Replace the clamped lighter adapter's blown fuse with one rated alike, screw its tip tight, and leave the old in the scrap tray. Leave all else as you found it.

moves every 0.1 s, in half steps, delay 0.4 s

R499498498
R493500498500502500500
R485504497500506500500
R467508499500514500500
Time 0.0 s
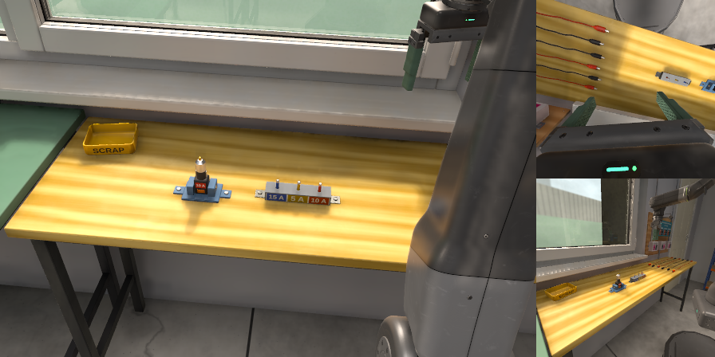C539 R574584418500600500403500474110e550505330

R446512499500522500500
R428516498500528500500
R419518498500532500500
R415520499500536500500
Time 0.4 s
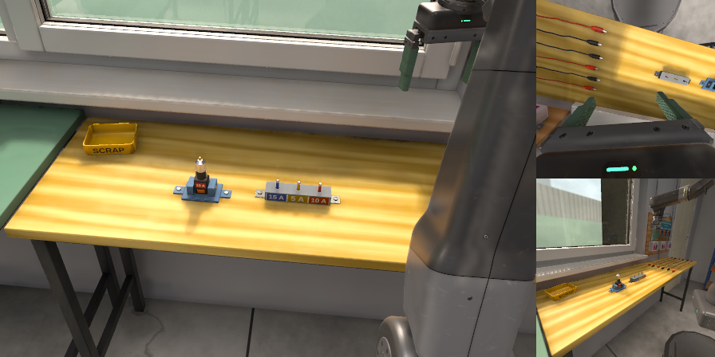C539 R570585418500600500402500479110e549505330

R412522499501536502500
R412522499501536502500
R412520499501536502500
R414520497500536500500
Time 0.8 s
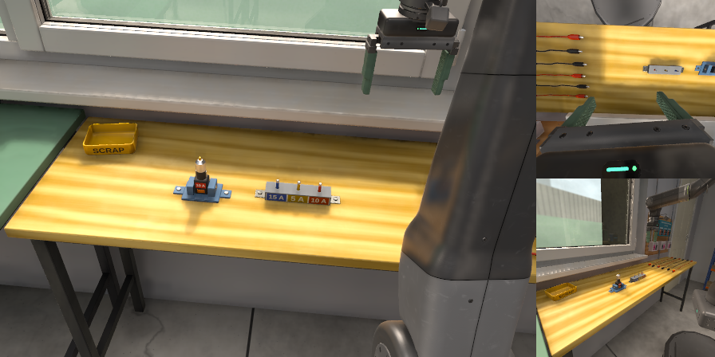C539 R554589418500600500400500503110e545505329

R415522499500536500500
R415522499501536502500
R414520497501536502500
R414520497501536502500
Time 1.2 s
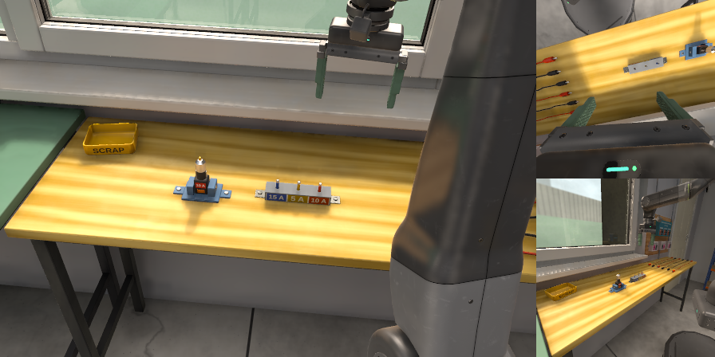C539 R535594417501600500404501529110e541505330

R413522500498536501500
R413522500498536501500
R415520499501536502500
R419518498501534502500
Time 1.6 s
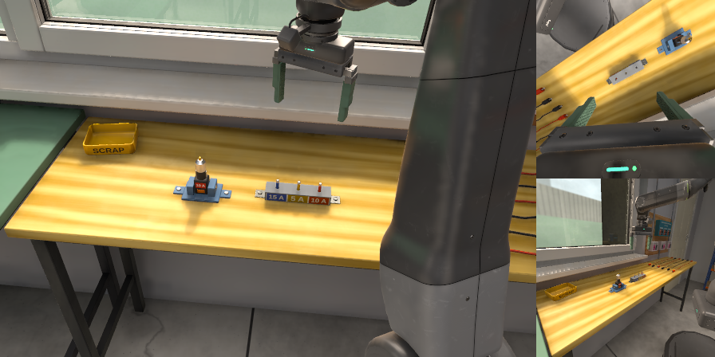C539 R516598417501600500416500554110e535507333

R428518498501530502500
R445514500500524500500
R465508499500516500500
R482502497
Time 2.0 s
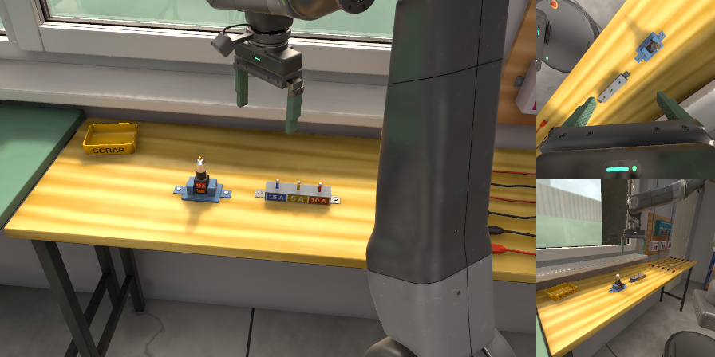C539 R497603417500600500433500574110e528509337

R495500497501502502500
hold
hold
hold
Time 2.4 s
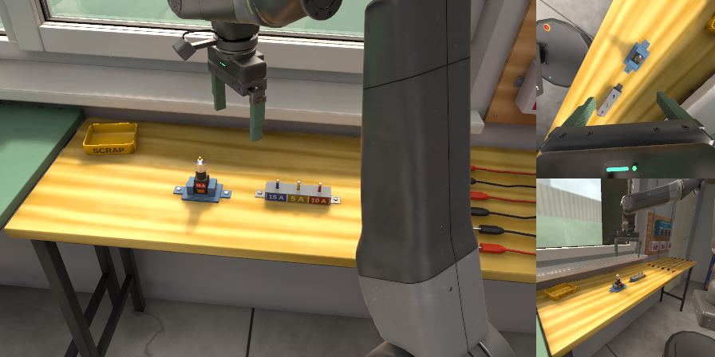C539 R488605417501600500443501582110e523511339

hold
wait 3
R503498497
R503496497
hold
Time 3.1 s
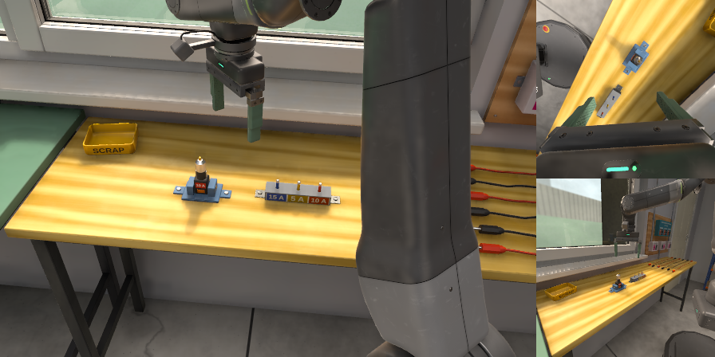C539 R488606417500600500443500582110e523511339

R502498499
hold
R502500499500500500460
R499502498500504500460
R493506498500508500460
R483514499500516500460
R475524498500524500460
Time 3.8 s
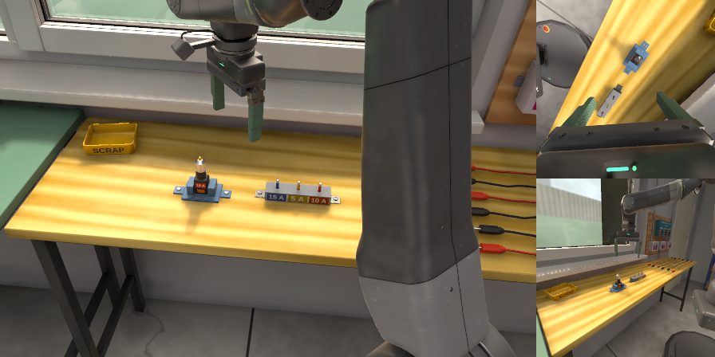C539 R488605417500600500443500582110e523511339

R470528499500530500468
R469530498500532500500
R467530499501532502500
R467530499501532502500
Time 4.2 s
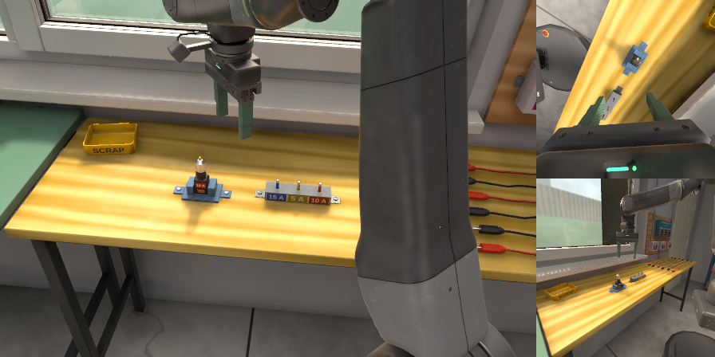C539 R486608417501600500451500587068e521512340

R467530499500532500500
R469530498500532500500
R475524498501526502500
R483516499501518502500
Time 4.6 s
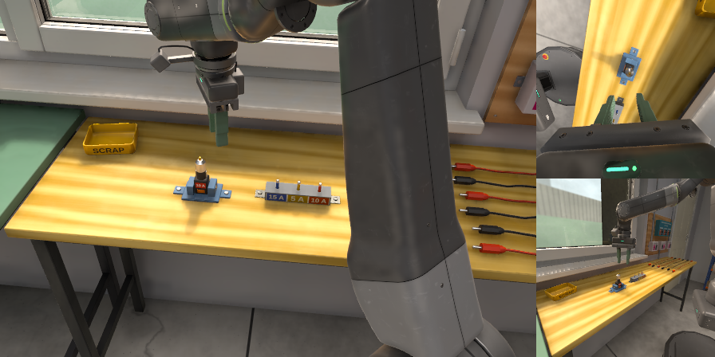C539 R479615417501600500473500596038e516515344

R492508499500510500500
hold
hold
hold
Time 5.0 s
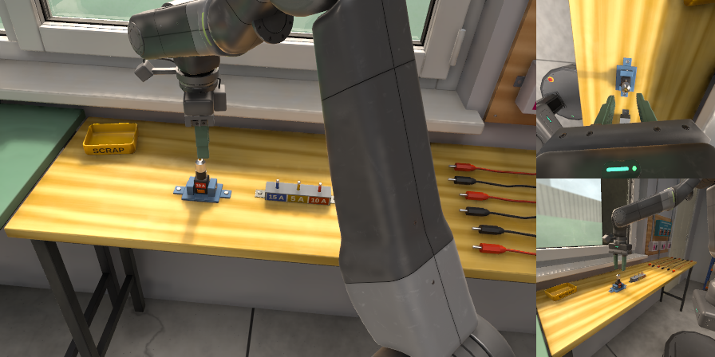C539 R472621417500600500494500600038e512517346

hold
hold
hold
R502498499501524502500
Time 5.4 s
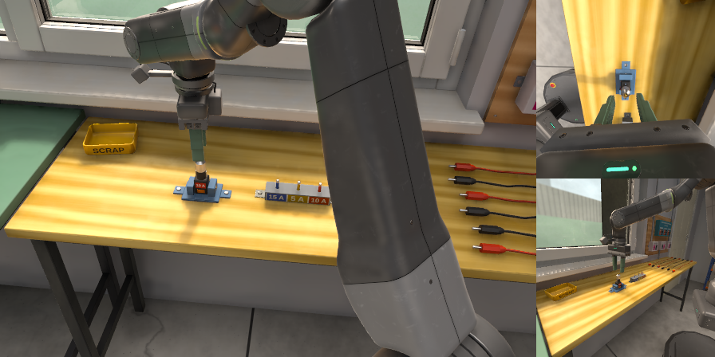C539 R471622417501600500497500600038e511518346

R502498499501550502500
R503498497500558500500
R502500499500556500500
R502508499500542500500
R500518497500530500500
R500528497500528500500
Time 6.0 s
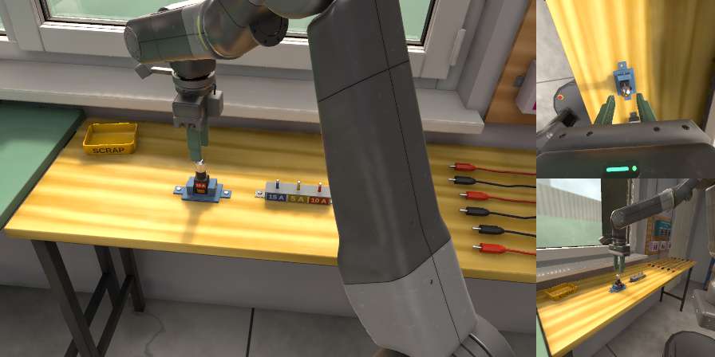C539 R471621417500600500525500597038e511518346

R502534499501532502500
R502530499500530500500
R502522499500524500500
R502512499
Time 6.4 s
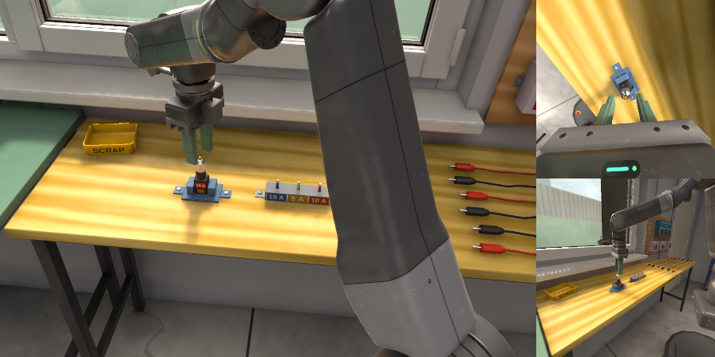C539 R471625417501600500551500586038e510519348

hold
R502498499
R502498499500500500462
hold
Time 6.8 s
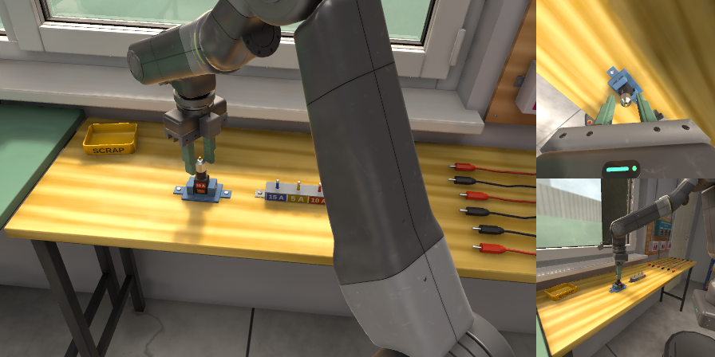C539 R471631417501600500565500576038e508520349

hold
hold
hold
hold
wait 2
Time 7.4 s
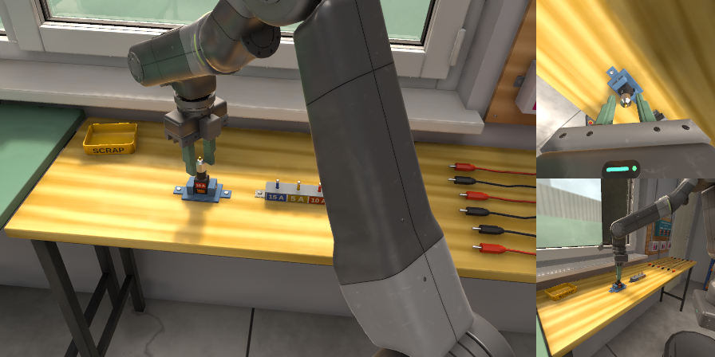C539 R471631417501600500565500576018e508520349

R502498499501466502500
R502498499500430500500
R502498499500408500500
R502498499500396500500
R500498497500390500500
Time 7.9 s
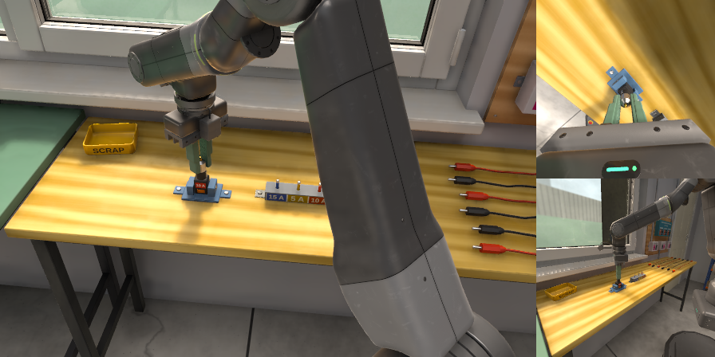C539 R471631417500600500557500582018e508520349

R500498497498388501500
R500498497498388501500
R500498497500390500500
R500498497500390500500
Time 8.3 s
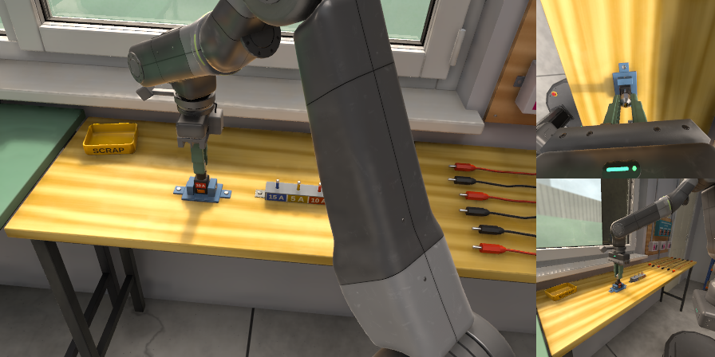C539 R471631417500600500486500599018e508520349

R500498497498388501500
R500498497499388498500
R500498497499390498500
R500498497498390501500
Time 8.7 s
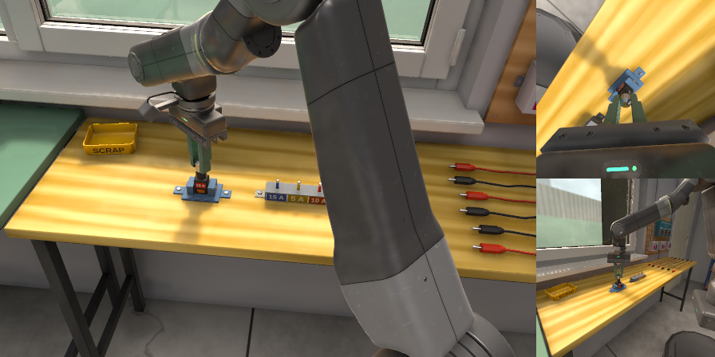C539 R471631417500600501418500557018e509520349

R502498499499390498500
R502498499499388498500
R500498497500388500500
R500498497500390500500
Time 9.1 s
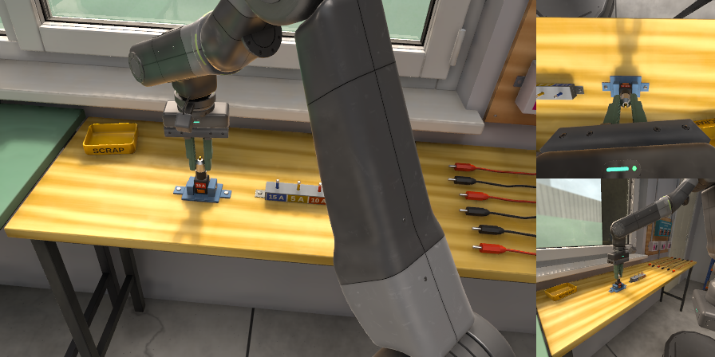C539 R471631417500600500402500478018e509520349

R500498497499390498500
R502498499500388500500
R502498499500388500500
R502498499502390499500
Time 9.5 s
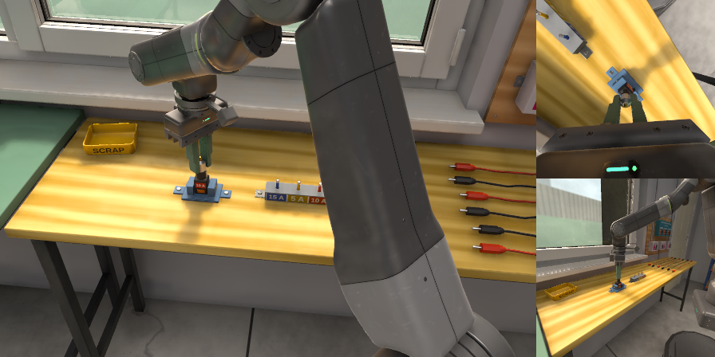C539 R471631417500600500450500413018e509520349

R502498499500390500500
R502498499500388500500
R502498499500388500500
R502498499500390500500
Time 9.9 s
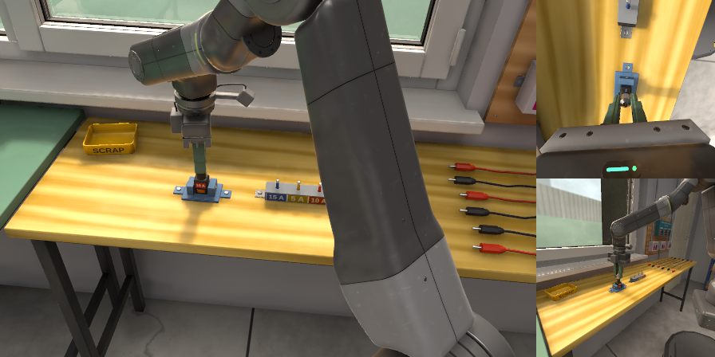C539 R471631417500600500530500405018e509520349

R502498499500390500500
R502498499500388500500
R502498499500390500500
R502498499500402500500
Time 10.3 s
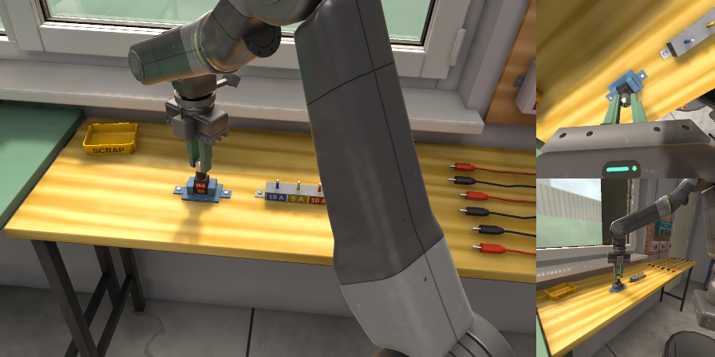C539 R471631417500600500591500458018e509520349

R502498499500418500510
R502498499500450500508
hold
hold
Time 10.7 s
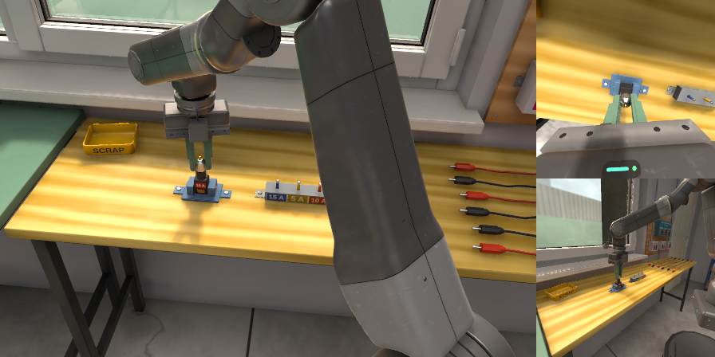C539 R471631417500600500594500535018e509520349

R502498499500506500500
R502498499500534500500
R502498499501566502500
R502498499501592502500
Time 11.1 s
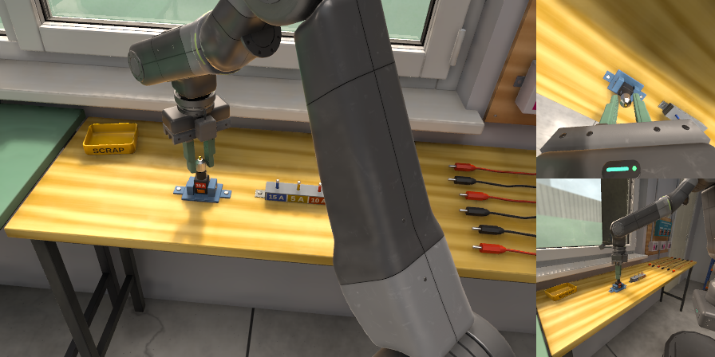C539 R471630417500600500584500555026e509520349

R502498499500606500500
R502498499500610500500
R502498499500610500500
R502498499500610500500
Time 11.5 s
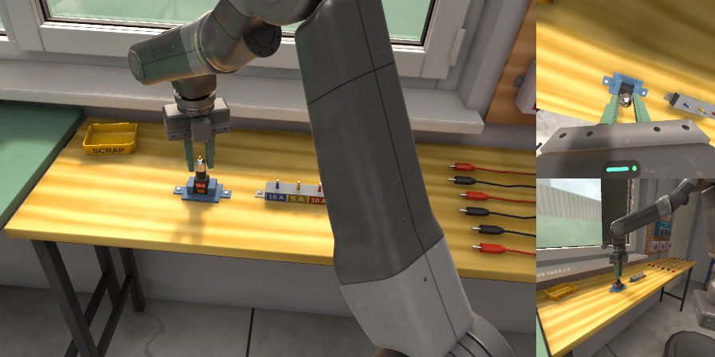C539 R471630417500600500599500514026e509520349

R502498499500612500500
R502498499500612500500
R502498499500610500500
R502500499500610500500
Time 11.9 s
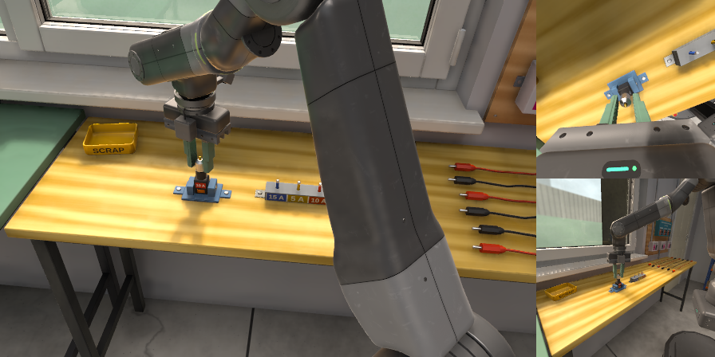C539 R471630417500600500578500437026e509520349

R502500499500612500500
R502498499500612500500
R502498499500610500500
R502498499500610500500
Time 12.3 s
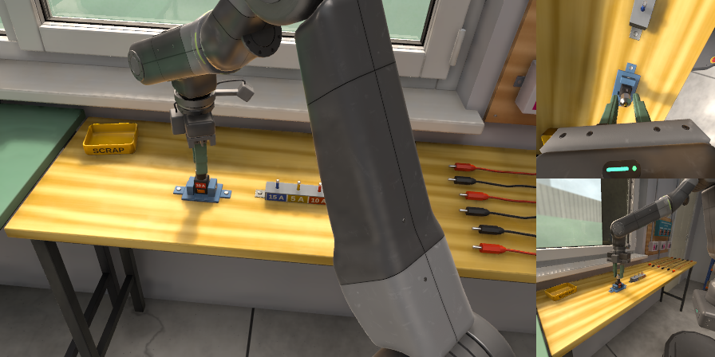C539 R471630417500600500506500400026e509520349

R502498499500610500500
R502498499500612500500
R502498499500612500500
R502498499500610500500
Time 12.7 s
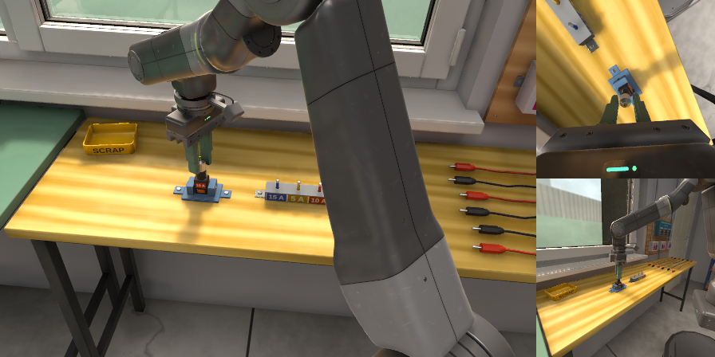C539 R471630417500600500431500428026e509520349

R502500499500610500500
R502500499501612502500
R502498499501612502500
R502498499500610500500
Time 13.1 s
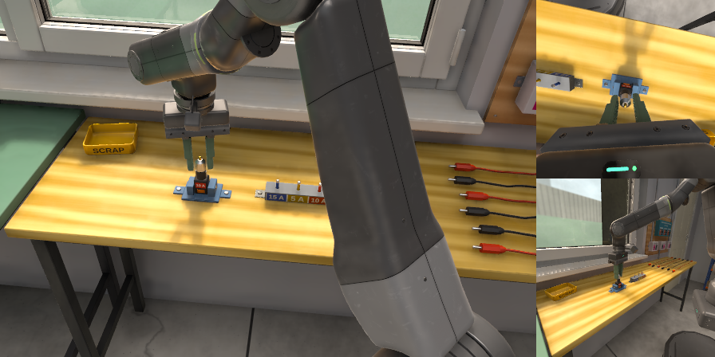C539 R471630417500600500400500502026e509520349

R502498499500610500500
R502498499500612500500
R502498499500612500500
R502498499500610500500
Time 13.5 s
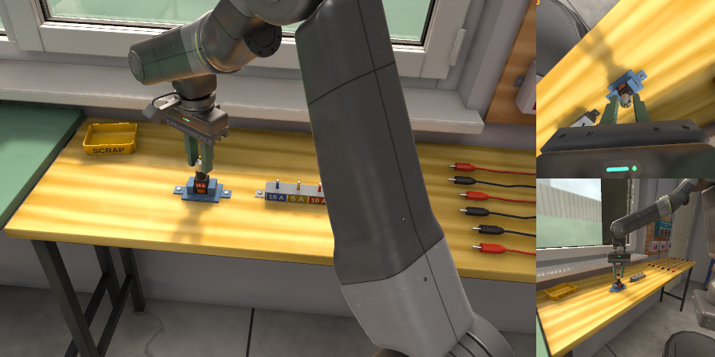C539 R471630417500600500434500575026e509520349

R502498499500608500500
R502498499500600500500
R502498499502582499500
R502498499502548499500
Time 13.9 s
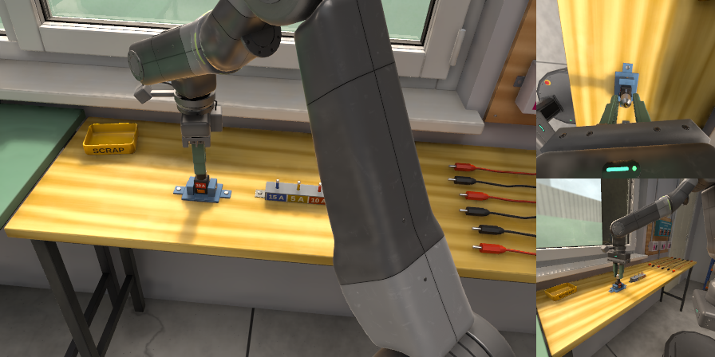C539 R471630417500600500511500599026e509520349

R502498499501518502500
hold
R502500499500500500474
hold
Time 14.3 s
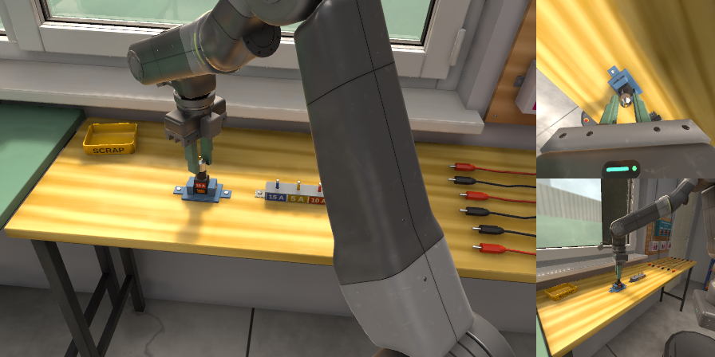C539 R471630417501600500564500577026e508520349

R502498499
hold
hold
hold
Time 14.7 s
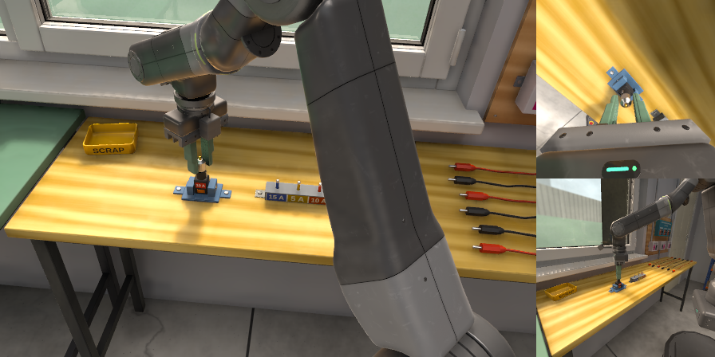C539 R471631417500600500565500576026e508520349

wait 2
R502498499500466500500
R502498499500430500500
R502498499500406500500
R502498499500396500500
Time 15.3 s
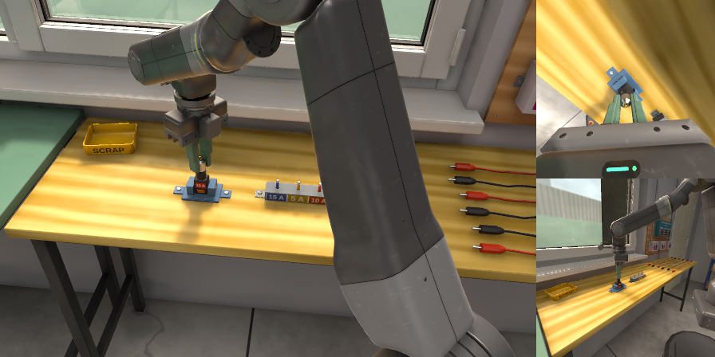C539 R471630417500600500565500576018e509520349

R502498499500390500500
R502498499500388500500
R502498499500390500500
R502498499500390500500
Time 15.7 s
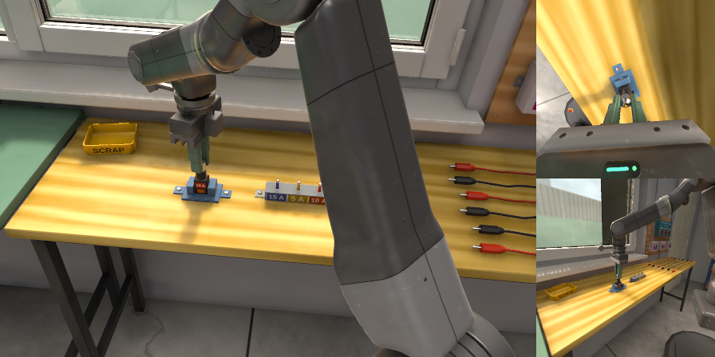C539 R471630417500600500517500599018e509520349

R502498499500388500500
R502498499500388500500
R502498499500390500500
R502498499500390500500
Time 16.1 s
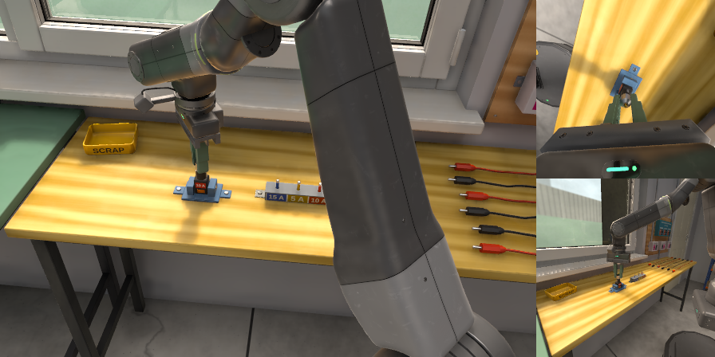C539 R471630417500600500439500580018e509520349

R502498499500388500500
R502498499500388500500
R502498499500390500500
R502498499500390500500
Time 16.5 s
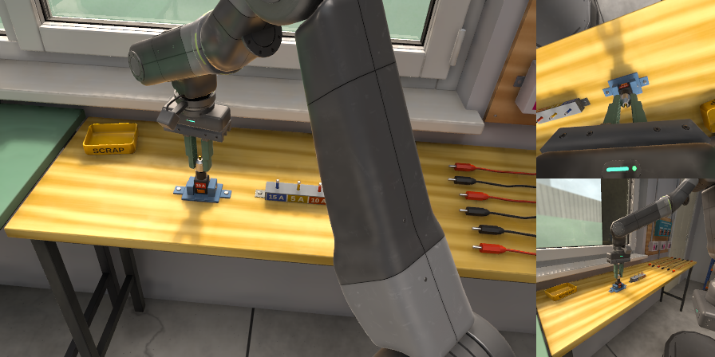C539 R471630417500600500400500509018e509520349

R502498499500388500500
R502498499500388500500
R502498499500390500500
R500498497500390500500
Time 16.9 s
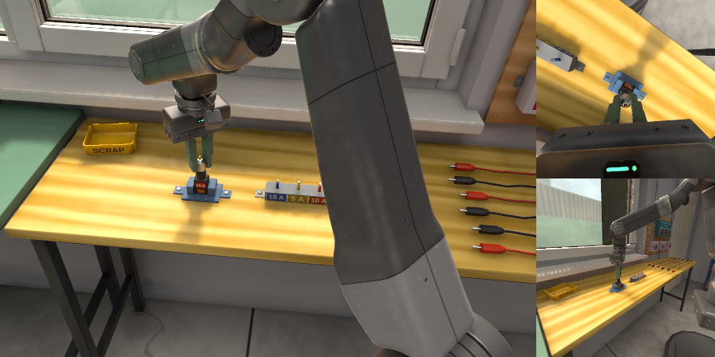C539 R471630417500600500426500433018e509520349

R500498497500388500500
R500498497500388500500
R500498497500388500500
R500498497500390500500
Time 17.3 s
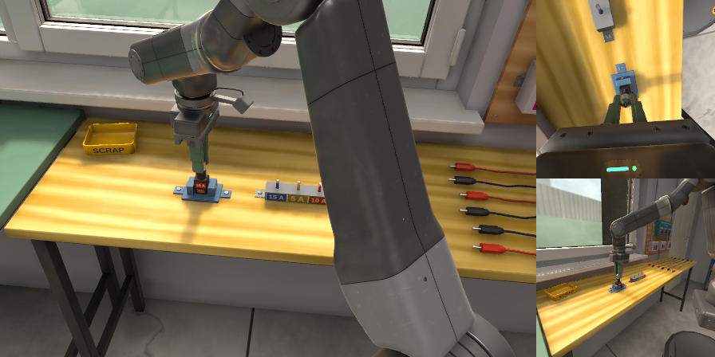C539 R471630417500600500499500400018e509520349

R500498497500390500500
R500498497500388500500
R500498497498388501500
R500498497498392501500
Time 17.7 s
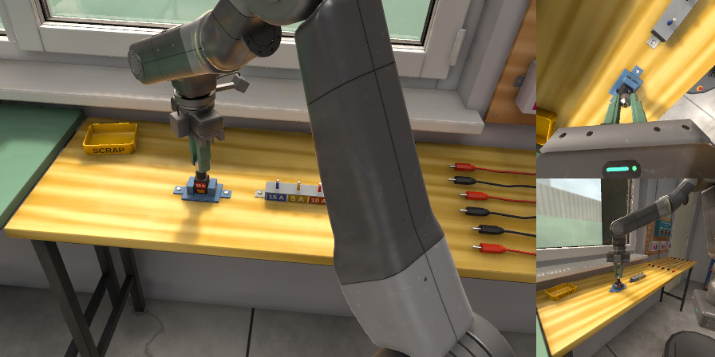C539 R471630417501600500574499432018e509520349

R500498497500402500500
R500498497498416501510
R500498497498450501508
hold
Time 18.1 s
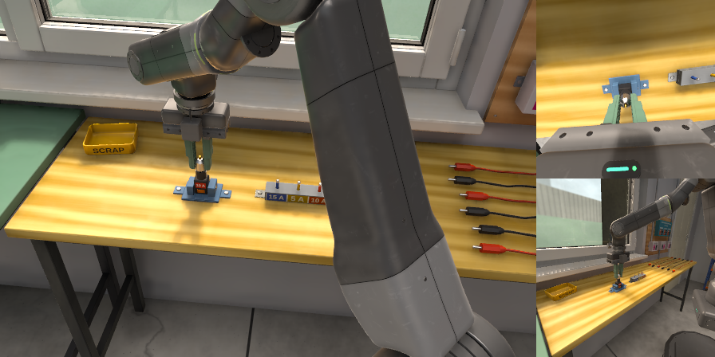C539 R471630417501600500600499508018e509520349

R502498499500498500500
R503498500500506500500
R502498499500534500500
R502498499501566502500
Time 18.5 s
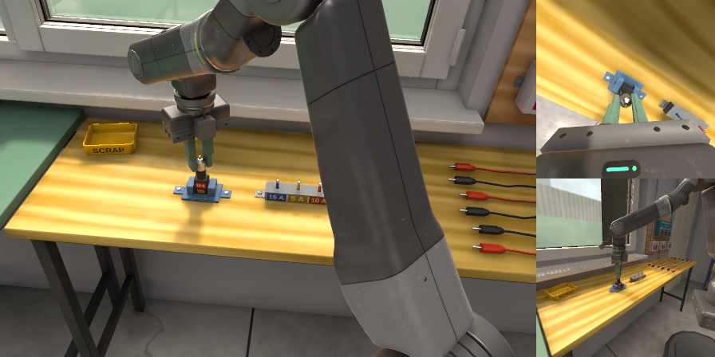C539 R471630417500600500584500555028e509520349

R502498499501592502500
R503498497500604500500
R502498499500610500500
R502498499500612500500
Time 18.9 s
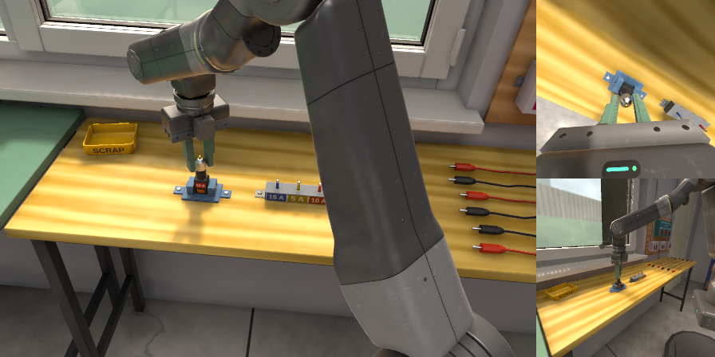C539 R471630417501600500592500540026e509520349

R502498499500610500500
R502500499500610500500
R502500499500612500500
R502498499500612500500
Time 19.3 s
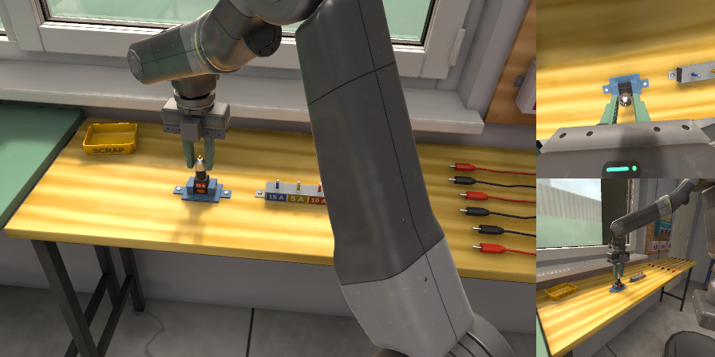C539 R471630417500600500593500464026e509520349

R502498499500610500500
R502498499500610500500
R502498499500612500500
R502498499500612500500
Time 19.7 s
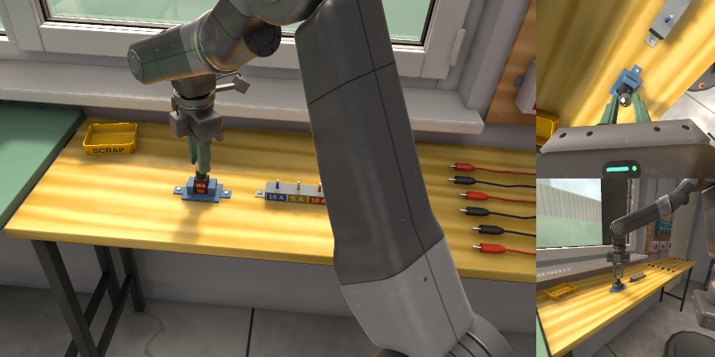C539 R471630417500600500536500407026e509520349

R502498499500610500500
R502498499500610500500
R502498499500612500500
R502500499500612500500
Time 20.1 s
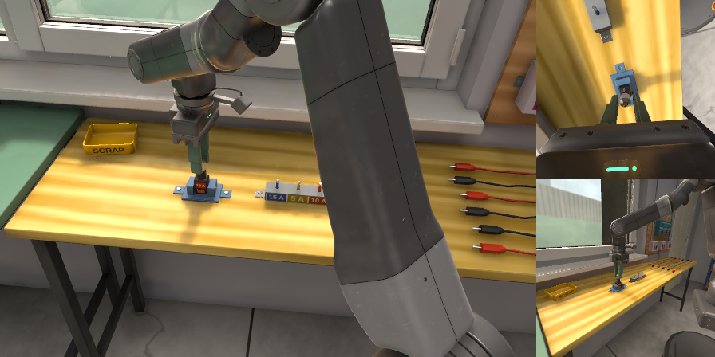C539 R471630417500600500456500410026e509520349

R502500499502610499500
R502498499502610499500
R502498499501610502500
R502498499501612502500
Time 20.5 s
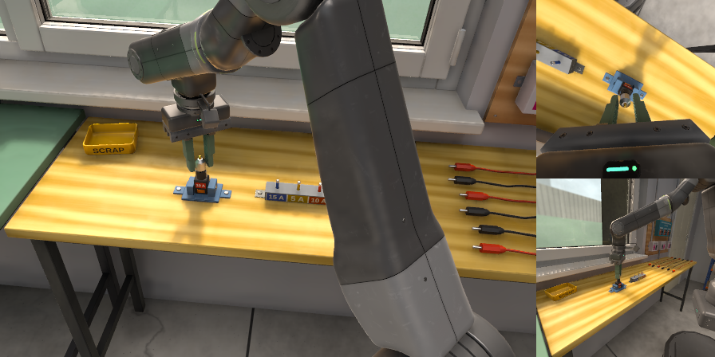C539 R471630417500600500404500472026e509520349

R502498499500612500500
R502498499500610500500
R502498499501610502500
R502498499501612502500
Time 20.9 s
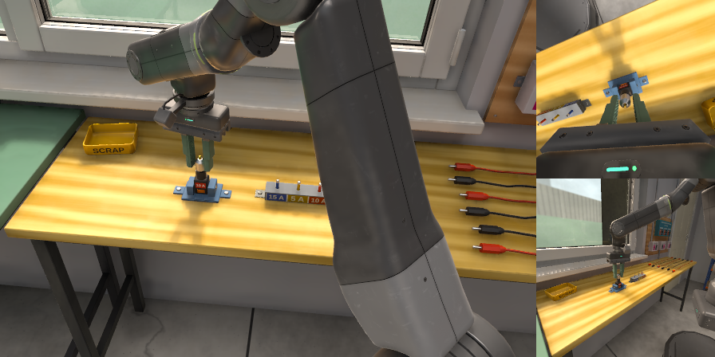C539 R471630417500600500414500551026e509520349

R502498499500612500500
R503498500500608500500
R503498500500598500500
R502498499500582500500
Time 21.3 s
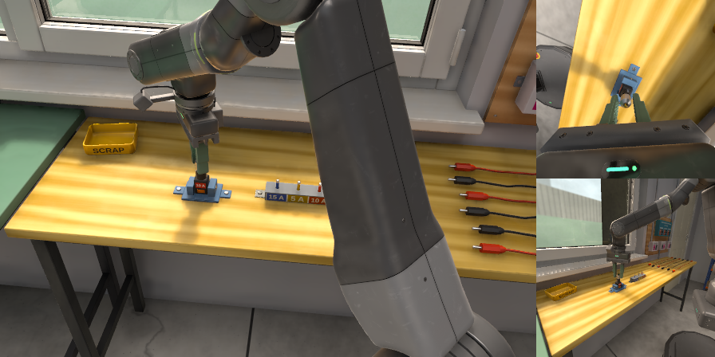C539 R471630417500600500480500598026e509520349

R502500499500550500500
hold
hold
R502498499500500500475
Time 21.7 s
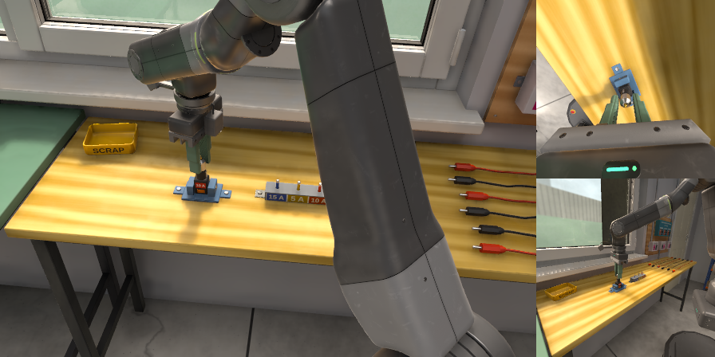C539 R471630417500600500553500585026e509520349

hold
hold
hold
hold
hold
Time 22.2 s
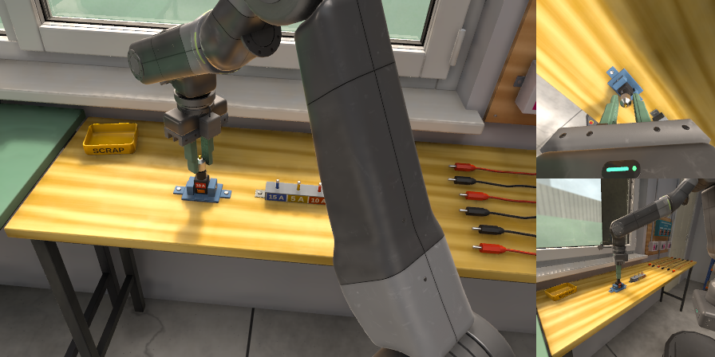C539 R471630417500600500565500576026e509520349

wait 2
R502498499501466502500
R502498499501430502500
R502498499500406500500
R502498499500396500500
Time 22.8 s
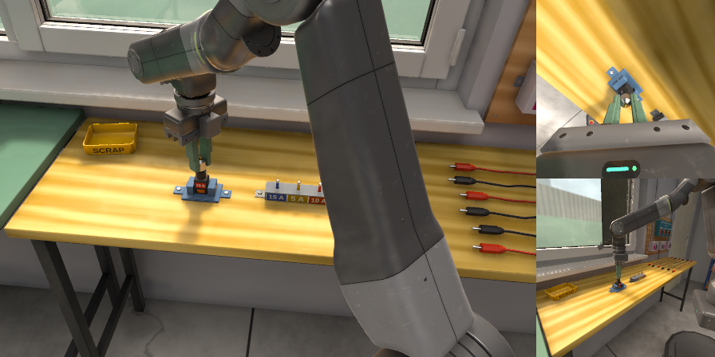C539 R471630417500600500565500576018e509520349

R502498499500390500500
R502498499500388500500
R502498499500390500500
R502498499500390500500
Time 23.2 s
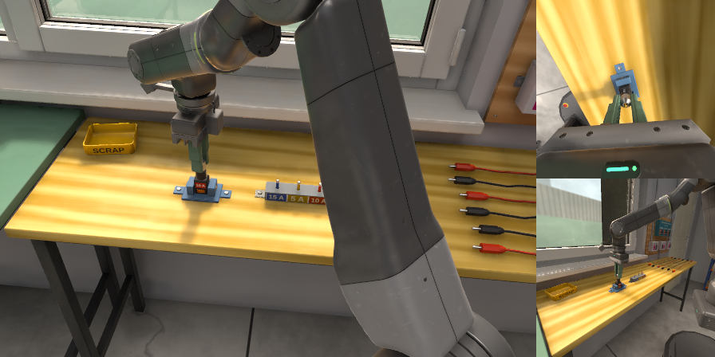C539 R471630417501600500507500600018e509520349

R502498499500388500500
R502498499498388501500
R502498499498390501500
R502498499500390500500
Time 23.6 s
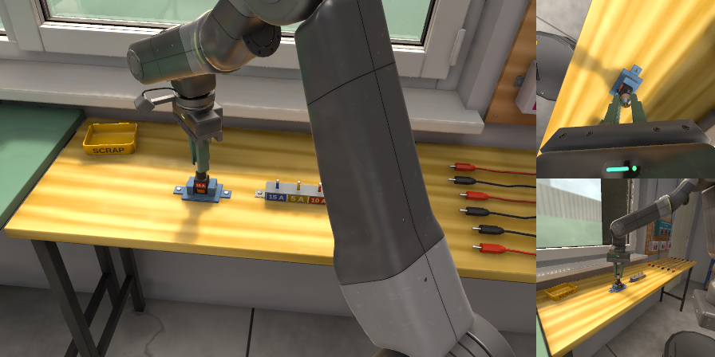C539 R471630417501600500431500573018e509520349

R502498499500388500500
R502498499500388500500
R502498499500390500500
R502498499500390500500
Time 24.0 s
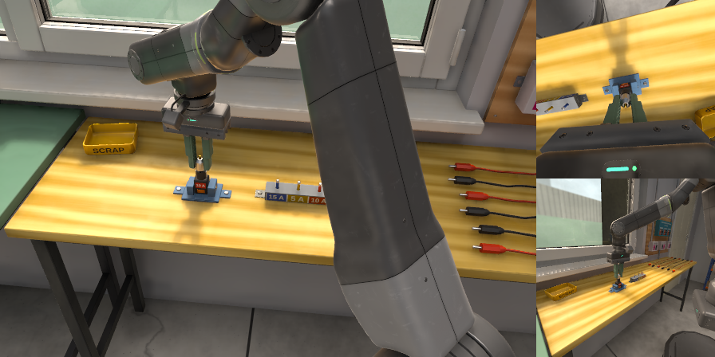C539 R471630417500600500400500499018e509520349

R502498499500388500500
R502498499499388498500
R502498499499390498500
R500498497500390500500
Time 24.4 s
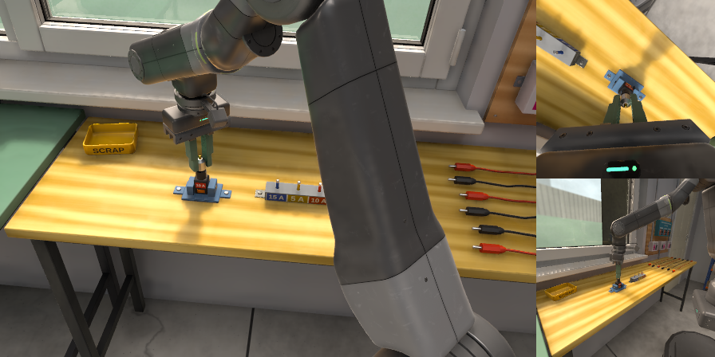C539 R471630417500600500433500425018e509520349

R500498497500388500500
R500498497500388500500
R500498497500388500500
R500498497500390500500
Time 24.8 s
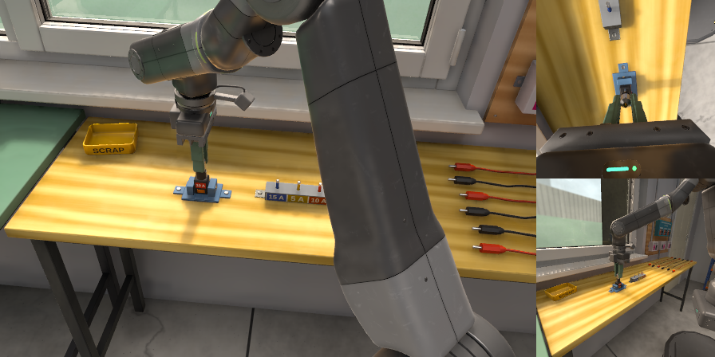C539 R471630417500600500510500400018e509520349

R500498497500390500500
R500498497500388500500
R500498497500388500500
R500498497500392500500
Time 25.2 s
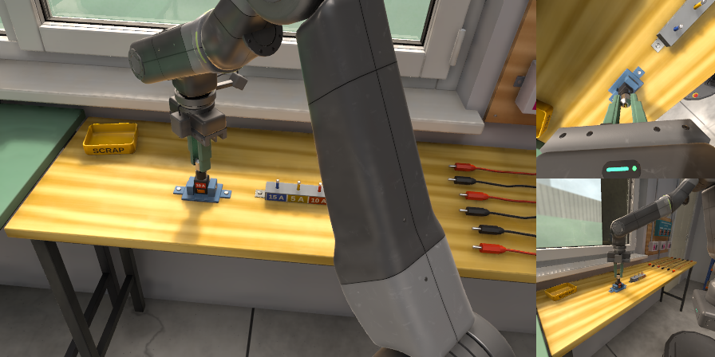C539 R471630417500600500580500440018e509520349

R500498497500402500500
R500498497500416500500
R500494497500450500500
R500492497
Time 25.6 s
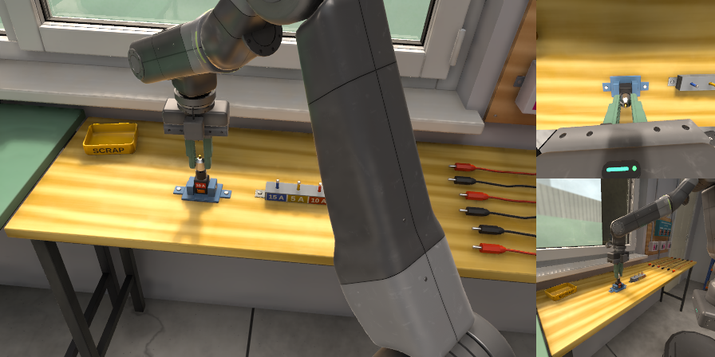C539 R471630417500600500598500518018e509520349

R500492497500498500500
hold
hold
R500494497
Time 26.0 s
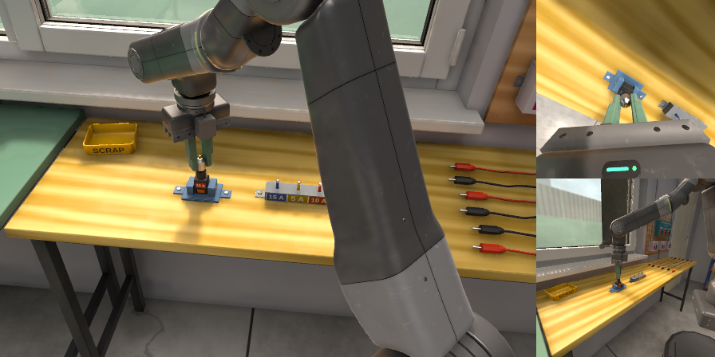C539 R471630417500600500584500555018e509520349

R500498497500500500510
R500498497500500500508
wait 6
R503498497500506500500
R504498499500530500500
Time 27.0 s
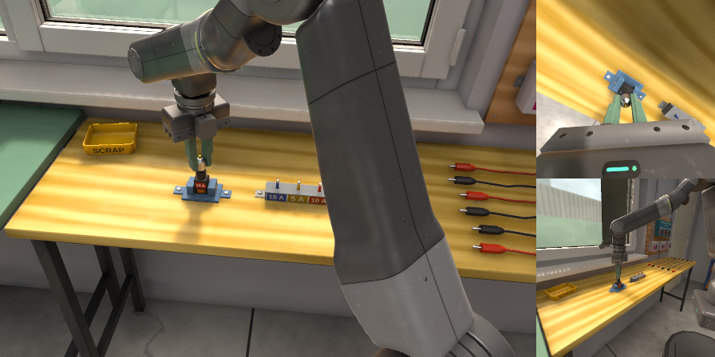C539 R471630417500600500583500555019e509520349

R503498500500556500500
R502498499500578500500
R502500499500592500500
R502498499500596500500
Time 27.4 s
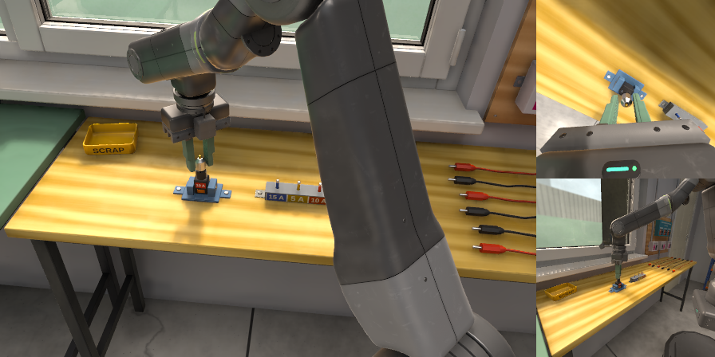C539 R471630417500600500588500547026e509520349

R502498499502596499500
R502498499502598499500
R502498499500596500500
R502498499501586502500
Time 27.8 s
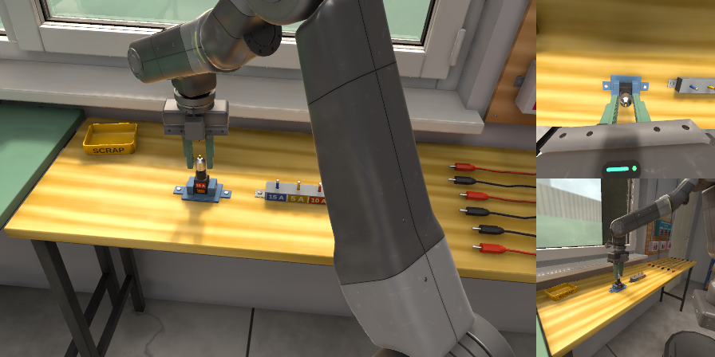C539 R471630417500600500599500485026e509520349

R502500499500570500500
R502498499500540500500
hold
hold
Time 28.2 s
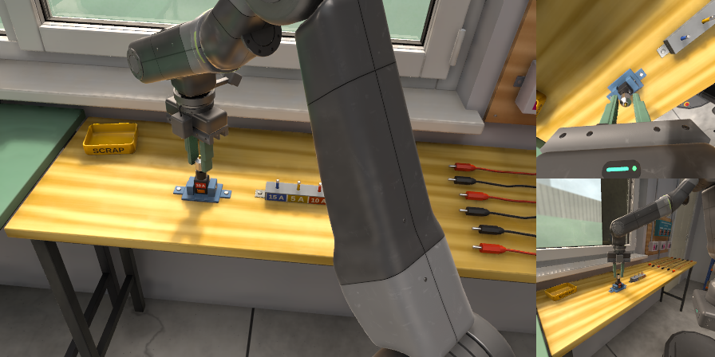C539 R471630417500600500566500425026e509520349

R502498499500500500474
hold
hold
hold
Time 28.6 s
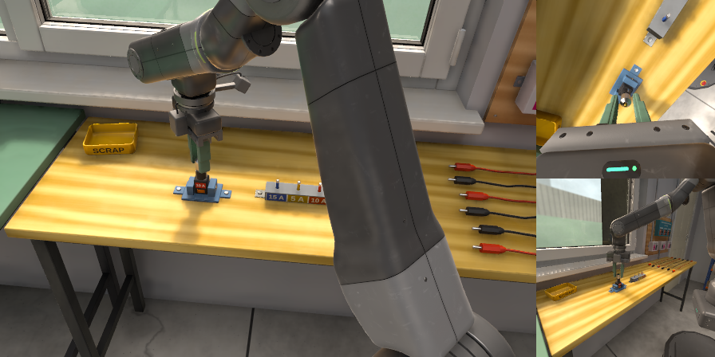C539 R471630417500600500552500415026e509520349

hold
R502500499
R502500499500496500500
R502500499500472500500
R502500499500444500500
R502500499500422500500
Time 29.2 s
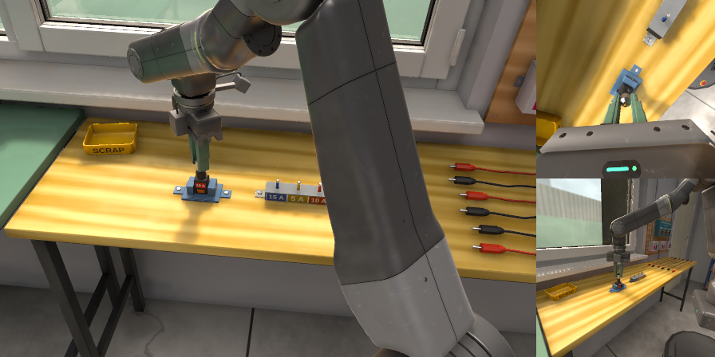C539 R471630417500600500552500415018e509520349

R502500499500408500500
R502500499500402500500
R502500499500402500500
R502500499500402500500
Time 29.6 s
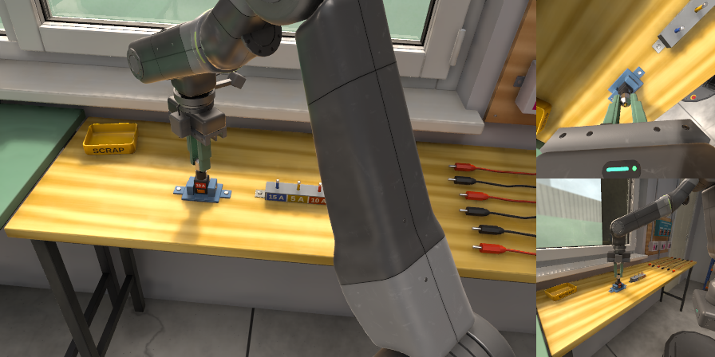C539 R471629417500600500579500439018e509520349

R502498499500404500500
R502498499500416500500
R502498499500430500500
R502496499500458500500
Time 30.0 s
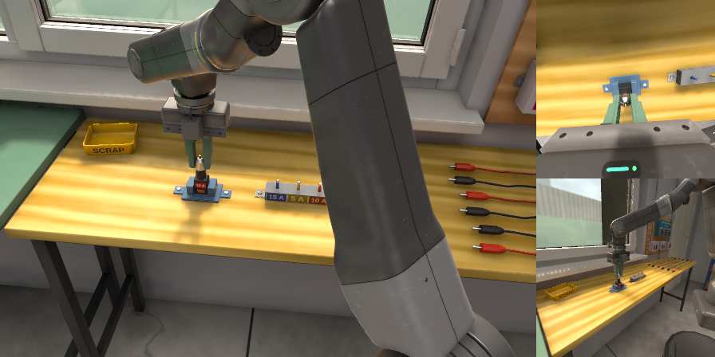C539 R471629417500600500600500507018e509520349

R502494499
hold
hold
hold
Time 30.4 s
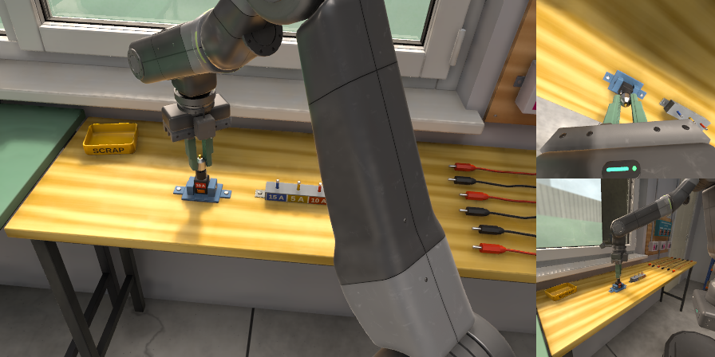C539 R471629417500600500584500554018e509520349

R502496499
R502498499500500500510
R502500499500500500508
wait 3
R502498499
R502498499500506500500
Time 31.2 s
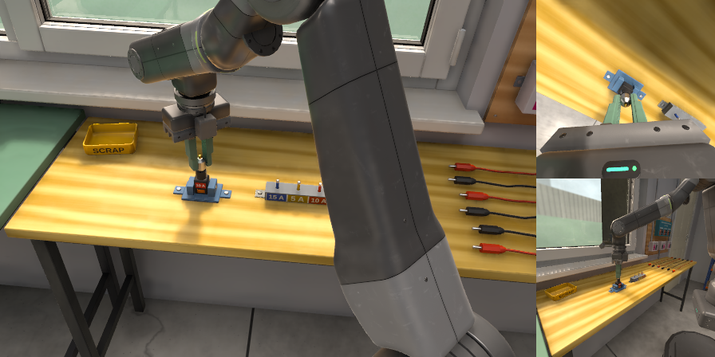C539 R471629417500600500584500555019e509520349

R502498499500532500500
R502498499500564500500
R502498499500588500500
R502498499500600500500
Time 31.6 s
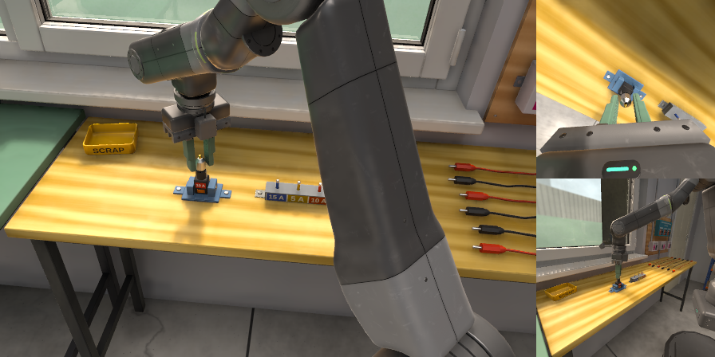C539 R471630417500600500584500554026e509520349

R502500499500606500500
R502500499500608500500
R502498499500608500500
R502498499500608500500
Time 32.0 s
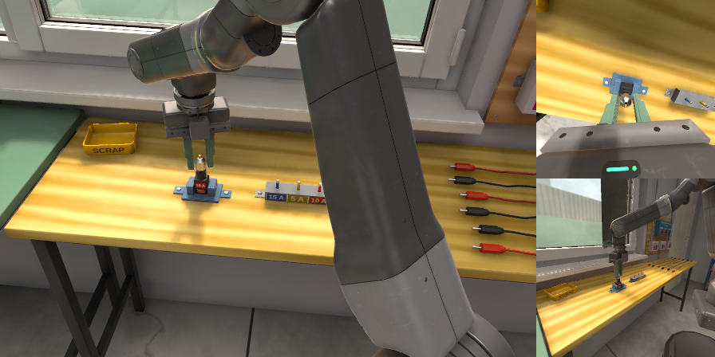C539 R471629417500600500600500506026e509520349

R502498499500608500500
R502498499500608500500
R502498499500608500500
R502498499502608499500
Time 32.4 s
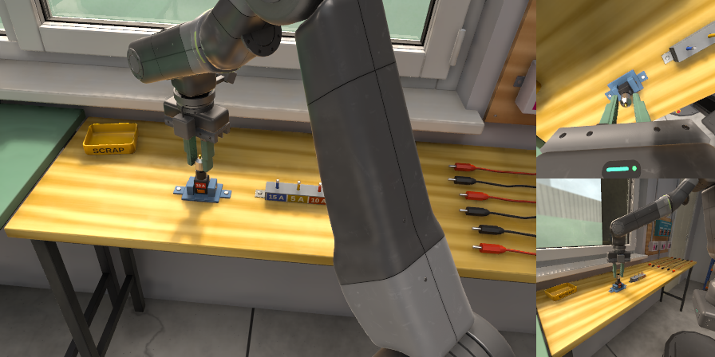C539 R471629417500600500574500433026e509520349

R502498499502608499500
R503498497500606500500
R503498497501596502500
R502500499501578502500
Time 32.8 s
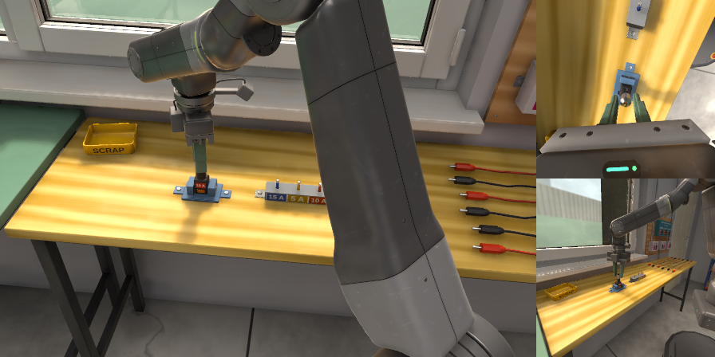C539 R471629417500600500502500400026e509520349

R502498499500546500500
R500498500
hold
R502498499500500500474
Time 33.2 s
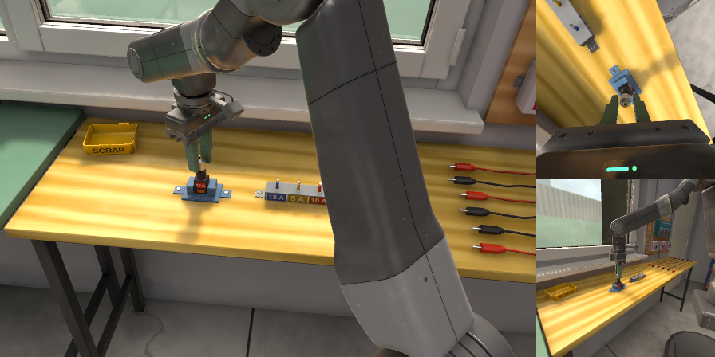C539 R471629417500600500434500425026e509520349

hold
hold
hold
hold
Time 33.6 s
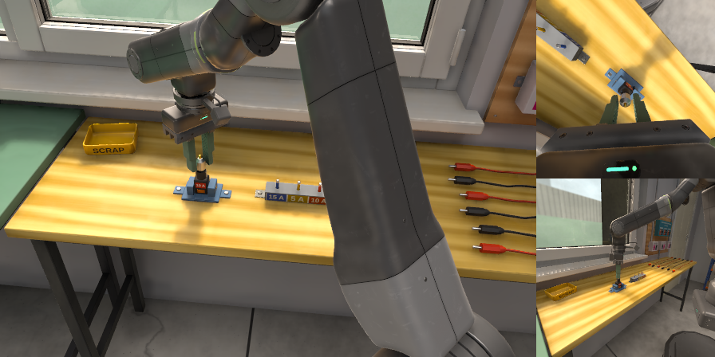C539 R471629417501600500425500434026e509520349

hold
R502500499500494500500
R502500499500468500500
R502500499500436500500
R502500499500412500500
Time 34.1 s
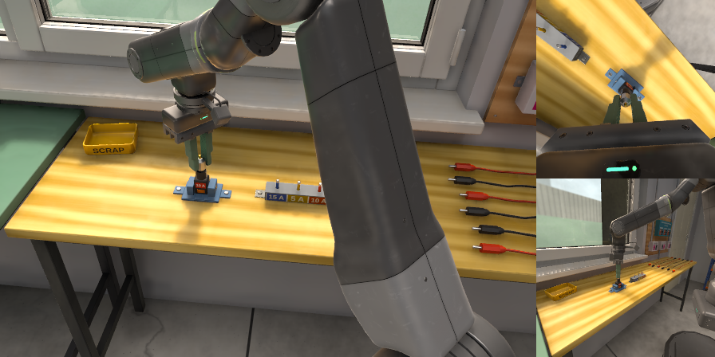C539 R471629417501600500425500434018e509520349

R500498497500400500500
R502498496500394500500
R503498497500392500500
R502498499498392501500
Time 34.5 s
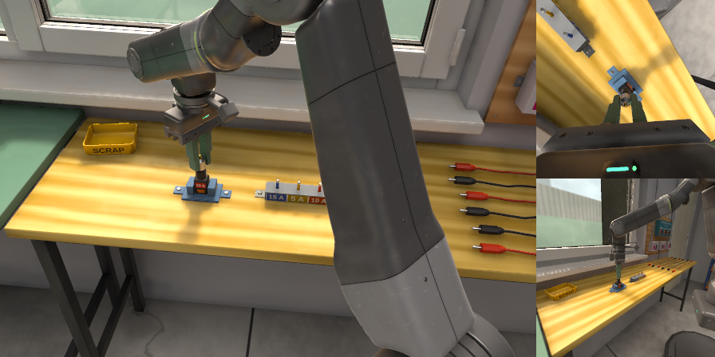C539 R471629417501600500450500413018e509520349

R502498499498392501500
R502498499500392500500
R502498499500392500500
R502498499500392500500
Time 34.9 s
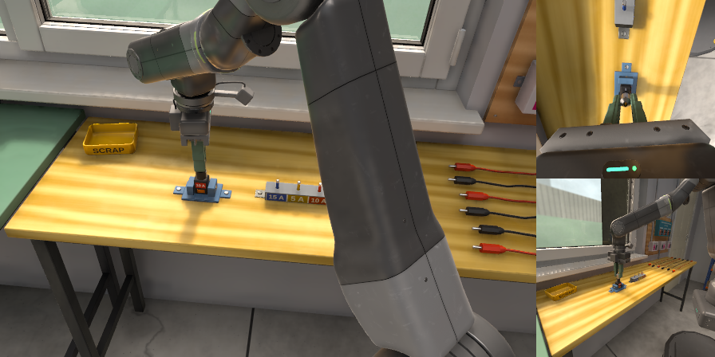C539 R471629417501600500526500403018e509520349

R502498499501392502500
R502498499501392502500
R502498499500394500500
R502498499500406500500
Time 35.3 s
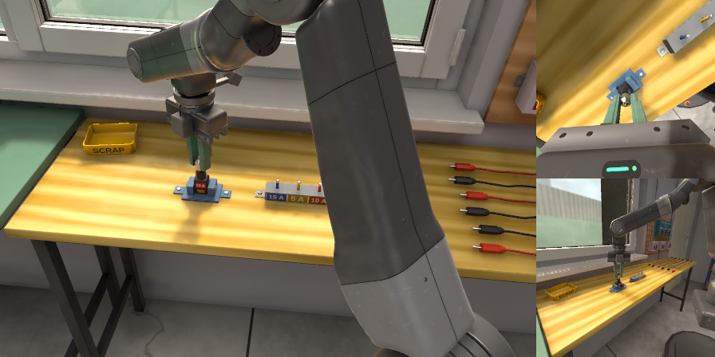C539 R471629417501600500588499452018e509520349

R502498499500422500500
R502496499500452500500
R502494499
R502494499
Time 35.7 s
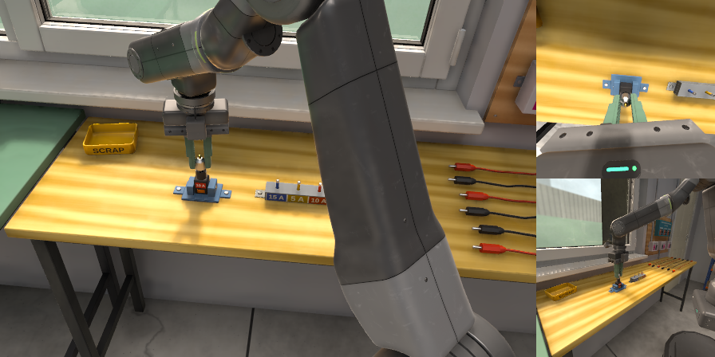C539 R471629417500600500596500529018e509520349

hold
hold
R502486499
R502476499
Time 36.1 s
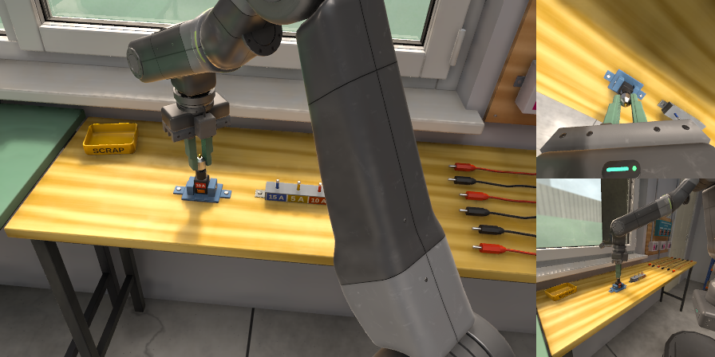C539 R471629417500600500584499555018e509520349

R501468489
R499468477500502500500
R498480454500504500500
R495496436500506500500
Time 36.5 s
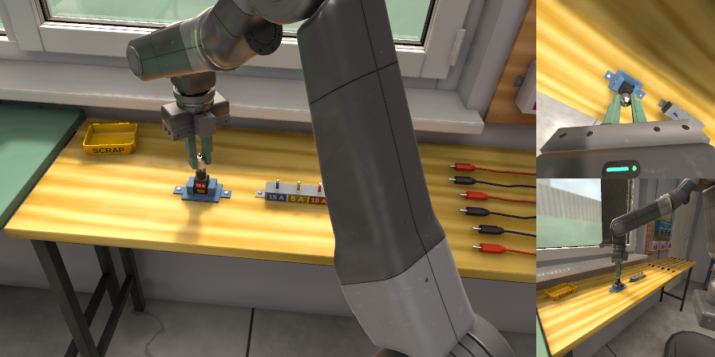C539 R471627417500600500584500555018e510519348

R497518437500506500500
R498540452498504501500
R499566474
R499580490
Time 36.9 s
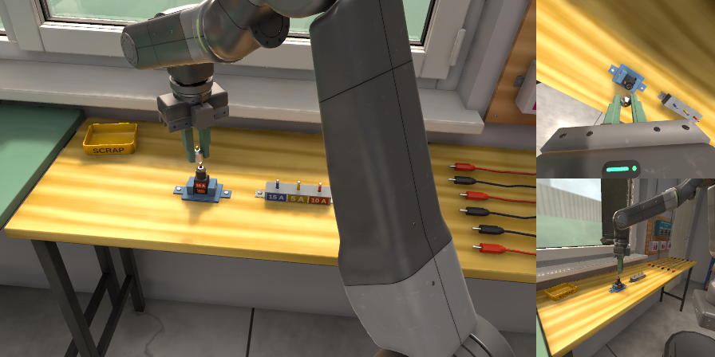C539 R471622410500600500585499553018e512515341

R500576497
R502558499
R503536497
R502520499
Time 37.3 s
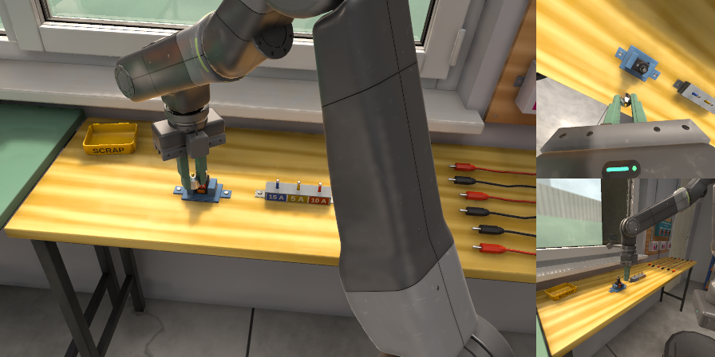C539 R470633401500600500586500551018e508517342

R502508499
hold
hold
hold
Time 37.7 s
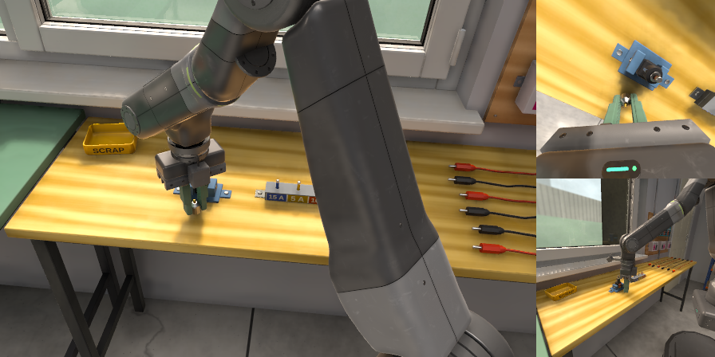C539 R470644401500600500586500551018e504520346

R503498500500500500511
hold
R502498499
hold
hold
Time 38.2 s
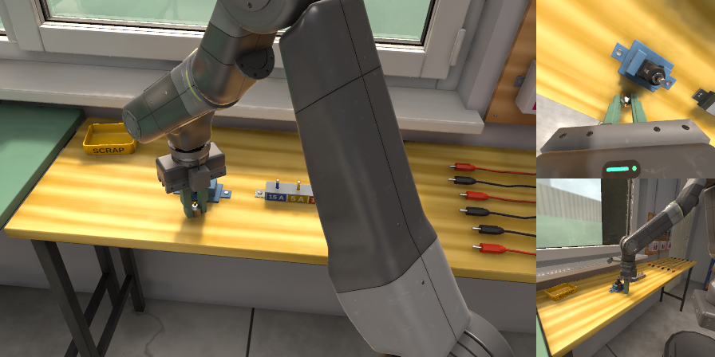C539 R470645401500600500586500551018e504521346

hold
R502494499
R502484499
R502466499
R502446499
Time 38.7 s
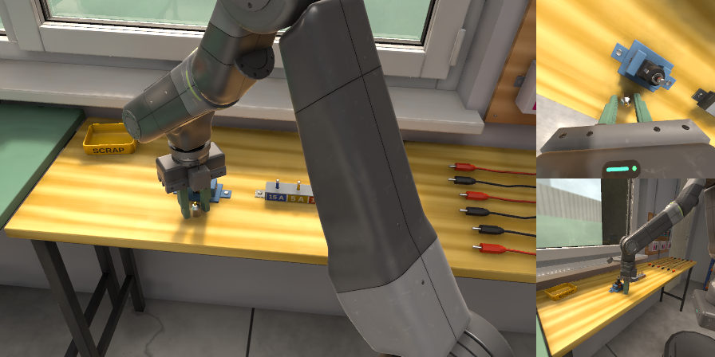C539 R470645401500600500586500551029e504521346

R501430502
R503422503
R504430517500502500500
R506450537
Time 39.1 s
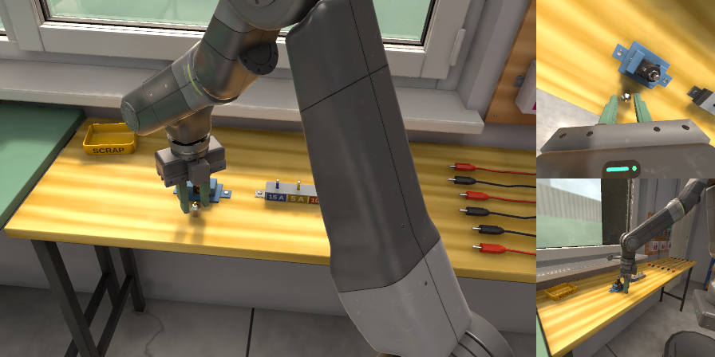C539 R470639401500600500586500551029e507518343

R506474553500502500489
R507492560
R506508553500502500500
R504520533
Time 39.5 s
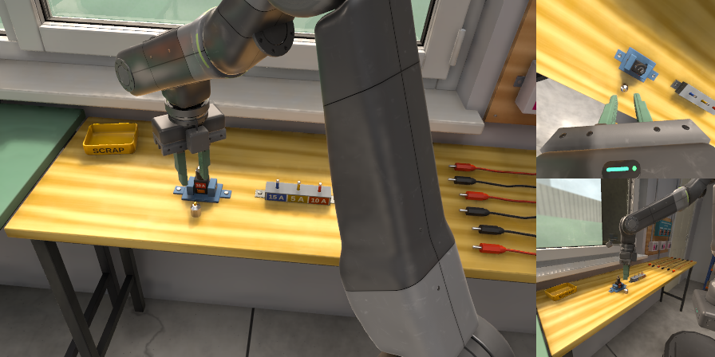C539 R470624405500600500587500550029e512515340

R503526513
R503524503
R502516499
R502506499
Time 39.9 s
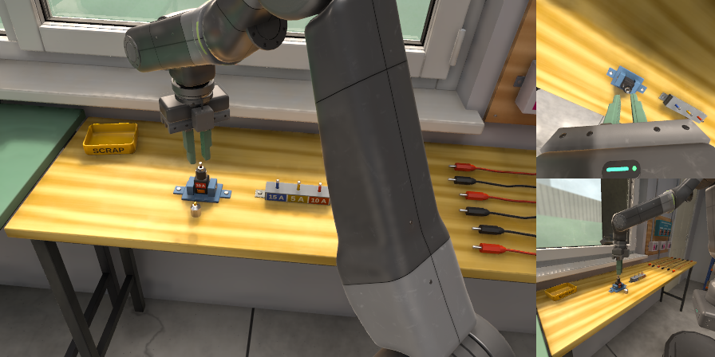C539 R471626416500600499587500549018e510519347

hold
R502498499500500500489
hold
hold
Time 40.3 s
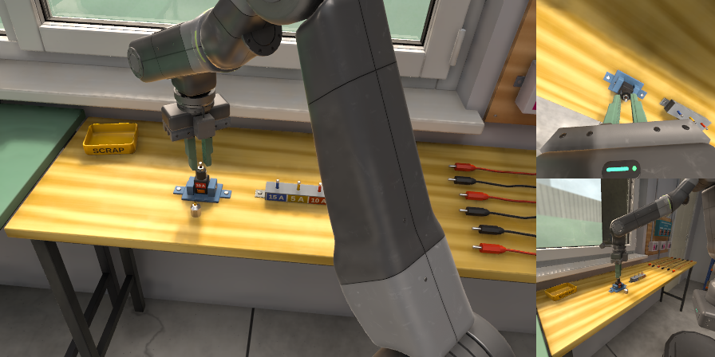C539 R471630417500600500587500549018e509520349

hold
hold
hold
hold
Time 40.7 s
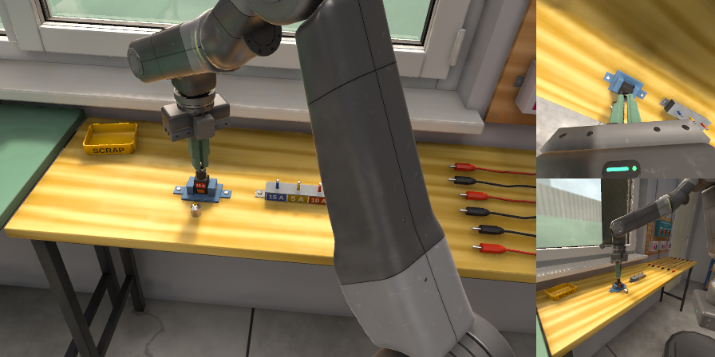C539 R471629417500600500587500549005e509520349

hold
R502488499
R502474499
R500462500
R494458505503500500500
R477468517505502503500
R458484531507504505500
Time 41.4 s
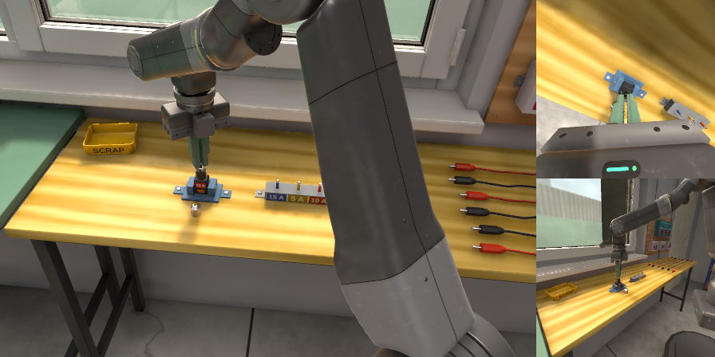C539 R471627417500600499587500549005e510519348

R435496547509504508500
R419500559512504511500
R413500564513504512500
R411502568513506512500
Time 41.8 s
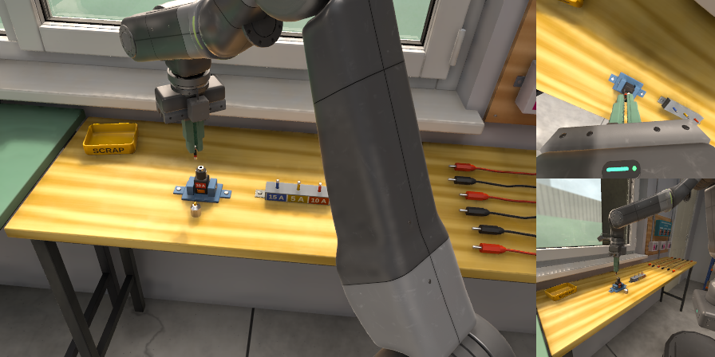C539 R466621420498600503588500547005e509519348

R409508569513506512500
R410514567513504512500
R411522565513504512500
R415528564512504514500
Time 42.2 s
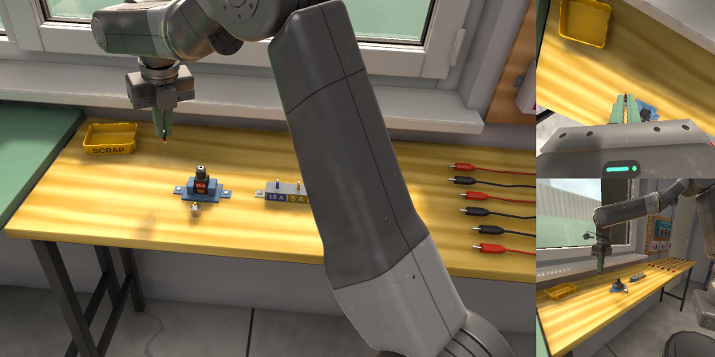C539 R447621434491599511590503544005e499528355

R426530558510504512500
R438526548511504509500
R456518532509502508500
R474512519505502506500
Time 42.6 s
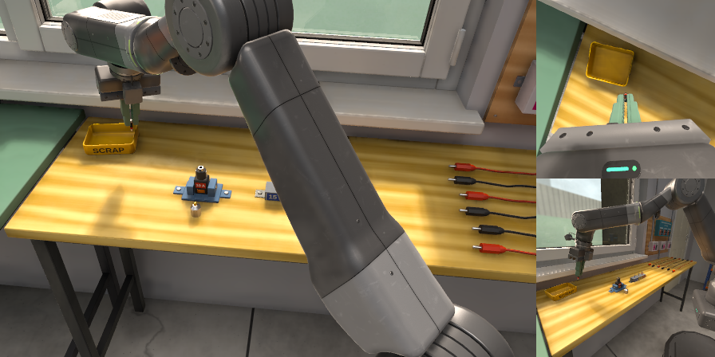C539 R428626448483596520590507542005e488542364

R489502509
hold
R502498499
hold
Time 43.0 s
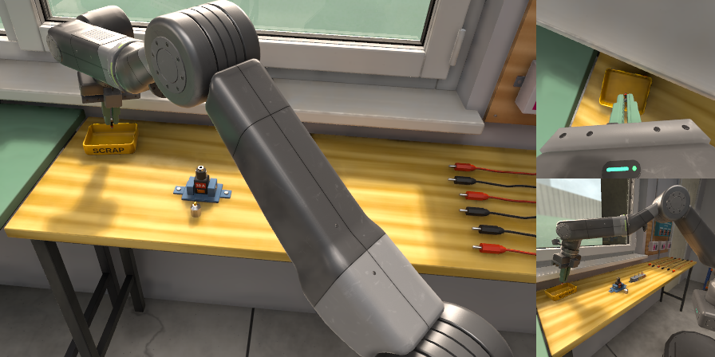C539 R418631456478594526591510540005e482552368

hold
R502506499
R502518499
R502530499
R504536499
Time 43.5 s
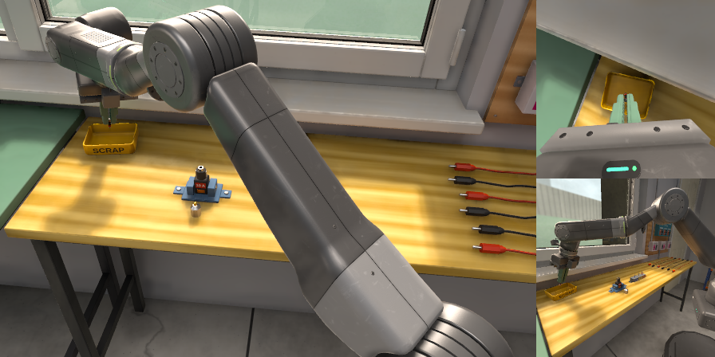C539 R417631456478594526591510540005e482553368

R503530500
R502518499500500500513
R502506499
R503500497
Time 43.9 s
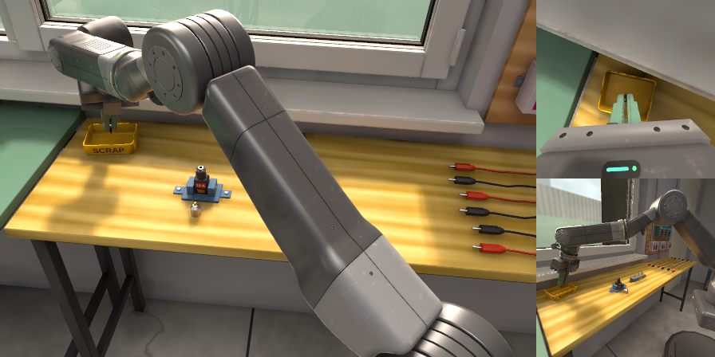C539 R417637456478594526591510540005e481555369

hold
hold
hold
hold
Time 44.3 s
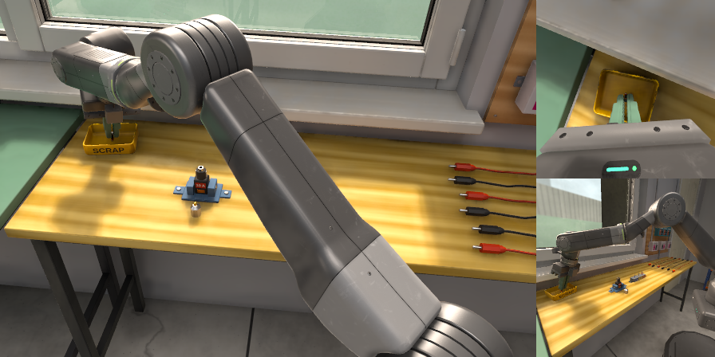C539 R417640456478594526591510540013e481556369

hold
hold
R504488499
R506474498
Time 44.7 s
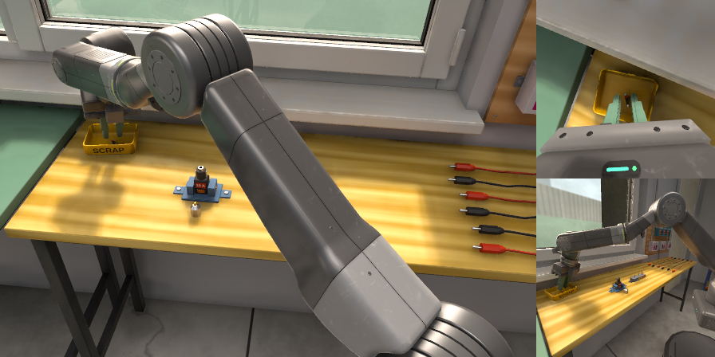C539 R417640456478594526591510540018e481556369

R510450497
R516434494
R531428487497500500500
R546438480495502497500
R569458473491504492500
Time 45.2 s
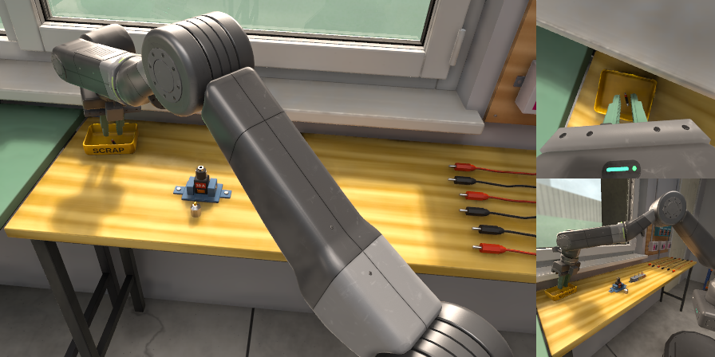C539 R418637456478594526591510540018e482553368

R588480465485504489500
R601494461482506489500
R604498459483506486500
R606500457483506486500
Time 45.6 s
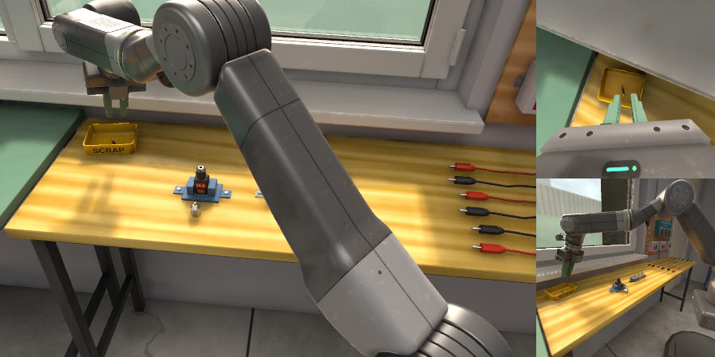C539 R425623453480595524592510539018e489543365

R606500457483506486500
R608498458484508487500
R607498459487510490500
R605498460491512492500
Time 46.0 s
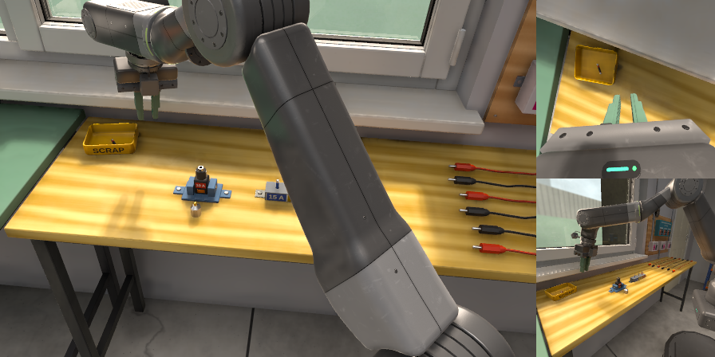C539 R446622445490599512594505534018e498533362

R603498460493514495500
R603498460495516497500
R604498462499516498500
R602498463499518498500
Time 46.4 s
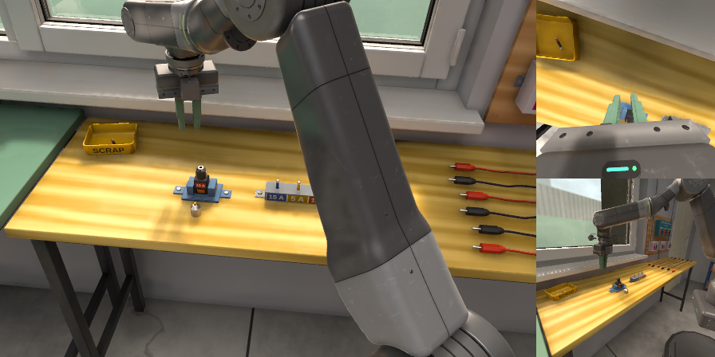C539 R469622436498600502596501528018e509525358

R602498463500518500500
R601500461500518500500
R601502461500518497500
R598514464500516497500
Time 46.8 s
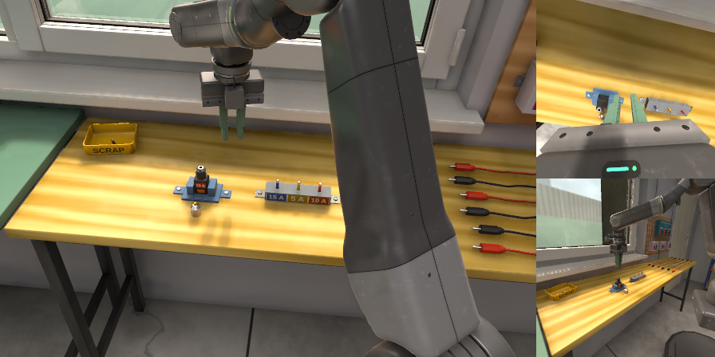C539 R491622428499600500599500516018e520517351

R592528466500512500500
R576540469500508500500
R557544478499506498500
R535536486
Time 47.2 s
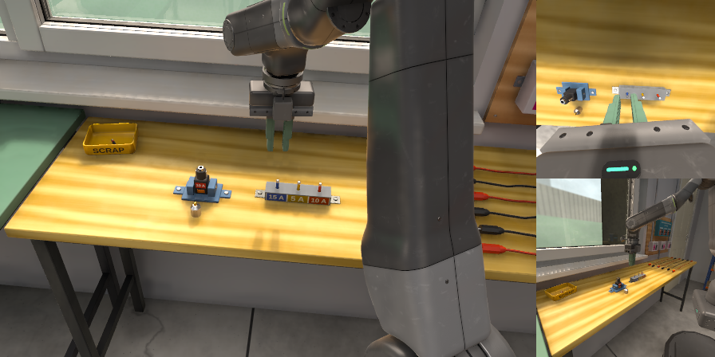C539 R513623421500600500600500503018e530512345

R519524492
R509512495
hold
hold
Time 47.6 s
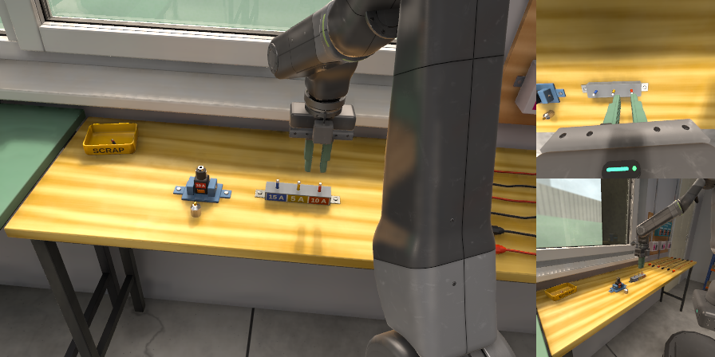C539 R528631415500600499600500496018e534512346

hold
hold
hold
hold
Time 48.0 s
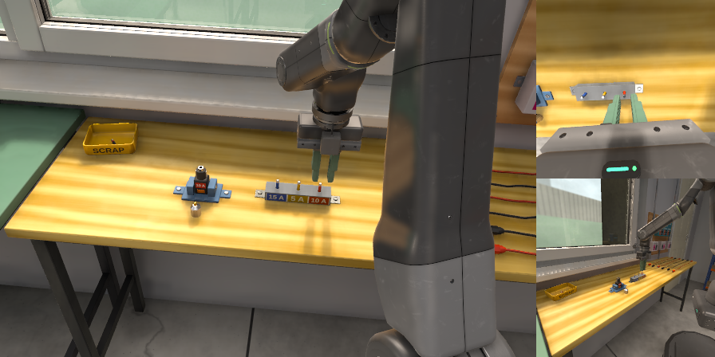C539 R530634415500600499600500497018e534512347

R499508498
R497516497
R497520497
R497518497
R499512498
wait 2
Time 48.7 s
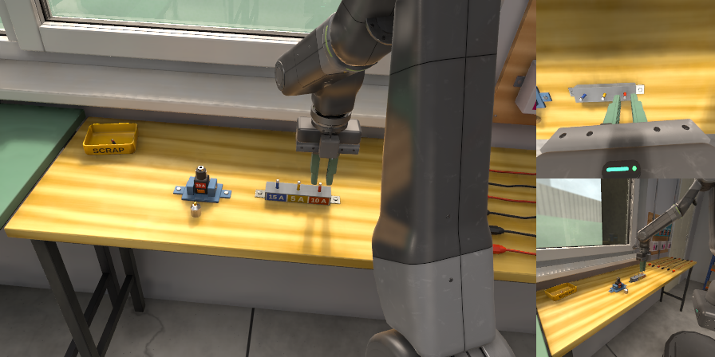C539 R529637414500600499600500497018e533513349

R500498497501500502488
hold
hold
hold
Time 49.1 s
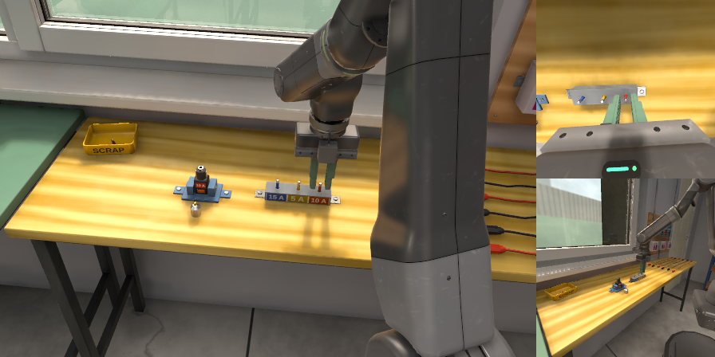C539 R529638414500600499600500497018e533513350

hold
hold
hold
hold
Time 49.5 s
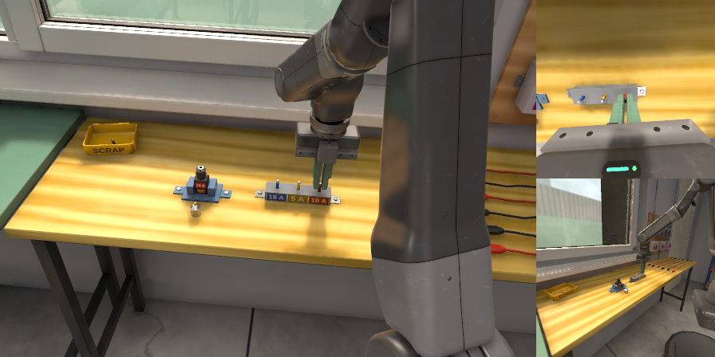C539 R529638414500600500600500497005e533513350

hold
R499500498
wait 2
R499488498
R499474498
R499454498
R496438498500498500500
R482432500500496500500
R462438501500492500500
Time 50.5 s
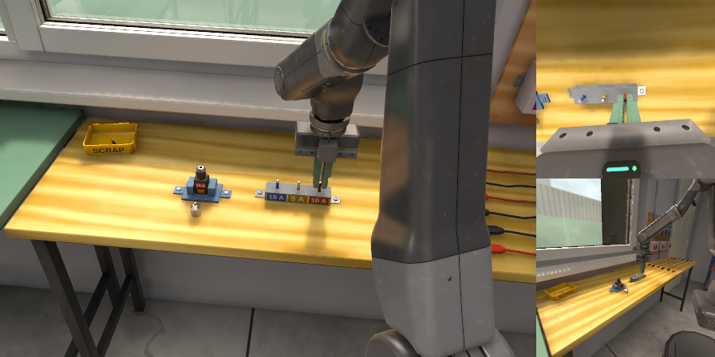C539 R529636414500600500600500497005e534513348

R433460502500484500500
R410482503500478500500
R398494503500476500500
R392498503500476500500
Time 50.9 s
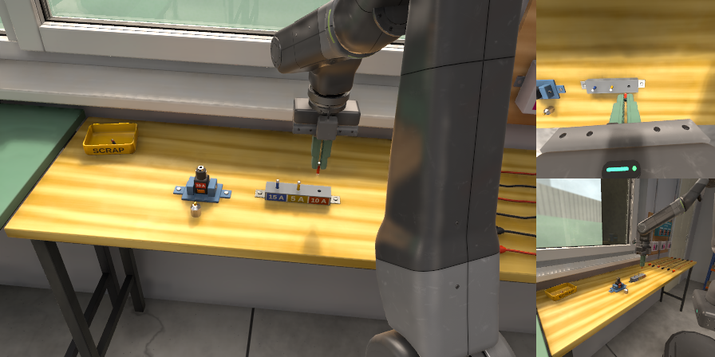C539 R525623415500600500600500500005e535509340

R390498504500476500500
R390500504498476501500
R393500504500476503500
R400500503501476502500
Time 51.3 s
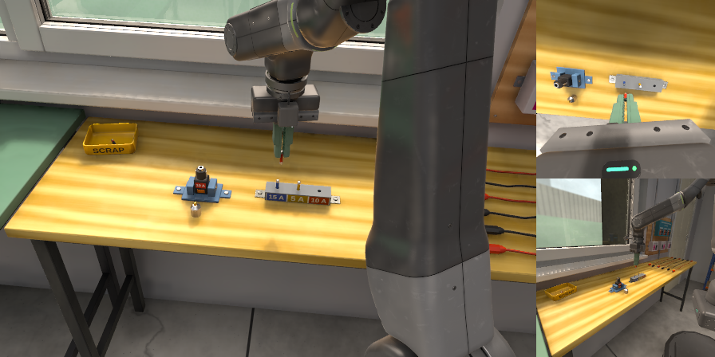C539 R503620415501600500599499517005e527511341

R418502502501480502500
R438506501501486502500
R466512500498492501500
R486516499
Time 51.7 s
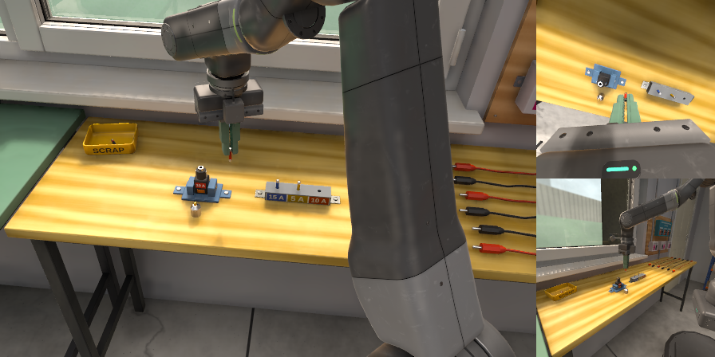C539 R480620416501600500594500535005e516515345

R497512500
R502504499501500502500
hold
hold
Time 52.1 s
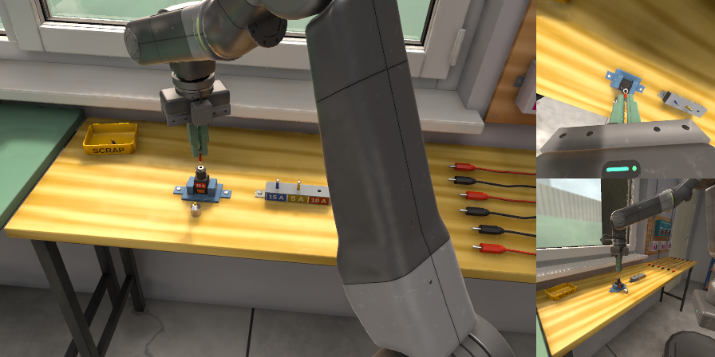C539 R471623417500600499591500541005e510518347

hold
hold
hold
hold
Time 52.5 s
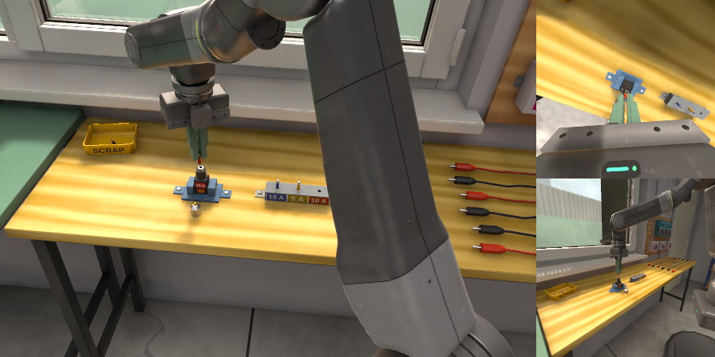C539 R471624417500600500591500541005e510518347

hold
R504498499
hold
R502498499
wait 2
R503502497
R505506496
R503508497
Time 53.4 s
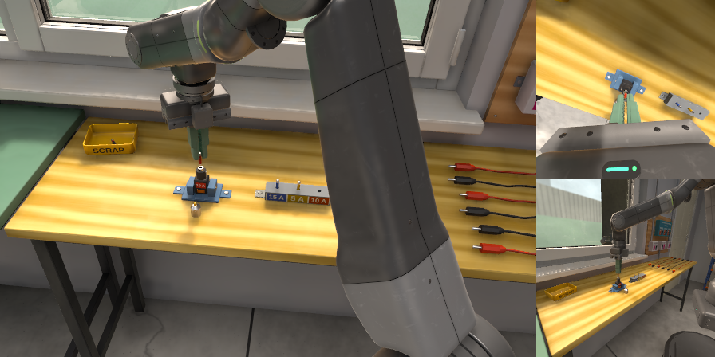C539 R471624417500600500591500541005e511518347

R502506499
hold
R503500497
hold
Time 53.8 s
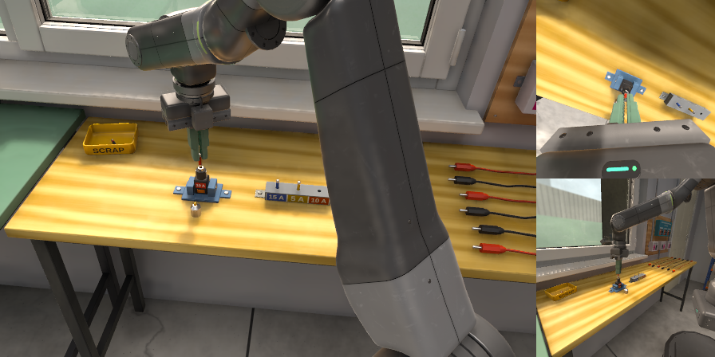C539 R471625416500600500591500541005e510518347

hold
R502506499
R502514499
R502516499
R502514499500500500513
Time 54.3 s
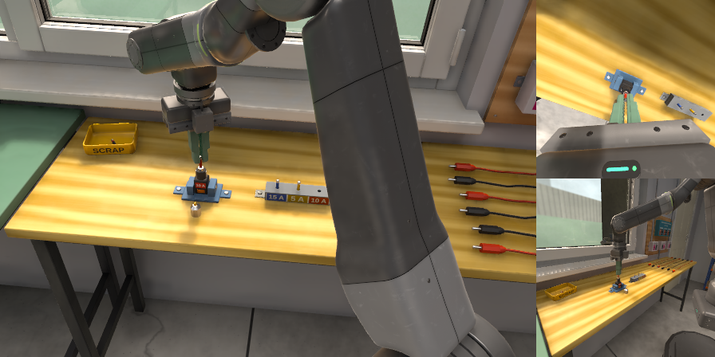C539 R471626416500600500591500541005e510519347

R502508499
hold
hold
hold
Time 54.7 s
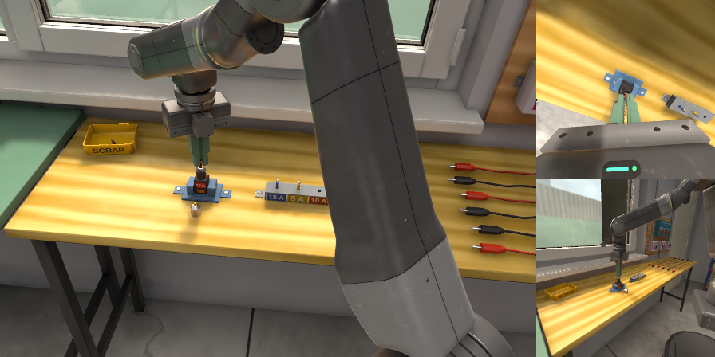C539 R471629416500600500591500541005e509520349

hold
hold
hold
hold
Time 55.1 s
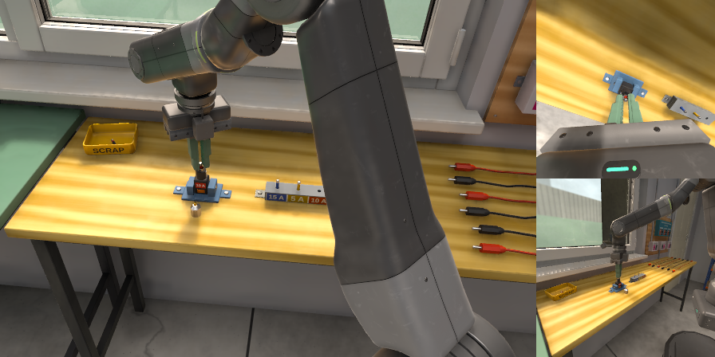C539 R471630416500600500591500541018e509520349

hold
hold
R502488499
R503478497
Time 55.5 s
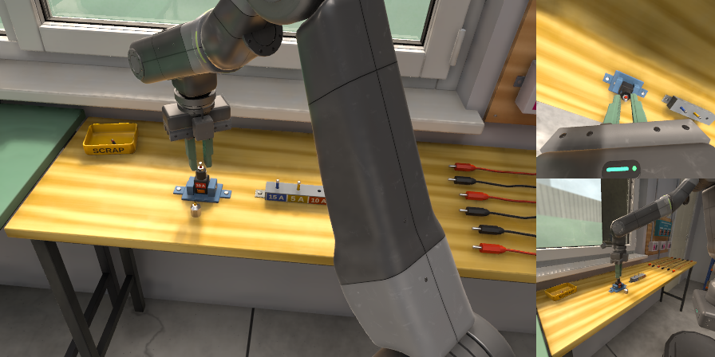C539 R471630416500600500591500541018e509520349

R502472490500498500500
R499474477500496500520
R495484457500492500500
R493494440500488500500
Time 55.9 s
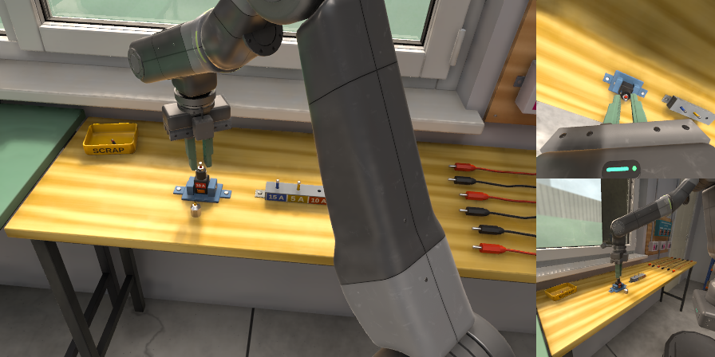C539 R471628416500600500591500541018e510519348

R495512439500488500500
R497528450500492500500
R498546470500496500500
R500552487
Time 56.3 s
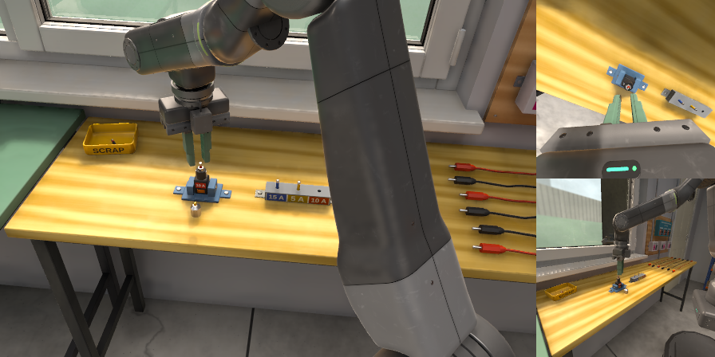C539 R471624410500600500589500545028e512516342

R502544496
R502528499
R502512499
hold
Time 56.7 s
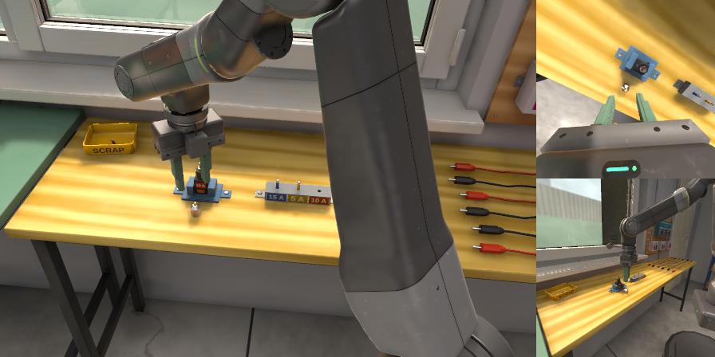C539 R470631401500600500587500550038e509516341

hold
hold
hold
hold
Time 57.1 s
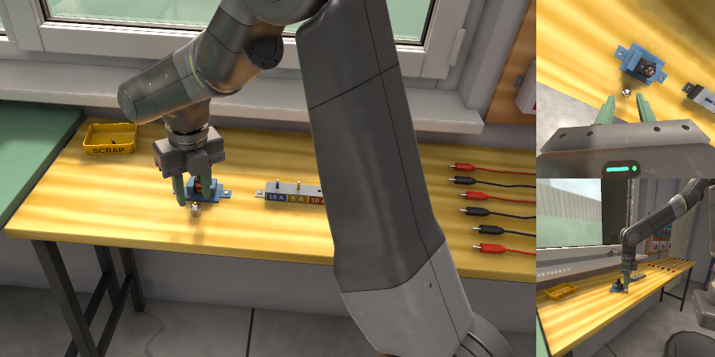C539 R470637401500600500587500550038e508517342

hold
R502506499
R502516499
R503528500
R503536500500498500492
R503532500
R503520500
R502508499
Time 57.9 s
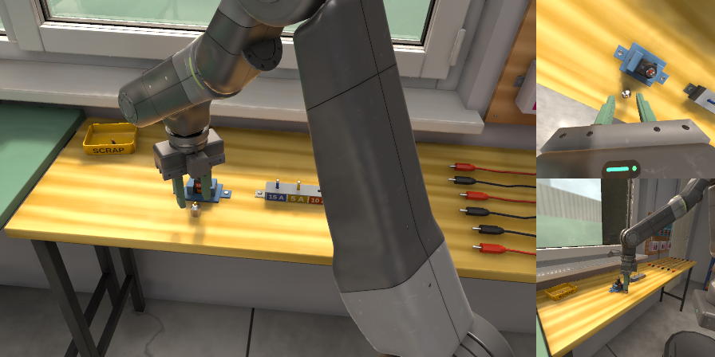C539 R470639401500600500587500550038e506519344

hold
hold
R502498499500500500470
hold
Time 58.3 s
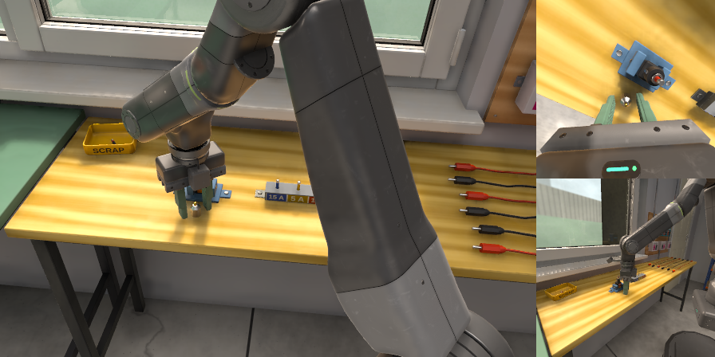C539 R470646401500600500586500551032e504521346

hold
hold
hold
hold
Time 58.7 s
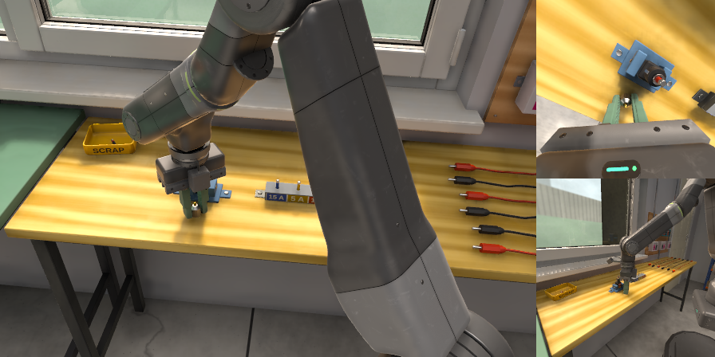C539 R470646401500600500586500551018e504521346

R502488499
R502472499
R502448499
R503430500
R503418503
R503420510
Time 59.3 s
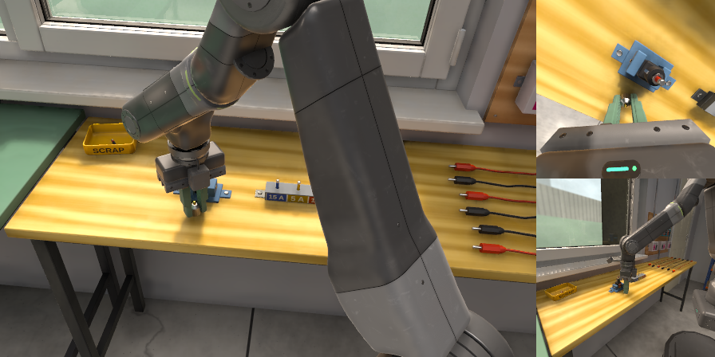C539 R470643401500600500586500551018e505520345

R506440532500498500500
R507466554500496500500
R506488563500494500500
R507502557500494500500
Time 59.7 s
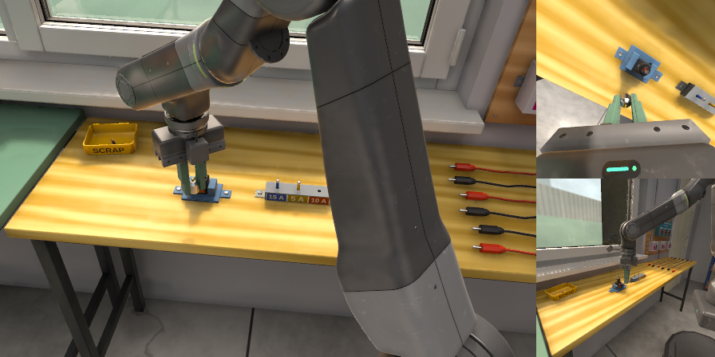C539 R470627402500600500586500551018e512515339

R506512535
R503516516
R501510504
hold
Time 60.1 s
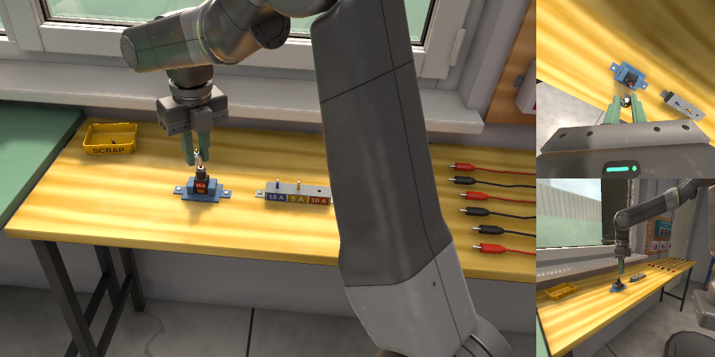C539 R471623415500600499584500554018e511517346

hold
hold
R502504499
R503512497
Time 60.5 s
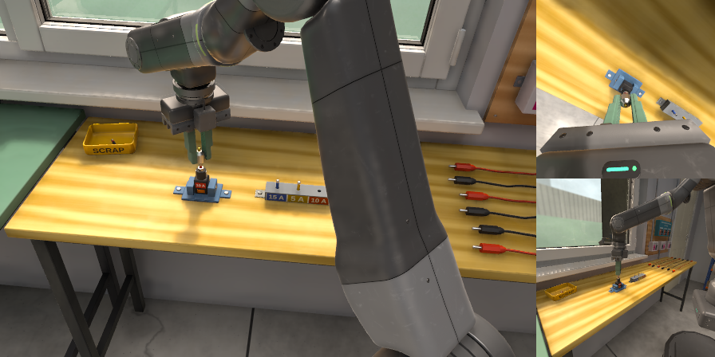C539 R471626417500600500584500554018e510519348

R503516497
R502514499
R502510499
R502508499
hold
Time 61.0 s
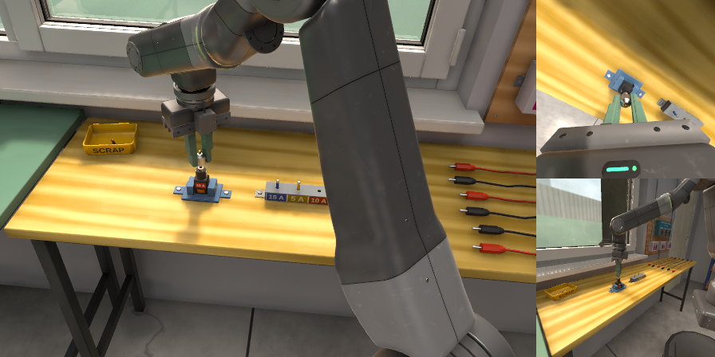C539 R471628417500600500584500554018e509519349

hold
hold
R502502499500532500500
R502502499500568500500
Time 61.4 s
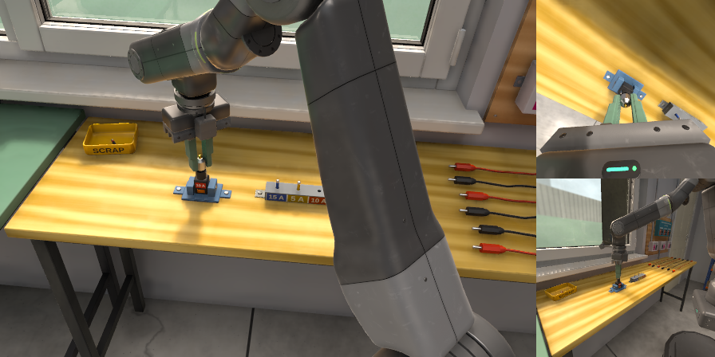C539 R471630417500600500584500554018e509520349

R502502499500594500500
R502502499500606500500
R502502499500610500500
R502502499500612500500
R502502499500612500500
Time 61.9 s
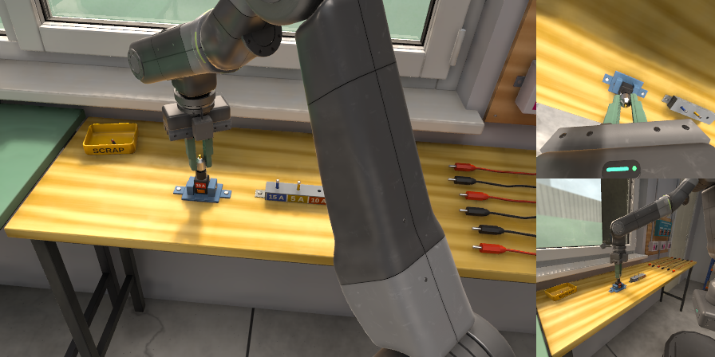C539 R471630417500600500597500524018e509520349

R502502499500612500500
R502502499500614500500
R502502499500614500500
R502502499500612500500
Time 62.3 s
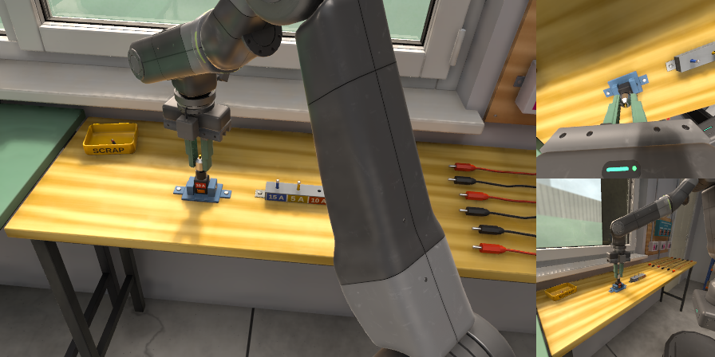C539 R471630417500600500584500446018e509520349

R502502499500612500500
R502500499500612500500
R502500499500612500500
R503500497500612500500
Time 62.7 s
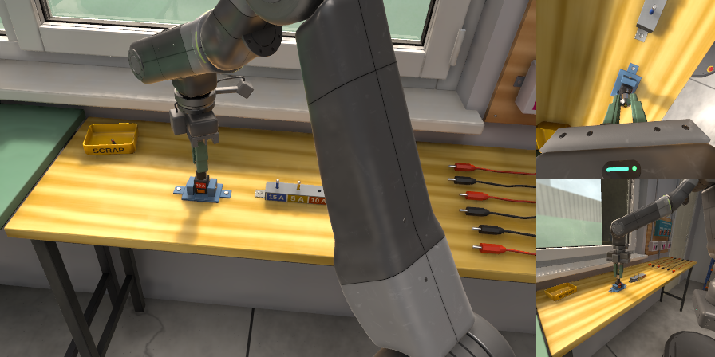C539 R471630417500600500517500401018e509520349

R503500497500612500500
R502500499500610500500
R502500499500610500500
R502500499500612500500
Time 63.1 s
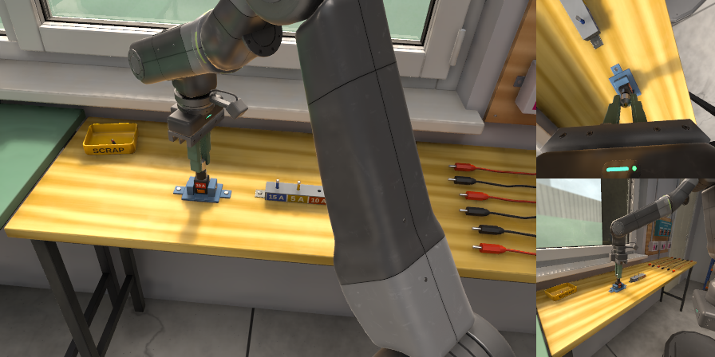C539 R471630417500600500438500421018e509520349

R502500499500612500500
R502500499500610500500
R502500499500610500500
R502500499500612500500
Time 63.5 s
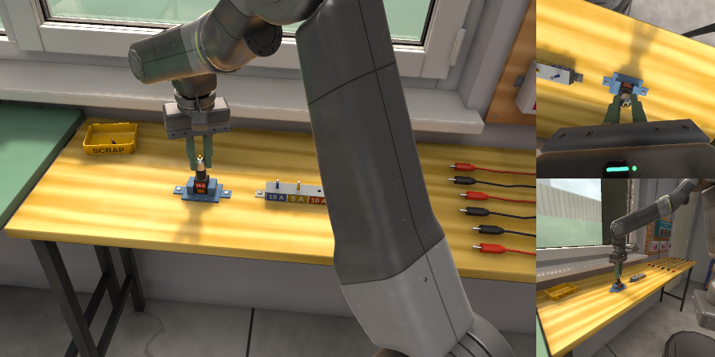C539 R471630417500600500400500492018e509520349

R502500499500612500500
R502500499500610500500
R502500499500610500500
R502500499500612500500
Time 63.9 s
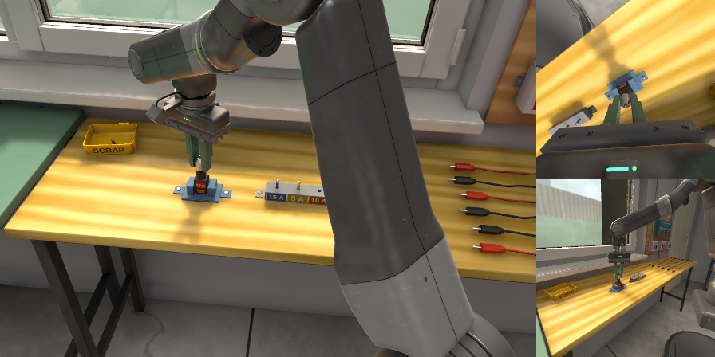C539 R471630417500600500427500568018e509520349

R502500499500610500500
R502500499500598500500
R502500499500582500510
R502500499500550500508
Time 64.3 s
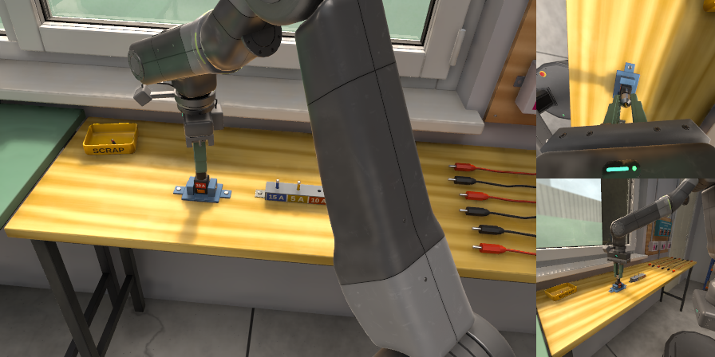C539 R471630417500600500501500600018e509520349

hold
hold
R502498499501494502500
R502498499501466502500
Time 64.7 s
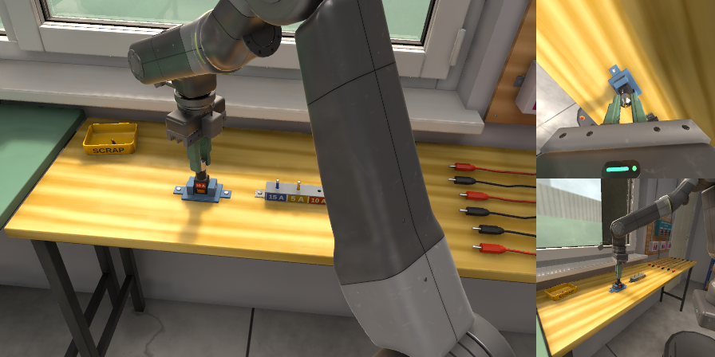C539 R471630417500600500563500578018e509520349

R502496499500434500500
R502498499500408500500
R502498499500394500500
R502498499500390500500
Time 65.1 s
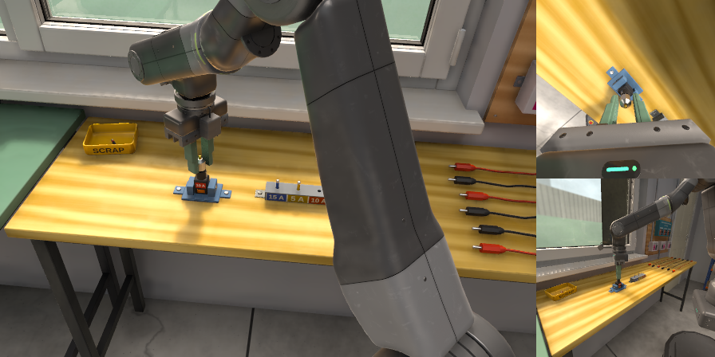C539 R471630417500600500562500579026e509520349

R502498499500390500500
R502498499500390500500
R502498499500388500500
R502498499500388500500
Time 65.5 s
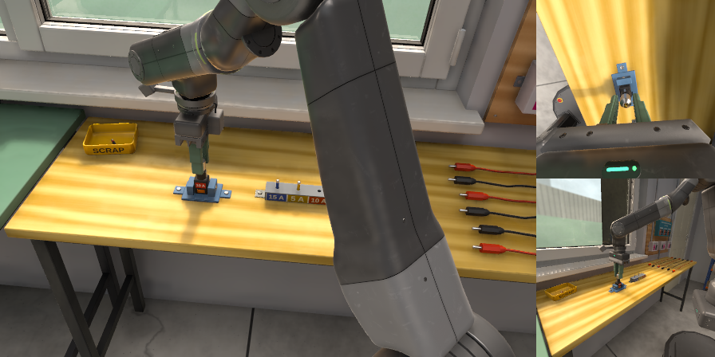C539 R471630417500600500496500600026e509520349

R502498499500390500500
R502498499500390500500
R502498499500388500500
R502498499500388500500
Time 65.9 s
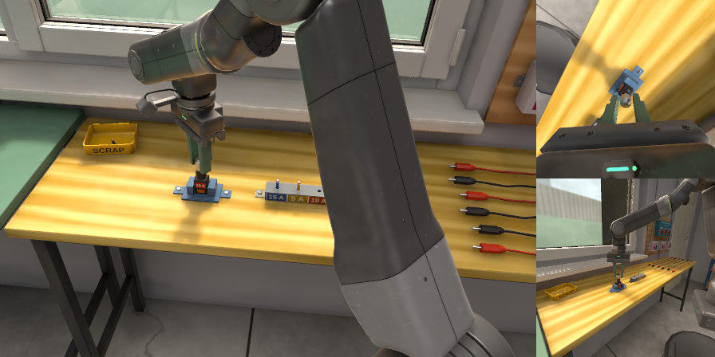C539 R471630417500600500424500565026e509520349

R502498499500390500500
R502498499500390500500
R502498499500390500500
R502498499500388500500
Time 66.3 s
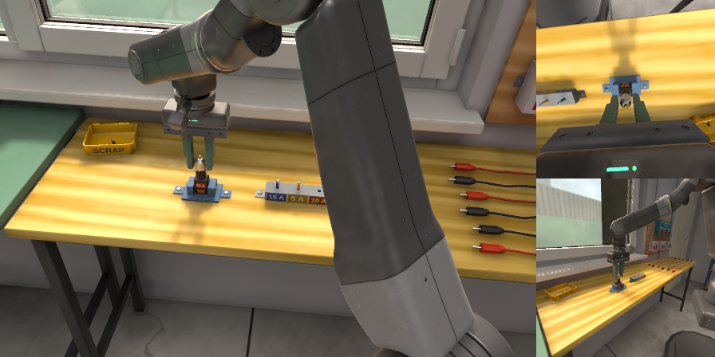C539 R471630417500600500401500488026e509520349

R502498499500388500500
R502498499500390500500
R502498499500390500500
R502498499500388500500
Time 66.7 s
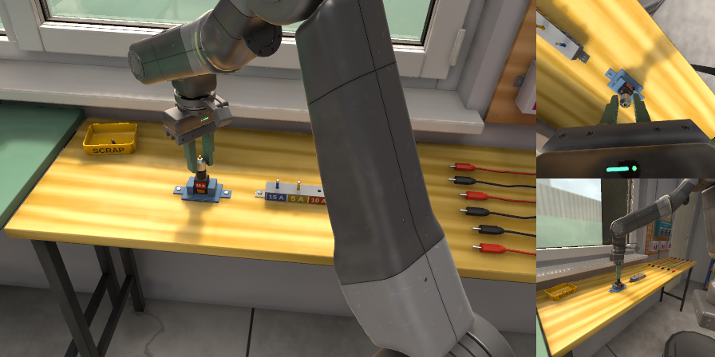C539 R471630417500600500441500419026e509520349

R502500499500388500500
R502500499500390500500
R502498499500390500500
R502498499500388500500
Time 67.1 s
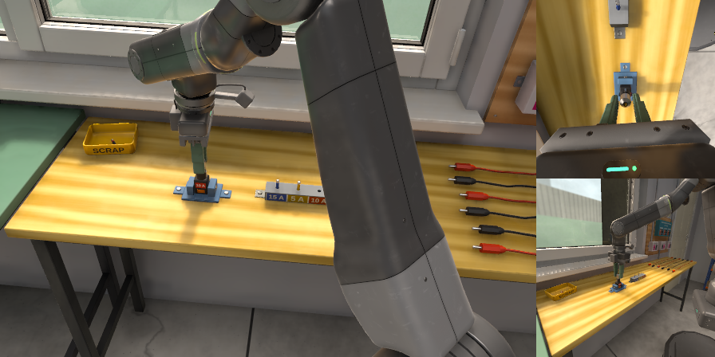C539 R471630417500600500520500402026e509520349

R502498499500388500500
R503498497500390500500
R503498497501392502500
R502498499501400502500
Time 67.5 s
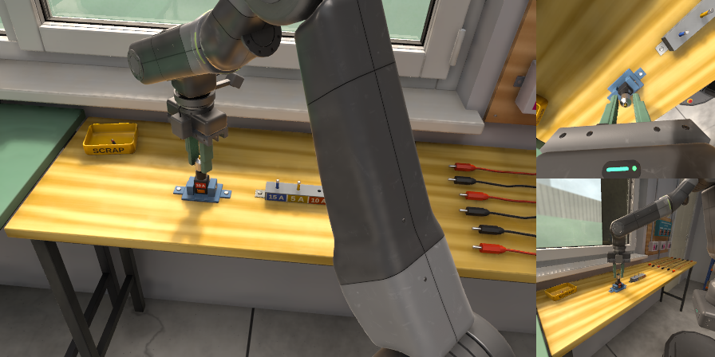C539 R471630417500600500586500449026e509520349

R500498500500418500500
R500498500500452500500
R502498499500482500500
hold
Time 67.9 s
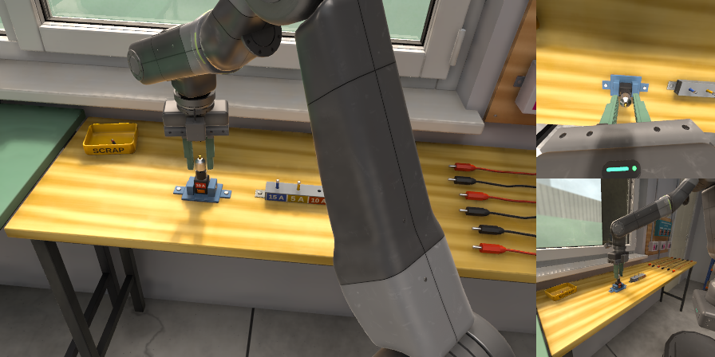C539 R471630416500600500596500527026e509520349

R502498499500500500474
hold
hold
hold
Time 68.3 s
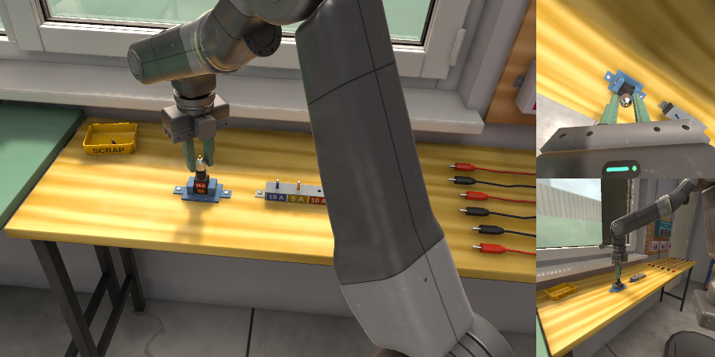C539 R471630417500600500584500555026e509520349

hold
hold
hold
hold
R502498499500534500500
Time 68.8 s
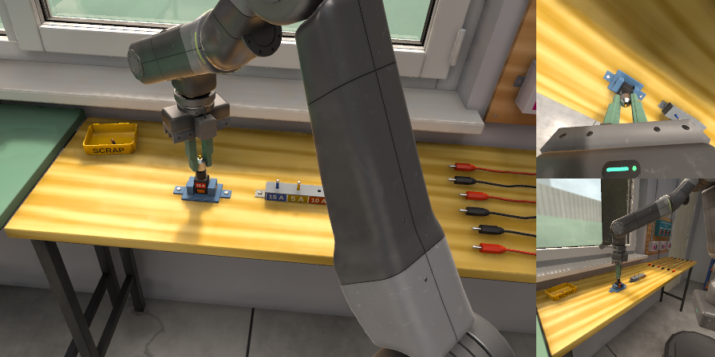C539 R471630417500600500584500555018e509520349

R502500499500570500500
R502500499500594500500
R502500499500604500500
R502500499500610500500
R502500499500612500500
R502500499500612500500
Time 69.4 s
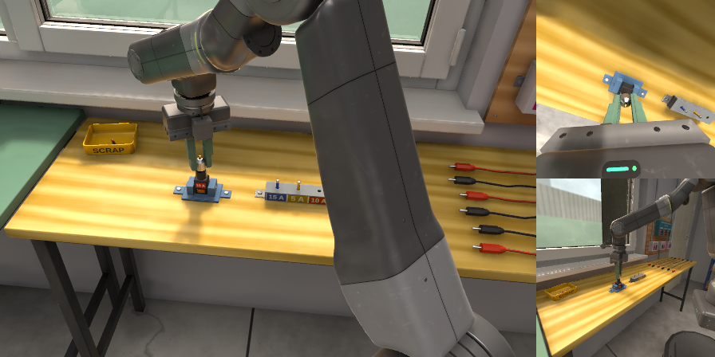C539 R471630417500600500597500524018e509520349

R502500499500610500500
R502500499500610500500
R502500499500610500500
R502500499500612500500
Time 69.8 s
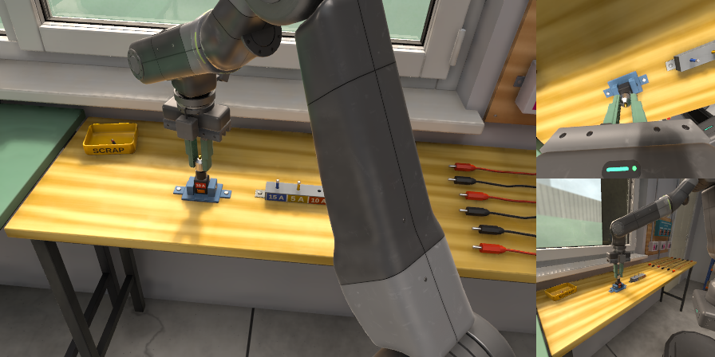C539 R471630417500600500584500445018e509520349

R502500499500612500500
R502500499500610500500
R502500499500610500500
R502500499500612500500
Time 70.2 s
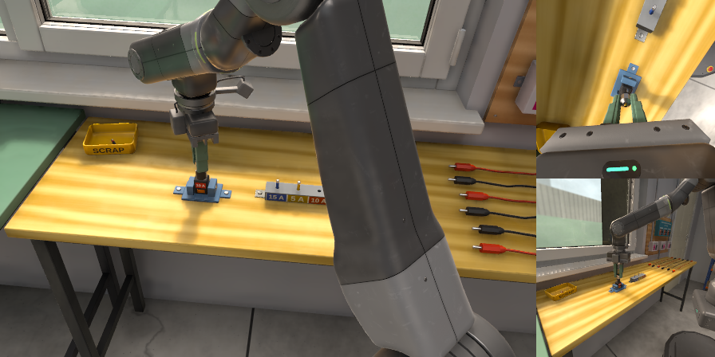C539 R471630417500600500517500401018e509520349

R502500499500612500500
R502500499500610500500
R502500499500610500500
R502500499500612500500
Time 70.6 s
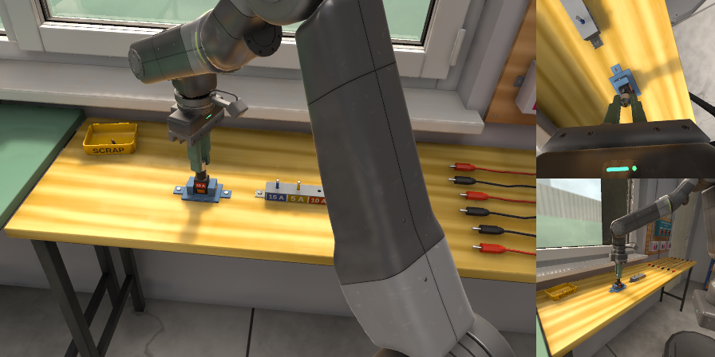C539 R471630417500600500439500421018e509520349

R502500499500612500500
R502500499500610500500
R502500499500610500500
R502500499500612500500
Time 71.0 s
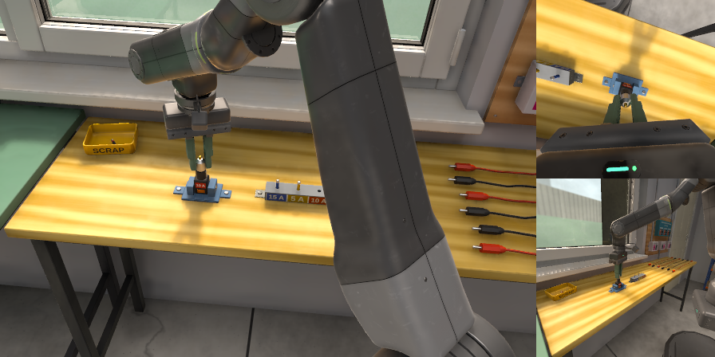C539 R471630417500600500400500492018e509520349

R502500499500612500500
R502500499500610500500
R502500499500610500500
R502500499500612500500
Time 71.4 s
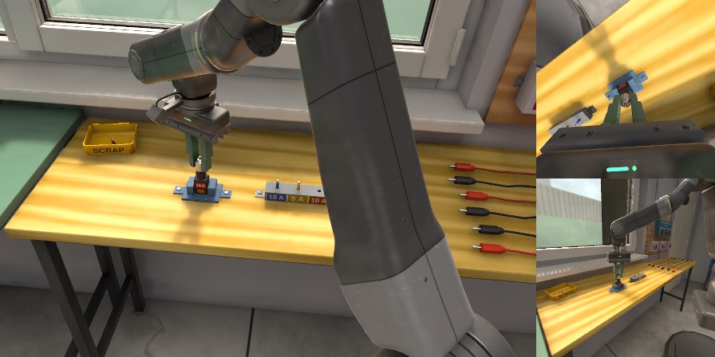C539 R471630417500600500427500568018e509520349

R502500499500610500500
R502500499500598500500
R502500499500582500510
R502500499500550500508
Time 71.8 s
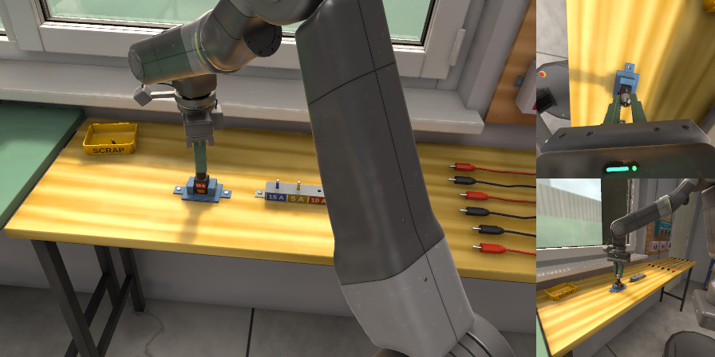C539 R471630417500600500501500600018e509520349

hold
hold
R502498499500494500500
R502496499500466500500
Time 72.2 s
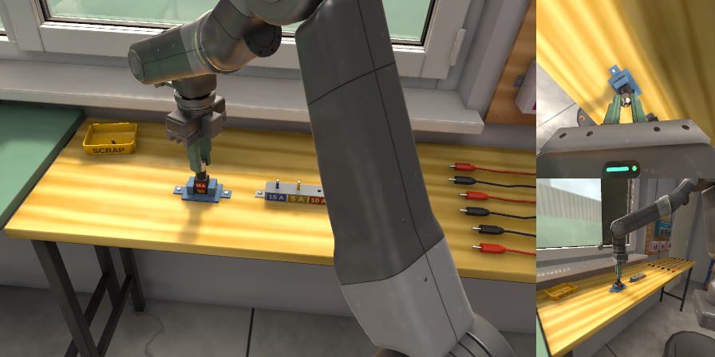C539 R471630417500600500563500578018e509520349

R502498499501434502500
R502498499501408502500
R502498499500394500500
R502498499500390500500
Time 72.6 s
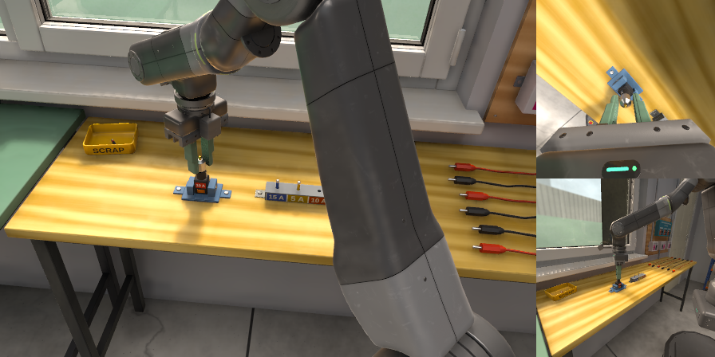C539 R471630417500600500562500579026e509520349

R502498499500390500500
R502498499500390500500
R502498499500388500500
R502498499500388500500
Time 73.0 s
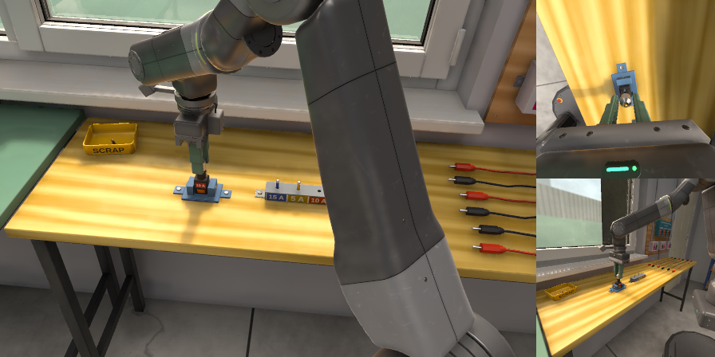C539 R471630417500600500496500600026e509520349

R502498499500390500500
R502498499500390500500
R502500499500388500500
R502500499500388500500
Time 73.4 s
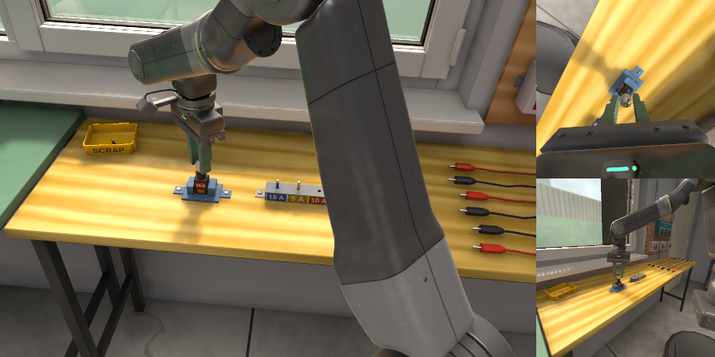C539 R471630417500600500424500565026e509520349

R502498499500390500500
R502498499500390500500
R502498499500390500500
R502498499500388500500
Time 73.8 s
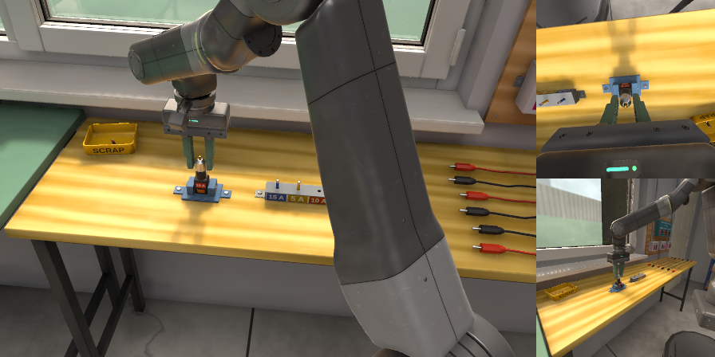C539 R471630417500600500401500488026e509520349

R502498499500388500500
R502498499500390500500
R503500497500390500500
R503500497500388500500
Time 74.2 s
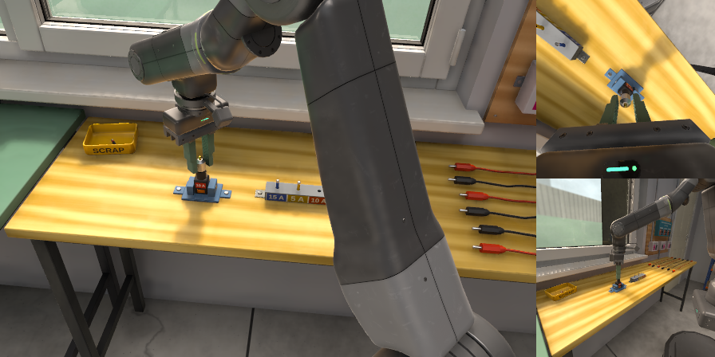C539 R471630417500600500441500419026e509520349

R502498499500388500500
R500498500500390500500
R502498499501390502500
R502498499501388502500
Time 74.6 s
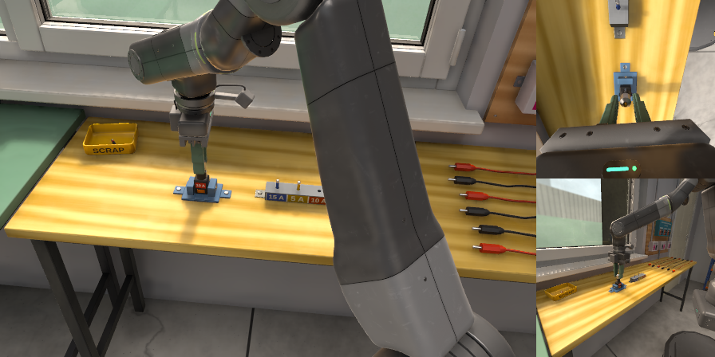C539 R471630416500600500520499402026e509520349

R502498499500388500500
R502498499500390500500
R502498499500392500500
R502498499500400500500
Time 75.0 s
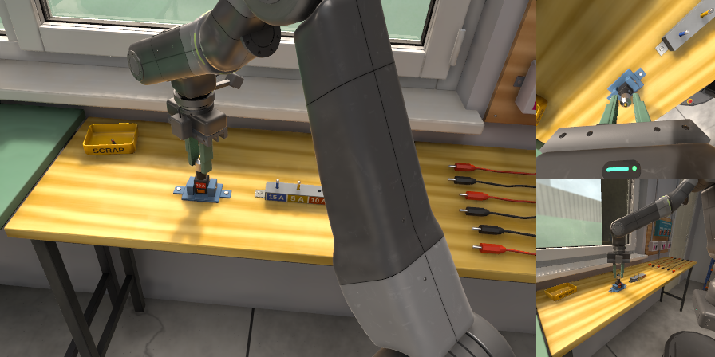C539 R471630417500600500586500449026e509520349

R502498499500418500500
R502498499500452500500
R502498499501482502500
hold
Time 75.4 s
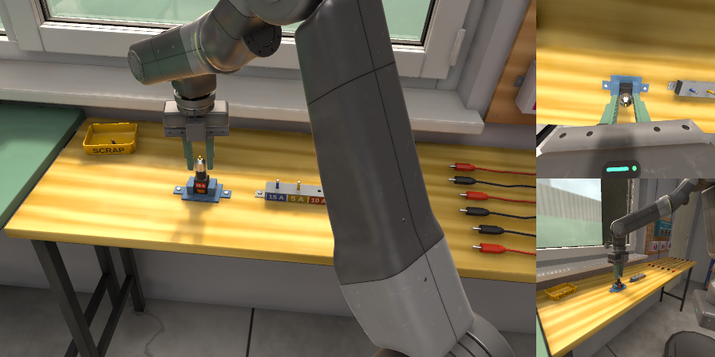C539 R471630417500600500596500527026e509520349

R502498499500500500475
hold
R502500499
hold
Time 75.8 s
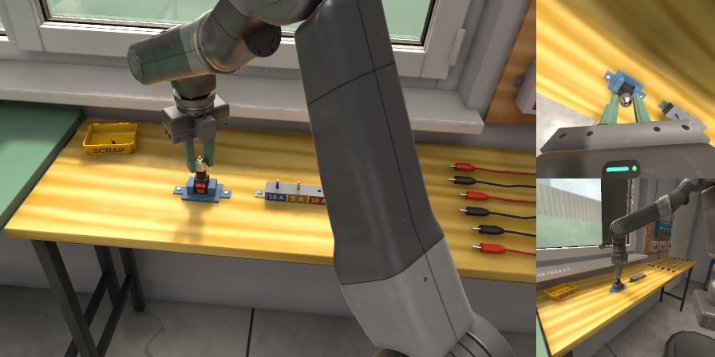C539 R471630417500600500584500555026e509520349

hold
hold
hold
R502498499
hold
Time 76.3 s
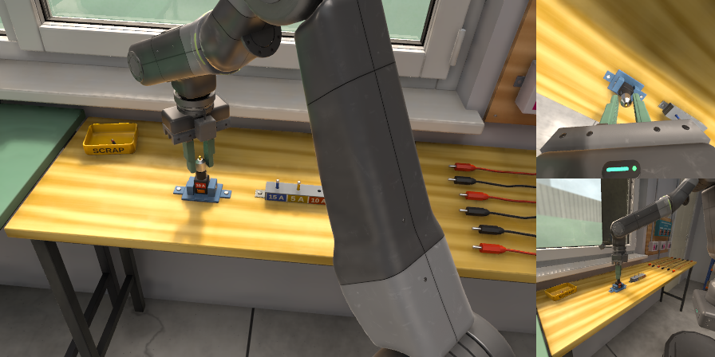C539 R471630417500600500584500555026e509520349

hold
R502498499500534500500
R502498499500570500500
R502498499500594500500
R502498499500604500500
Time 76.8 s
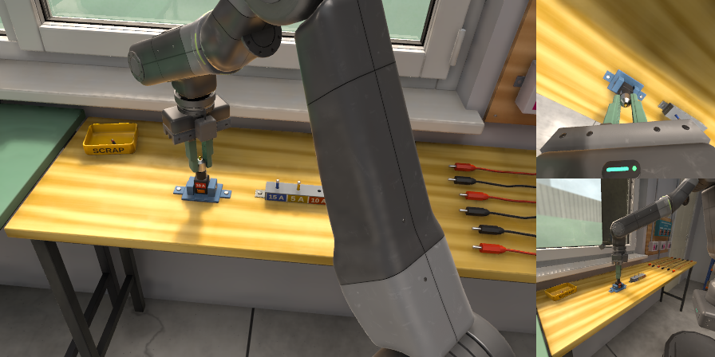C539 R471630417500600500584500555018e509520349

R502498499500610500500
R502498499500612500500
R502498499500612500500
R502498499500610500500
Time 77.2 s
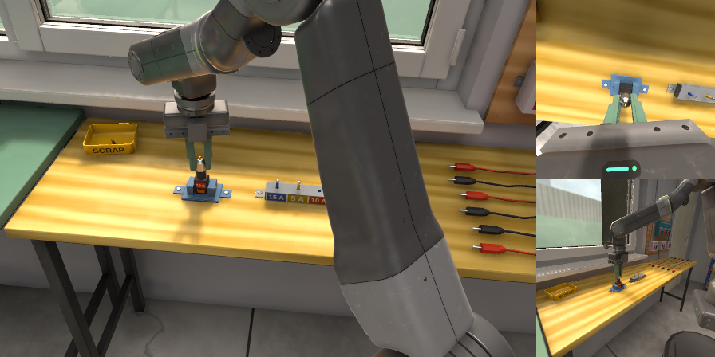C539 R471630417500600500600500494018e509520349

R502498499500610500500
R502498499500612500500
R502498499500612500500
R503498497500610500500
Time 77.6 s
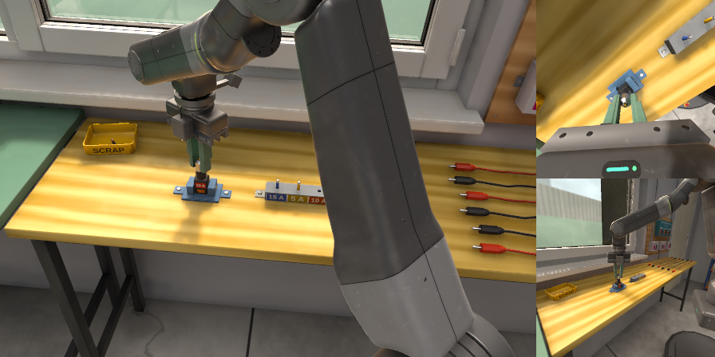C539 R471630417500600500563500422018e509520349

R503498497500610500500
R503498497500612500500
R503498497500612500500
R503498497500610500500
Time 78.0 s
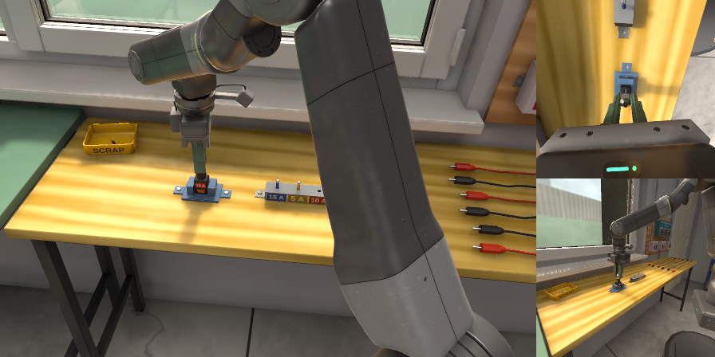C539 R471630417500600500486500401018e509520349

R503498497500610500500
R503498497500610500500
R503498497500612500500
R502498496500612500500
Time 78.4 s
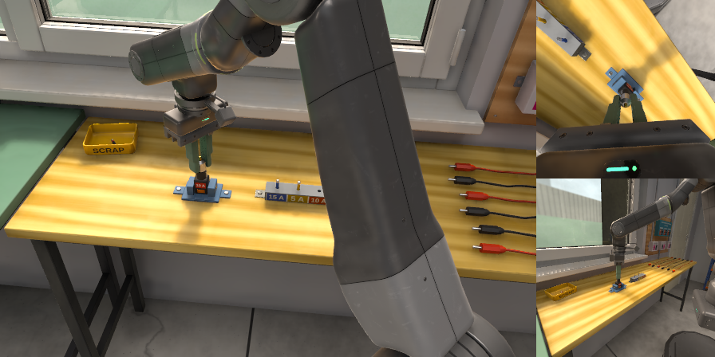C539 R471631417500600500417500444018e509520349

R502498496500610500500
R502498496500610500500
R500498497500612500500
R500498497500612500500
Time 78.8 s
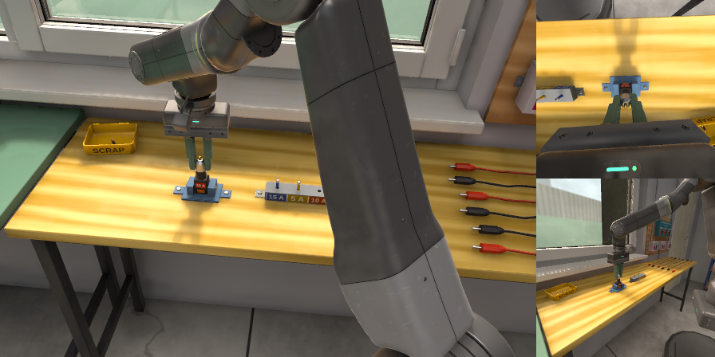C539 R471631417500600500403500523018e509520349

R500498497500610500500
R500498497500610500500
R500498497500612500500
R500498497500610500500
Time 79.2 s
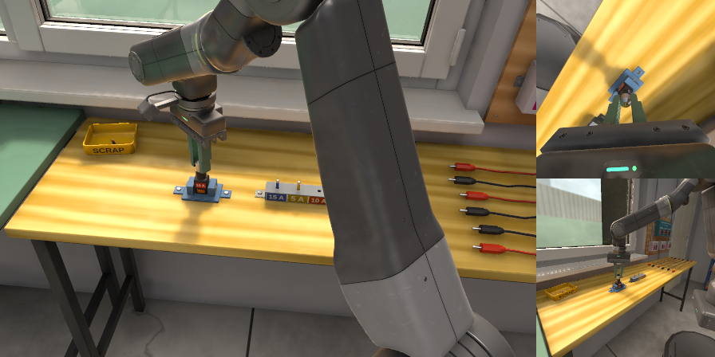C539 R471631417500600500451500587018e509520349

R502498499500598500500
R502498499500582500500
R502498499500548500500
R502498499500518500500
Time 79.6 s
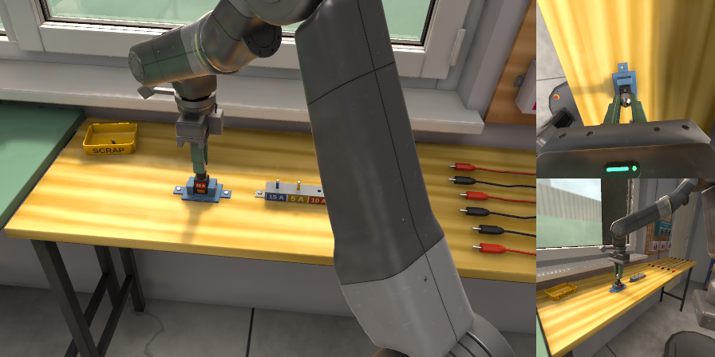C539 R471631417500600500531500595018e509520349

hold
hold
R502498499500498500510
R502498499500500500508
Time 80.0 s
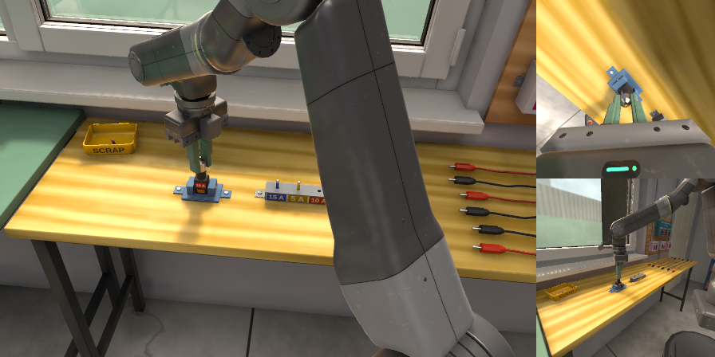C539 R471631417500600500565500576018e509520349

hold
hold
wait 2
R502498499500494500500
R502498499500466500500
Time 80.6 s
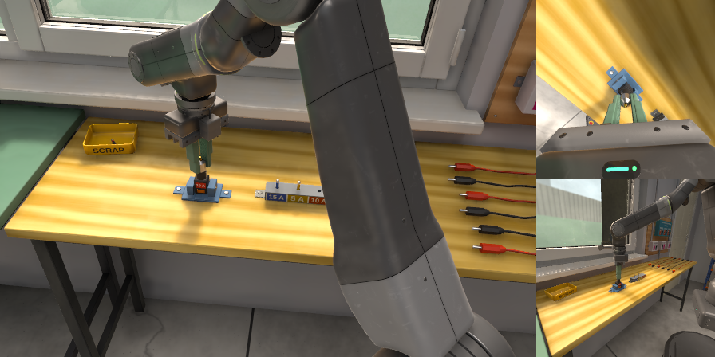C539 R471631417500600500565500576026e509520349

R502498499500432500500
R502498499500408500500
R502500499498396501500
R502500499498392501500
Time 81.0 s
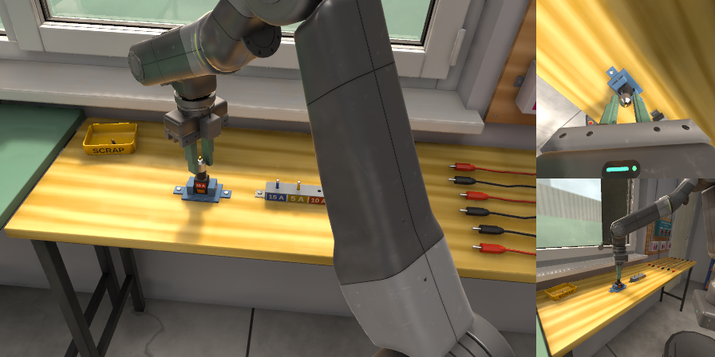C539 R471631417500600500562500579026e508520349

R502498499500390500500
R502498499501388502500
R502498499500390500500
R502498499500402500500
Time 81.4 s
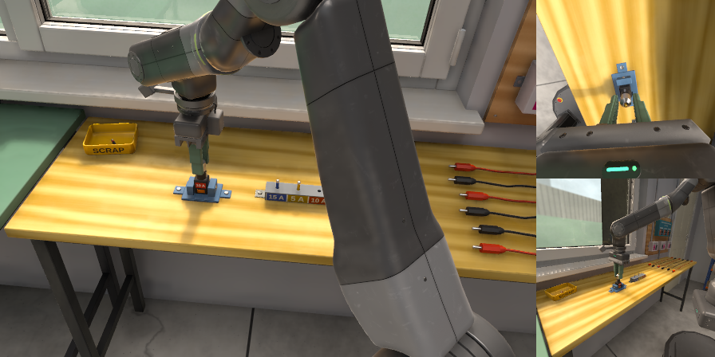C539 R471631417500600500497500600026e508520350

R502498499500418500500
R502498499500452500500
R502498499500482500500
hold
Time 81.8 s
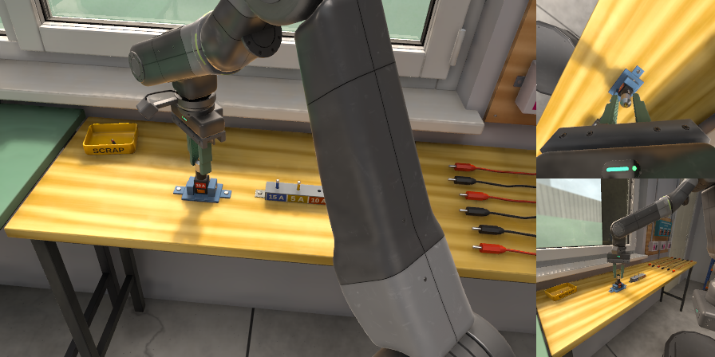C539 R471631417500600500425500566026e508520349

R502498499500500500474
hold
hold
hold
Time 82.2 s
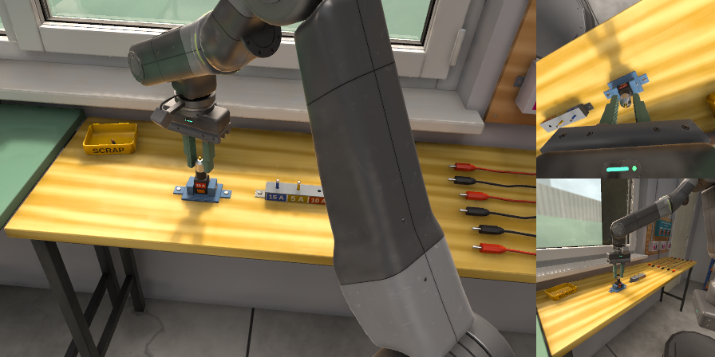C539 R471631417500600500409500541026e509520349

hold
hold
hold
hold
R502500499500534500500
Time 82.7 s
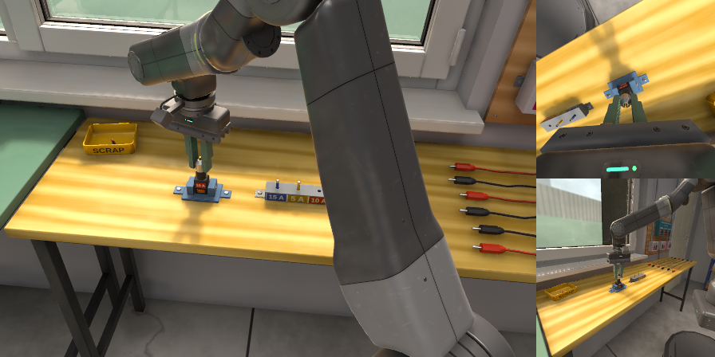C539 R471631417500600500409500541018e508520349

R502500499500570500500
R502500499500594500500
R502500499501604502500
R502500499501610502500
R502500499500610500500
R502500499500610500500
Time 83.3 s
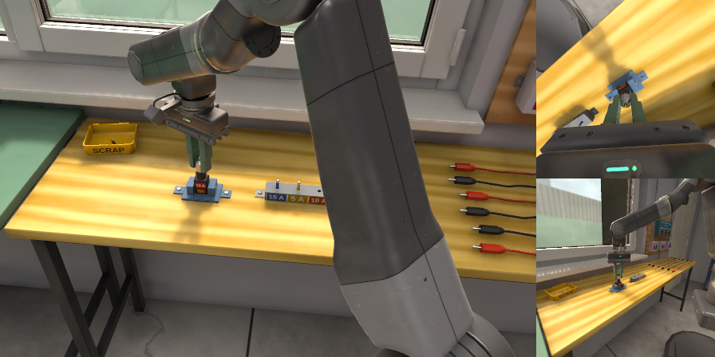C539 R471631417500600500428500569018e508520349

R502500499500610500500
R503500497500600500500
R503500497500582500500
R503500497500548500500
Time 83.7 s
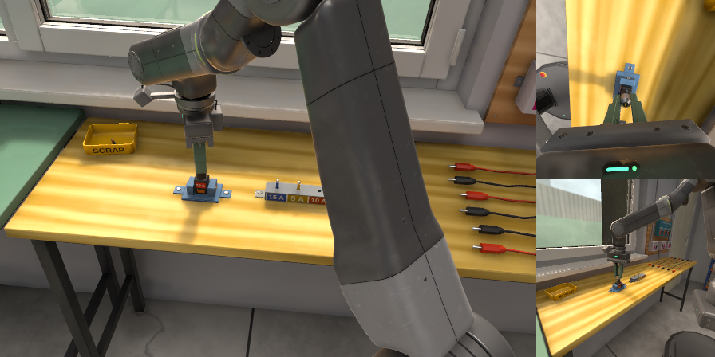C539 R471631417500600500501500600018e508520350

R503500497500518500500
hold
hold
R502500499500502500513
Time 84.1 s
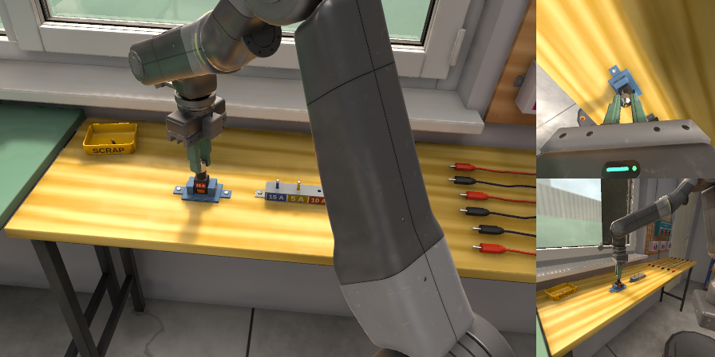C539 R471631417500600500562500578018e509520349

hold
hold
hold
hold
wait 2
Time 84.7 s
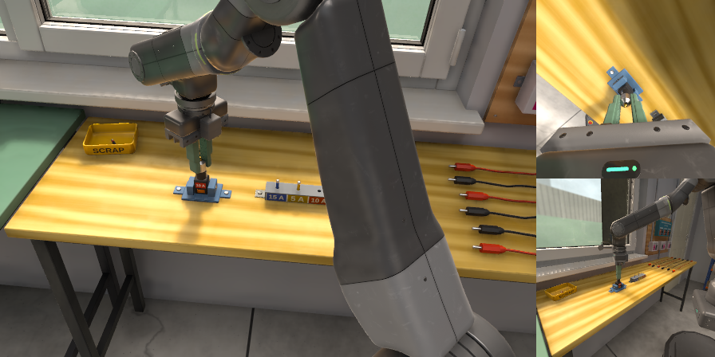C539 R471631417500600500564500577018e509520349

hold
R502488499500498500529
R502478499500496500500
R502460499500492500500
R503444497500488500500
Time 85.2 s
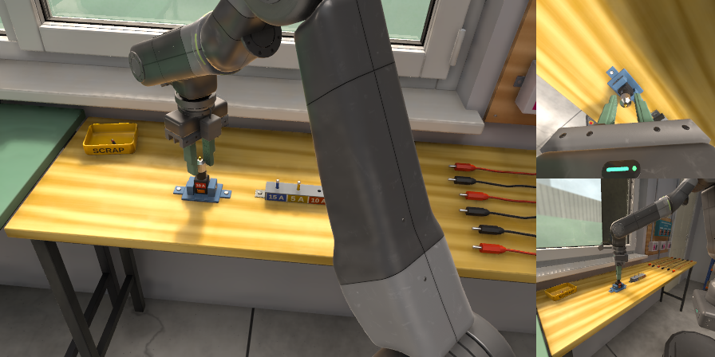C539 R471631417500600500565500576031e509520350

R507428489501484502500
R513422481500480500500
R518430474500478500500
R518446474500480500500
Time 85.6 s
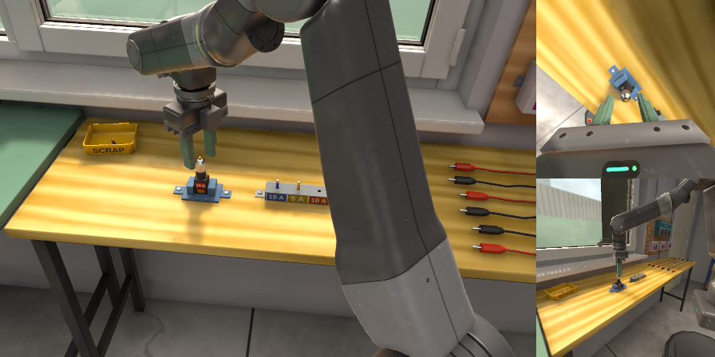C539 R471623417500600500560500580060e511518347

R514462480500486500500
R510476487500492500500
R505490493500496500500
hold
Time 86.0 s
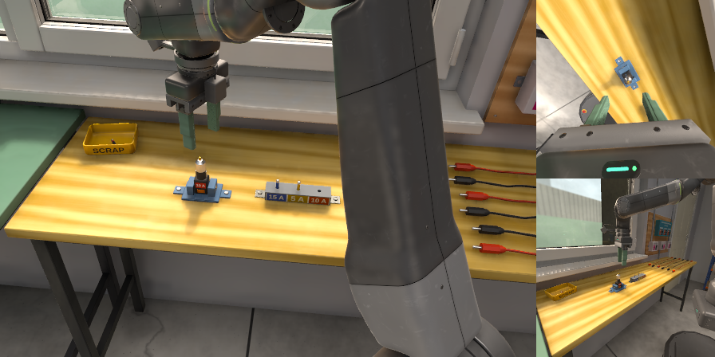C539 R474609412500600500548500588060e517512339

R502498499
hold
hold
hold
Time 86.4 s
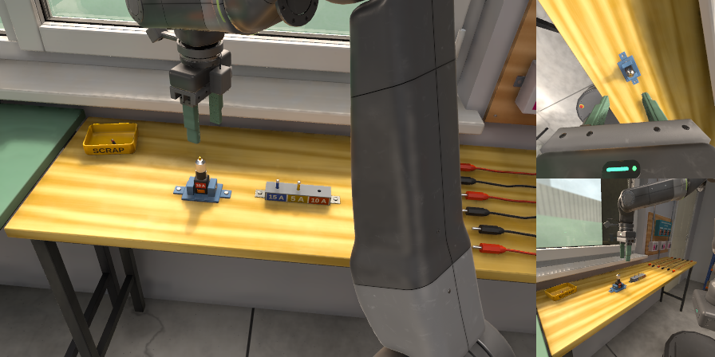C539 R476606410500600500544500590060e519511337

hold
hold
hold
hold
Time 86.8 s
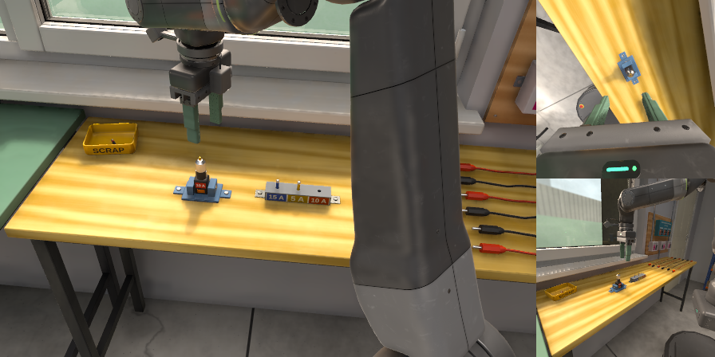C539 R476606410500600500544500590060e519511337

hold
hold
hold
hold
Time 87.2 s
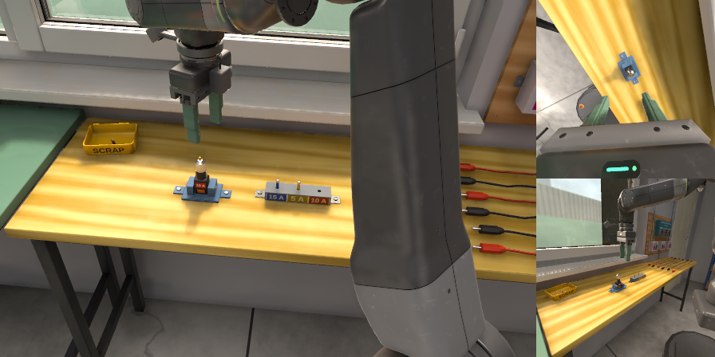C539 R476606410500600500544500590060e519511337

done
